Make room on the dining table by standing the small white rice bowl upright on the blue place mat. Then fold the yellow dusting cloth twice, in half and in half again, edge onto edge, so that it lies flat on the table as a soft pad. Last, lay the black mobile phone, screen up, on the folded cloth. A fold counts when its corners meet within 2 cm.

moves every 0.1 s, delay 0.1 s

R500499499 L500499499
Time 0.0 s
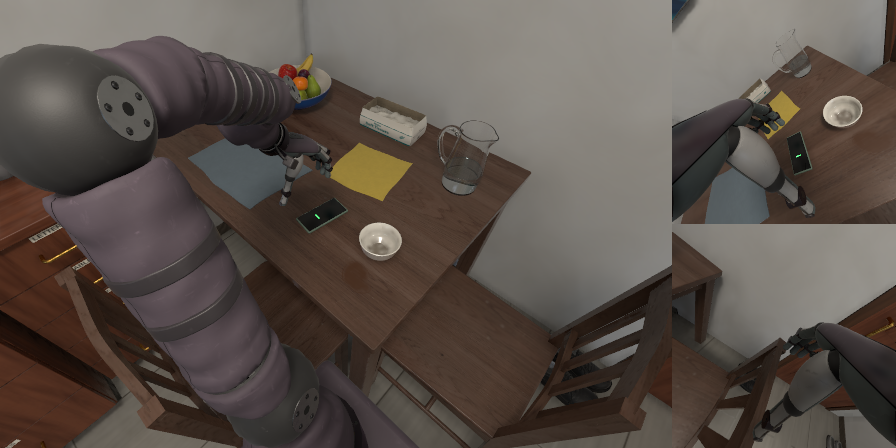C550 R665642331500600500569500573114t515476637i521609641m504609641r487610636l472611618e596547243 L487641397500600500431500427114t515524637i521391641m504391641r487390636l472389618e460538303

Lt500501499i500498499
Lt500507496i500491495m500495497r500498499l500499500
Lt500516491i500484490m500486492r500491495l499494497
L501499500t500519488i500483488m500482488r500487491l499490494
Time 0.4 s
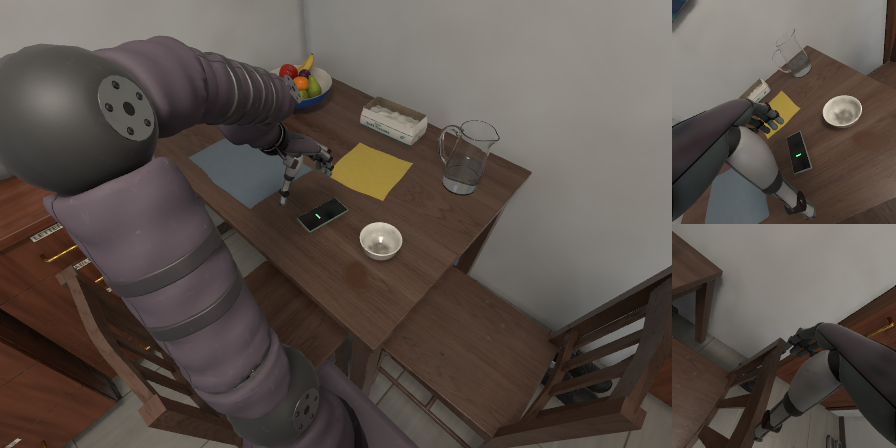C550 R665642331500600500568500573114t515476637i521609641m504609641r487610636l472611618e597547244 L487642396500600500431500427114t515529635i521384637m504387638r487388635l472389618e460538303

Lt500515487i500489490m500483487r500485489l498482486
Li500492493m500491492r500485488l498487490
Lt500503496i500495496m500495496l499492492
Ll499495495
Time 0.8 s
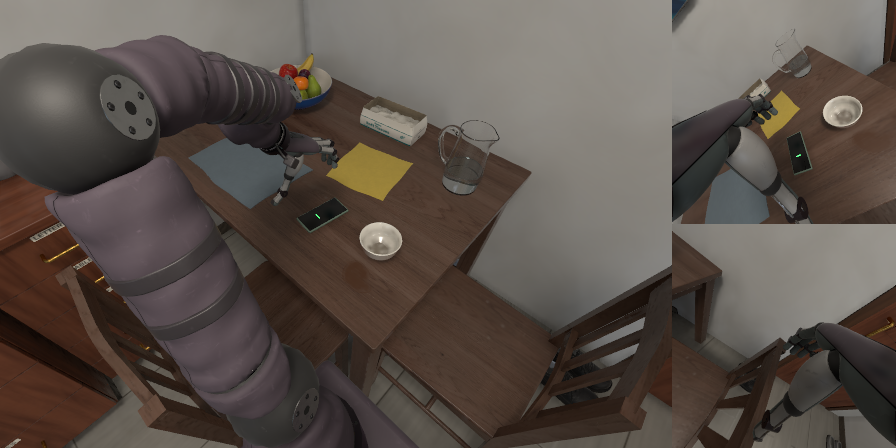C550 R665642331500600500569500573114t515476637i521609641m504609641r487610636l472611618e597548244 L487642397500600500431500427114t515547621i521369625m504368625r487369621l470371605e460538303

Lr500498499
hold
Le496501500
hold
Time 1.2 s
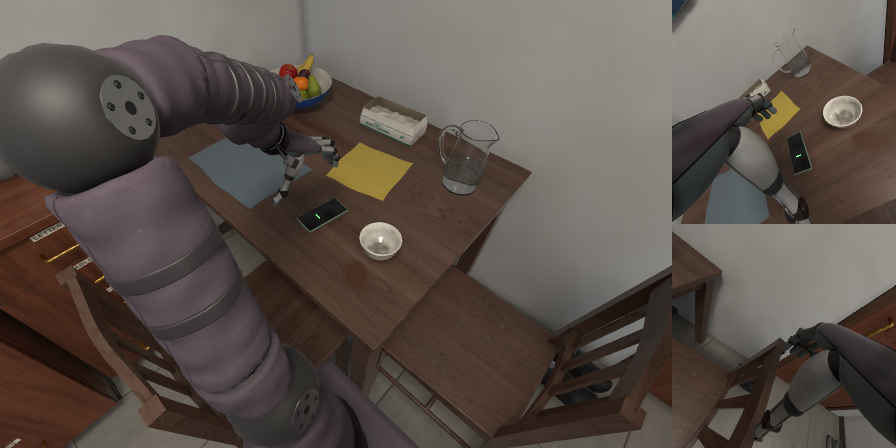C550 R665642331500600500569500573114t515476637i521609641m504609641r487610636l472611618e597548244 L487642397500600500431500427114t515548620i521367623m504367624r487366619l469367600e460538303

Le491503499
hold
Le489504499
L500499499e488504499
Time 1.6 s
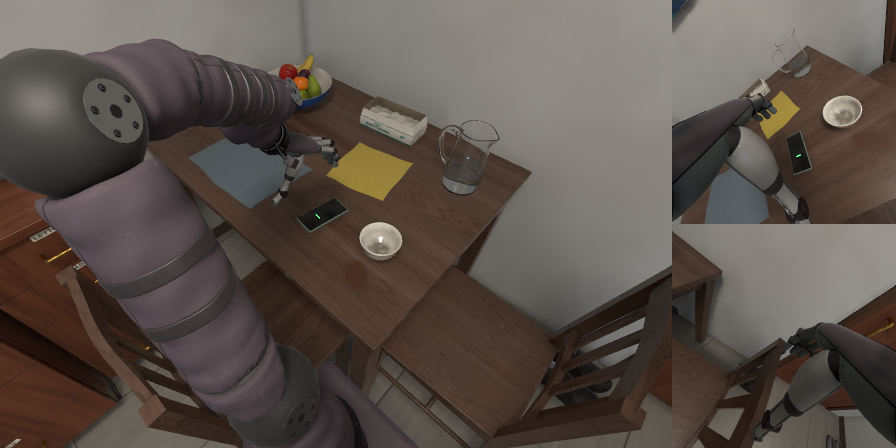C550 R665642331500600500569500573114t515476637i521609641m504609641r487610636l472611618e597547244 L487641397500600500431500427114t515548620i521367623m504367624r487366619l469367600e458539303

Le487504499
Le487505499
Le486505499
Le484506498
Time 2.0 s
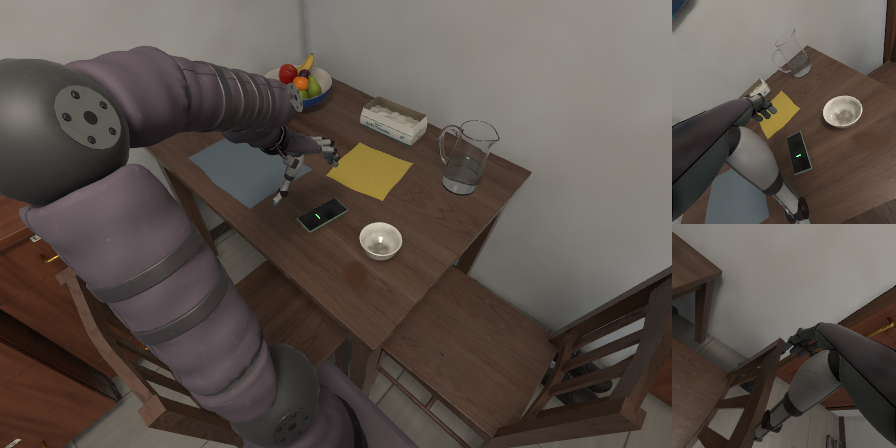C550 R665642331500600500569500573114t515476637i521609641m504609641r487610636l472611618e597547244 L487641397500600500431500427114t515548620i521367623m504367624r487366619l469367600e454540302

Le484507499
Le483508499
Le482508499
Le481509499
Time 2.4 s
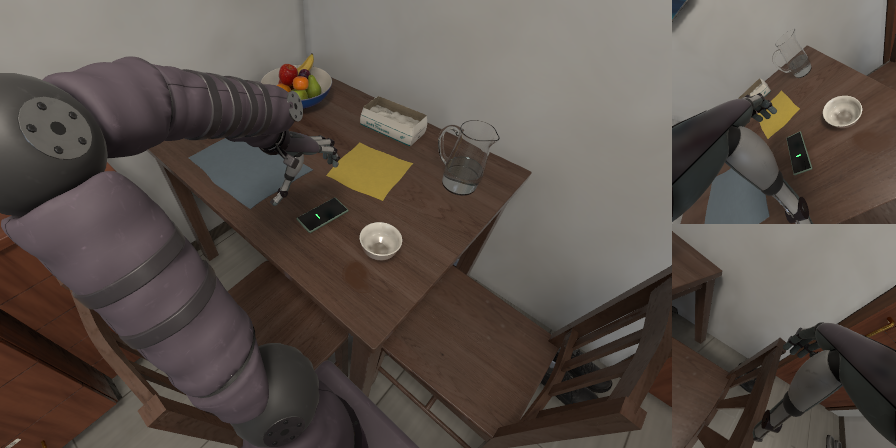C550 R665642331500600500569500573114t515476637i521609641m504609641r487610636l472611618e597548244 L487641397500600500431500427114t515548620i521367623m504367624r487366619l469367600e448542301

Le481510499
Lt500499501i500502502m500503502r500503502l501503503e481511499
L507503498500499500500t500490509i500512510m500512510r500512510l502512511
L517508498501498500500t500489510m500512510r500512510l502512510
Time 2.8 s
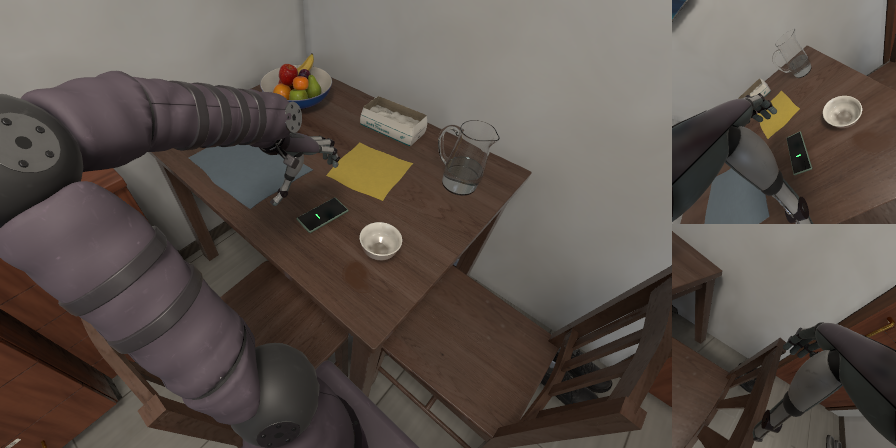C550 R665642331500600500569500573114t515476637i521609641m504609641r487610636l472611618e597547244 L487641397500600500431500427114t515547621i521368625m504369625r487368620l469369603e442546301

L532515497501496499500t500491507i500507505m500505504r500507505l501505504
L544522497502494499500t500496503i500504503m500504502r500504503l500502502e544484518
L553527497502493499500t500497502
L557530496502492499500t500504497i500504502m500503502
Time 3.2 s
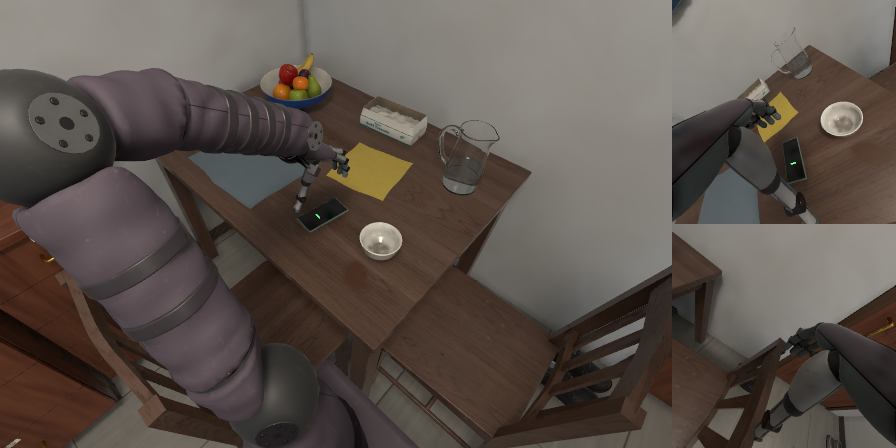C550 R665642331500600500569500573114t515476637i521609641m504609641r487610636l472611618e597548244 L498647397501600501435501424114t515536631i521379634m504379634r487379629l471378611e448543304

L559531496502492499500i500501501m500500501
L559532496501492499500t500498501i500501500
L557532496502494499500t500490505i500505501m500502500
L553534497501495499500t500499501i500499500m500500499
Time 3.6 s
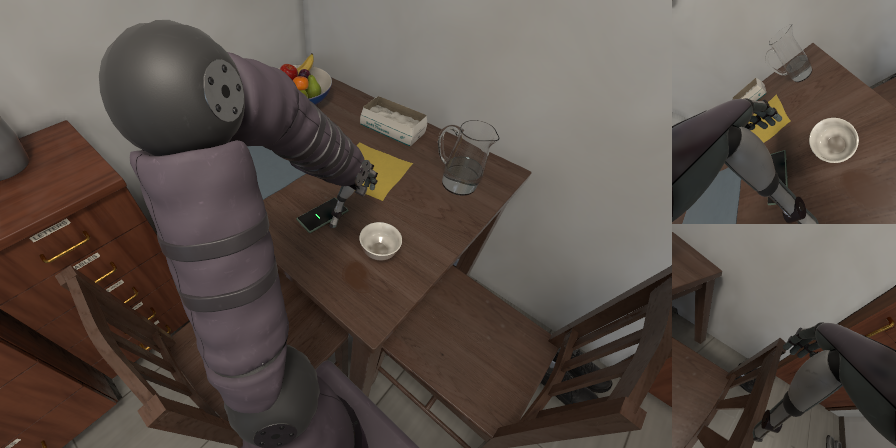C550 R665642331500600500569500573114t515476637i521609641m504609641r487610636l472611618e596547244 L517657396501600502442502418114t515536630i521382635m504380635r487380630l471379612e474538312

L544531497t500501500e570511516
L534527497t501502499i500497499m500499500e555512513
L522517497t500500501e535509508
L511509498e517506504
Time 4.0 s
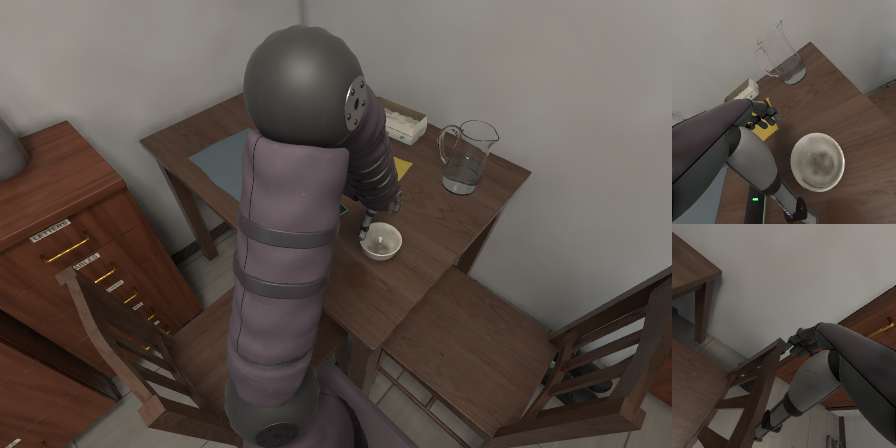C550 R665642330500600500569500573114t515476637i521609641m504609641r487610636l472611618e596547243 L531668395502600502445503417114t516535632i521381635m504380634r487380630l471379612e498541318

Lt499500500e506503502
L500500499
hold
hold
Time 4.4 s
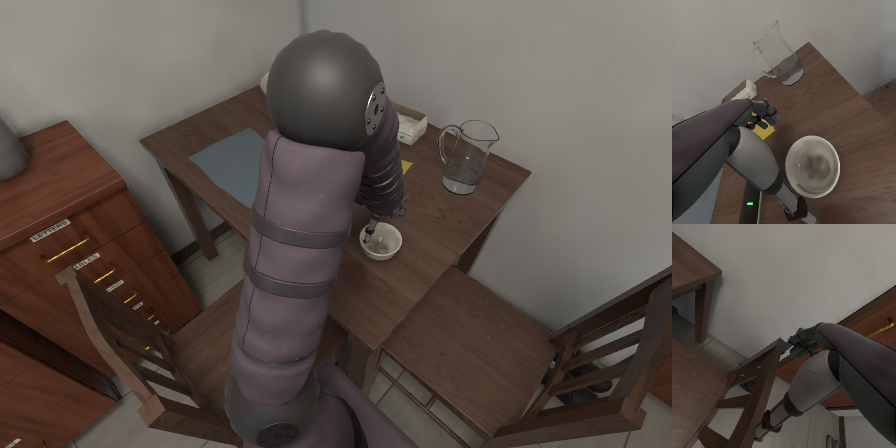C550 R665642330500600500569500573114t515476637i521609641m504609641r487610636l472611618e596547243 L533669395502600503445503417114t515534632i521381635m504380635r487380630l471379612e502542319

hold
hold
L499498499
hold
L499498499
L499498499
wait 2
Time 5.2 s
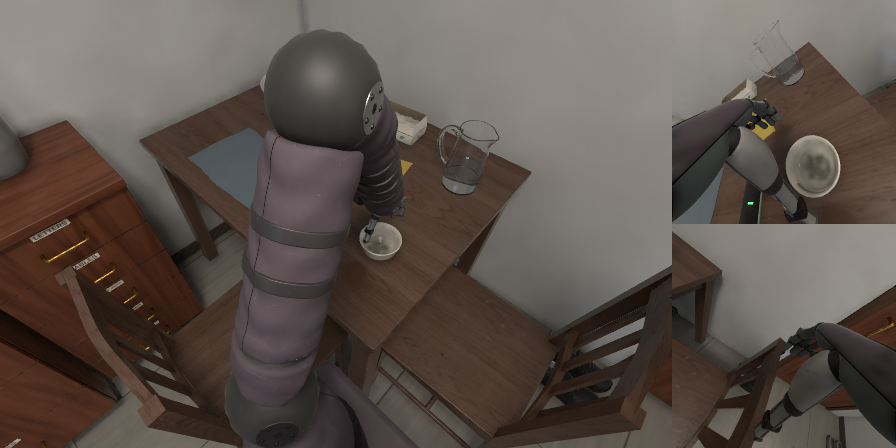C550 R665642331500600500569500573114t515476637i521609641m504609641r487610636l472611618e596547243 L533669395502600503445503416114t515534632i521381635m504380635r487380630l471379612e502542319

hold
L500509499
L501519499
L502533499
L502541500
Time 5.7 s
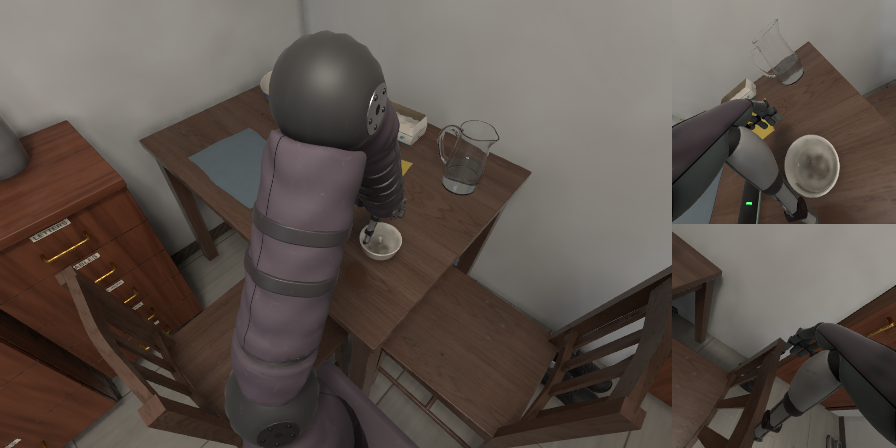C550 R665642331500600500569500573114t515476637i521609641m504609641r487610636l472611618e596547244 L533671395502600503445503417114t515534632i521381635m504380635r487380630l471379612e503543320

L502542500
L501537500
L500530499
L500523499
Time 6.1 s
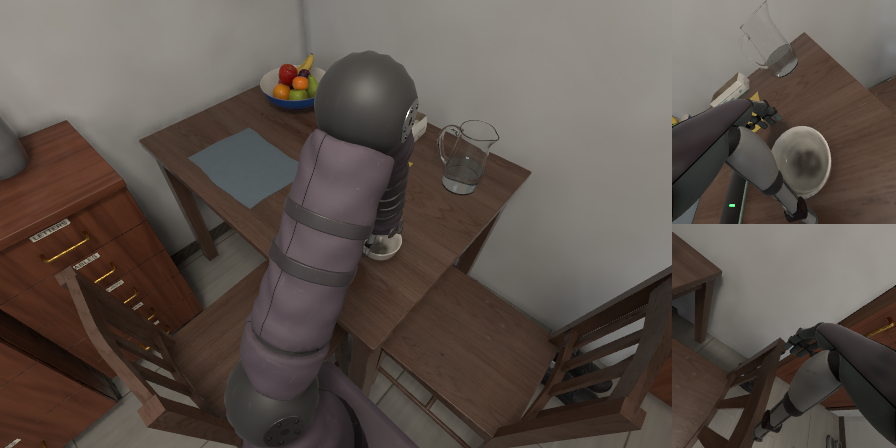C550 R665642330500600500569500573114t515476637i521609641m504609641r487610636l472611618e596547243 L534685395502600502445503417114t515534632i521381635m504380635r487380630l471379612e512551328

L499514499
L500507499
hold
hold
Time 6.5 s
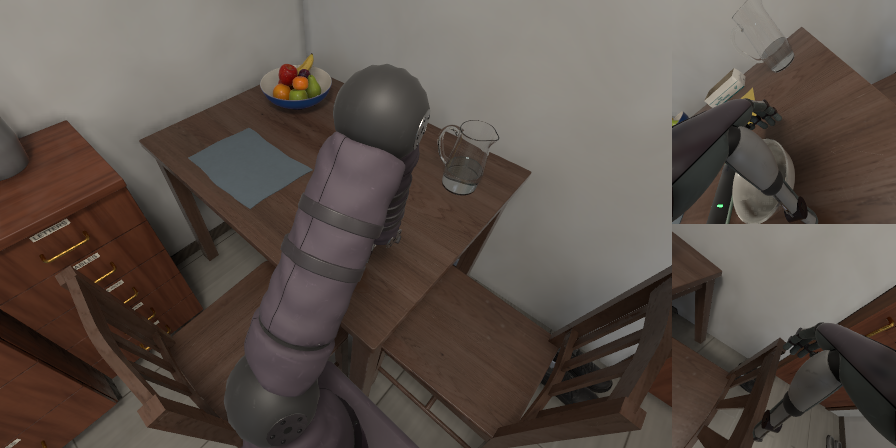C550 R665642330500600500569500573114t515476637i521609641m504609641r487610636l472611618e596547243 L534691395502600503445503417114t515534632i521381635m504380635r487380630l471379612e516555332

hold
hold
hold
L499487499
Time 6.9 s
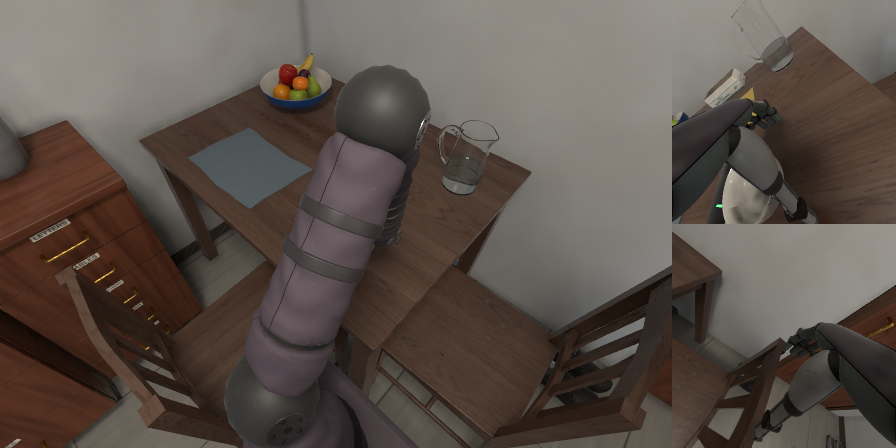C550 R665642330500600500569500573114t515476637i521609641m504609641r487610636l472611618e596547243 L534691395502600503445503417114t515534632i521381635m504380635r487380630l471379612e516555332

L497476500
L488468506
L476469512
L465482517
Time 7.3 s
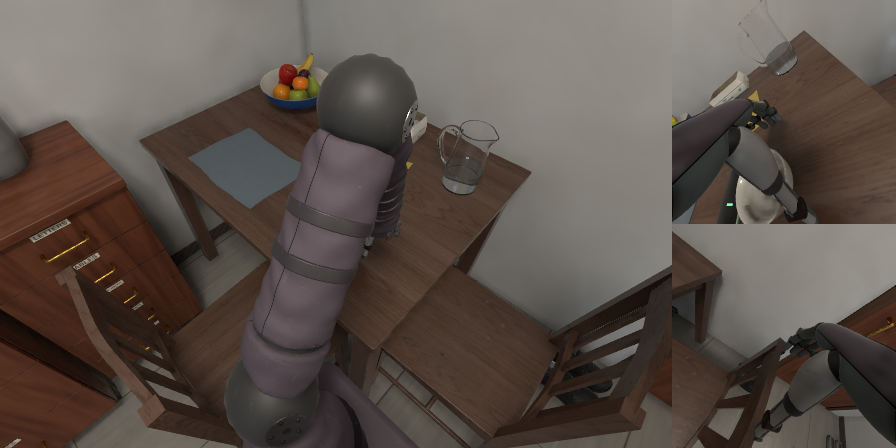C550 R665642331500600500569500573114t515476637i521609641m504609641r487610636l472611618e596547244 L532684396502600503445503417114t515534632i521381635m504380635r487380630l471379612e512551329

L462498519
L471513513
L484521507
L495524502
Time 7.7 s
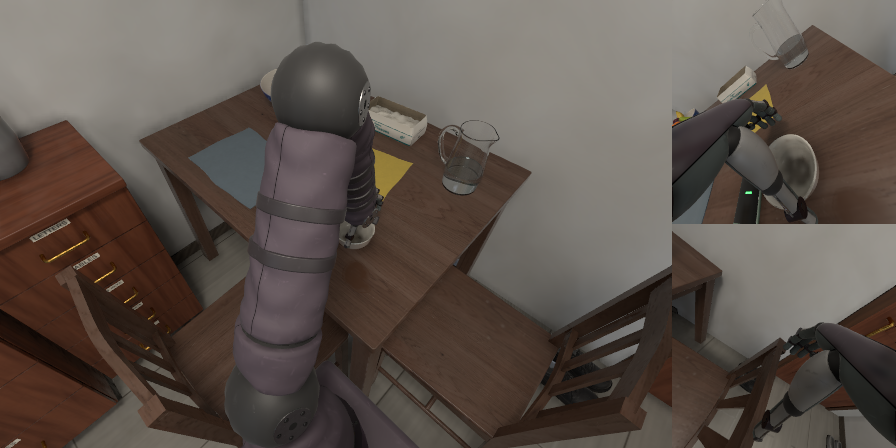C550 R665642330500600500569500573114t515476637i521609641m504609641r487610636l472611618e597547243 L521684402502600502445503417114t515534632i521381635m504380635r487380630l471379612e500550332

L499523500
L500517499
Le512508505
hold
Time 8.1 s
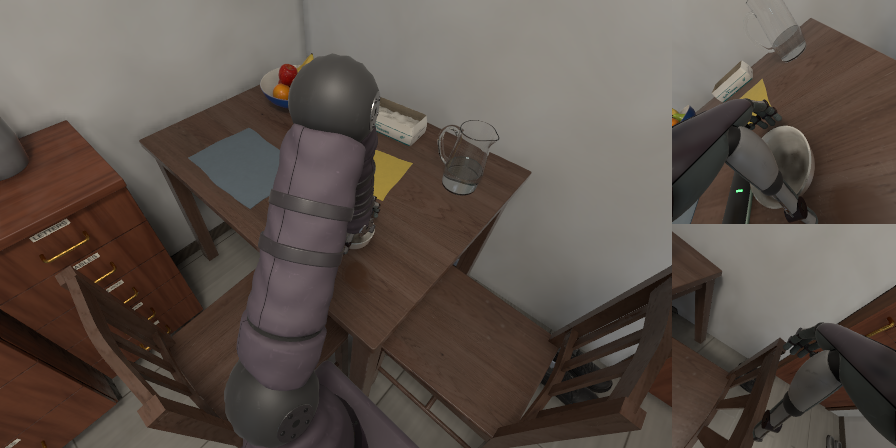C550 R665642330500600500569500573114t515476637i521609641m504609641r487610636l472611618e596547243 L521691402502600502445503417114t515534632i521381635m504380635r487380630l471379612e504555337

hold
hold
hold
L499490499
L499480499
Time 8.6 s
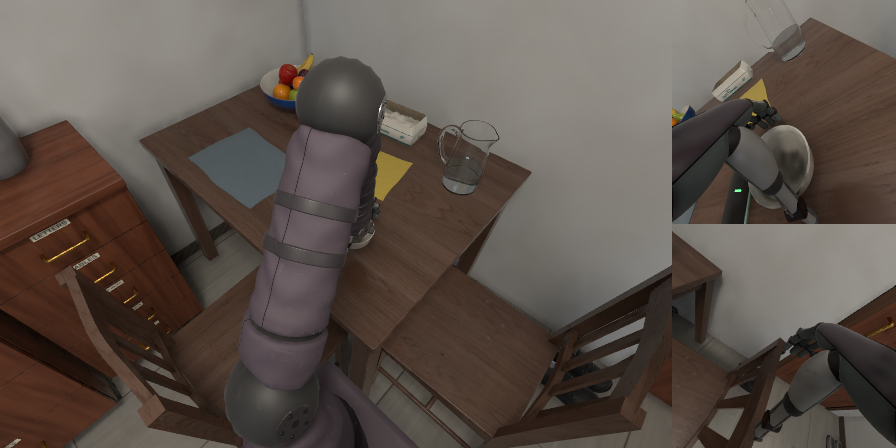C550 R665642330500600500569500573114t515476637i521609641m504609641r487610636l472611618e596547243 L521691402502600503445503417114t515534632i521381635m504380635r487380630l471379612e506556338

L495468498
L491465497
L487478497
L487497496
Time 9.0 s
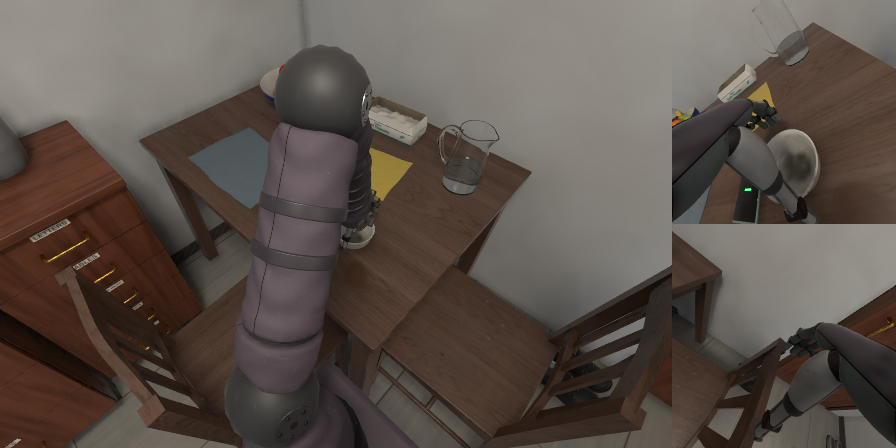C550 R665642330500600500569500573114t515476637i521609641m504609641r487610636l472611618e596547243 L519683402502600503445503416114t515534632i521381635m504380635r487380630l471379612e500550333

L490514497
L495521498
L498522499
L499519499
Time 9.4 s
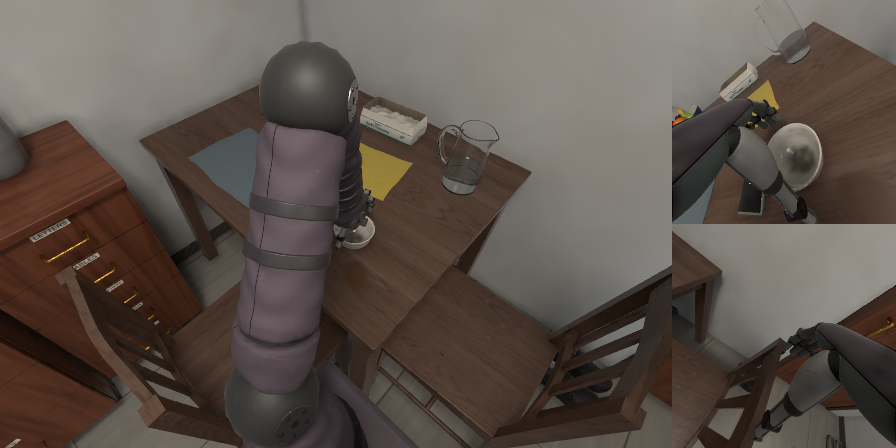C550 R665642331500600500569500573114t515476637i521609641m504609641r487610636l472611618e596547243 L516685401502600502445503417114t515534632i521381635m504380635r487380630l471379612e498551334

L499513499
hold
hold
hold
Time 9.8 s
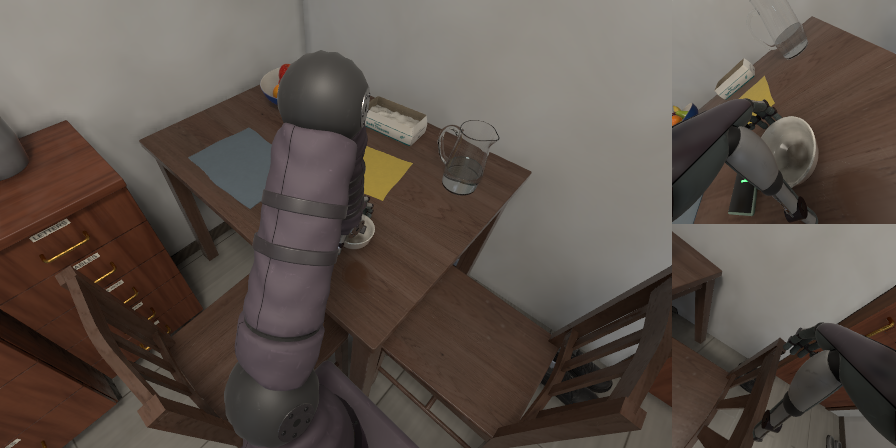C550 R665642330500600500569500573114t515476637i521609641m504609641r487610636l472611618e596547243 L516690401502600502445503417114t515534632i521381635m504380635r487380630l471379612e501554337

hold
hold
hold
L501499499
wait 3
L500500502t500494503i500506504m500506504r500507504l501506504
L500501505t500489506i500512506m500512506r500513506l502511507
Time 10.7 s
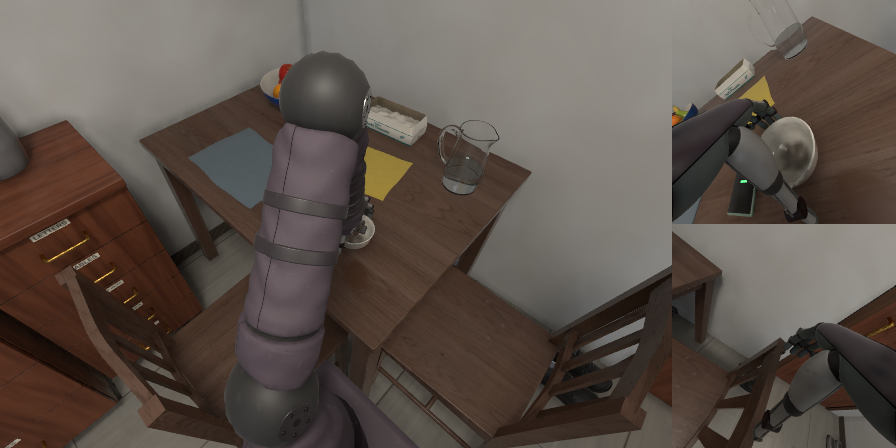C550 R665642330500600500569500573114t515476637i521609641m504609641r487610636l472611618e596547243 L516690401502600503445503417114t515534632i521381635m504381635r487380631l471380612e501554337

L500501506i500512505m500512505r500513504l501511507
Lt500491504i500499500m500512502r500512502l501512505
Lt500490502i500496498m500511500r500506500l500510502
Lm500505500r500505500l500504500
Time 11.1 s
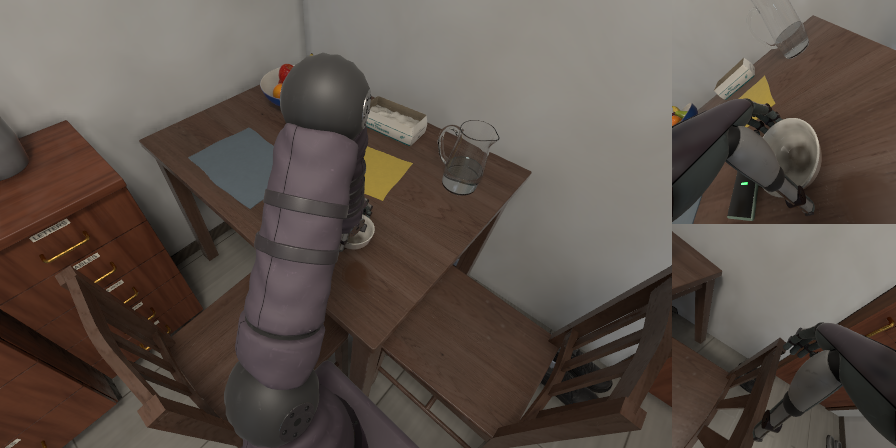C550 R665642330500600500569500573114t515476637i521609641m504609641r487610636l472611618e596547243 L516691403502600502445503417114t515522638i521389639m504396641r487397636l473397622e501555338

Lt500501500i500503501m500501500r500499500l500497498
Lt500496502i500508503m500503500r500499500l500495499
Lt500487504i500512503m500505500
Lt500483504
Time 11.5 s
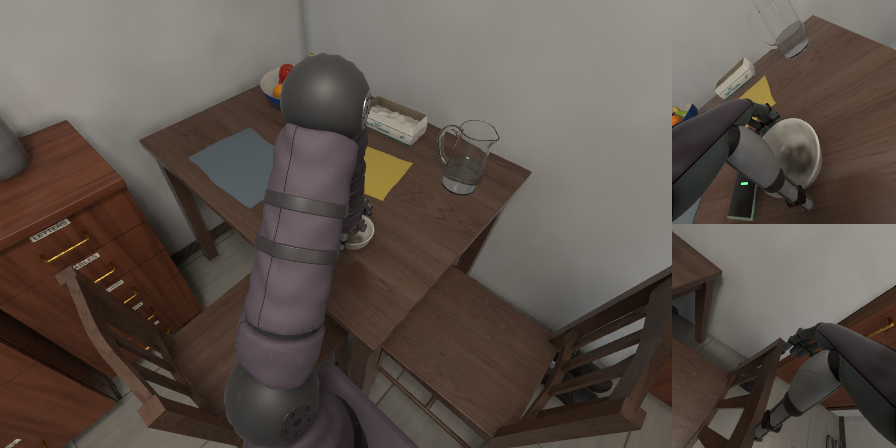C550 R665642330500600500569500573114t515476637i521609641m504609641r487610636l472611618e596547243 L516691403502600503445503417109t515519639i521393641m504397640r487398636l472395620e501555338

Lt499481505i499512502m500512500r500503500l500503500
Lm500513500r500505500l500506500
hold
Li500511501r500502500
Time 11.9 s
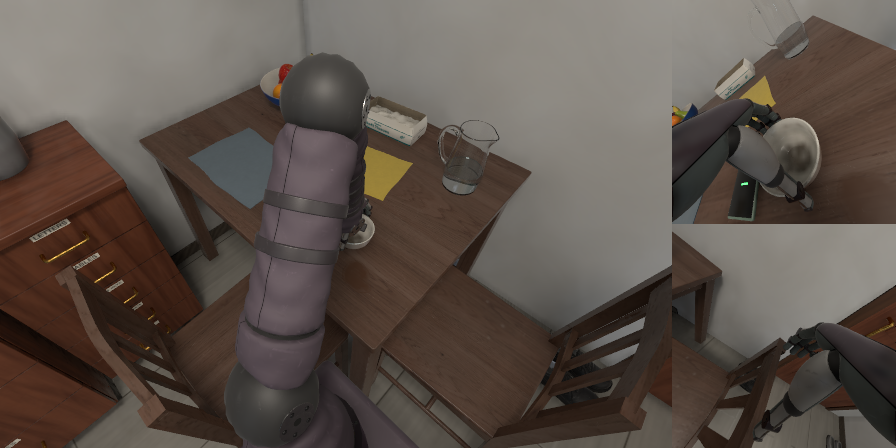C550 R665642330500600500569500573114t515476637i521609641m504609641r487610636l472611618e596547243 L516691403502600502445503417108t515519639i521395641m503397640r487400636l472400621e501555338

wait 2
L500491498
L500482498
L500474499
L500473500
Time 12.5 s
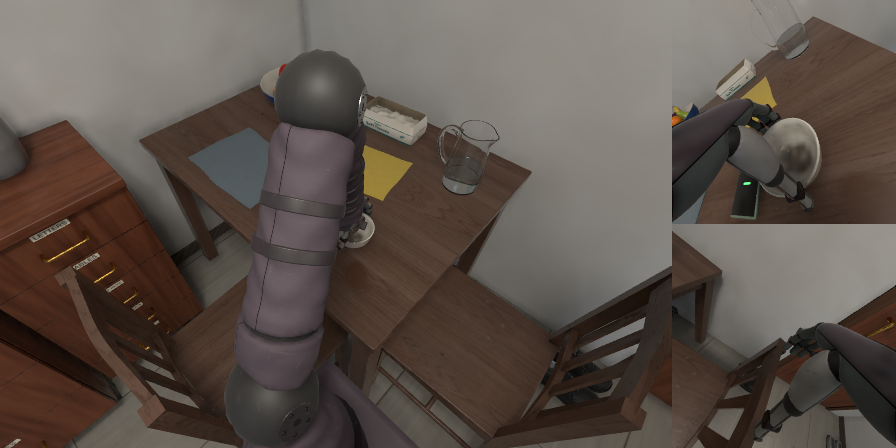C550 R665642330500600500569500573114t515476637i521609641m504609641r487610636l472611618e596547243 L516688403502600502445503416108t515520639i521395641m504397641r487400636l472401621e500554337

L500480500
hold
L500495499
hold
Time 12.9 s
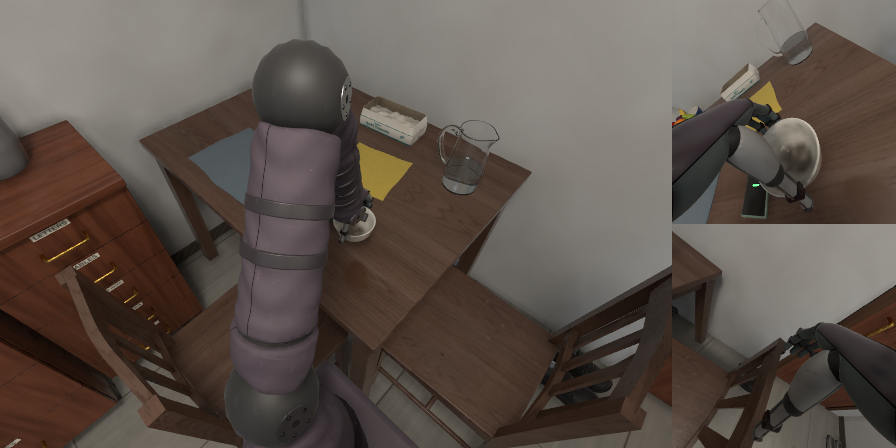C550 R665642330500600500569500573114t515476637i521609641m504609641r487610636l472611618e596547243 L516682403502600503445503417108t515519639i521395641m504397641r487400636l472401621e496549333

hold
L491494506
L481490514
L467486526501497500500t498480505m501512500r501502500
L458485535501494500500
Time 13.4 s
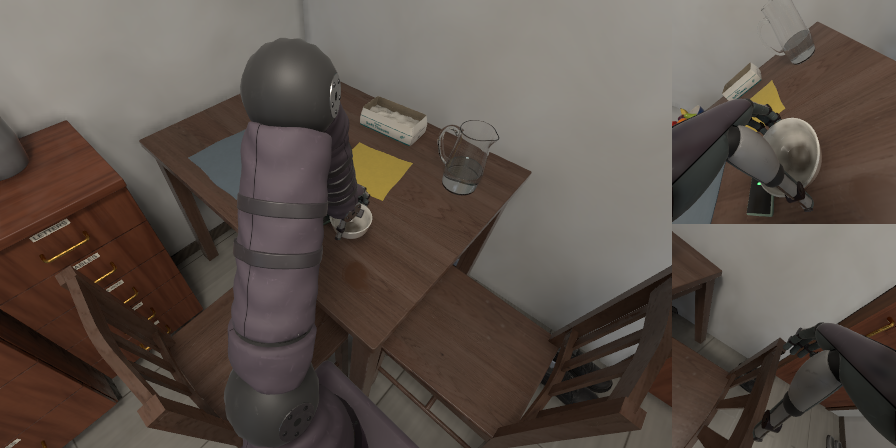C550 R665642330500600500569500573114t515476637i521609641m504609641r487610636l472611618e596547243 L513680406502600502445503417108t515519639i521395641m504397641r487400636l472401621e493549333

L450488541501490500500
L447491544500486500500e480511514
L445495544500484500500
L445497544500482500500
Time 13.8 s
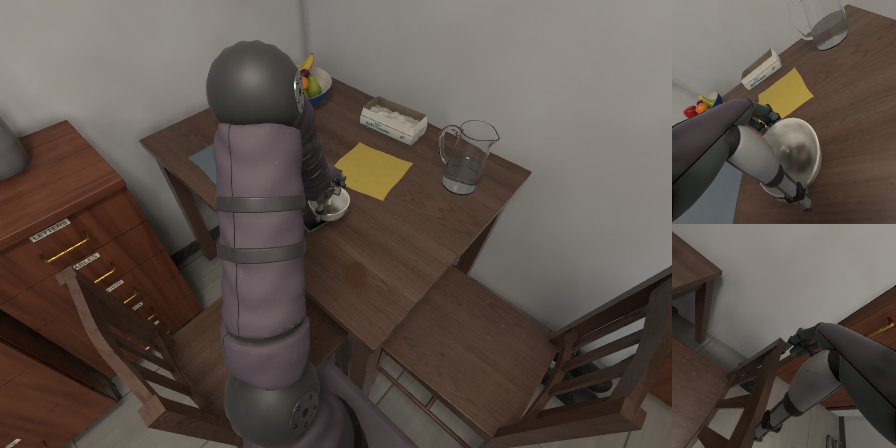C550 R665642330500600500569500573114t515476637i521609641m504609641r487610636l472611618e596547243 L497677419501600503455503411108t514519639i521396641m504397641r488400636l472401621e483551336

L445499544501482500500
L445499545501481500500
L445498545501481500500
L444498545501481500500
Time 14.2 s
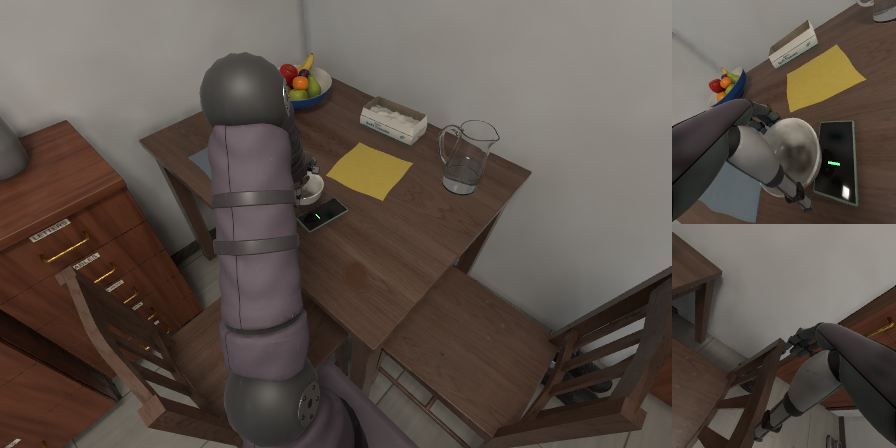C550 R665642330500600500569500573114t515476637i521609641m504609641r487610636l472611618e597547243 L479677434501600503475503403108t514519639i521396641m504397641r488400636l472401621e479556342

L444498545501482500500t500481505r500503501
L445499545501482500500
L446498545501482500500
L446497544501482500500i499509501r500501500
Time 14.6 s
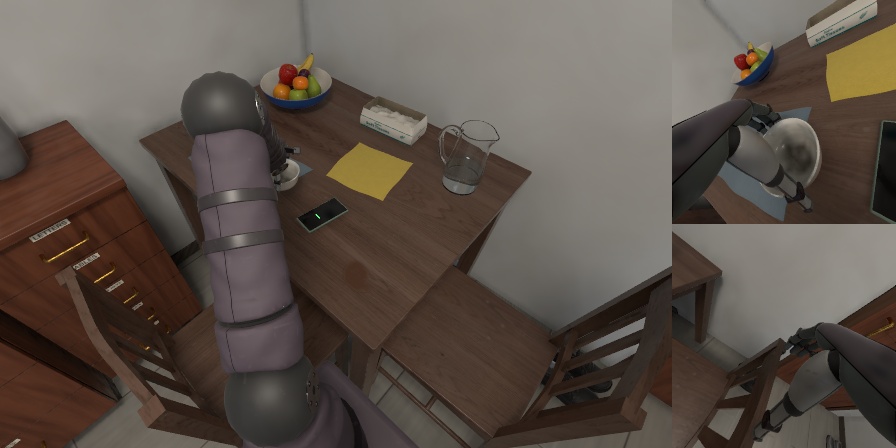C550 R665642330500600500569500573114t515476637i521609641m504609641r487610636l472611618e597547243 L461678449500600503496503400108t514520639i521396641m504397641r488400636l472401621e469565348

L446499544501482500500
L446503543501483500500
L453516538501487500500
L461527531
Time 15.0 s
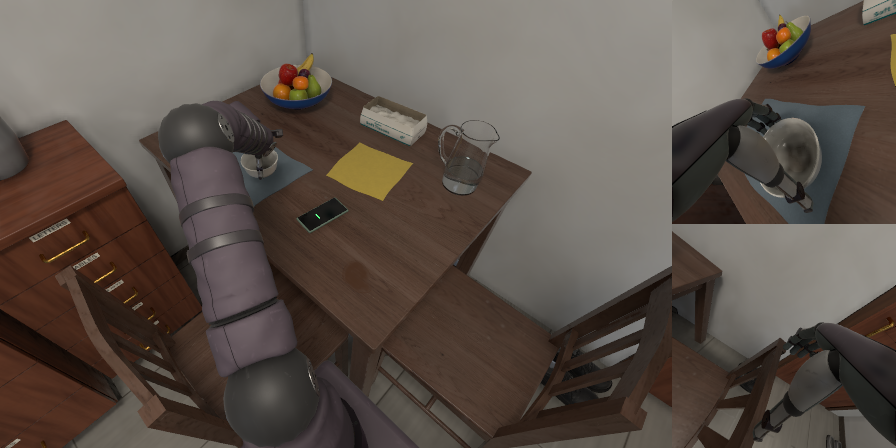C550 R665642330500600500569500573114t515476637i521609641m504609641r487610636l472611618e597547243 L443679464500600503516503401108t514520639i521396641m504397641r487400636l472401621e455578353

L474532520
L484527512501499501500
L493516505
L498507502
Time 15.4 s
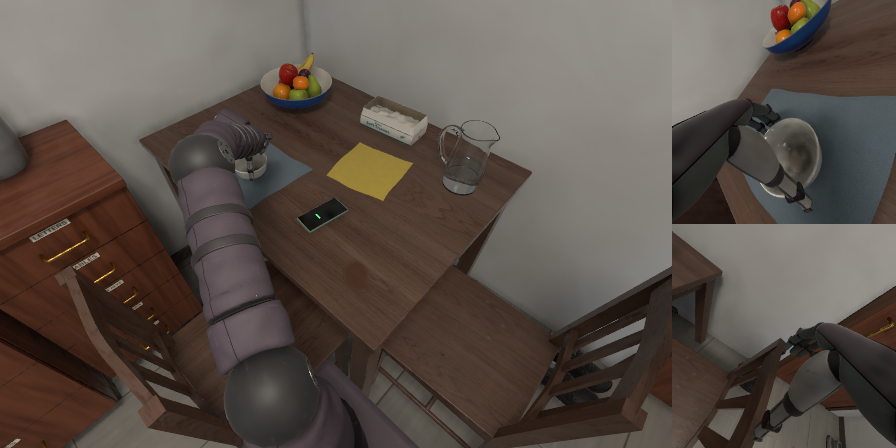C550 R665642330500600500569500573114t515476637i521609641m504609641r487610636l472611618e597547243 L434689470500600503520503402108t514520639i521396641m504397641r487400636l472401621e451595358

hold
hold
Lt501481505
hold
Lt500490503i500505501m500506500r500501500
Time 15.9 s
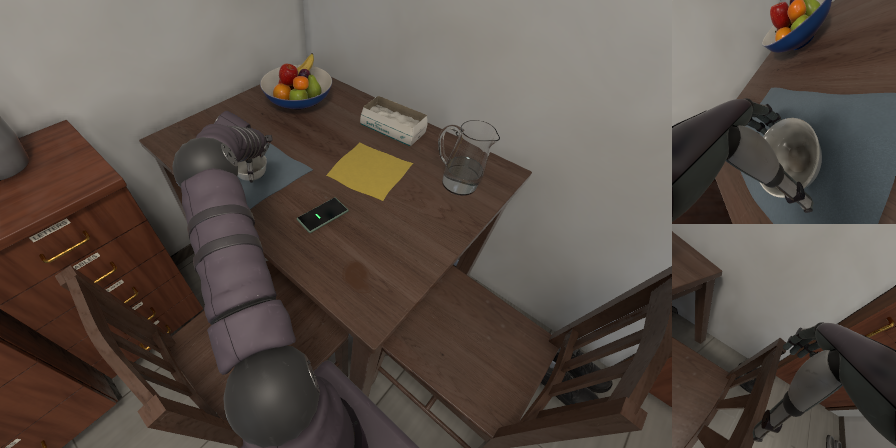C550 R665642330500600500569500573114t515476637i521609641m504609641r487610636l472611618e597547243 L434690471499600503520504402108t515520639i521396641m504397641r487400636l472401621e451597359

Lt499500500i500501500m500501500r500500501
Lt499502499i500498500m500498500r500498500l500498500
Lt499503499i500496500m500496500r500495500l500499501
Lt500507497i500491497m500490498r500487497l499488497
Lt500510495i500490496m500489497r500487496l499487495
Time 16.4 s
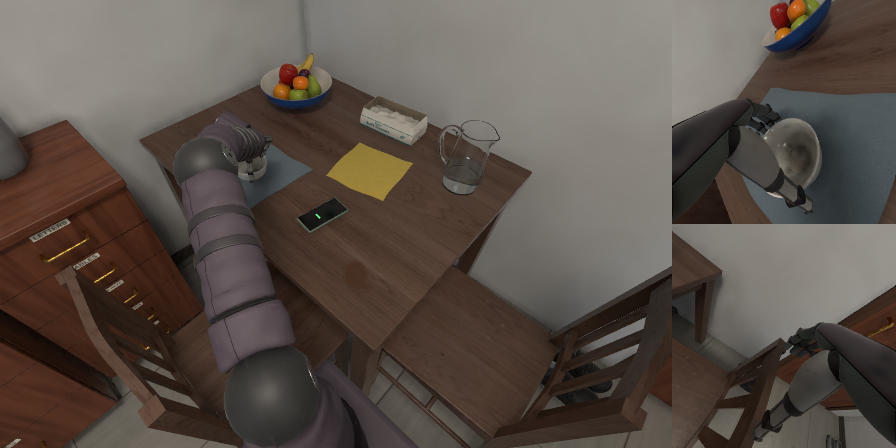C550 R665642330500600500569500573114t515476637i521609641m504609641r487610636l472611618e597547243 L434690471499600504520504402113t515522638i521393641m504395641r487397636l472399621e452597359

Li500494497m500493497r500491497l499489494
Lt500503498l500494496
Lt503500500l500497498
hold
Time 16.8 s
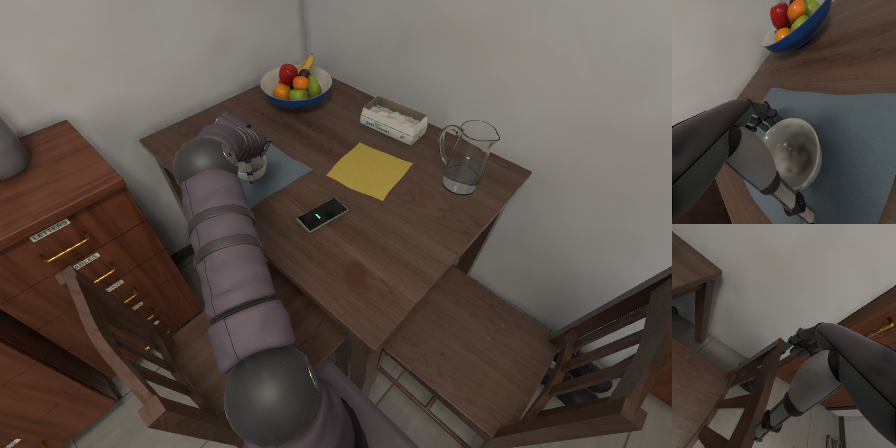C550 R665642330500600500569500573114t515476637i521609641m504609641r487610636l472611618e597547243 L434690471499600504520504402114t515532633i521384637m504385637r487384633l471384615e452597359

Lt500499500
Lt498500500
L500494498
L500483498
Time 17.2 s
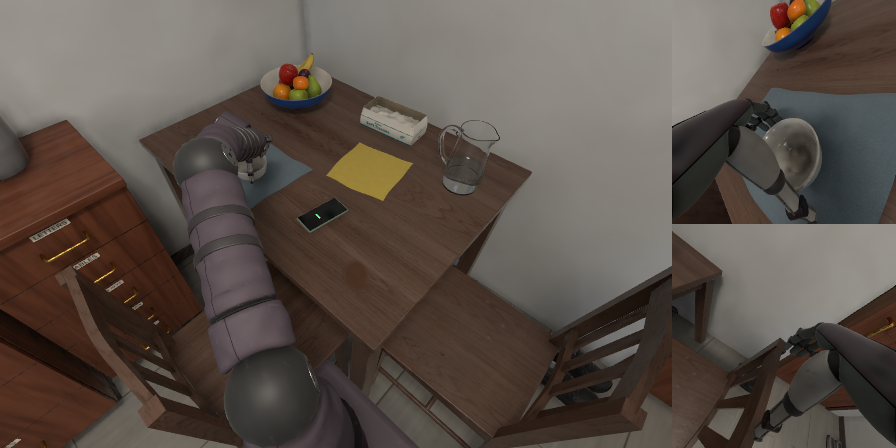C550 R665642330500600500569500573114t515476637i521609641m504609641r487610636l472611618e597547243 L434690471499600504520504402114t516530634i521384637m504385637r487384633l471383614e452597359

L504470498t500490505i500510504m500511503r500511503l501509506
L512459498t500487505i500511503m500512503r500512503l501510506
L527461498t500488504i500510502m500510502r500510502l501510505
L544472497t500493502i500512501m500512501r500513501l500512502e519474497
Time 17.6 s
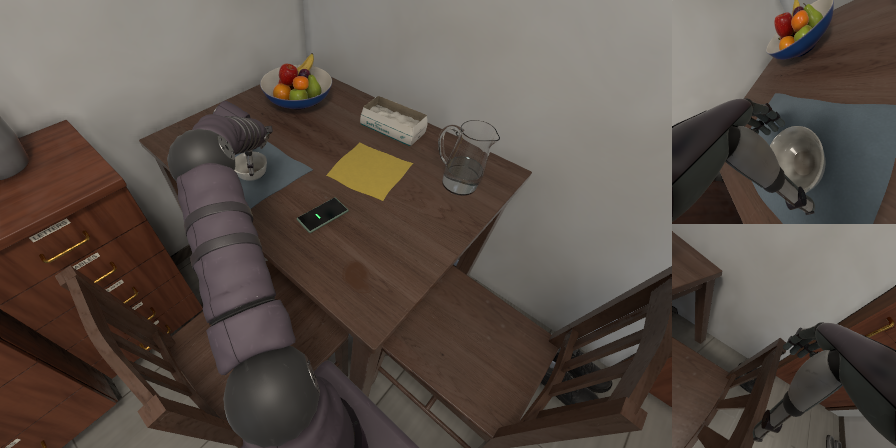C550 R665642330500600500569500573114t515476637i521609641m504609641r487610636l472611618e597547243 L436681471499600504520504402110t515520639i521394640m504395640r487395636l472393620e452592358

L558485497t500498501i500514501m500513501r500512500l500509499
L565493496i500513500m500512500r500512500l500507498
L568496496t499494500i500512500m500512500r500512500l500508499
L568498496500501500500t499489500i500512500m500512500r500512500l500511500
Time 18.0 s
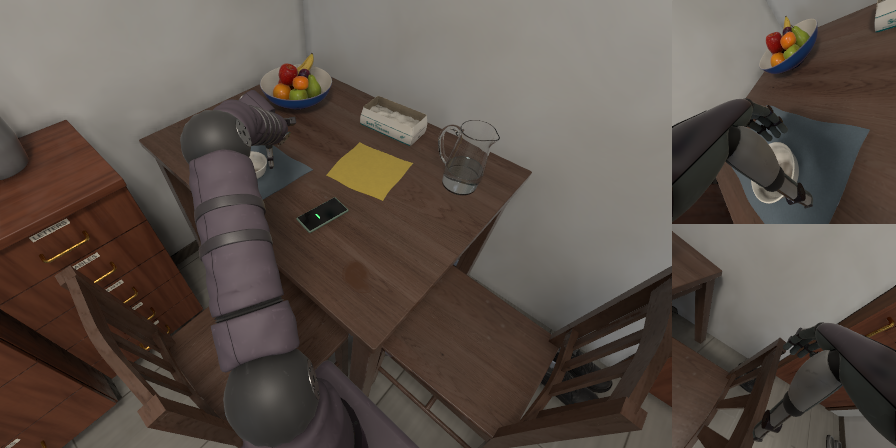C550 R665642330500600500569500573114t515476637i521609641m504609641r487610636l472611618e597547243 L454676471499600504520504402090t515516640i521411641m504410641r487410636l473406621e460583357

L568499496500503500500t500490499i500511500m500511500r500510500l500511500
L568501496499505500500t500491499i500505500m500505500r500505500l500504500
L568504496499508500500t500490500i500503500m500503500l500504500
L567508496499511500500t500495501r500501500e521506506
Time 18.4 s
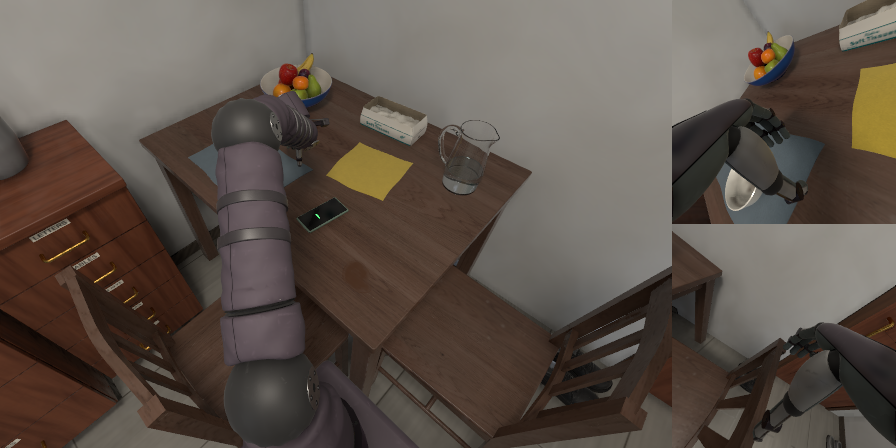C550 R665641330500600500569500573114t515476637i521609641m504609641r487610636l472611618e597547243 L477676470499600503517503401065t515502640i521422641m504422641r487422636l473417621e472579358

L566511497499513500500t500495500i500505499m500503499e517510507
L566514497499516500500t500496500i501500500m500500499
L566515497499518500500t500496500i500501500m500501500
L565517496499520500500t500498500i500498501m500499501
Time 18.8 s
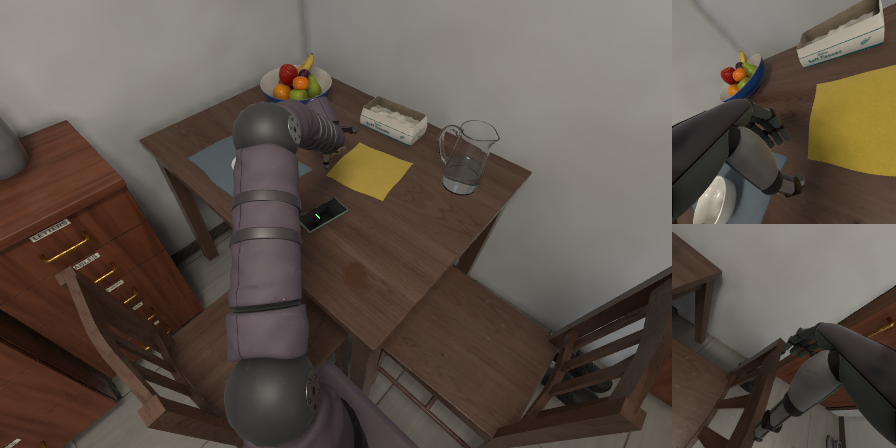C550 R665642330500600500569500573114t515476637i521609641m504609641r487610636l472611618e596547243 L499680469499600502501502400055t515495640i521425640m504424640r487422636l473420621e478582360

L564517496499521500500
L563517497499520499500i500499500m500499500
L556515497499518499500
L545512497499515500500
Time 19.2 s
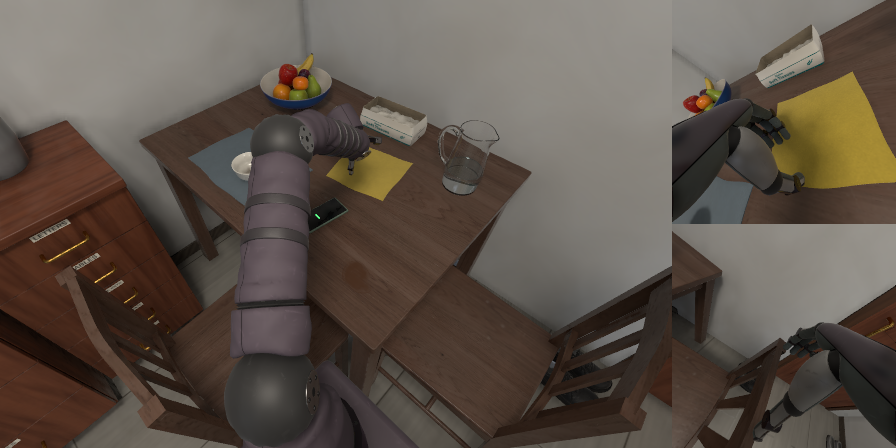C550 R665642330500600500569500573114t515476637i521609641m504609641r487610636l472611618e596547243 L520687469499600500478500402055t515493640i521424641m504423641r487422636l473420621e483589363

L531508498499510500500
L517503498
hold
L502499498
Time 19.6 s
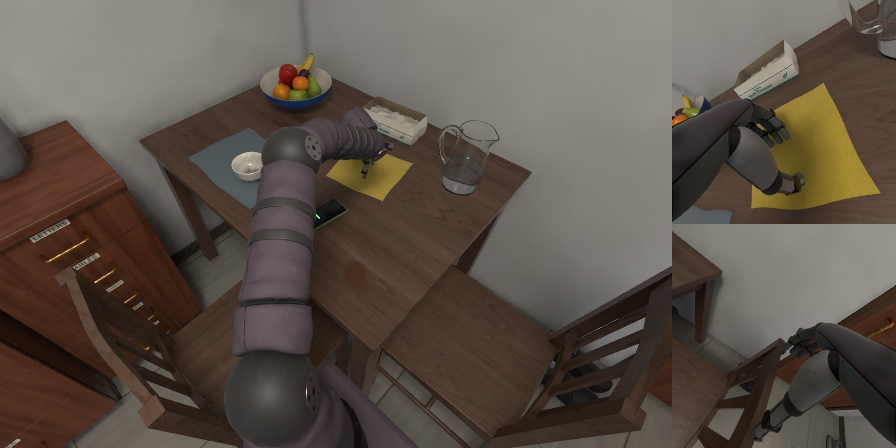C550 R665642330500600500569500573114t515476637i521609641m504609641r487610636l472611618e596547243 L530690468499600499467499405055t515493640i521424641m504423641r487422636l473420621e485596366

hold
hold
L502506501
L503513502
L503520502500501500500
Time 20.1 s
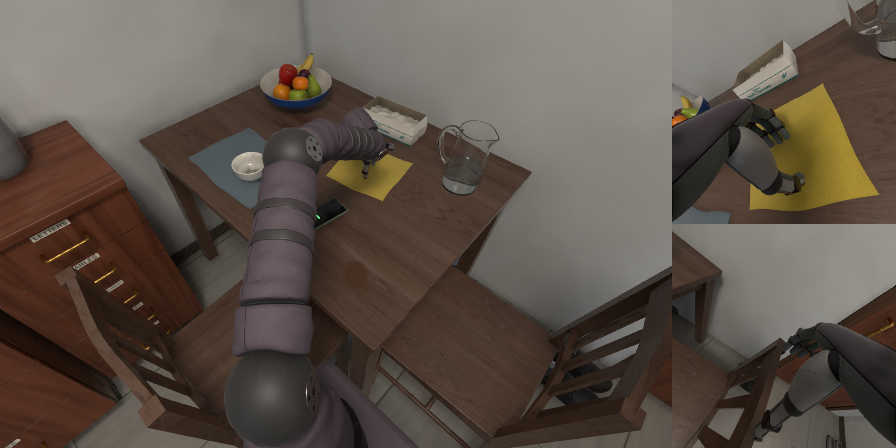C550 R665642330500600500569500573114t515476637i521609641m504609641r487610636l472611618e596547243 L530691469500600499467499405055t515493640i521424641m504423641r487422636l473420621e486597366

L503521501
L501519500
L501515499
L500509499
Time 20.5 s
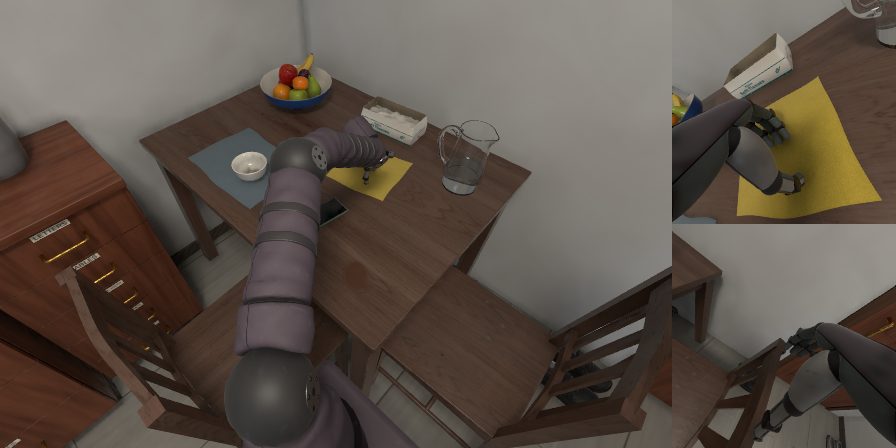C550 R665642330500600500569500573114t515476637i521609641m504609641r487610636l472611618e596547243 L531698469499600499467499406055t515493640i521424641m504423641r487422636l473420621e488603367

hold
Li500499500
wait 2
Rt500510502i500488500m500488500r500488500l501491503 L503501488500501500500t500500499i500497500m500498500r500499500l500499500e499491498
Rt500511502l501490503 L507501476500502500500t500501499e501477494
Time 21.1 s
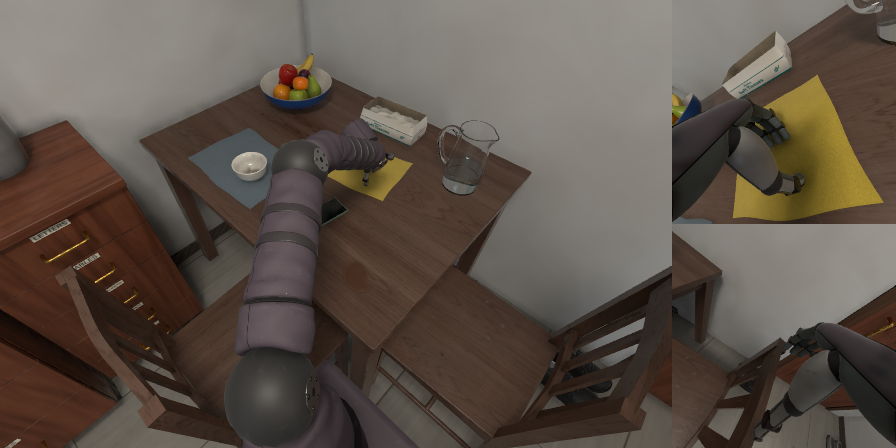C550 R665642330500600500569500573114t515476637i521609641m504609641r487610636l472611618e596547243 L531699470500600499467499406055t515494640i521424640m504423640r487422636l473420621e488604368

Rt500513501i500489500m500488500r500488500l500488501 L513501463500503500500i500497501r500499500e509463489
Rt500513500i500488500m500488500r500488500l500489499 L517500456500504500500t500503500i500497501m500498500r500498500l500498500e518459487
Rt500512500i500488500m500488500r500488500l500490499 L518500454t500503501r500499500e514464488
Rt500512500i500488500m500488500r500488500l500489500 L518502456499503500500t500504500m500499500r500502500l500501500e497477492
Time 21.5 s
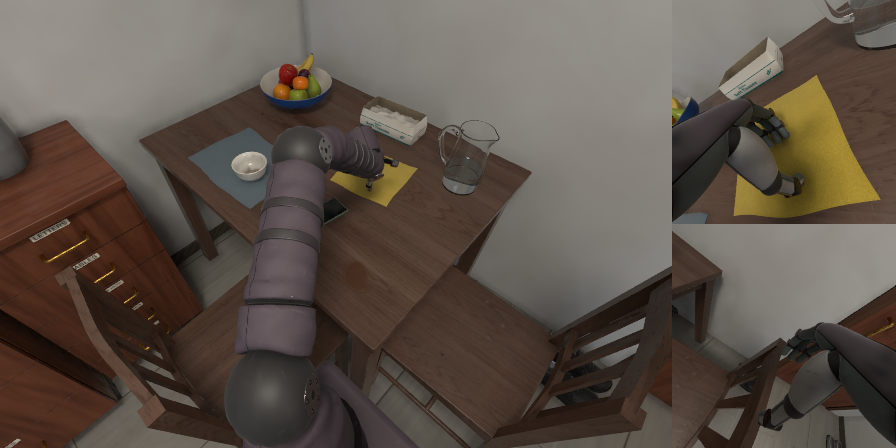C550 R665642330500600500569500573085t515492640i521593641m504593641r488593636l473595621e596547243 L535699461500600501464500407058t515494639i521420641m504421640r487421636l473419621e491594365

Rt500503500i500499500m500499500r500495500l500494500 L517502458498503500500t500501500r500499500l500499500e482488497
Rt500511500i500495499m500498499r500495500l500495500 L520502457498504500500i500501500e476494499
Rt500502500i500495500m500495500l500497500 L525502454499505500500t500501500i500500499m500499500r500497500l500498500e480495499
Rt500502500m500495500r500497500 L529502451499505500500
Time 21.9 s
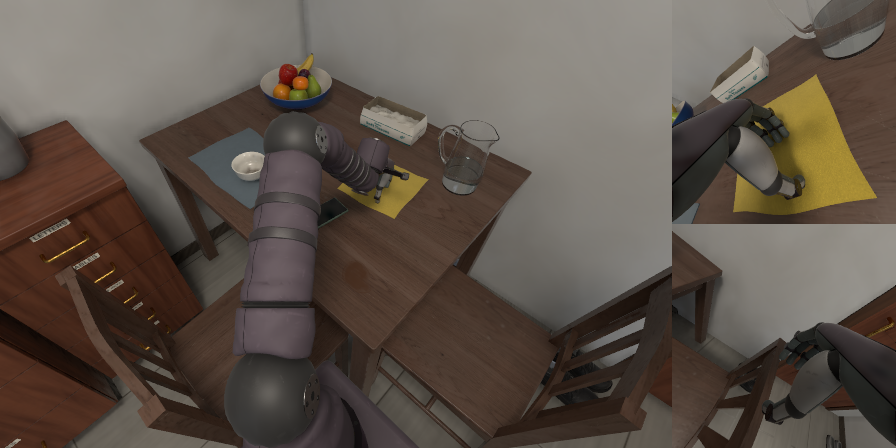C550 R665642330500600500569500573066t515503640i521584640m504585640r488582636l473585620e596547243 L541699449499600500461500408062t515496639i521419641m504420640r487420636l473417621e487587363

Ri500499500m500500501 L530501449499505500500i501500500l500499500
Rt500511499i500493499m500498499 L529501448499505499500r500499500
Rt500501500i500498500m500499500 L526501447t501502501i501499501m500498501r500498500l500498500
Rt500497500i500502500m500498500 L522501446499503500500
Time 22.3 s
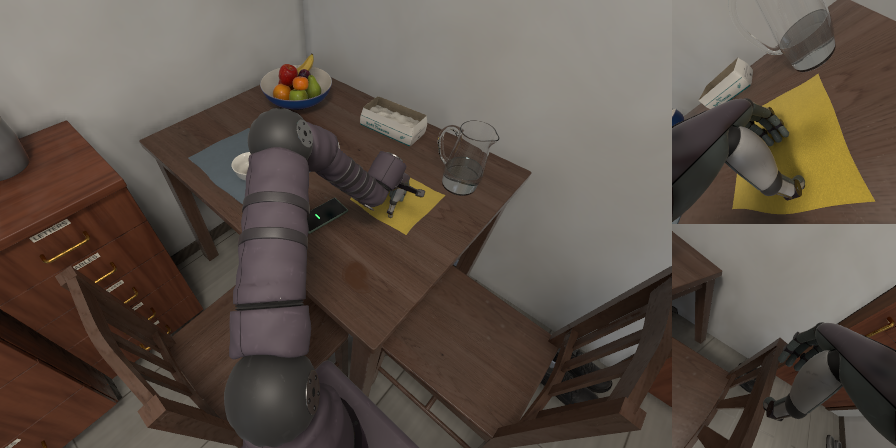C550 R665642330500600500569500573055t515508640i521577640m504580640r488580636l473582621e596547243 L551699433499600500456500410063t514497639i521418640m504419640r487418636l473416621e482586362

L518501444t501504500i500498500m500497500l500498500
Ri500502500 L512501443i500498500r500499500e496492496
L505501442t501505500i500498500m500497500r500498500l500498500e493492495
L497501443t501504500e490491495
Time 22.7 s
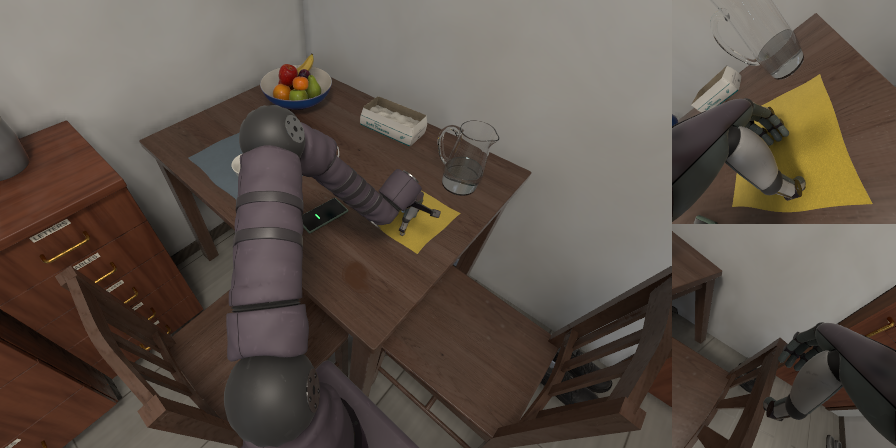C550 R665642330500600500569500573058t515506640i521579640m504579640r488580636l473582621e596547243 L557699416500600500454500411067t515499640i521416640m504416640r487417636l473414621e479584361

L490501444e487491494
L487501452e487492495
L486501461t500498500i500501500r500505500l500505500e488495496
L490501475t500493500i500504500m500502500e493497497
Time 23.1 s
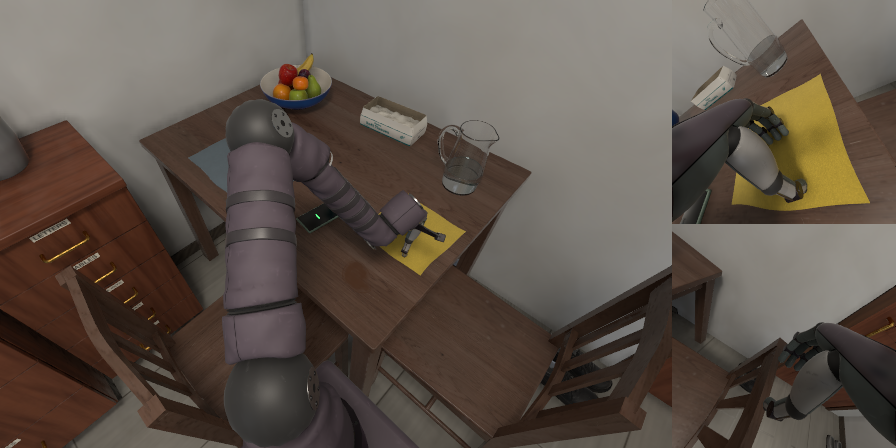C550 R665642330500600500569500573058t515506640i521579640m504578640r488580636l473582621e596547243 L556699399500600500454500411072t515502640i521415641m504415640r487415636l473412621e475580359

Lt500489500i500506499m500503499e497499499
Lt500491500i500506499m500504499r500502500l500502500
Lt501496500i500504500m500503500r500503500l500503500
L499501499500500500500t501499500r500503500l500503500
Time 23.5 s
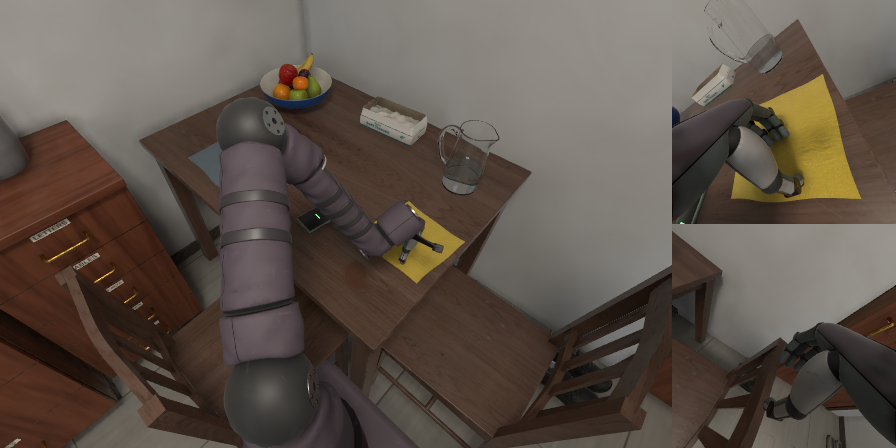C550 R665642331500600500569500573058t515506640i521579640m504578640r488580636l473582621e596547243 L554699392500600499454499411059t515493640i521420640m504418640r487420636l473418621e473579358

Lm500502500r500503500l500503500
Lt500501500m500502500r500503500l500503500
Lr500503500
Ll500502500
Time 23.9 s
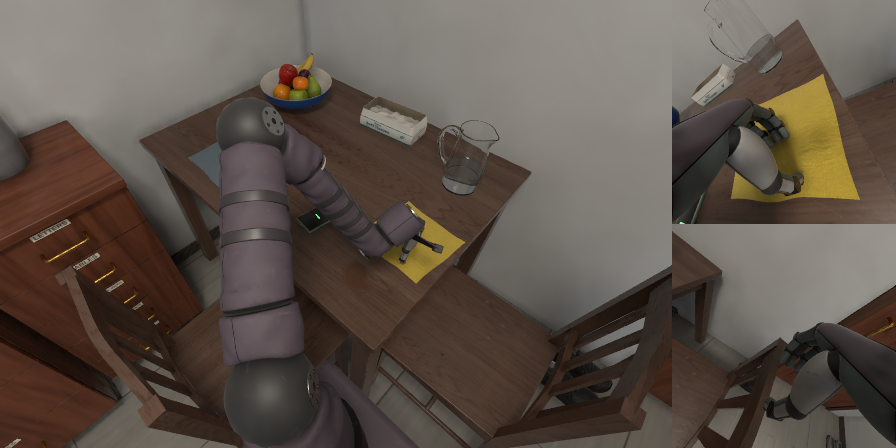C550 R665642331500600500569500573058t515506640i521579640m504578640r488580636l473582621e596547244 L554699392500600499453499411056t515492639i521422640m504420640r487424636l473422621e473579358

Lm500501500r500502500l500502500
R499499498
R499498497
hold
hold
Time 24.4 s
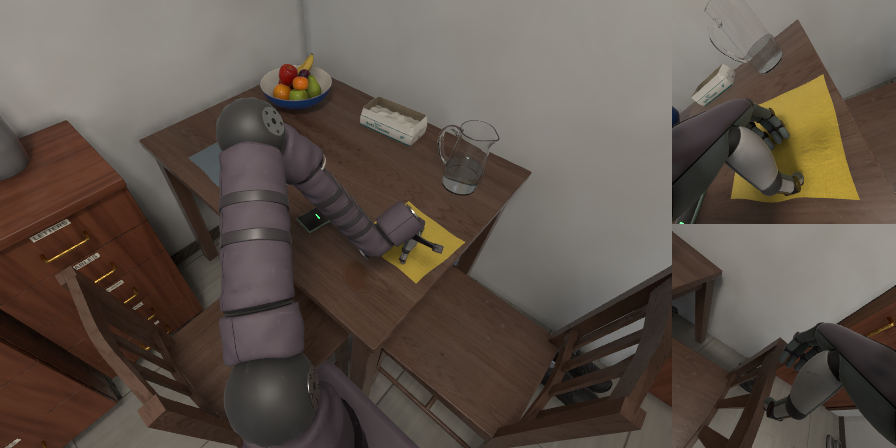C550 R665642330500600500569500573058t515506640i521579640m504578640r488580636l473582621e596547243 L554699392500600499454500411056t515492639i521422640m504422640r487427636l473424621e473579358

hold
R491500506 L499501498500497501500
R480500514 L499501496500494501500
R465500525 L499501495500491500500t501501500
R455500533 L499501494500489500500
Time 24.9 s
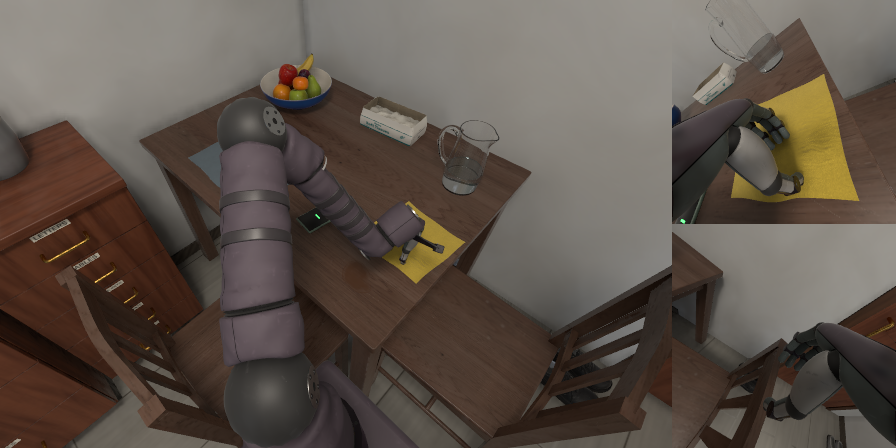C550 R663642332500600500569500573058t515506640i521579640m504578640r488580636l473582621e595547244 L554699392500600500456500410056t514493639i521422640m504422640r487427636l473424621e474579358

R449501538 L500501494500489500500
R446504540 L500499494500490501500
R446509541 L500490497t501501500r500499500l500499500
R445513541 L500480503500499501500t500502500r500496500l500496500
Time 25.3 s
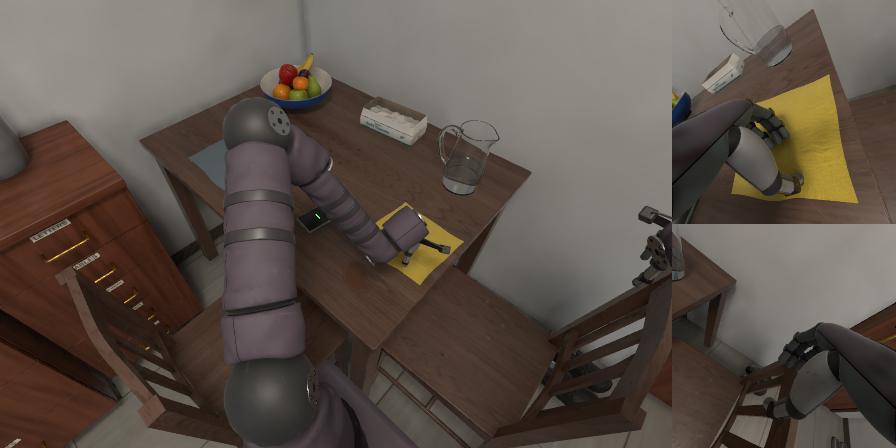C550 R647642344500600500569500573058t515506640i521579640m504578640r488580636l473582621e586546252 L554699391500600500467500406056t515493639i521422640m504422640r487427636l473424621e476579359

R447518540 L500476519500507500500i500499500r500494500l500494500
R448521539 L500479535500514500500t500501500r500495500
R449526539 L499487549500519500500
R450528539 L500492555500522500500
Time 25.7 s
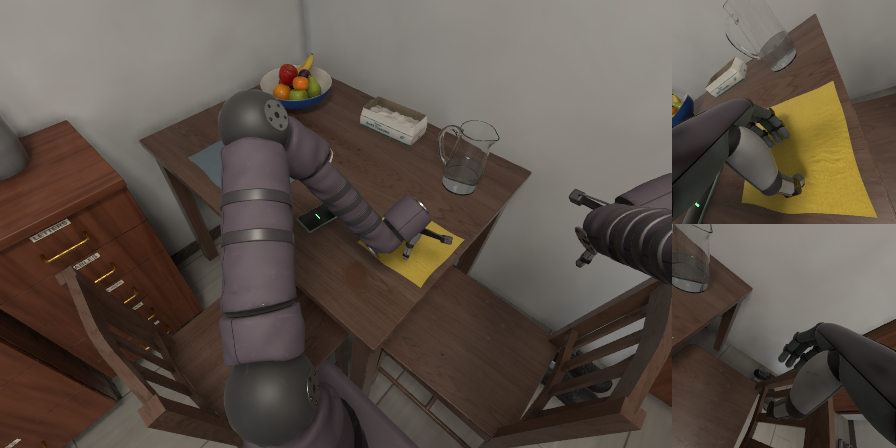C550 R630648357500600500569500573058t515506640i521579640m504578640r488580636l473582621e575549263 L554693395500600499463499407058t515495639i521421640m504422640r487421636l473419621e475575356

R451530538e471524535 L500496557500523500500
R451530537 L500497556500523500500
R451531537 L500497555501523499500
R452531538 L501496552501522499500
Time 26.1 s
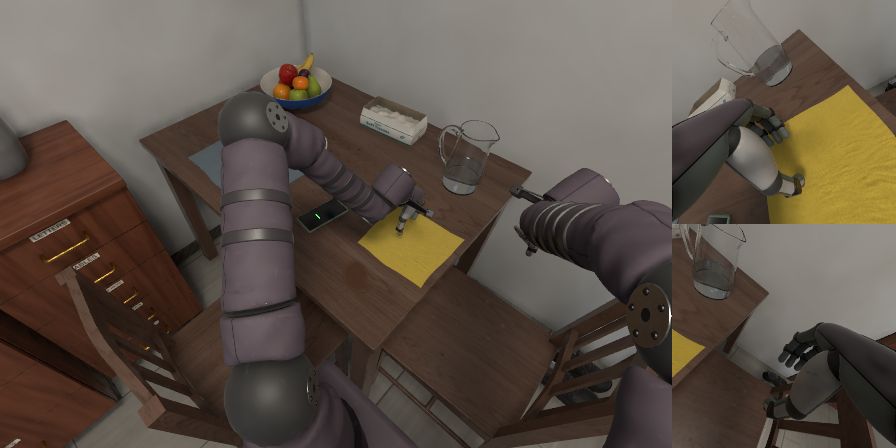C550 R613657370500600499569500573058t515506640i521579640m504578640r488580636l473582621e565556274 L554691414499600499440498420058t515495639i521421640m504422640r487421636l473418621e476576357

R454533539501498500500 L501496544501518499500
R457535540501497500500 L502495533501514499500
R462539540500495500500 L501496519501508500500
R466542541500493500500 L500497509
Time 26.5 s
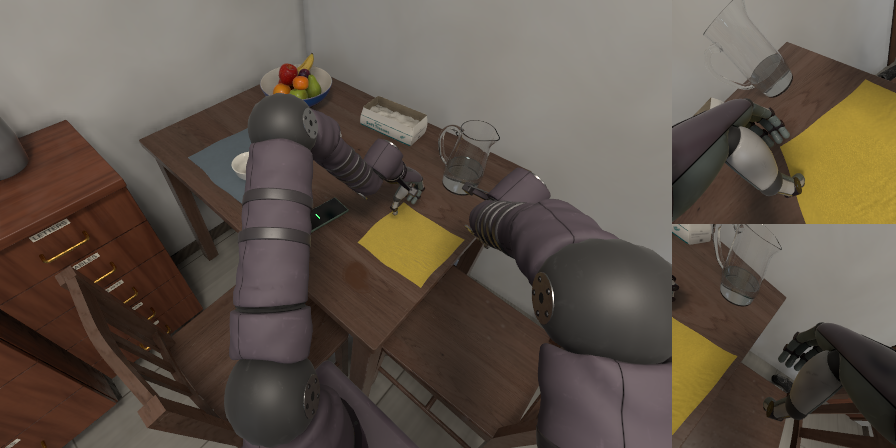C550 R598668383500600500567500574058t515506640i521579640m504578640r488580636l473582621e557567284 L554691429499600499424499435058t515495639i521421640m504422640r487421636l473418621e486577358

R472544540500491500500
R478543538501490500500
R484537532501491500500
R489529525501492501500
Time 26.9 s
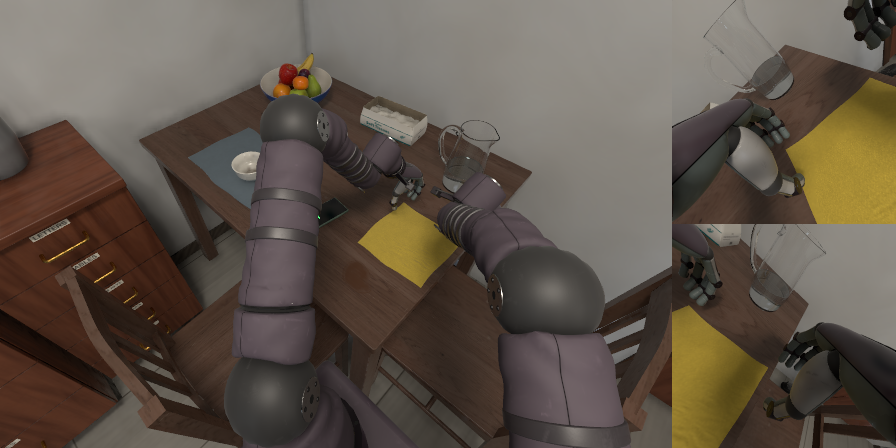C550 R588683397500600499561501580058t515506640i521579640m504578640r488580636l473582621e556583294 L554690432499600500422499438058t515495639i521421640m504422640r487421636l473418621e489578358

R494517514
R498507506
hold
hold
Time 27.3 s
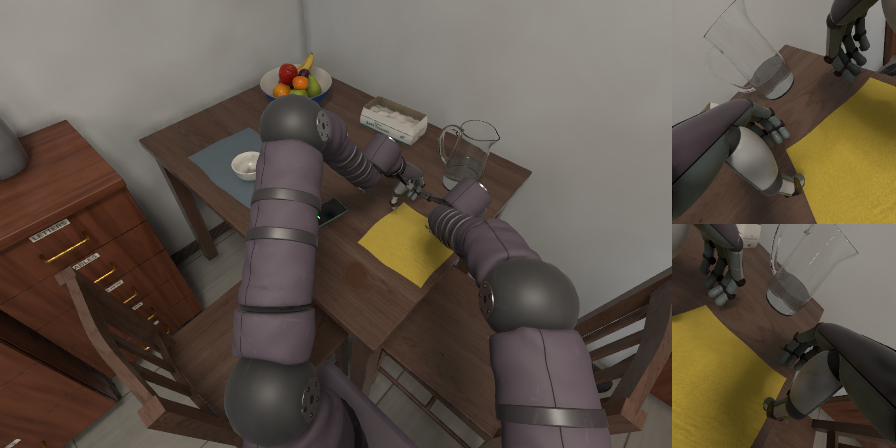C550 R585691403500600499555501583058t515506640i521579640m504578640r488580636l473582621e559593298 L554690432499600500422499437058t515495639i521421640m504422640r487421636l473418621e489578358

hold
R503509499500501500500 L504509499500501500500e499512506
R505518498500502500500 L507518500500502500500
R505524498 L507524500
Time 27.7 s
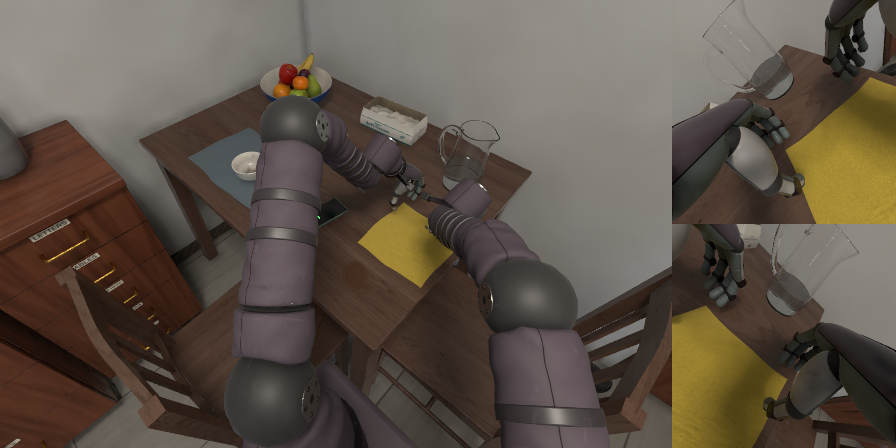C550 R585692404499600499555501583058t515506640i521579640m504578640r488580636l473582621e559594298 L555692432499600500422499438058t515495639i521421640m504422640r487421636l473418621e489578358

R503522499 L505523500
R502515498 L502515499
hold
R500502498
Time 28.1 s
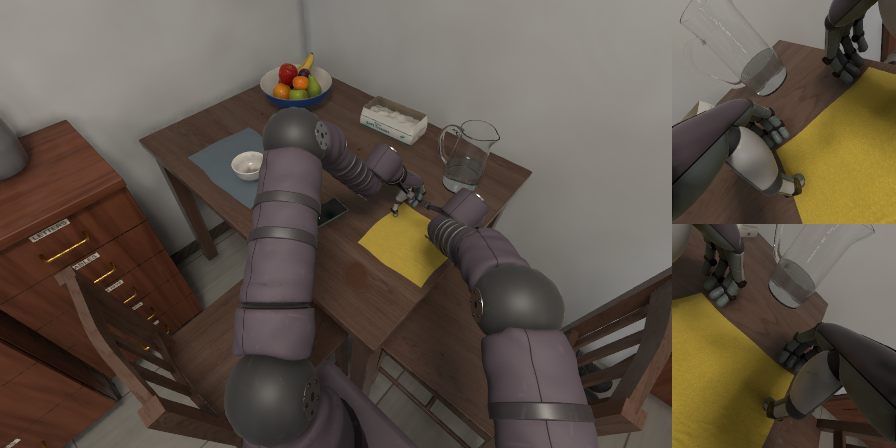C550 R586699404499600499556501583058t515505640i521579640m504578640r488580636l473582621e558599299 L556699432499600499421499439058t515495639i521421640m504422640r487421636l473418621e488585361

hold
Li500500501
hold
Rt500502500i500499500m500499500r500494500l500494500 Lt500498500i500501500r500505500l500505500
R499501497t500509500i500496500m500498500 L499501498t500492500i500504499m500502500r500506500
Rt500514499i500493499m500496499 L498501497t501486500i500507499m500504500l500504500
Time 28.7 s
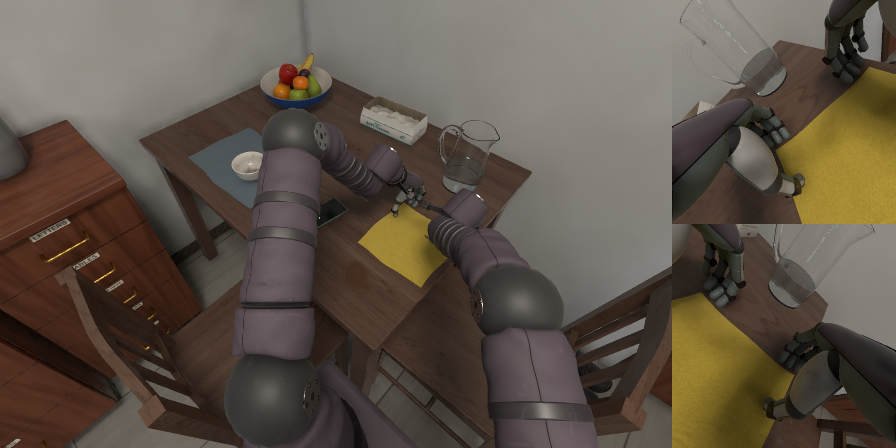C550 R586699404499600499556501583058t515506639i521579640m504578640r488578636l473581621e559600300 L557699432499600500421499439058t515494639i521422641m504422640r487422636l473420621e488586362

R499501496t501519498i500490499m500495499r500498500l500498500 Lt501481498i500510498m500505499r500502500l500502500
R499501496m500495499r500498500l500497500 L498500497500501500500i500507499m500505499r500502500l500503500
Rt501512498i500494499m500495499r500497500l500497500 Lt501488498i500506499m500505499r500503500l500504500
R498500496t500511498i500492498m500493499r500493500l500493500 L498499497t501490499i499508500m500507500r500507500l500507500
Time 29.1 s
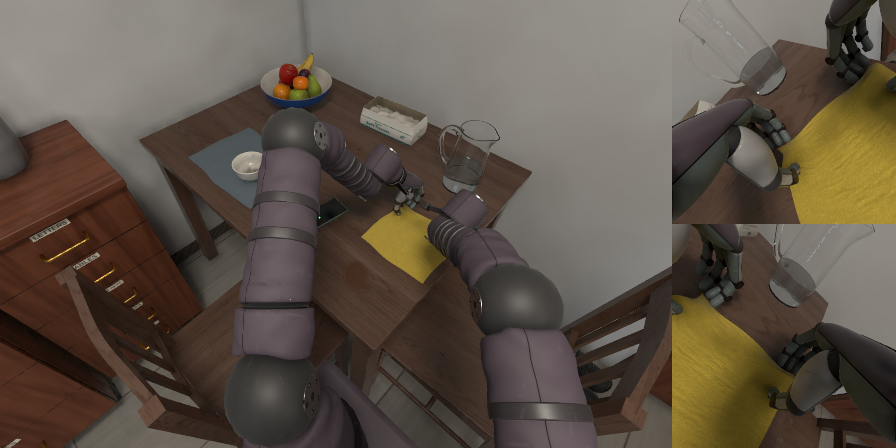C550 R586699403499600499556501583033t516523638i521569639m504573639r488573636l473575621e558599300 L556699432499600499421499439033t516478638i521431639m504427639r487427636l473425621e488585362

R498500496t500507499i500493499m500493500r500492500l500492500 L498499497m500507500r500508500l500507500
Rt500505500i500494500m500494500r500492500l500492500 L497499497t500493499i500507500m500507500r500508500l500507500
R498499497t500500501m500496501r500494500l500494500 Lt499498500m500506500r500507500l500507500
R498499497t499498501i500498501m500497501r500495500l500495500 L498499497t499501500m500503500r500504500
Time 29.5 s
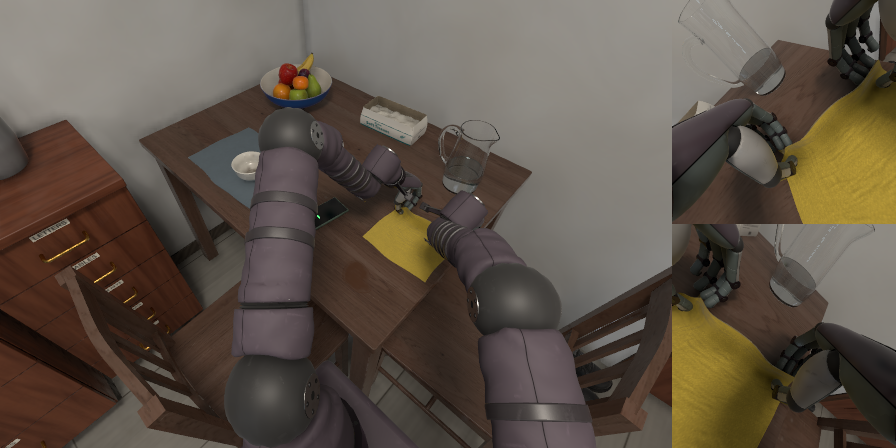C550 R585699402499600499556501583015t516532637i521561638m504564639r488564636l473566621e557598299 L555699431499600499420499439015t516468637i520440639m504436639r487436636l473433621e487585362

R498500496t499496501m500497500r500495500l500496500 L498499497t499506502i500498501m500500501r500499500l500500499
R498500496t499496501m500497500r500496500l500496500 L498499497t499509502m500500501r500498500
R499500496t500496502i500500501r500497500 L498499497t500509502i500497502m500500501l500498500
R499500496t500500501i500498500m500498500l500498500 L498500497t500501501i500499501m500499501r500504500l500504500
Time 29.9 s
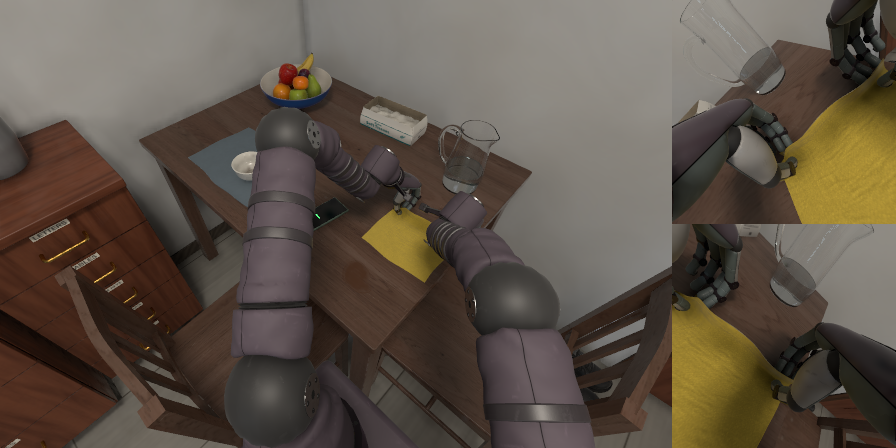C550 R585699402499600499556501583013t516531637i521559639m504560639r488557636l473560621e556597299 L555699431499600499421499439017t515472638i521440639m504438640r487438636l473436620e486585362

R499500496t500505499i500496499m500497499r500499500 L497500497t501493499i500503499m500501499
R499501496t501511497i499492498m500495499r500498500l500498500 Lt501485497i500507498m500503499l500503500
R499500496t501511497i499493498r500498500l500498500 L498500497t501483495i500509497m500505498l500501500
Rt501509498i500494499m500496500r500498500l500497500 L498500497500500501500t501487496m500504499r500502500l500502500
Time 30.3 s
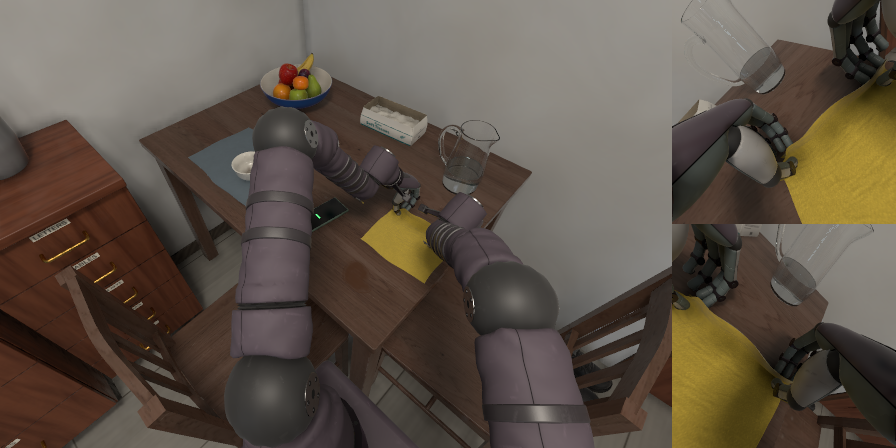C550 R584699401499600499556501583004t516536637i521554638m504556639r488555636l473558621e555597299 L554699430499600499421499439011t516467638i521442639m504440640r487442636l473440620e485585362

R499499496499500500500t501509498i500494499m500496500r500497500l500497500 L498499497t501491497i499506498m500504499r500503500l500503500
R498499496i500493498m500496499 L498499497r500503500
R498500496t501510497i499492498m500495499r500497500l500497500 L498499497m500503500l500502500
R498500496t501511496i499491497r500497500 L497499497t501492498i500507499r500502500
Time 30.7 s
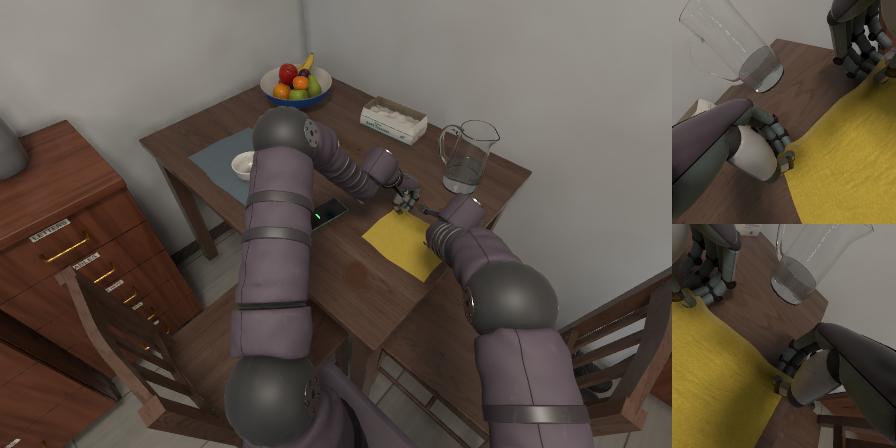C550 R584699400499600499556501583000t516538637i521553639m504553639r488552636l473554621e555596299 L553699430498600499421498439001t516460636i520445638m504444638r487445636l473442620e485584361

Rl500498500 Ll500501500
R499500497t501512496i499490497m500495498l500498500 L497499498t501490497i500508498m500502499r500502500l500502500
Lm500503499r500502500
Rr500498500 Lt500489496i499509497l500502500
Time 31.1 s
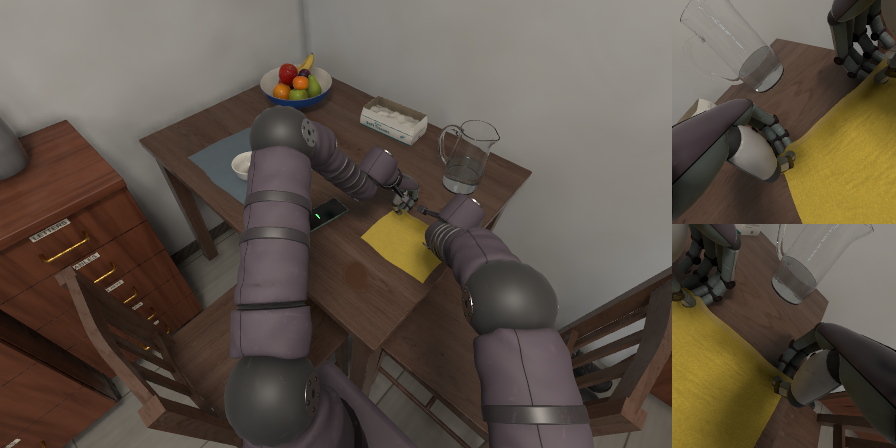C550 R584699400499600499556502583000t516538637i521553640m504552640r487550636l473551621e554595299 L553699429498600499421498439000t516460637i521445639m504445639r487447636l473444620e484584361

Rt501513495
R499498497l500499500 L499497498
R498493496 L498491497
R497487495e503489497 L497486496
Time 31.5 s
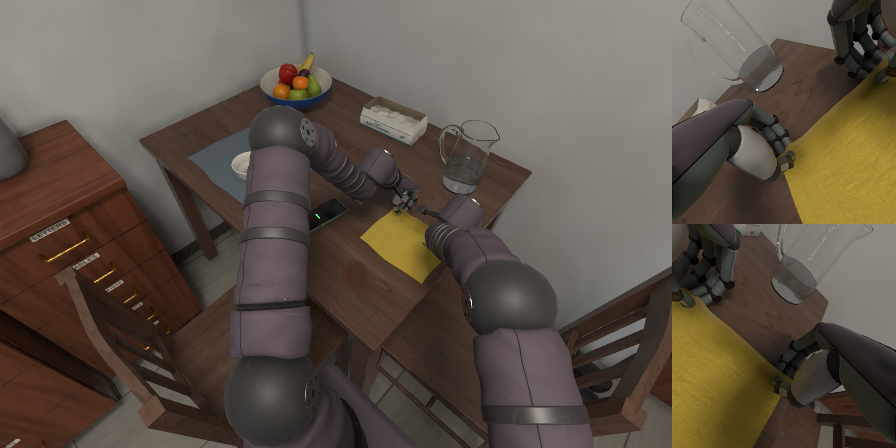C550 R583699399499600498556502583000t516537638i521552640m504551640r487548637l473550621e554595298 L552699429498600499421498439000t516461637i521445640m504446639r487448636l473446620e483584361

R498483495 L497482496m500503499r500501500
R498485495i499490496 L498485496
hold
R500495498 L499496498t501488496l500501500
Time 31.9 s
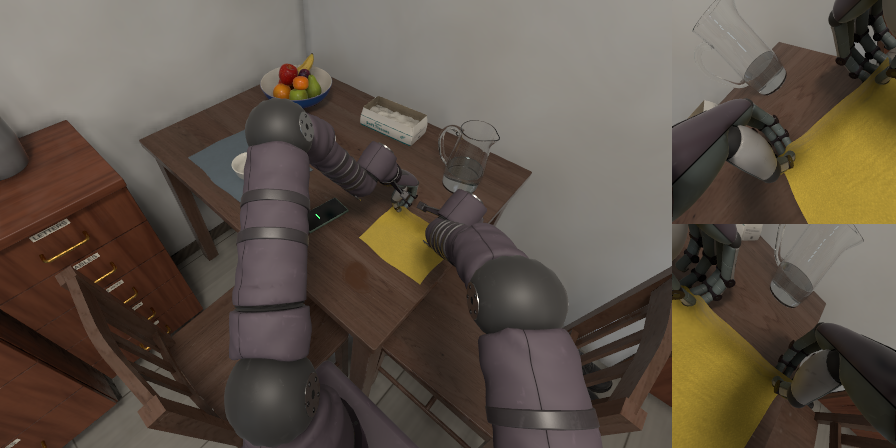C550 R582694398499600498556502583000t516537638i520552640m504551639r487548637l473550621e554591297 L552694428498600499421498439000t516461637i521445640m504447639r487449636l473446620e483580359

hold
R501498499
Li499510497m500503499
hold
Re494504501 Lr500501500
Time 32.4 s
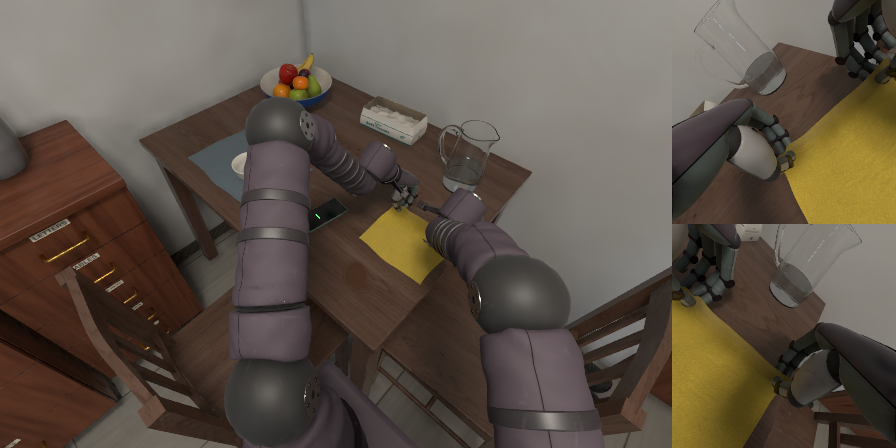C550 R582694398499600498556502583000t516537638i520552640m504551639r487548637l473550621e555590297 L551694428498600499421498439000t516461637i521445640m504447639r487449636l473447620e484579359

Re488506502 Lt501487495m500504499l500501500
Re483508502 Li499510496
Re482510502
Re483511502
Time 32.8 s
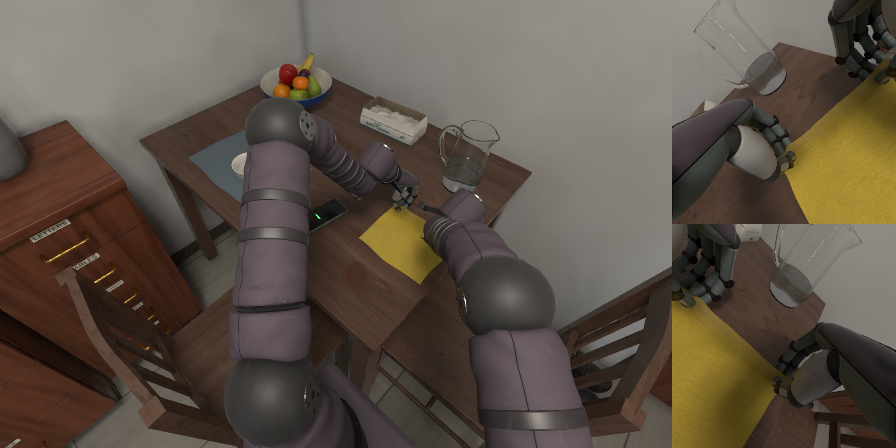C550 R582694398499600498556502583000t516537638i520552640m504551639r487548637l473550621e551592297 L551694428498600499421498439000t516461638i521445640m504448640r487450636l473448620e484579359

Re484511502
Re485512502
Re486512502
R499496497502500500500e485507500 L498497498499500498500
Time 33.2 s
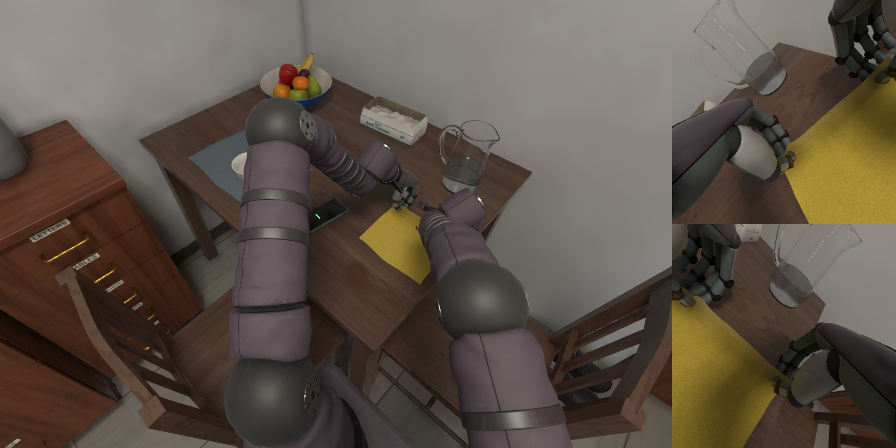C550 R583694398499600498556502583000t516537638i520552640m504551639r487548637l473550621e546594298 L551694428498600499421498439000t516461638i520445640m504448640r487450636l473448620e484579359

R497490495506499501500e484494496 L496491496499501495500
R494483490510498502500 L491484492498502490500
R489477485514497503500 L486477488498503486500
R485476479517496503500 L481476483497504482500
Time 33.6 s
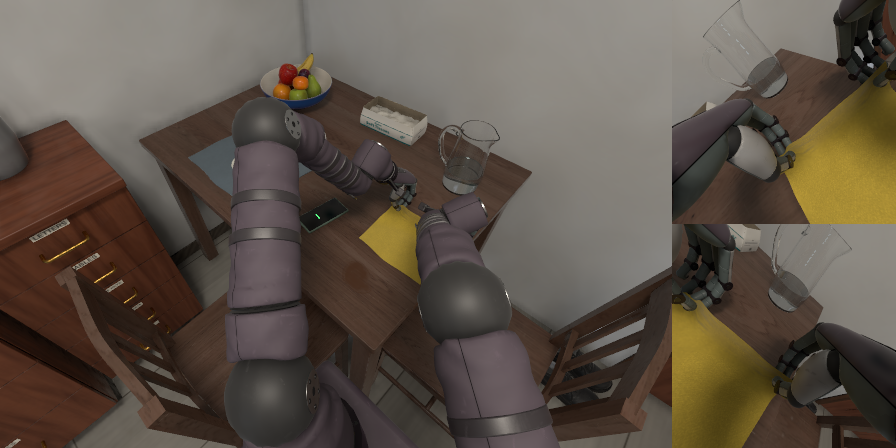C550 R581691397498600505555497583000t516537638i520552640m504551639r487548637l473550621e540593296 L550691427505600498420502440000t516461638i520445640m504448640r487450636l473448620e479579358

R481479474520497504500 L477479479497504480500
R479485471521498503500 L474486476498503478500e419532487
R476495469522499503500 L472494474498502477500e416548484
R476504469523499502500t501514496 L472503475499501477500
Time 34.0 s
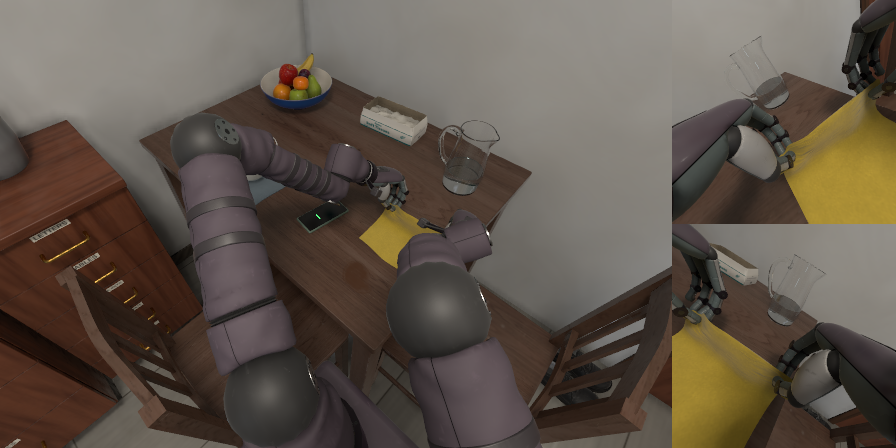C550 R575685390493596527553480583000t516537638i520552640m504551640r487548637l473550621e530584290 L544685420526596494420519443000t516461638i520445640m504448640r487450636l473448620e456584356

R478514470522500501500 L473511477500499478500
R481520474520501500500 L477518479501498480500
R484523479516502499500t501514495m500495498r500498499 L481522482502498484500
R489521484511502499500i500488495l500499500e478529498 L486520486502498489500
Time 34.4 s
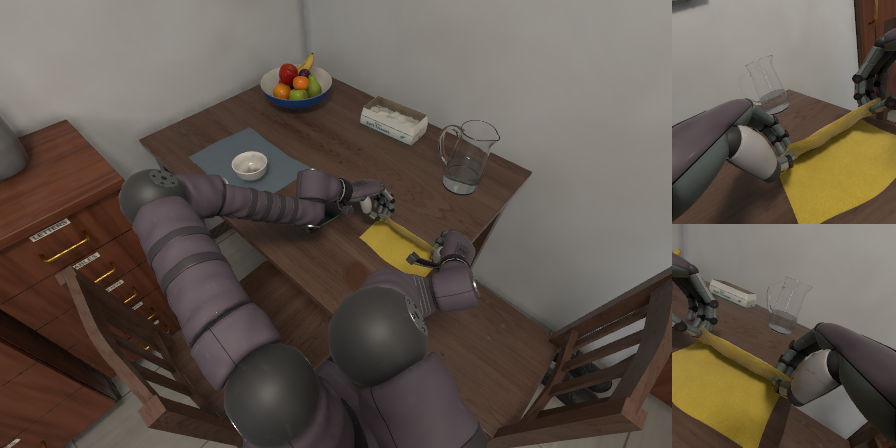C550 R568688383492587550553462576000t516538638i520553641m504552640r487548637l473550621e516589286 L537688413549587495427537443000t516461637i520445640m504448639r487450636l473448620e431605349

R494514490e488517499 L492513491
Rm501495498e496507500
hold
hold
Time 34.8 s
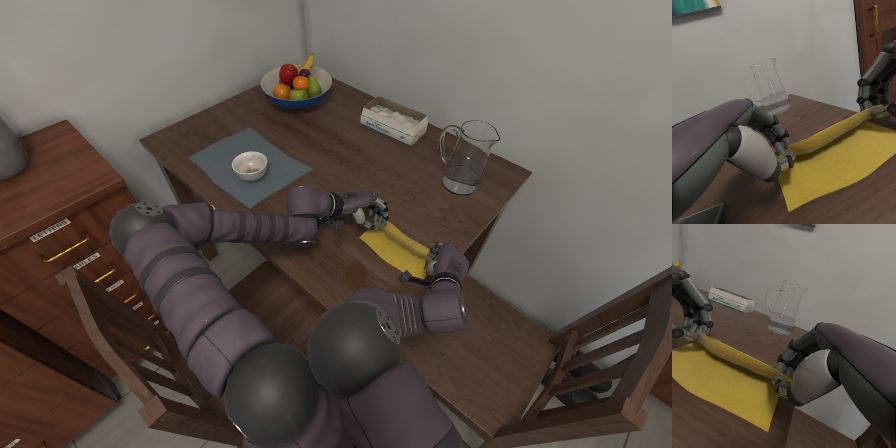C550 R566693380494583556554456572000t517538638i522553641m504551640r487548636l473549621e510597285 L535693410555584497431543442000t516461637i520445640m504448639r487450636l473448620e423618343

R499499499
Re502499501
Re506494502
Re513488504
Re518485505 Li500511496
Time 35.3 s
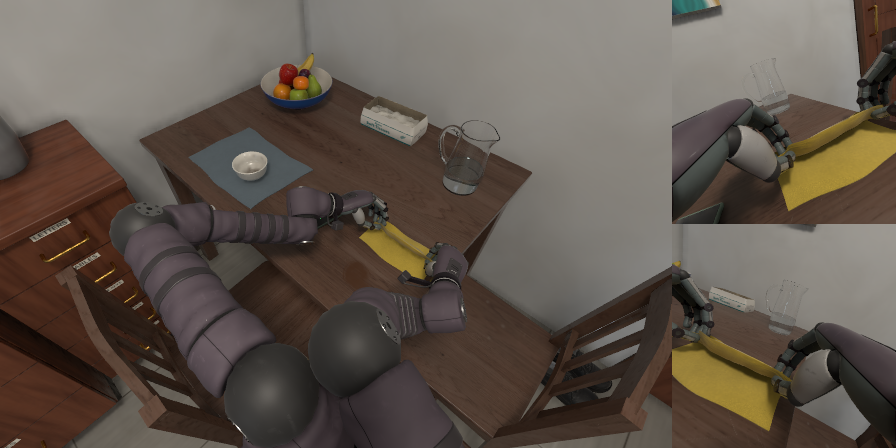C550 R566693380494583556554456572000t517538638i522553641m504551640r487547636l473549621e510596286 L535693410555584497431543442000t516461637i520445640m504448639r487450636l473448620e423618343

R499502500500501500500e516489505 L500501500500501500500
R498504501500502500500e510495504 L499503502500502500500
R497506501e504501503 L499505503r500501500
R497506501e500505502 L498506503
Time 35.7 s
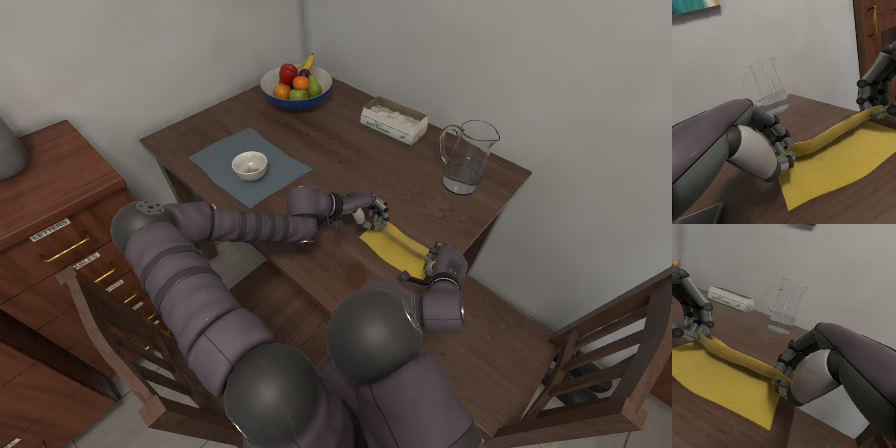C550 R565694380494583556555456571000t517538638i522553641m504551640r487547636l473549621e515593287 L535693411555584496430543443000t516461638i522446640m504448639r487450636l473448620e424618344

R497505499t499510496i498491496m500496498r500501500l500502500e499505501 L499505501t500491497i499508497m500502499r500499500l500499500
R498503498t499501499i499497498m500500499r500504500l500506500e498503500 L498503499t499501500i499504498m500499500r500495500l500496500
R498501497499499501500t498489501i499505499m500507500r501509500l500512500e501498500 L498501498499501502500t499512502i499497500m500494501r500490500l500492500
R499500497496498502500t498491501i500503500m500504500r500507500l500507500e507492501 L498500497498502504500t499511502i500498500m500497501r500494500l500494500
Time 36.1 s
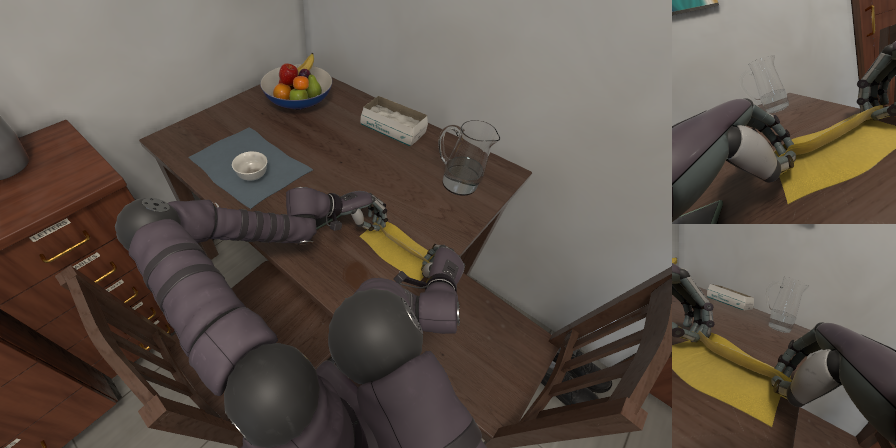C550 R564696381495583555555456571000t517537638i521552640m504552640r487549636l473551621e515594288 L534695411555584496430543444000t516461638i521446640m504447640r487449636l473446620e425618345

R499499497493497504500t499486502i500510501m500509501r500510500l500510500 L498499497497503507500t499515502i500491501m500492501r500492500l500491500
R499498497490496505500t500494501i500504501m500504501r500505500l500504500 L498498497495504510500t500506500i500496500m500497500r500498500l500497500
R499497496488495506500t500492500i500507500m500507500r500508500l500508500 L497497498494505512500t500508500i500493500m500493500r500493500l500493500
R498498495488495506500t500498500i500502500m500502500r500503500l500503500 L497497498493505513500t500502500i500498500m500498500r500497500l500497500
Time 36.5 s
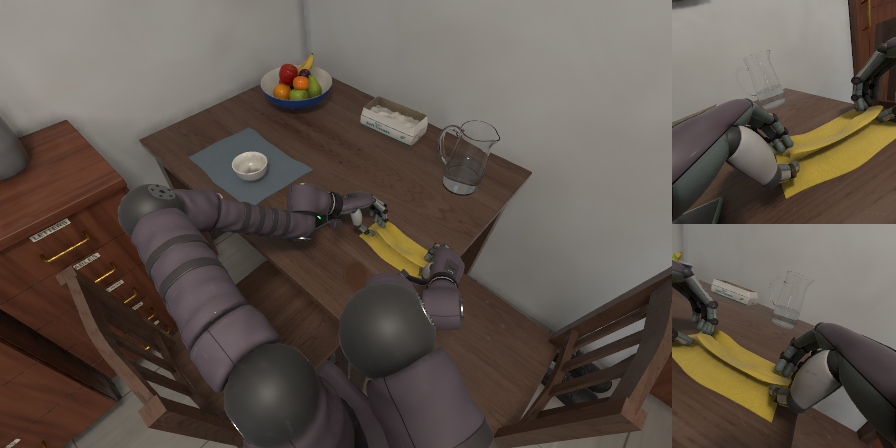C550 R564696380490586550555463575022t515523640i521560641m504560641r487560636l473563621e519590288 L533696411549587491425537444022t515477640i521439641m504439641r487439636l473437620e429610348

R498498494487495507500t500494500i500507500m500507500r500507500l500507500 L495497497493505513500t500506500i500494500m500493500r500493500l500493500
R497498493487495507500t500497500i500503500m500503500r500503500l500503500 L494497496494505513500t500502500i500498500m500497500r500497500l500497500
R495497493487495507500t500493500i500507500m500507500r500507500l500506500 L493496495494505513500t500507500i500494500m500493500r500493500l500493500
R494497491488495507500t500497500i500502500m500502500r500503500l500502500 L492496493494505513500t500503500i500497500m500498500r500497500l500497500
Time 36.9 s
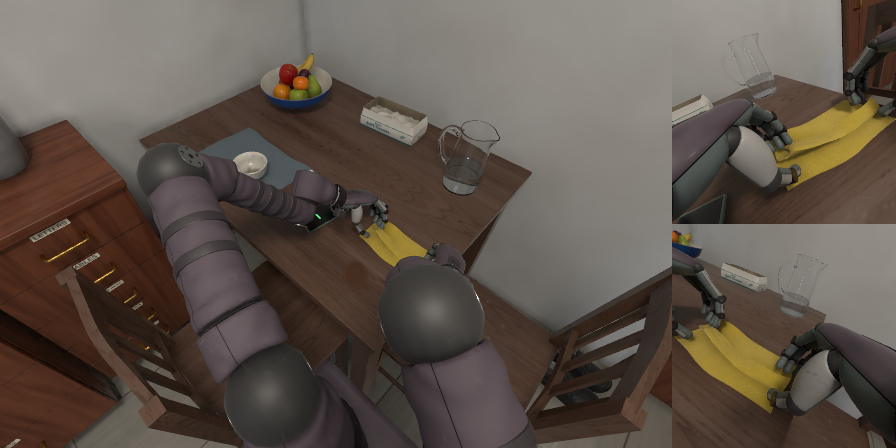C550 R562696377481592536552478582034t515518640i521567641m504567641r487567636l473570621e529581288 L531696409535592482418521447034t515482640i521434641m504433641r487433636l473430620e442593353

R492497489489495506500t500493500i500506500m500506500r500506500l500506500 L489496491494505511500t500507500i500493500m500494500r500494500l500494500
R490497486491495505500 L487497488495504510500
R487497485493496504500 L486498487496503508500
R487498484494497503500r500501500 L486499486497503506500r500499500
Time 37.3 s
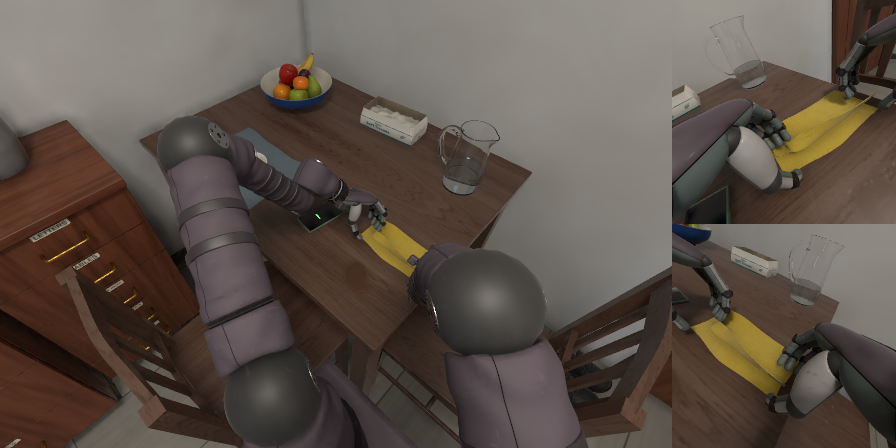C550 R559696374473594522549493587047t515511640i521573641m504573641r487573636l473576621e539575288 L527695406522594474413506450047t515489640i521427641m504427641r487426636l473424620e453583354

R486498485 L486498485497502504500
R486497485 L485497484
R490491486499500501500 L487491489
R496484487 L489484495
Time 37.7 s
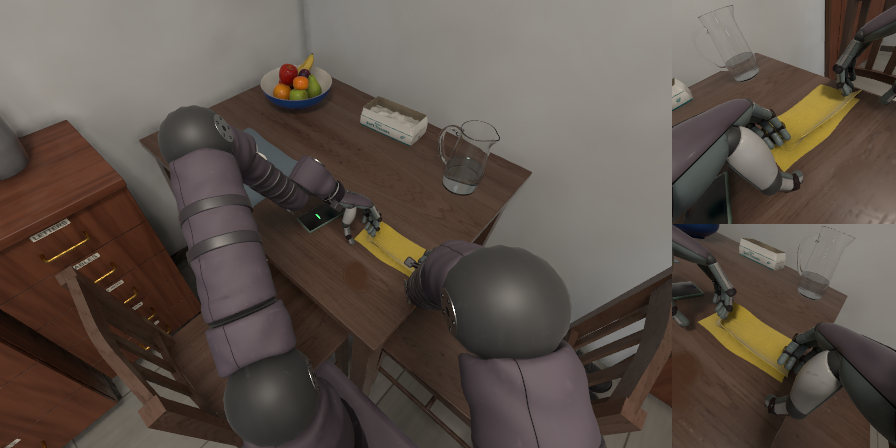C550 R555696369470594517547499588049t515510640i521574641m504574641r487574636l473577621e540571285 L522695402516594470412500452049t515490640i521426641m504426641r487426636l473423620e455579352

R503477488 L490476501
R506472489 L490471504
R506472489 L490471504
R505474491 L491475504
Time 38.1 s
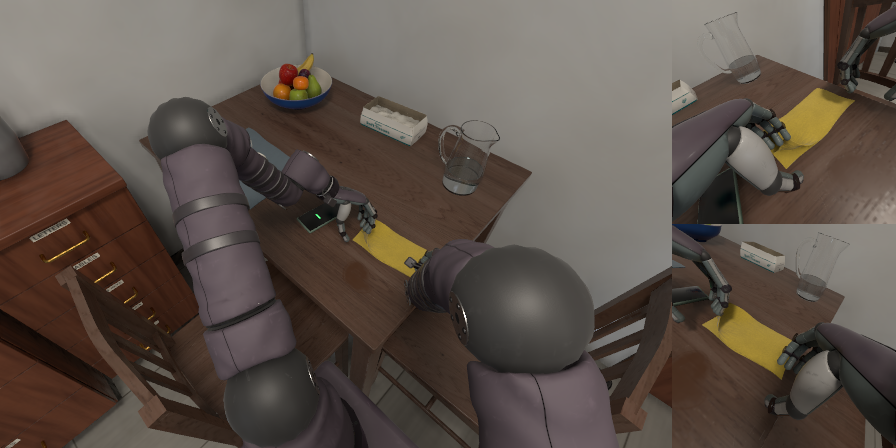C550 R555690365470594516547500588049t515510640i521574641m504574641r487574636l473577621e541565281 L518689401516594470412499452049t515490640i521426641m504426641r487426636l473423620e455573349

R503482493 L494483502
R502490496 L497490501
hold
hold
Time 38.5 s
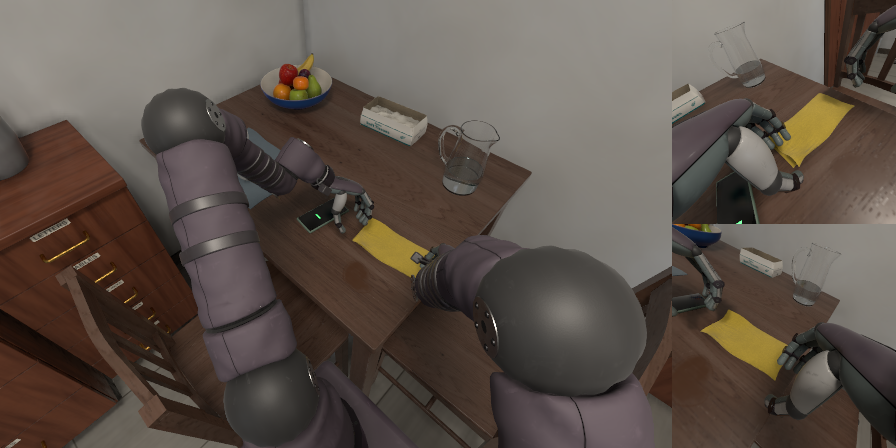C550 R556683363470594516547500588049t515510640i521574641m504574641r487574636l473577621e542560277 L516683403516594470412499452049t515490640i521426641m504426641r487426636l473423620e456569347

hold
hold
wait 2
R504490493
R509480487 L501499498501501500500t500496500i500504500m500503500r500503500l500503500
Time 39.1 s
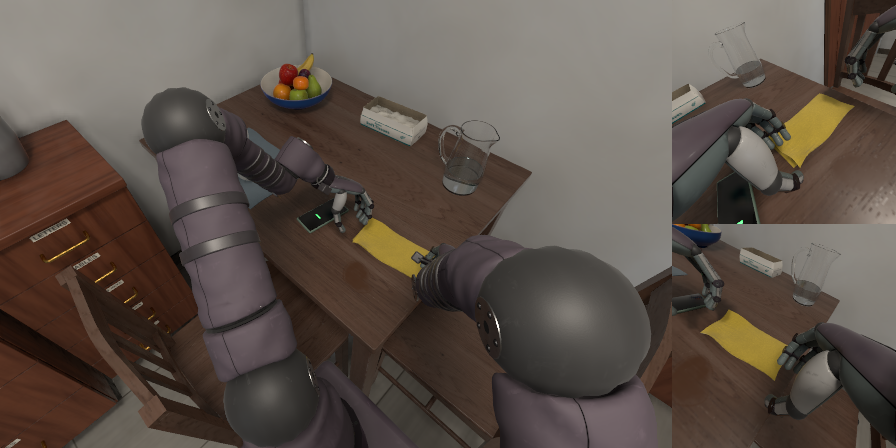C550 R556683363470594516547500588049t515510640i521574641m504574641r487574636l473577621e543560277 L516682403516594470412499452049t515490640i521426641m504426641r487426636l473423620e456569347

R515466479 L505499496502504499500t500494500i500503500m500502500
R519456472 L512500492503508499500t500497500i500503500m500503500
R522449468 L520501489504513498500t500494499i500504499m500502499
R523447465 L526502486505517497500t500501500i500501500m500501500
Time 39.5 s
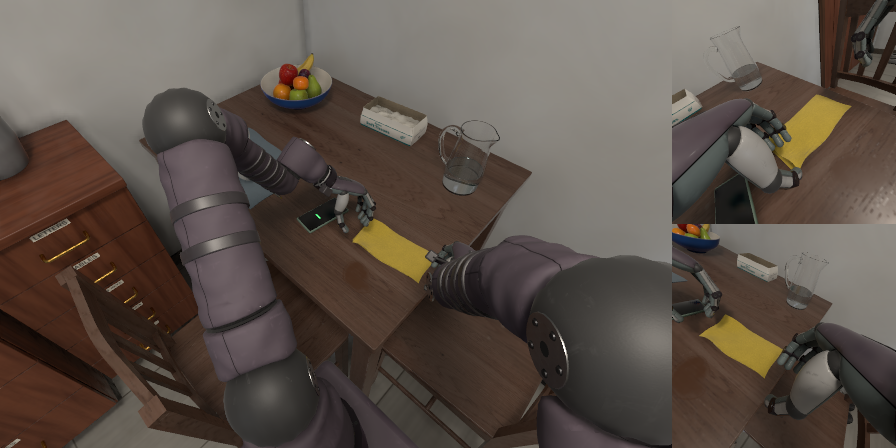C550 R561672356470594517547499588049t515510640i521574641m504574641r487574636l473577621e547552270 L518683402515595471410501457041t515486640i521429641m504429641r487428636l473426620e456570347

R525448462499501499500 L530502484506520496500e512507509
R526450460499501498500 L532503483507521496500e514507510
R528454457499503496500 L533502483507522495500i500499500e518506510
R529457454499504494500 L533502483507522495500e519505510
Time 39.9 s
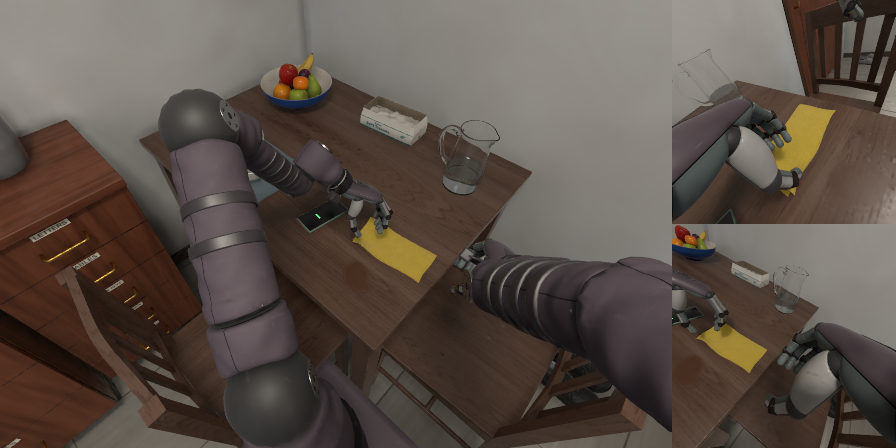C550 R569655344471594517548499588049t515510640i521574641m504574641r487574636l473577621e553540252 L528684397512596474403507479041t515486640i521430641m504430641r487429636l473426620e459571350

R530463451498505493500 L533502483507522495500
R531467449498506492500 L533502482507522496500e521506510
R533471447498507490500 L533503482507522496500e524505509
R533473447498508489500 L533503482507522496500e528504509
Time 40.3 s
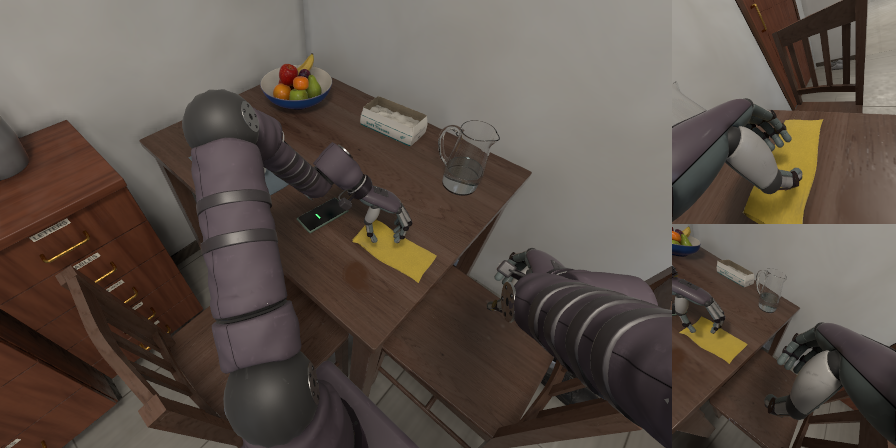C550 R580643329480597517553496585049t515510640i521574641m504574641r487574636l473577621e551534233 L538685392512597479401513505042t515487640i521430640m504430641r487429636l473426620e465573353

R534473446498509489500 L533503483507522496500e529504508
R534473446498509489500 L532503483507522496500e530503507
R534474446498509489500 L532503483507522496500e532503506
R534474447498509488500e461509467 L532502482507522495500e533502504
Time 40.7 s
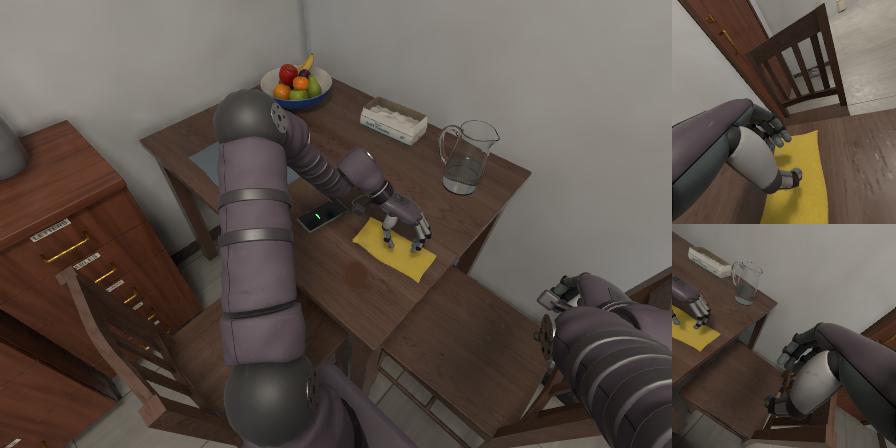C550 R592635311493598516560491580049t515510640i521574641m504574641r487574636l473577621e540533218 L549687387511598484406516531042t515487640i521430640m504430641r487429636l473426620e474575356

R533474448498508488500e458513474 L532502482507522496500e533503503
R532475450498508489500e456515485 L530502484507520496500e532503501
R526478458498507491500e460515495 L525502486506517497500e528502501
R520483469499505493500e467513502 L519501489504513497500e523502500
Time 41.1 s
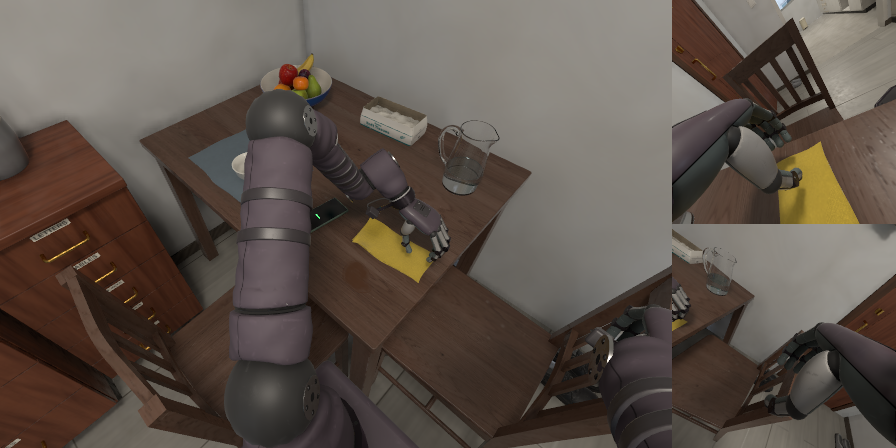C550 R603627295507599514566485574049t515510640i521574641m504574641r487574636l473577621e528536208 L560688382513599488417517554042t515487640i521430640m504430641r487429636l473426620e485575357

R511488481e478509504 L512500493502508498500
Re488505503 L506500496501504499500
L502499498
hold
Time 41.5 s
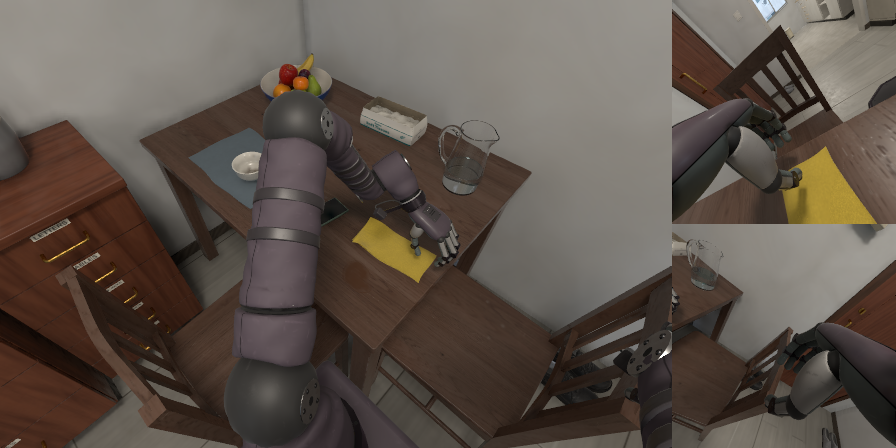C550 R607624289512598513567482572049t515510640i521574641m504574641r487574636l473577621e520540208 L564688381514599490423517562042t515487640i521430640m504430641r487429636l473426620e491576357

hold
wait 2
L499510499
L499520499
L499526500
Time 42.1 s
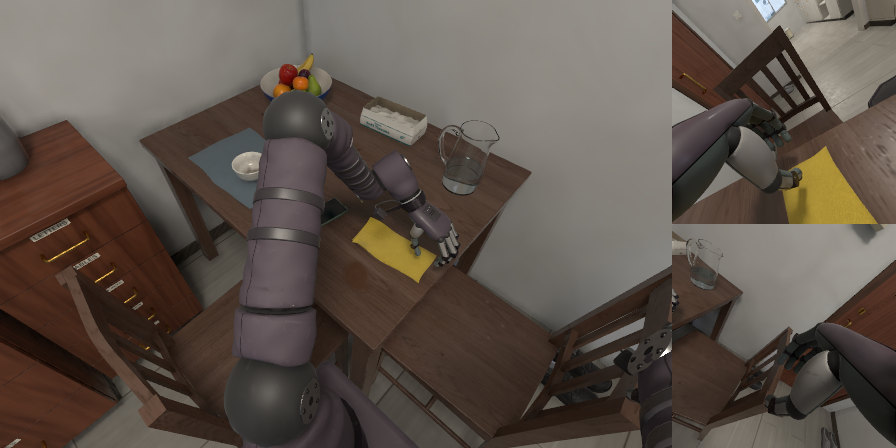C550 R607624289512598513567482572049t515510640i521574641m504574641r487574636l473577621e519540209 L564688381514599490423517562042t515487640i521430640m504430641r487429636l473426620e491576357

L501524499
L506516493501501500500
L513508485500503500500
L519502479500504500500
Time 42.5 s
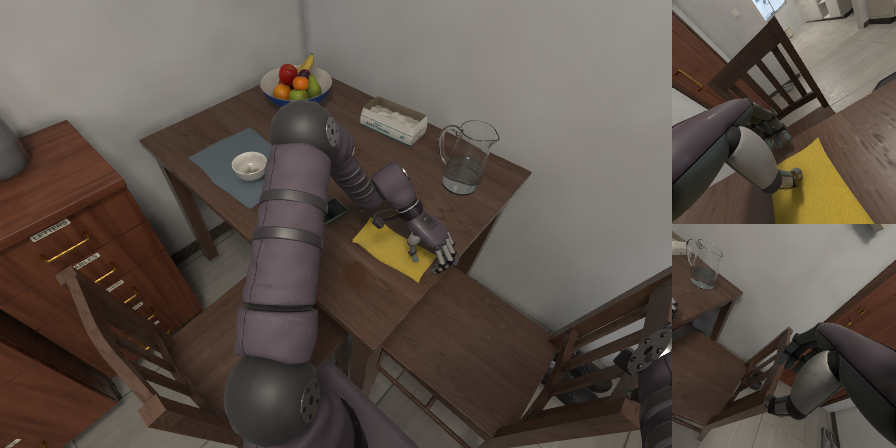C550 R607624289512598513567482572049t515510640i521574641m504574641r487574636l473577621e519540208 L564697380514599490423517562042t515487640i521430640m504430641r487429636l473426620e492581360

L522500476500505500500e520497496
L522500476500505500500
L520500478500504500500t501499500
L514500484500503500500
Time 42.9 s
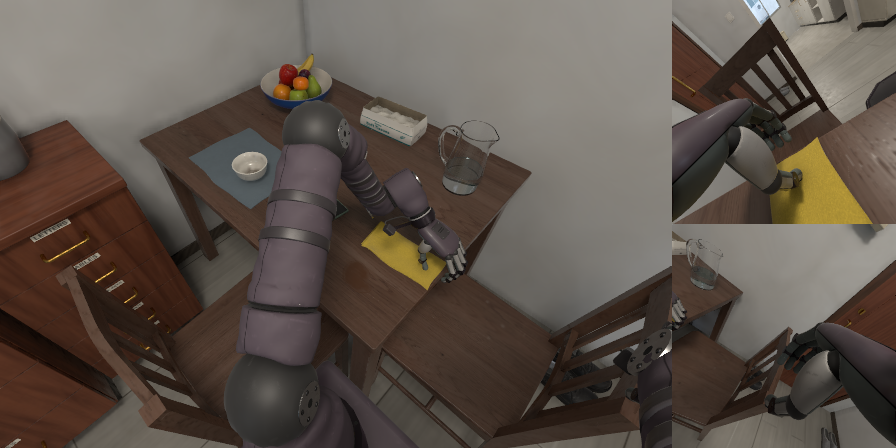C550 R608624289512598513567482572049t515510640i521574641m504574641r487574636l473577621e520540209 L570697374513599489426517566043t515488640i521430640m504430641r487429636l473426620e498581359

Lt501498500
hold
hold
hold
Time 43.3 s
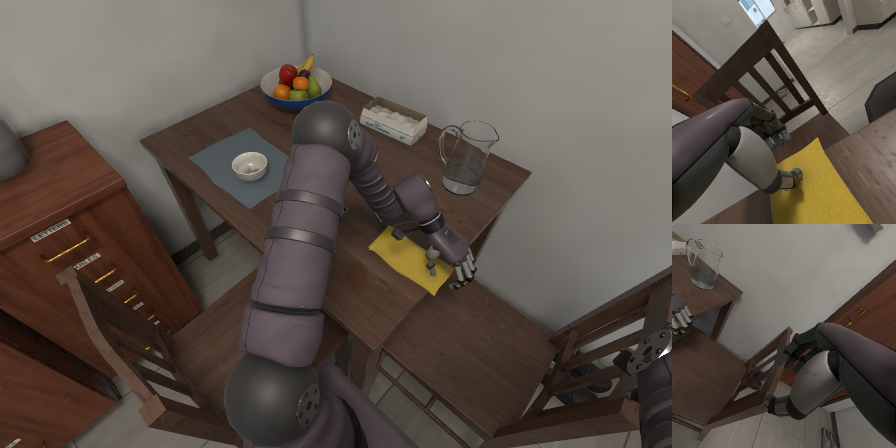C550 R607624289512598513567482572049t515510640i521574641m504574641r487574636l473577621e519540209 L574697370512599489428516568042t515487640i521430640m504430641r487429636l473426620e500580358

L502500498502500502500
L503499497505500506500
L504499496510500510500
L505499496513500513500t500499500e529478478
L505498496515500515500e538475472
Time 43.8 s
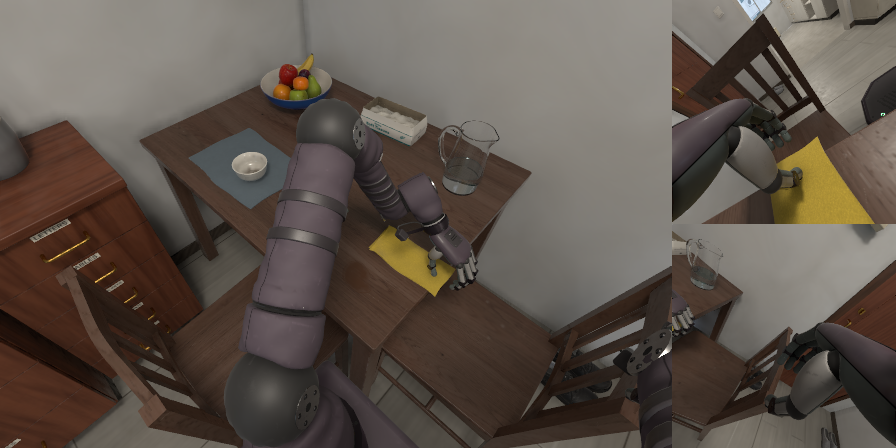C550 R607624289512598513567482572049t515510640i521574641m504574641r487574636l473577621e519540209 L574698370507600494427509568041t516486640i521430640m504430641r487429636l473426620e503578357

L505499496516500516500t499501500e544476467
L504500496516500517500e546479465
L503503497516500517500e548484462
L503504497516500517500e551489459
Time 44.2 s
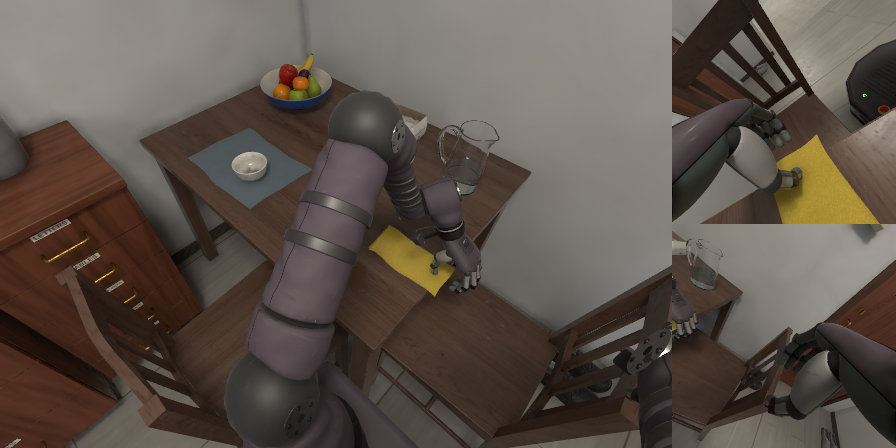C550 R607624289512598513567482572049t515510640i521574641m504574641r487574636l473577621e519540209 L574698370489599511428485568042t515486640i521430640m504430641r487429636l473426620e516570347

L503505497517500517500e553494455
L503505497517500517500e554499452
R500499499 L502506497517500517500e555504448
L501507498517500517500e556511444
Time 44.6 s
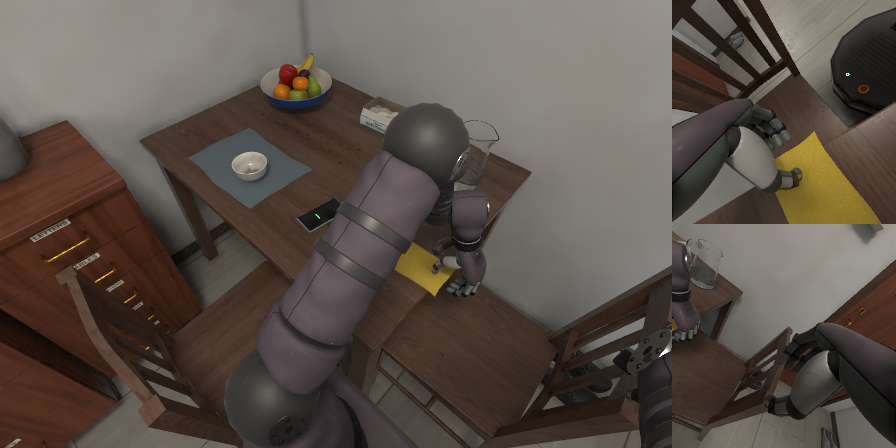C550 R607624289512598513567482572049t515510640i521574641m504574641r487574636l473577621e519540209 L574699370470591528433459562042t515487640i521430640m504430641r487429636l473426620e533567333

L501507499517500517500e555518441
L500506500516500517500e552524440
L499505502515501516500e547529442
L496504503513501513500e537528452
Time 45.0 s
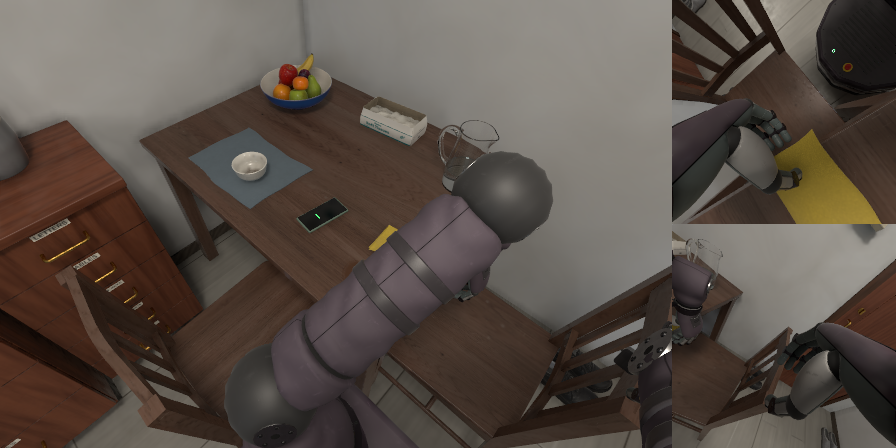C550 R607624289512598513567482572049t515510640i521574641m504574641r487574636l473577621e519540209 L574701371454577544444436553042t515487640i521430640m504430641r487429636l473426620e551572315

L495503504510500510500r500503500l500503500e526523464
L496500503506500506500t501494500i500502500m500502500e515515478
Lt500495500i500504500m500505500r500504500l500504500
L500498499t500499500i500501500m500501500
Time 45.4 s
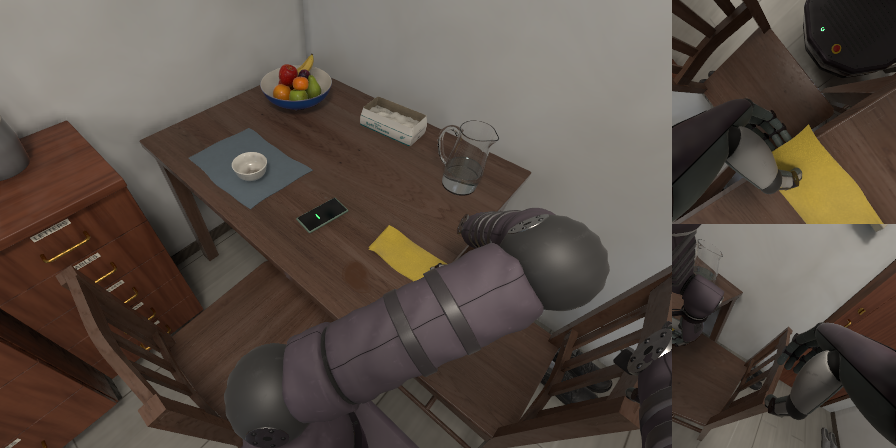C550 R607624289512598513567482572049t515510640i521574641m504574641r487574636l473577621e519540209 L572702373445565552453424544040t515485640i521430640m504430641r487431636l473428620e561580302

L500498498t500495499i500504499m500502499r500504500l500504500
L501498498t500497500i500504500m500504500
L501498498t500496500i500502500m500502500r500504500l500504500
L501498498t500498500i500503500m500503500r500503500l500503500
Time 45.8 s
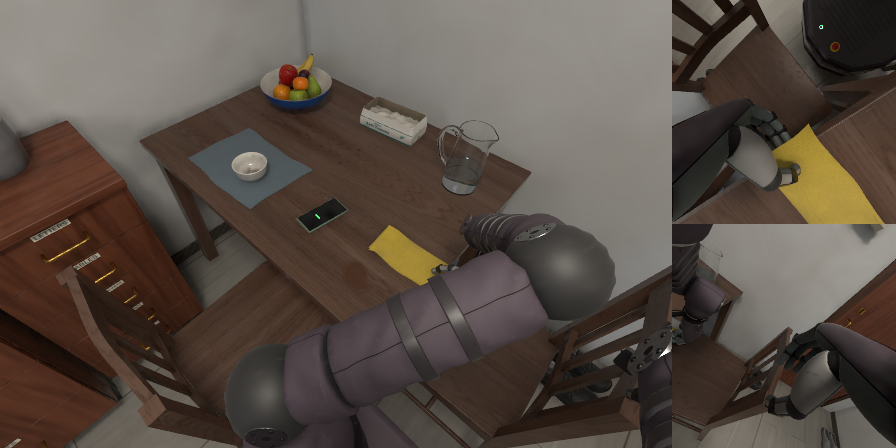C550 R607624289512598513567482572049t515510640i521574641m504574641r487574636l473577621e519540209 L572702373444564553454423544030t515479639i521435640m504434640r487435636l473433621e561581301

L501497498t500497500i500501500m500501500r500504500l500504500
Lt500492498i500504499m500503499r500503500l500503500
L500497498501500500500t500496500i500504500m500505500r500504500l500504500
L500498498t500498501r500503500l500503500
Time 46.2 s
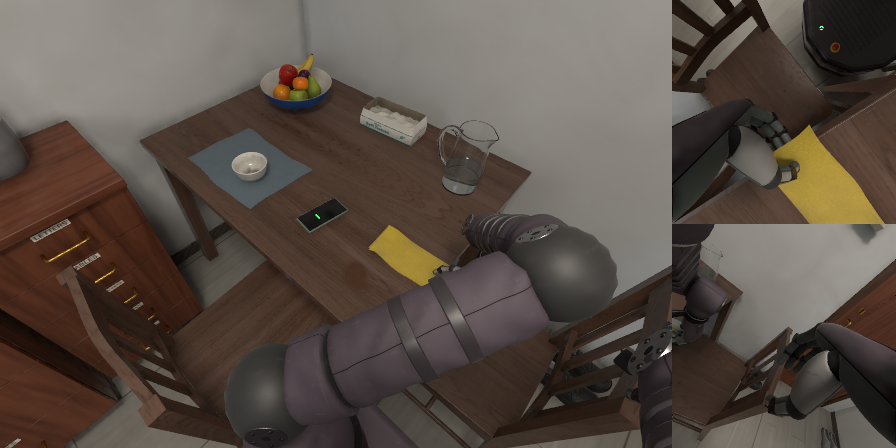C550 R607624289512598513567482572049t515510640i521574641m504574641r487574636l473577621e519540209 L573701372444564553454423544023t515475639i521437640m504437640r487440636l473437621e562581300

L501498498t500499501i500503501m500504501r500504500l500504500
L501498499t500497500i500504500m500504500r500503500l500503500
L501497499t500496500i500504500m500505500r500504500l500504500
L501497498t500496500i500505500m500505500r500503500l500503500
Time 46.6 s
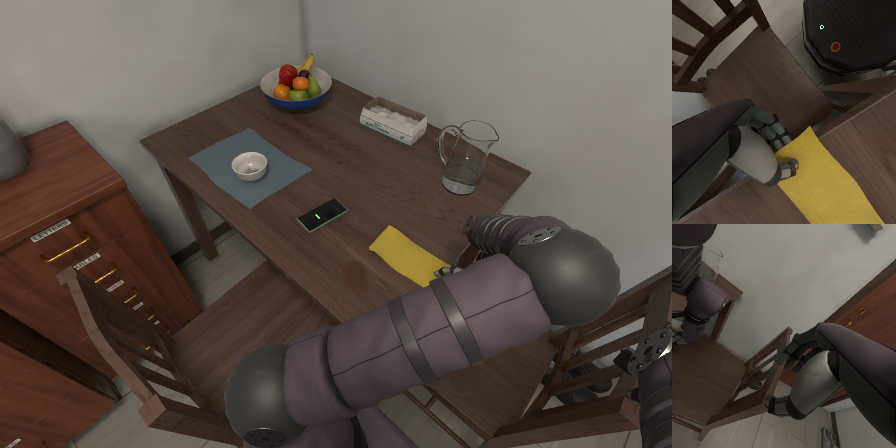C550 R607624289512598513567482572049t515510640i521574641m504574641r487574636l473577621e519540209 L573701372444563554454423543014t515472640i521443640m504443641r487444636l473442621e562580299

Lt500496500i500504500m500505500r500505500l500505500
L500498498t500496500i500505500m500505500r500505500l500505500
L500498499t500496500i500505500m500505500r500505500l500505500
L500498499t500496500i500505500m500505500r500506500l500505500
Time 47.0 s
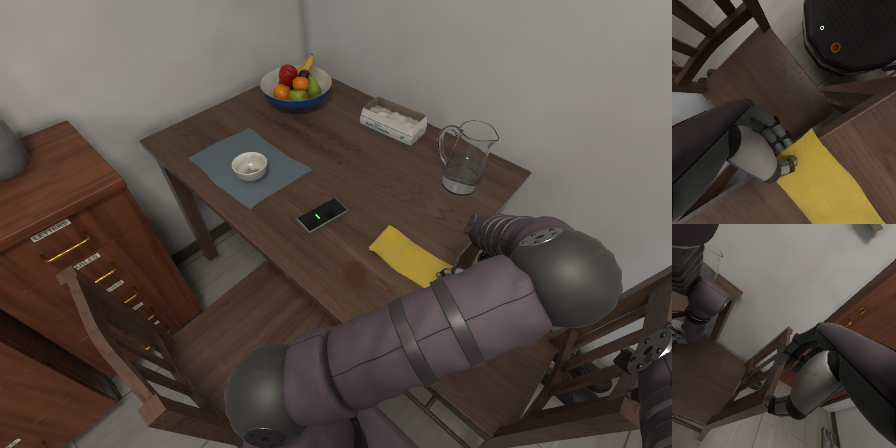C550 R607624289512598513567482572049t515510640i521574641m504574641r487574636l473577621e519540209 L574700371444563554454423543003t515467640i521448640m504450641r487450636l473448621e562580299

Lt500495500i500505500m500505500r500506500l500505500
Lt500493500i500506500m500506500l500505500
Lt500498499i499507499l500503500
L499496500498500498500t500490497i499506497m501504498
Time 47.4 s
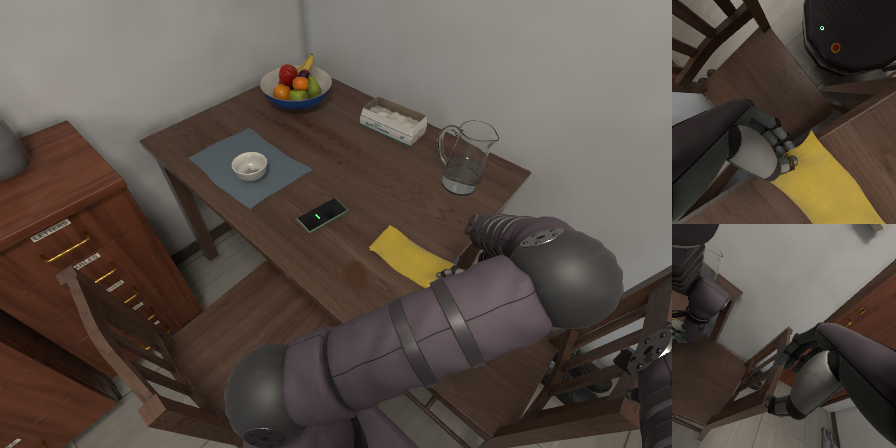C550 R607624289512598513567482572049t515510640i521574641m504574641r487574636l473577621e519540209 L574700371444563554454423543000t515467641i522452642m503454642r487457636l473454621e562580298

L498493501495500495500t501481494i498510496m501506497
L497489502492500492500t502473491i498513494m501507496
L496486503489500489500
L496483503488500487500
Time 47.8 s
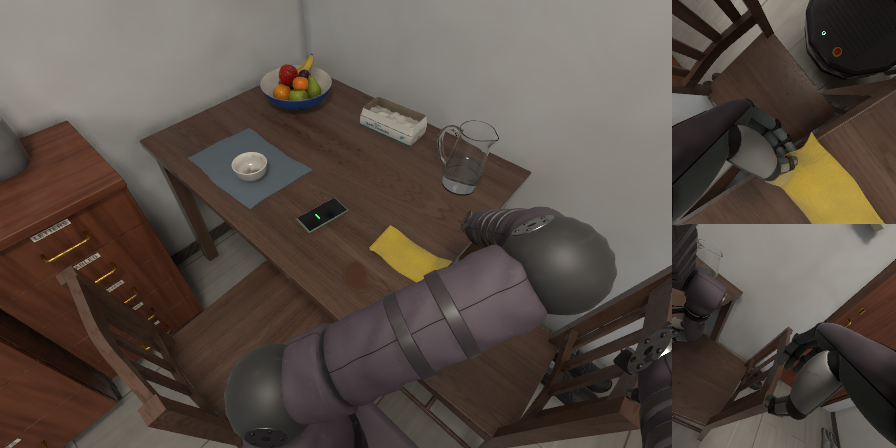C550 R607624289512598513567482572049t515510640i521574641m504574641r487574636l473577621e519540209 L573698371447568551451426546000t516466641i522453642m504457641r487458636l473455621e559577302

L495483503488500487500i497514493
L496485503490500488500
L497489502492500491500
L498493502495500494500
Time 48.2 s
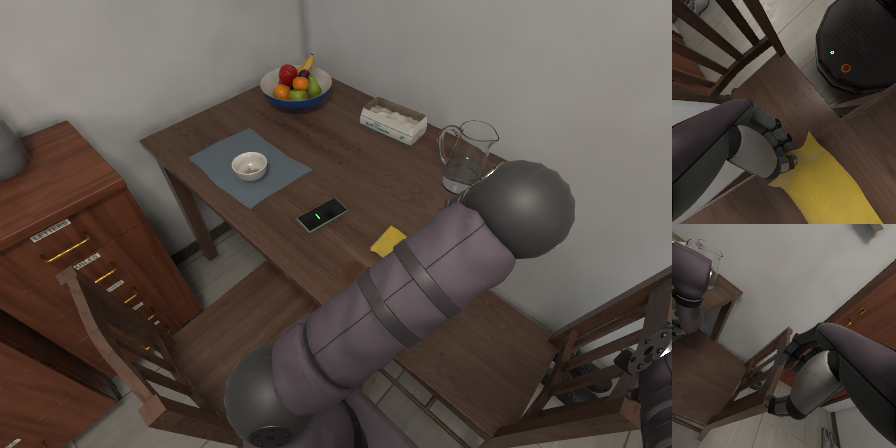C550 R607624289512598513567482572049t515510640i521574641m504574641r487574636l473577621e519540209 L573694372457581541441441555000t516466641i521452642m504457641r487458636l473455621e549568312

L499496500t502475491
hold
hold
hold
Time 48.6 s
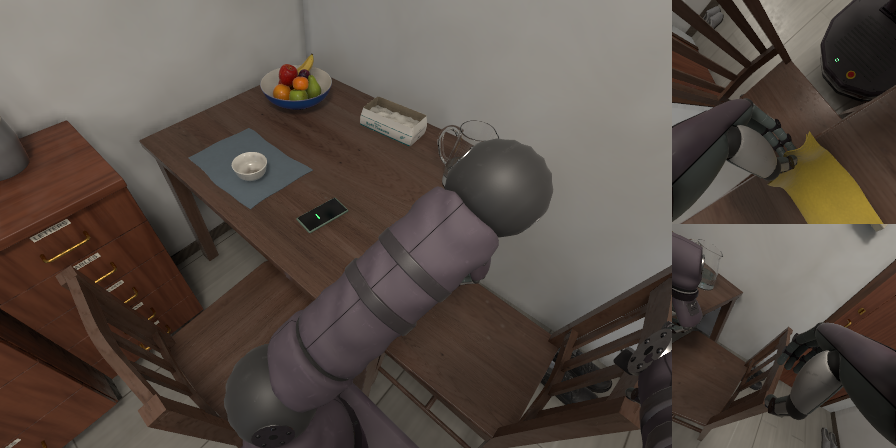C550 R607624289512598513567482572049t515510640i521574641m504574641r487574636l473577621e519540209 L573692372462584538438446558000t515466641i521452642m504457641r487458636l473455621e545565316

hold
hold
L499500499
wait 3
L496493502497500497500
L492485506494500494500
L485476512490499490500e465483526
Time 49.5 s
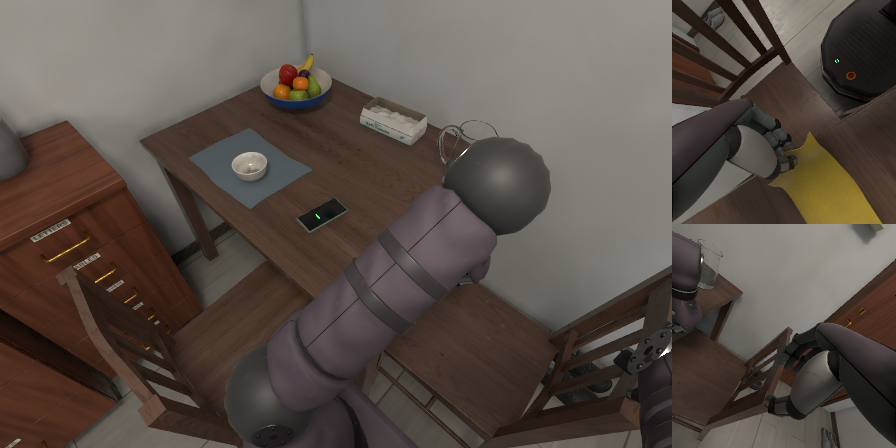C550 R607624289512598513567482572049t515510640i521574641m504574641r487574636l473577621e519540209 L572692372463585536438448558000t515466641i521452642m504457641r487458636l473455621e545565316

L481471516487499487500
L476470521485499485500
L474473523485500484500
L471479525484500483500
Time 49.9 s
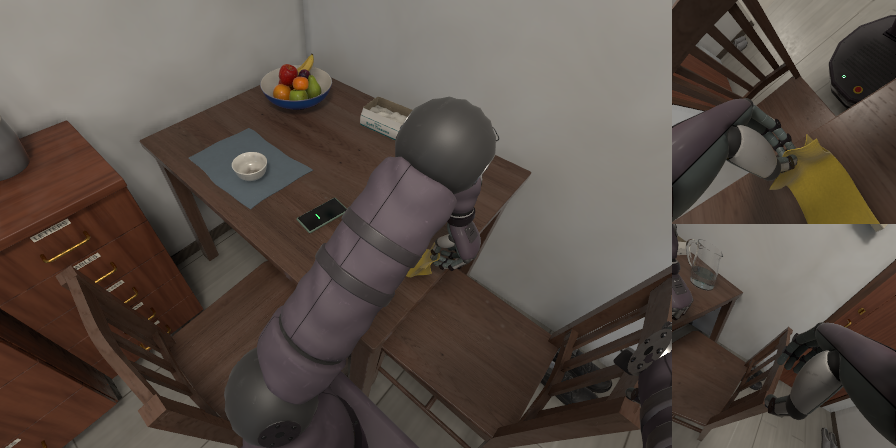C550 R607624289512598513567482572049t515510640i521574641m504574641r487574636l473577621e519540209 L567684377476594523431467564000t515466641i521452642m504457641r487458636l473455621e532560325

L470484525484500483500
L470490526484499483500
L470496526484499483500
L471502525484499483500
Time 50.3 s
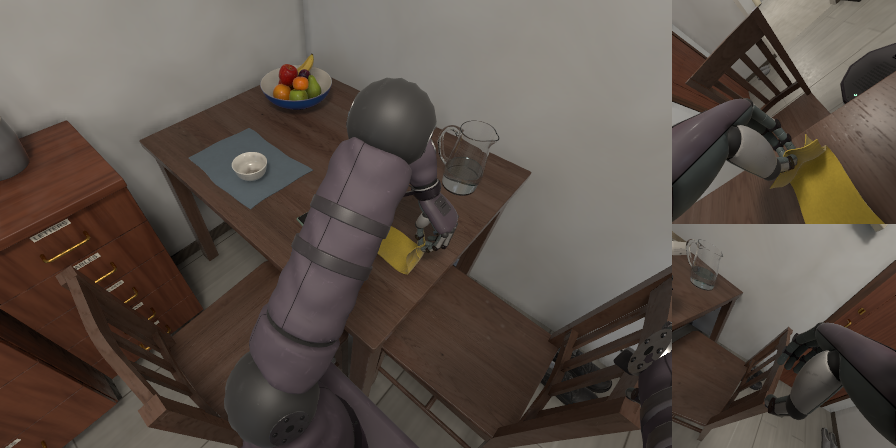C550 R608624289512598513567482572049t515510640i521574641m504574641r487574636l473577621e520540209 L559679385495600505427492568000t515466641i521452642m504457641r487458636l473455621e520561336

L472507524484499483500
L473511523485499483500
L474516521485499483500
L476521520485499483500
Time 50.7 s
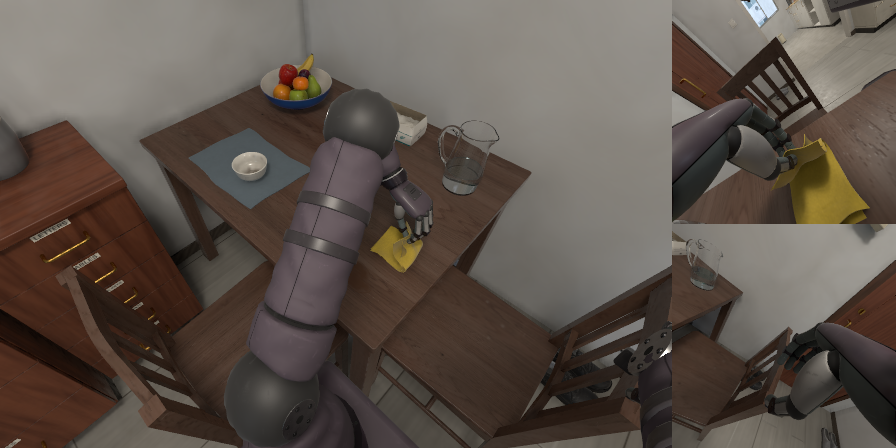C550 R608624289512598513567482572049t515510640i521574641m504574641r487574636l473577621e520540209 L550681392514598487427519566000t515466641i521452642m504457641r487458636l473455621e512571349

L478524518486499484500
L482522514488499486500
L487518510491500489500
L492511505
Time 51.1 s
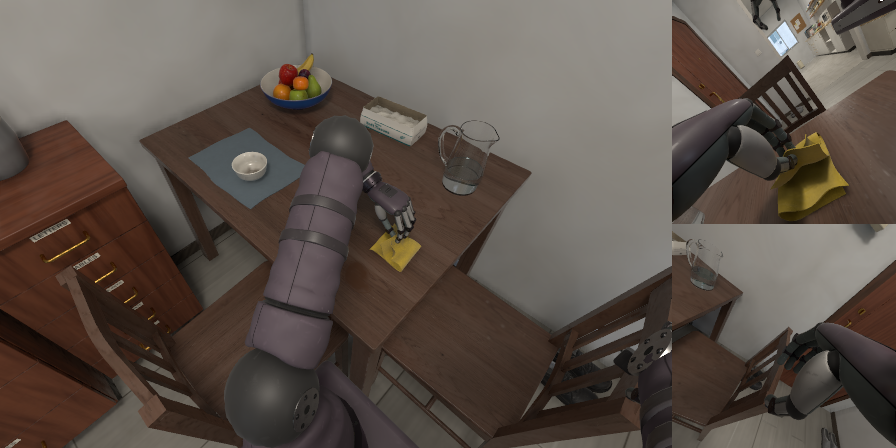C550 R608624289512598513567482572049t515510640i521574641m504574641r487574636l473577621e520540208 L544688397531591473432542560000t515466641i521452642m504457641r487458636l473455621e506587360

L497505502497500497500
hold
hold
hold
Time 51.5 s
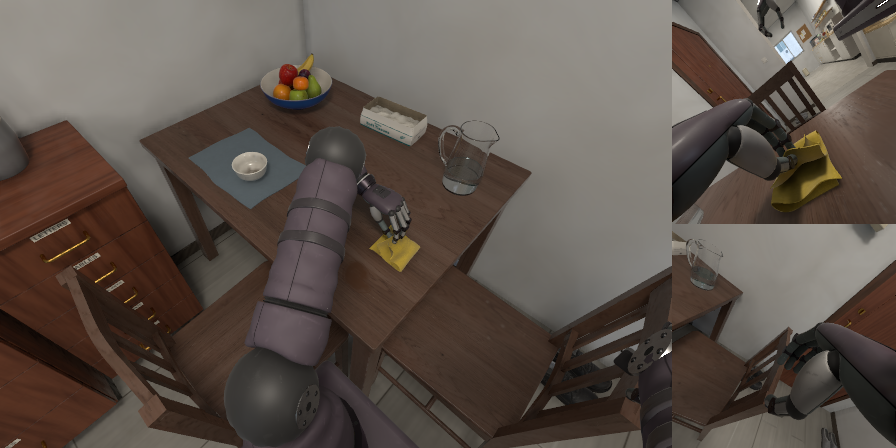C550 R608624289512598513567482572049t515510640i521574641m504574641r487574636l473577621e520540208 L543690398535588469434547559000t515466641i521452642m504457641r487458636l473455621e504594363

L497502501501500500500
L495504503
L493506504
L494507503
L496506502
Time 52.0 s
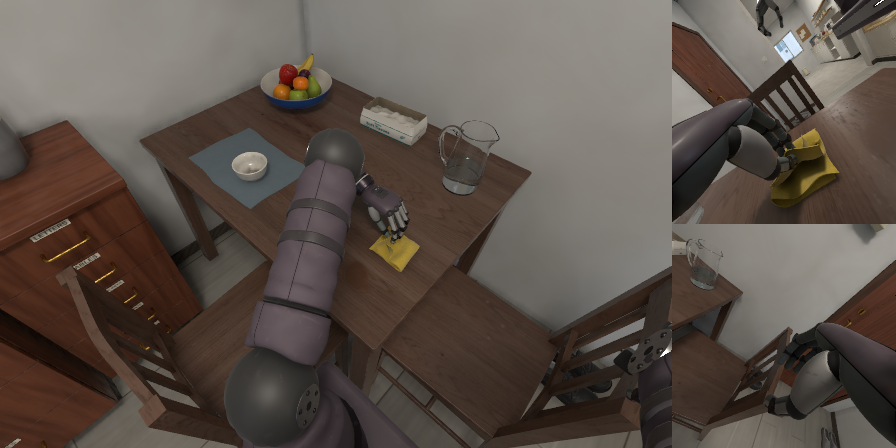C550 R608624289512598513567482572049t515510640i521574641m504574641r487574636l473577621e520540209 L542692399535589470434546559000t515466641i521452642m504457641r487458636l473455621e503596364

L498505501
L498504501t501482493i499509495m500502497r500497500l500496500
L498502501t500492497i499503497m500497499r500494500l500494500
L498501501502500502500t499508499i500490499m500485500r500485501l500483500
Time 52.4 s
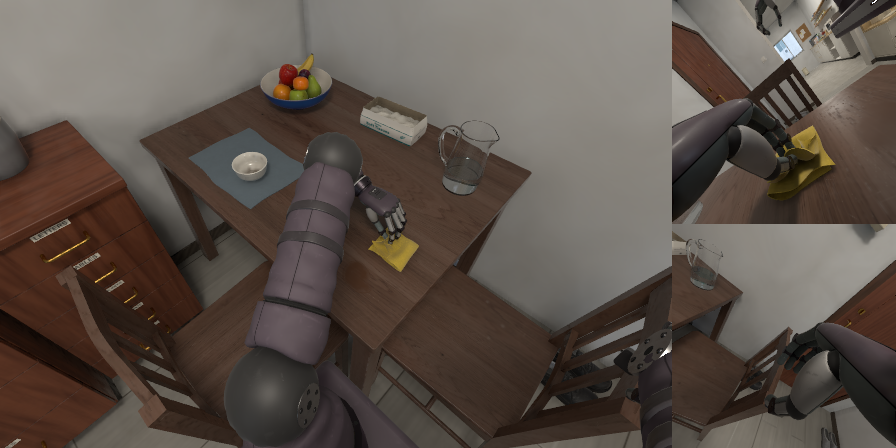C550 R608624289512598513567482572049t515510640i521574641m504574641r487574636l473577621e520540209 L541694400535589470434546559000t516466641i522452642m504456641r487457636l473454621e503598365

L498499501504500505500t499502499i499497499m500493500r500493500l500493500
L498498501507500508500t500514499i500487499m500486500r500488499l500491500
L498497501509500510500t500506500i500495500m500495500r500495499l500496500
L498498500510500511500t500510500i500491500m500491500r500490500l500492500
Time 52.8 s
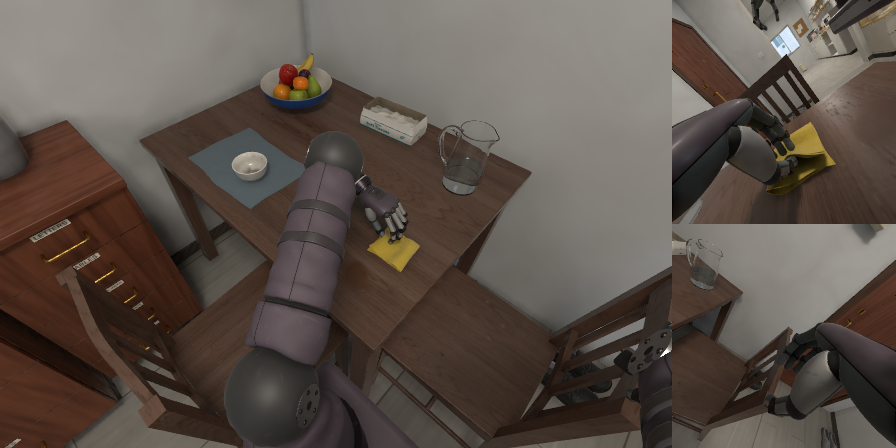C550 R608624289512598513567482572049t515510640i521574641m504574641r487574636l473577621e520540208 L540695401531591473432541560012t515471639i521444640m504444640r487444636l473442621e504596364

L497497501510500511500l500493500
L496498502510500511500t500507500i500493500m500493500r500493500l500492500
L495497504510500511500r500496500
L493498505510500511500t500506500i500494500m500495500r500494500l500494500
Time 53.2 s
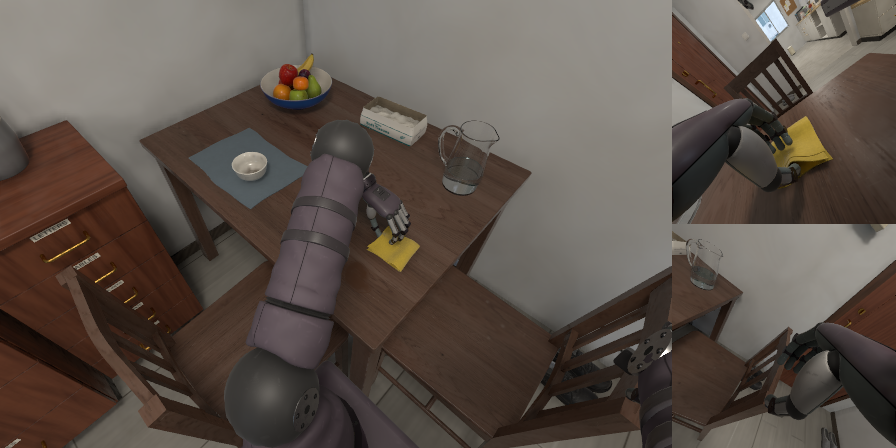C550 R608624289512598513567482572049t515510640i521574641m504574641r487574636l473577621e520540209 L539694402520597483428526564032t515481639i521435640m504434640r487434636l473432621e507589361

L492497506511500511500t500505500i500495500m500495500r500495500l500495500
L490497508509500510500t500506500i500495500m500495500r500495500l500494500
L488497510508500508500
L485495513505500505500m500498500l500498500
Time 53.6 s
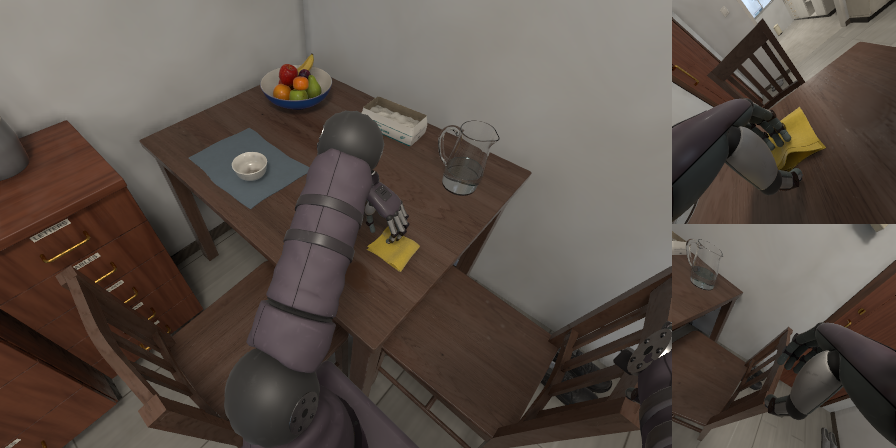C550 R608624289512598513567482572049t515510640i521574641m504574641r487574636l473577621e520540209 L535694405507600494426509566045t515488640i521428640m504428640r487427636l473425621e510583357

L484492514t500505500i500494500m500494500r500494500l500495500
L483483518t500513500i500487500m500487500r500487500l500488500
L482476521r500488500
L482469523l500493500
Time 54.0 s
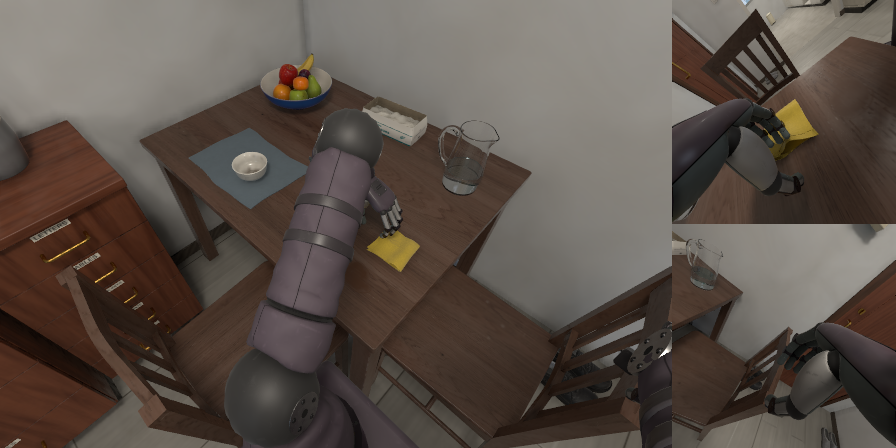C550 R608624289512598513567482572049t515510640i521574641m504574641r487574636l473577621e520540209 L530692410503600499425503567061t514496640i521420641m504420641r487419636l473417621e509583357

L482468523500500501500m500498500
L485471520
L489477515
L494486508
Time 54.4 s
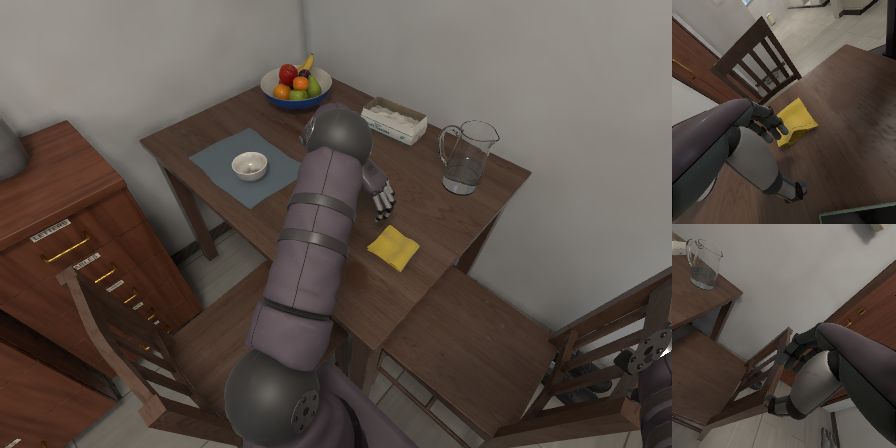C550 R608624289512598513567482572049t515510640i521574641m504574641r487574636l473577621e520540208 L524683418502600498425503566074t515503640i521414640m504413640r487412636l472410621e505583359

hold
L499497500
hold
hold
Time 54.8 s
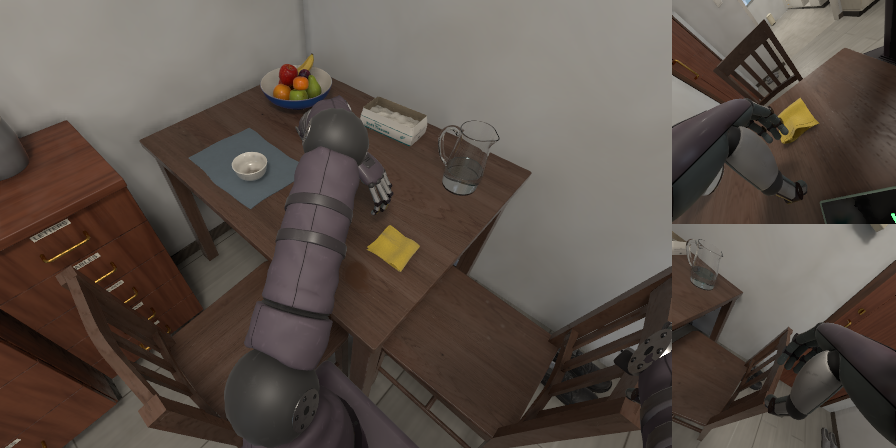C550 R608624289512598513567482572049t515510640i521574641m504574641r487574636l473577621e520540208 L523679420502600498425503567074t515503640i521414640m504413640r487412636l472410621e504584359

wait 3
L501498499
hold
hold
L489498501500502500500t500510500i500489500m500490500r500490500l500491500
L475499505501504500500
L457499510501506501500i500493500l500493499
L445501513501509501500
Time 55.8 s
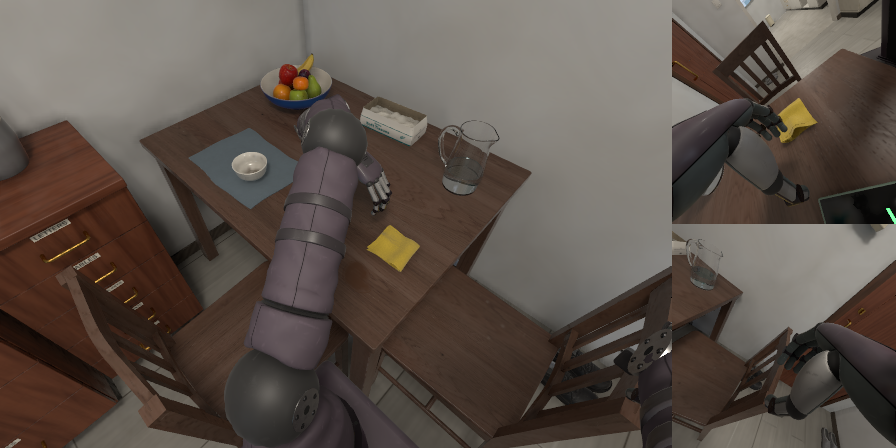C550 R608624289512598513567482572049t515510640i521574641m504574641r487574636l473577621e520540209 L520679421502600499426503568091t514511640i521405641m504405641r487404636l472402621e503584360

L441508514501510501500l500499500
L444516513501510500500
L457522510500509500500
L470523507500507500500
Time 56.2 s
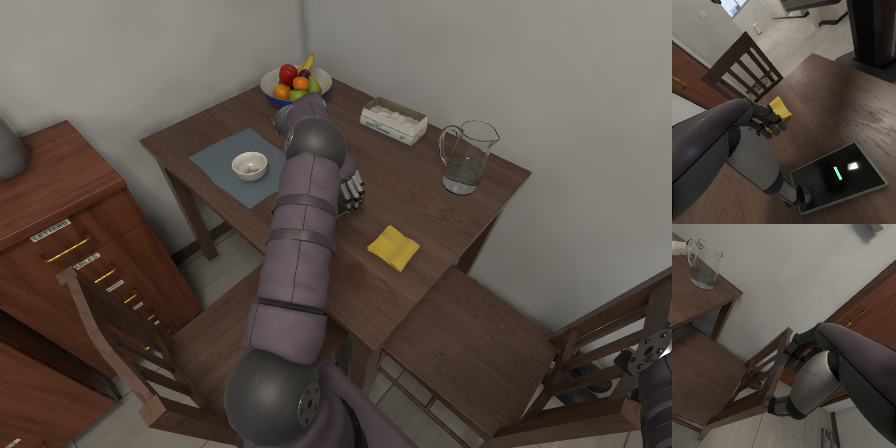C550 R608624289512598513567482572049t515510640i521574641m504574641r487574636l473577621e520540208 L502681426502600499434501575094t514513640i521403641m504403640r487403636l472399621e495591364

L484517503
hold
hold
hold
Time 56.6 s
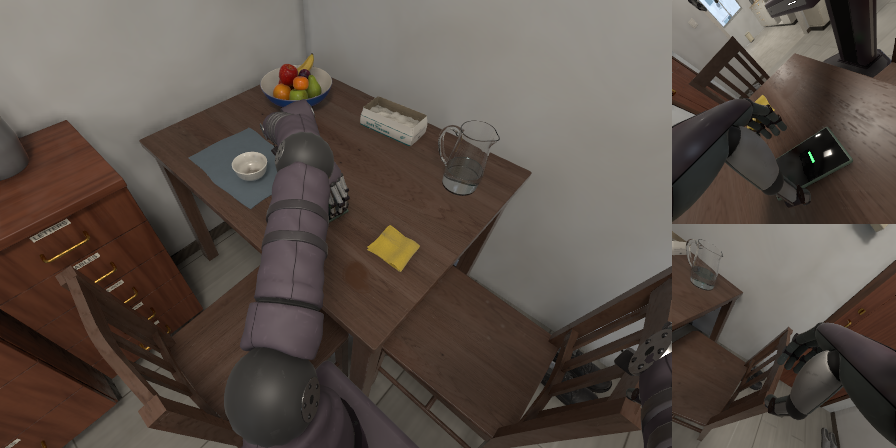C550 R608624289512598513567482572049t515510640i521574641m504574641r487574636l473577621e520540208 L494688428502600499439502579094t514513640i521403641m504403640r487403636l472400621e491599366

hold
L501506499
L501513499
L502521499
L502524499
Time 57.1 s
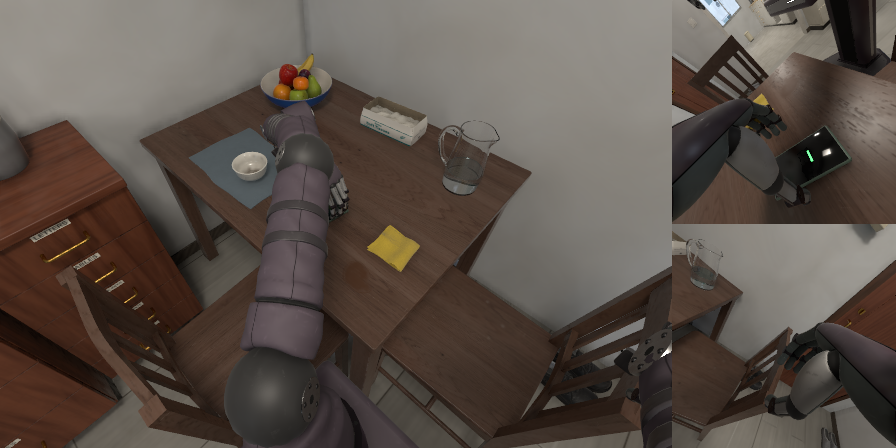C550 R608624289512598513567482572049t515510640i521574641m504574641r487574636l473577621e520540209 L494690428501600499439502579094t514513640i521403641m504403640r487403636l472400621e491601367

L502523499
L501518499
L500510499
hold
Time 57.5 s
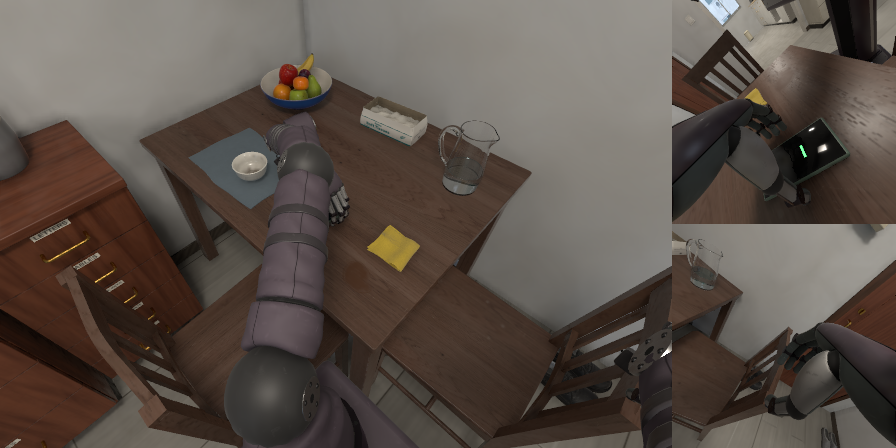C550 R608624289512598513567482572049t515510640i521574641m504574641r487574636l473577621e520540208 L495697428501600499439502579094t514513640i521403641m504403640r487403636l472400621e491606368

hold
hold
Lt501494500i500506500m500506500r500506500l500506500
L500499499t501488500i500512500m500512500r500512500l500512500
Lt500489500i500512500m500512500r500512500l500511500
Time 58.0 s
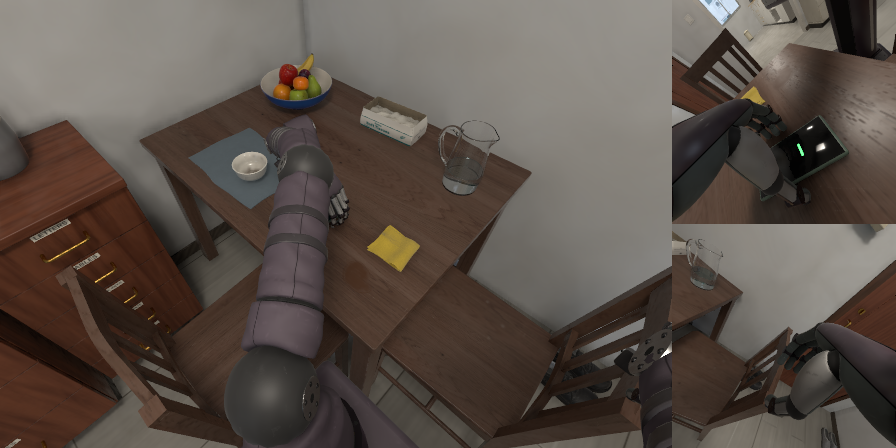C550 R608624289512598513567482572049t515510640i521574641m504574641r487574636l473577621e520540208 L495699428502600499439502579091t515511640i521405641m504405640r487404636l472402621e491607368

Lt500489500i500512500m500512500r500512500l500511500
Lt500498500i499500500m500499500r500505500l500505500
Lt500492501i500501500m500499500
Lt500484500i500505499m500501499r500499500
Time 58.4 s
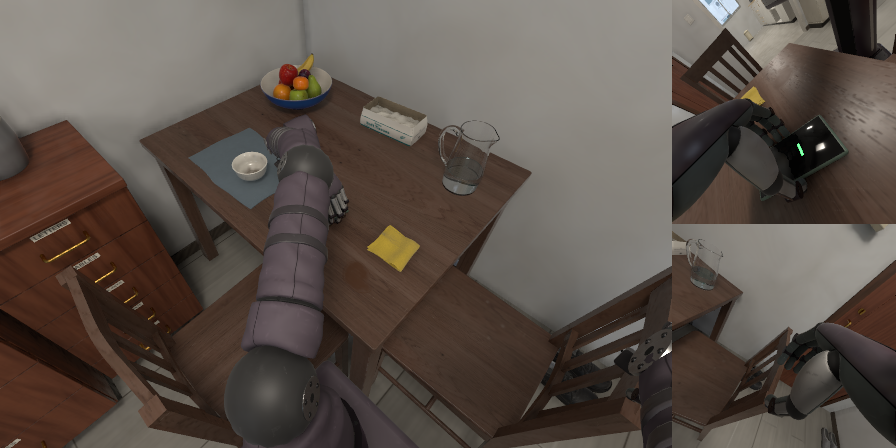C550 R608624289512598513567482572049t515510640i521574641m504574641r487574636l473577621e520540208 L495699428502600499439502579069t515501640i521417641m504417641r487419636l472416621e491607368

Lt500481500i500509499m500504499r501502500
Lr501504499
Lt501481499i499513499m500508499l500503500
hold
Li500513498
Li500512498
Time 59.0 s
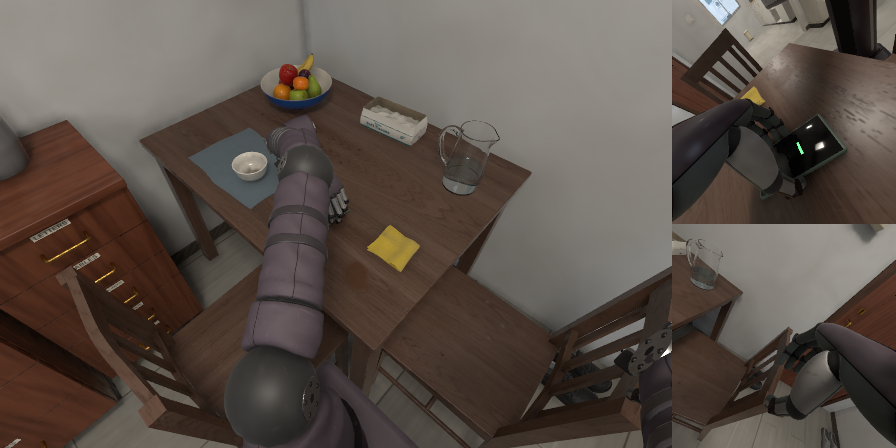C550 R608624289512598513567482572049t515510640i521574641m504574641r487574636l473577621e520540208 L495699428502600499439502579067t516498640i521417641m504416640r488420635l473419621e491607368

L500499498
hold
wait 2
L500489499
L500479499
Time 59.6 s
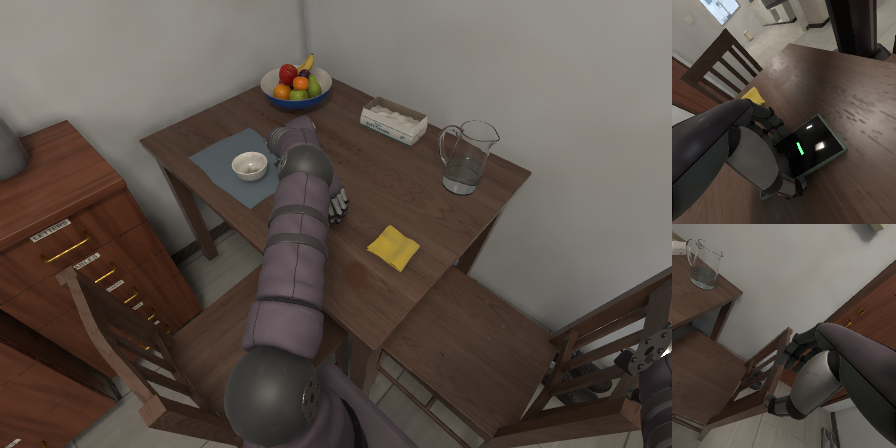C550 R608624289512598513567482572049t515510640i521574641m504574641r487574636l473577621e520540208 L495699428502600499439502579067t516498640i521417641m504416640r488420635l473419621e491607368

L500470499
L500469499
L500477499
L500487499
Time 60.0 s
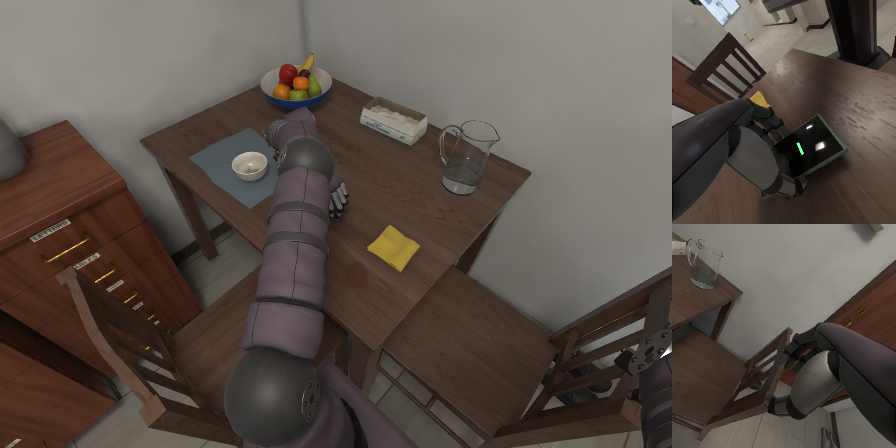C550 R608624289512598513567482572049t515510640i521574641m504574641r487574636l473577621e520540208 L495692428502600499439501579067t516498640i521417641m504416641r488420635l473419621e491602367

hold
hold
hold
L510496493500499500500
L521494486500498500500
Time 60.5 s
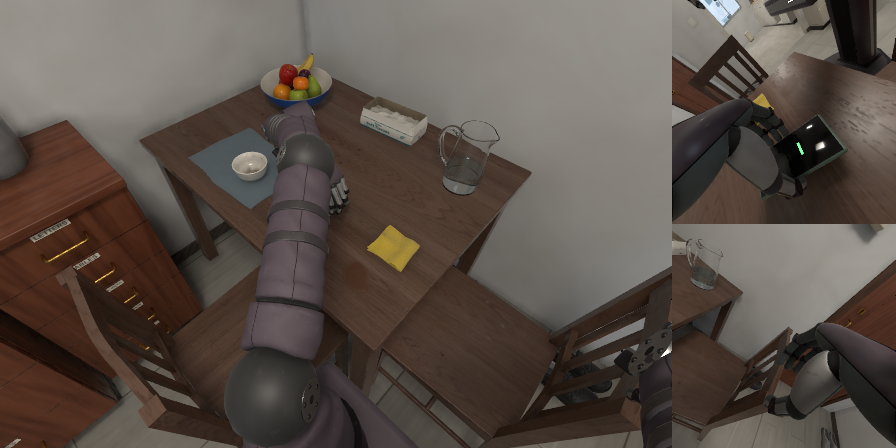C550 R608624289512598513567482572049t515510640i521574641m504574641r487574636l473577621e520540208 L495689428502600499439502579067t516498640i521417641m504416641r488420635l473419621e492600367

L537491476500496500500
L548489469500495501500m501506499r499502501
L555489464500494500500
L558490462500494500500e525459477
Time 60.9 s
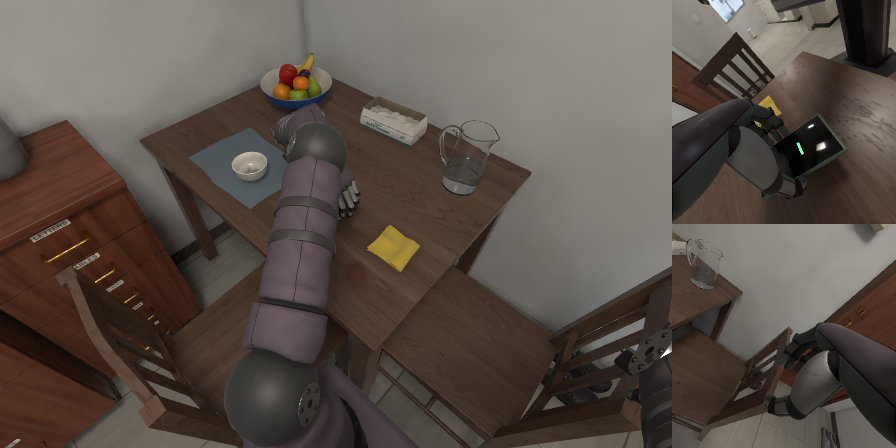C550 R608624289512598513567482572049t515510640i521574641m504574641r487574636l473577621e520540208 L504687422501600499436501577067t516498640i521417641m504416641r488420636l473419621e498591363

L558492460500494500500
L558493459500494500500
L557495458500494500500
L556498458500494500500
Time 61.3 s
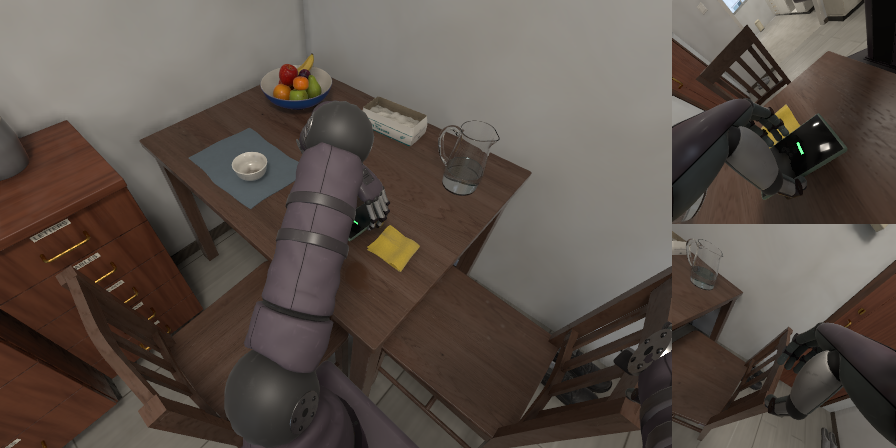C550 R608624289512598513567482572049t515510640i521574641m504574641r487574636l473577621e520540208 L523685410501600500431501572067t516498640i521417641m505416641r487420636l473419621e506578356

L550505463500495500500
L541513470500496500500
L527520482500497499500
L516523492
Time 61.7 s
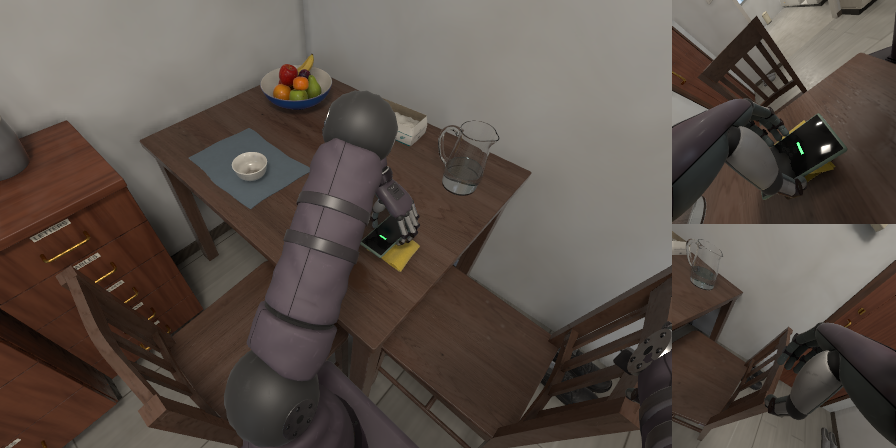C550 R608624289512598513567482572049t515510640i521574641m504574641r487574636l473577621e519540209 L540686398501600500426500568067t516498640i521417641m505416641r487420636l473419621e513571349

L507521499
L503516502500500500500
L502512502
L502509502t500479499m500507499r501503499l500501500
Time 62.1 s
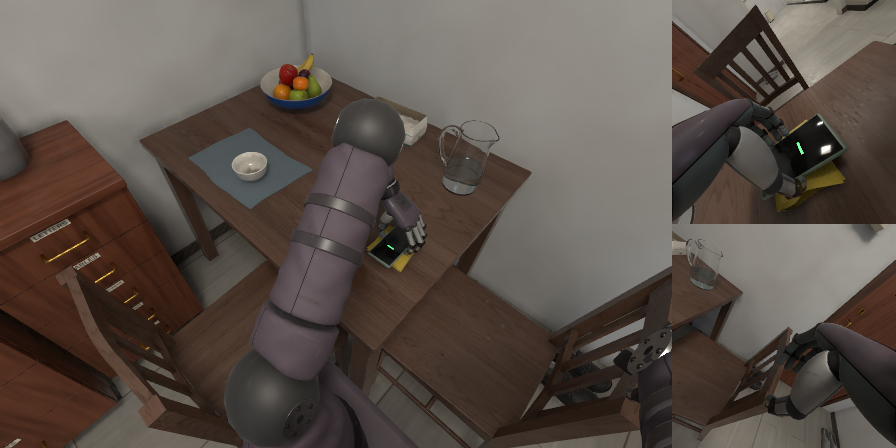C550 R608624289512598513567482572049t515510640i521574641m504574641r487574636l473577621e519540208 L545694396501600499425501566067t516498640i521417641m505416641r487420636l473419621e515575351

L502506501
hold
hold
hold
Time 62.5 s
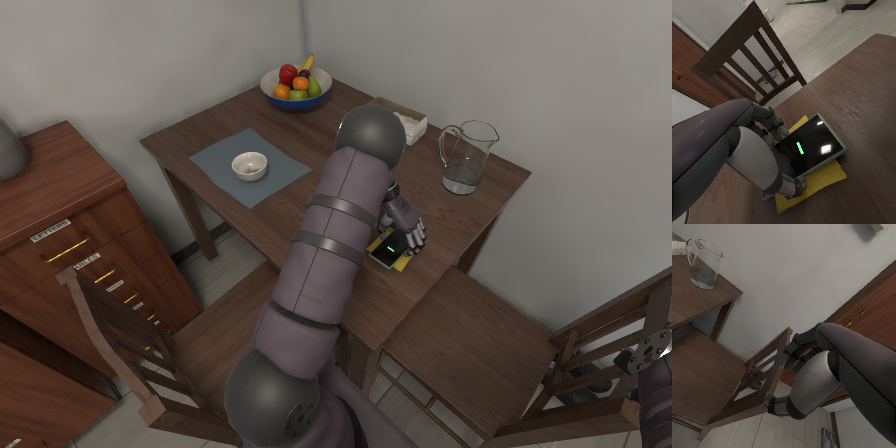C550 R608624289512598513567482572049t515510640i521574641m504574641r487574636l473577621e519540209 L545697397501600499425501566067t516498640i521417641m504417641r488420636l473420621e516578352

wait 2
Lt500486499i500507499m500503499r500499500l500497500
Lt499500500i500498500m500496500r500492500l500490500
Lt499509500i500492500m500492500r500487500l500487500
Lt499511500i500491500m499492500r500488500
Lt500509499r500494500l500494500
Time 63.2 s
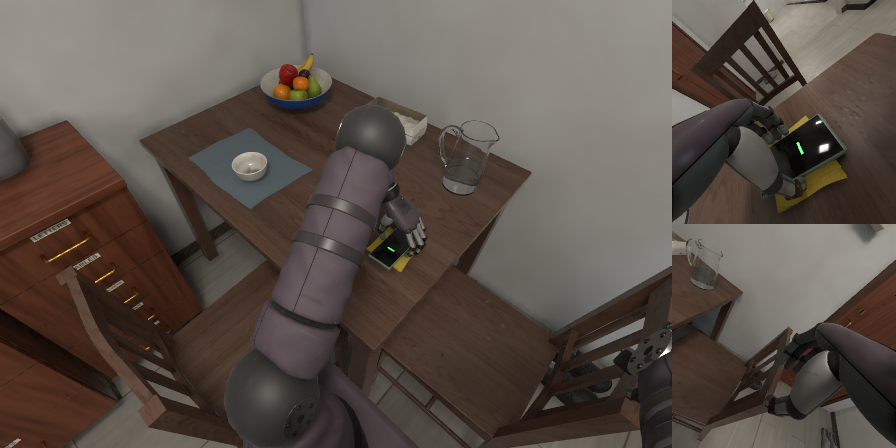C550 R608624289512598513567482572049t515510640i521574641m504574641r487574636l473577621e520540209 L545697397501600499425501567073t515501640i521413641m504412641r488412636l472410621e516578352

L500497499t500503499i500498500
L500488499
L500477499
L498466501
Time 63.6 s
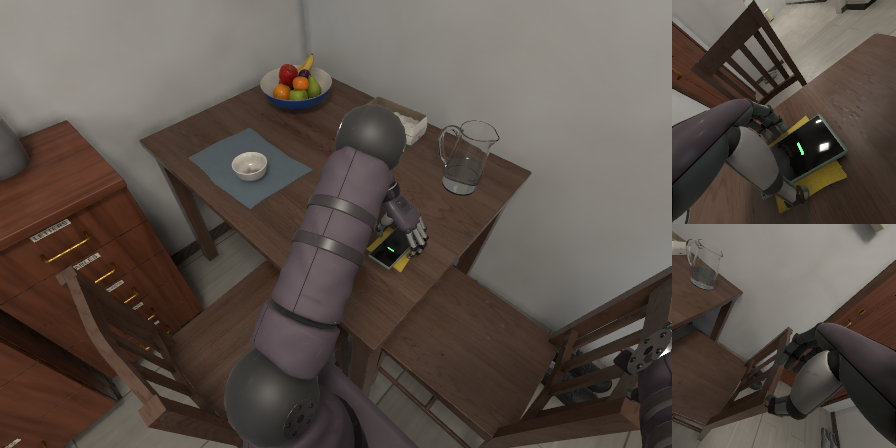C550 R608624289512598513567482572049t515510640i521574641m504574641r487574636l473577621e519540209 L545696397501600499425501567087t515509639i521407641m504407640r488406636l472404621e516578352

L493459504
L482457513
L471457523
L462458530
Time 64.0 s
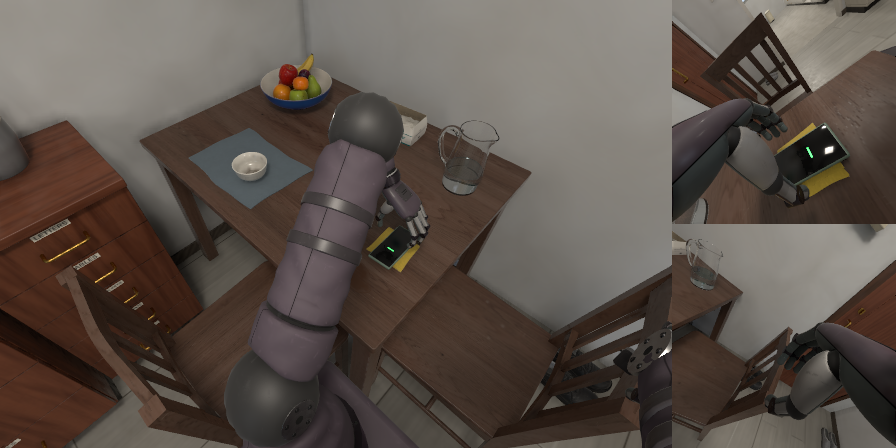C550 R607624289512598513567482572049t515510640i521574641m504574641r487574636l473577621e519540209 L543684399501600500425501567087t515509639i521407641m504407640r488406636l472404621e513571349

L457459533
L457461533
L459463532
L466469526
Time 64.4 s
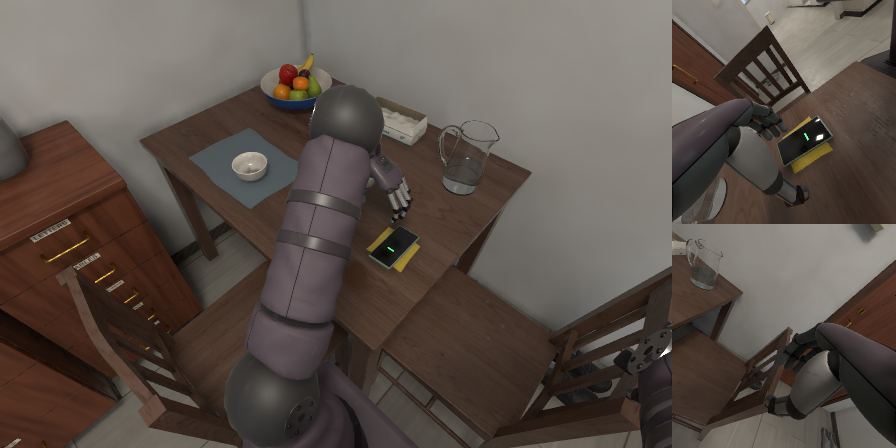C550 R608624289512598513567482572049t515510640i521574641m504574641r487574636l473577621e520540209 L530671409501600500425501567087t515509639i521407641m504407640r488406636l472404621e507570350

L474476520
L484485511
hold
hold
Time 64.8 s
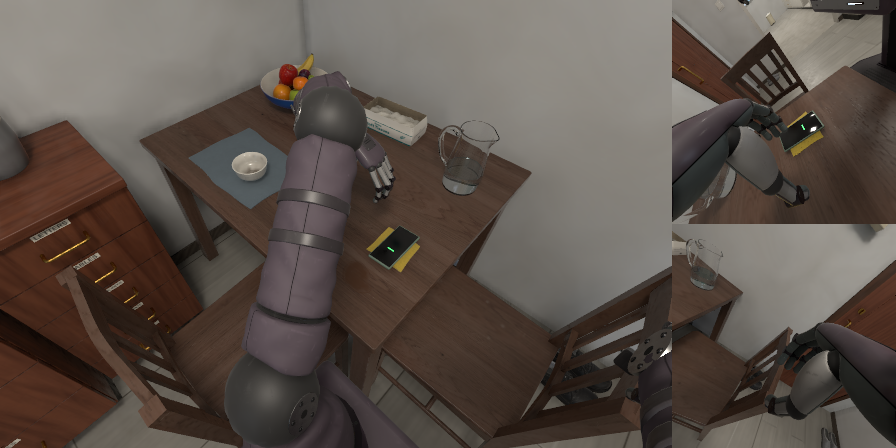C550 R608624289512598513567482572049t515510640i521574641m504574641r487574636l473577621e520540209 L520662417501600499425501566087t515509639i521407641m504407640r488406636l472404621e502572353

hold
hold
hold
hold
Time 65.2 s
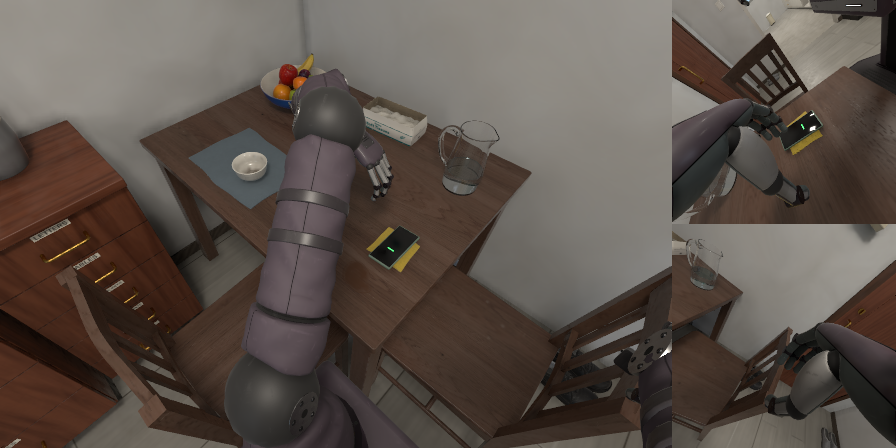C550 R608624289512598513567482572049t515510640i521574641m504574641r487574636l473577621e520540209 L520662418501600499425501566087t515509639i521407641m504407640r488406636l472404621e502572353

hold
hold
hold
hold
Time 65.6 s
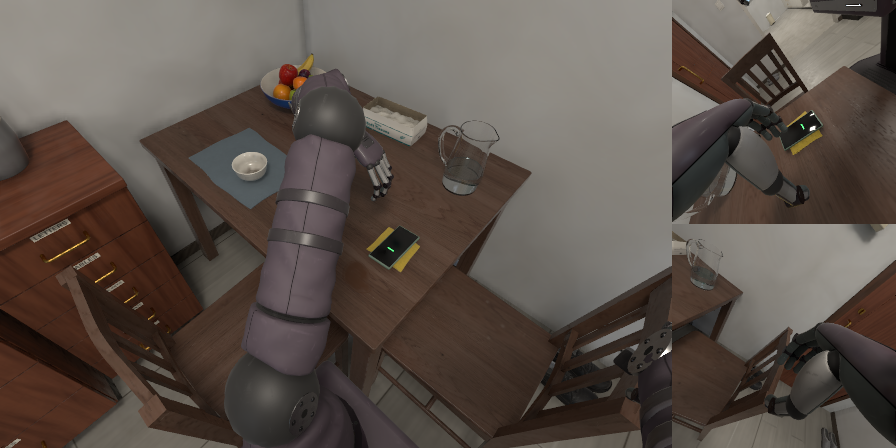C550 R608624289512598513567482572049t515510640i521574641m504574641r487574636l473577621e520540209 L520662418501600500425501567087t515509639i521407641m504407640r488406636l472404621e502572353

done
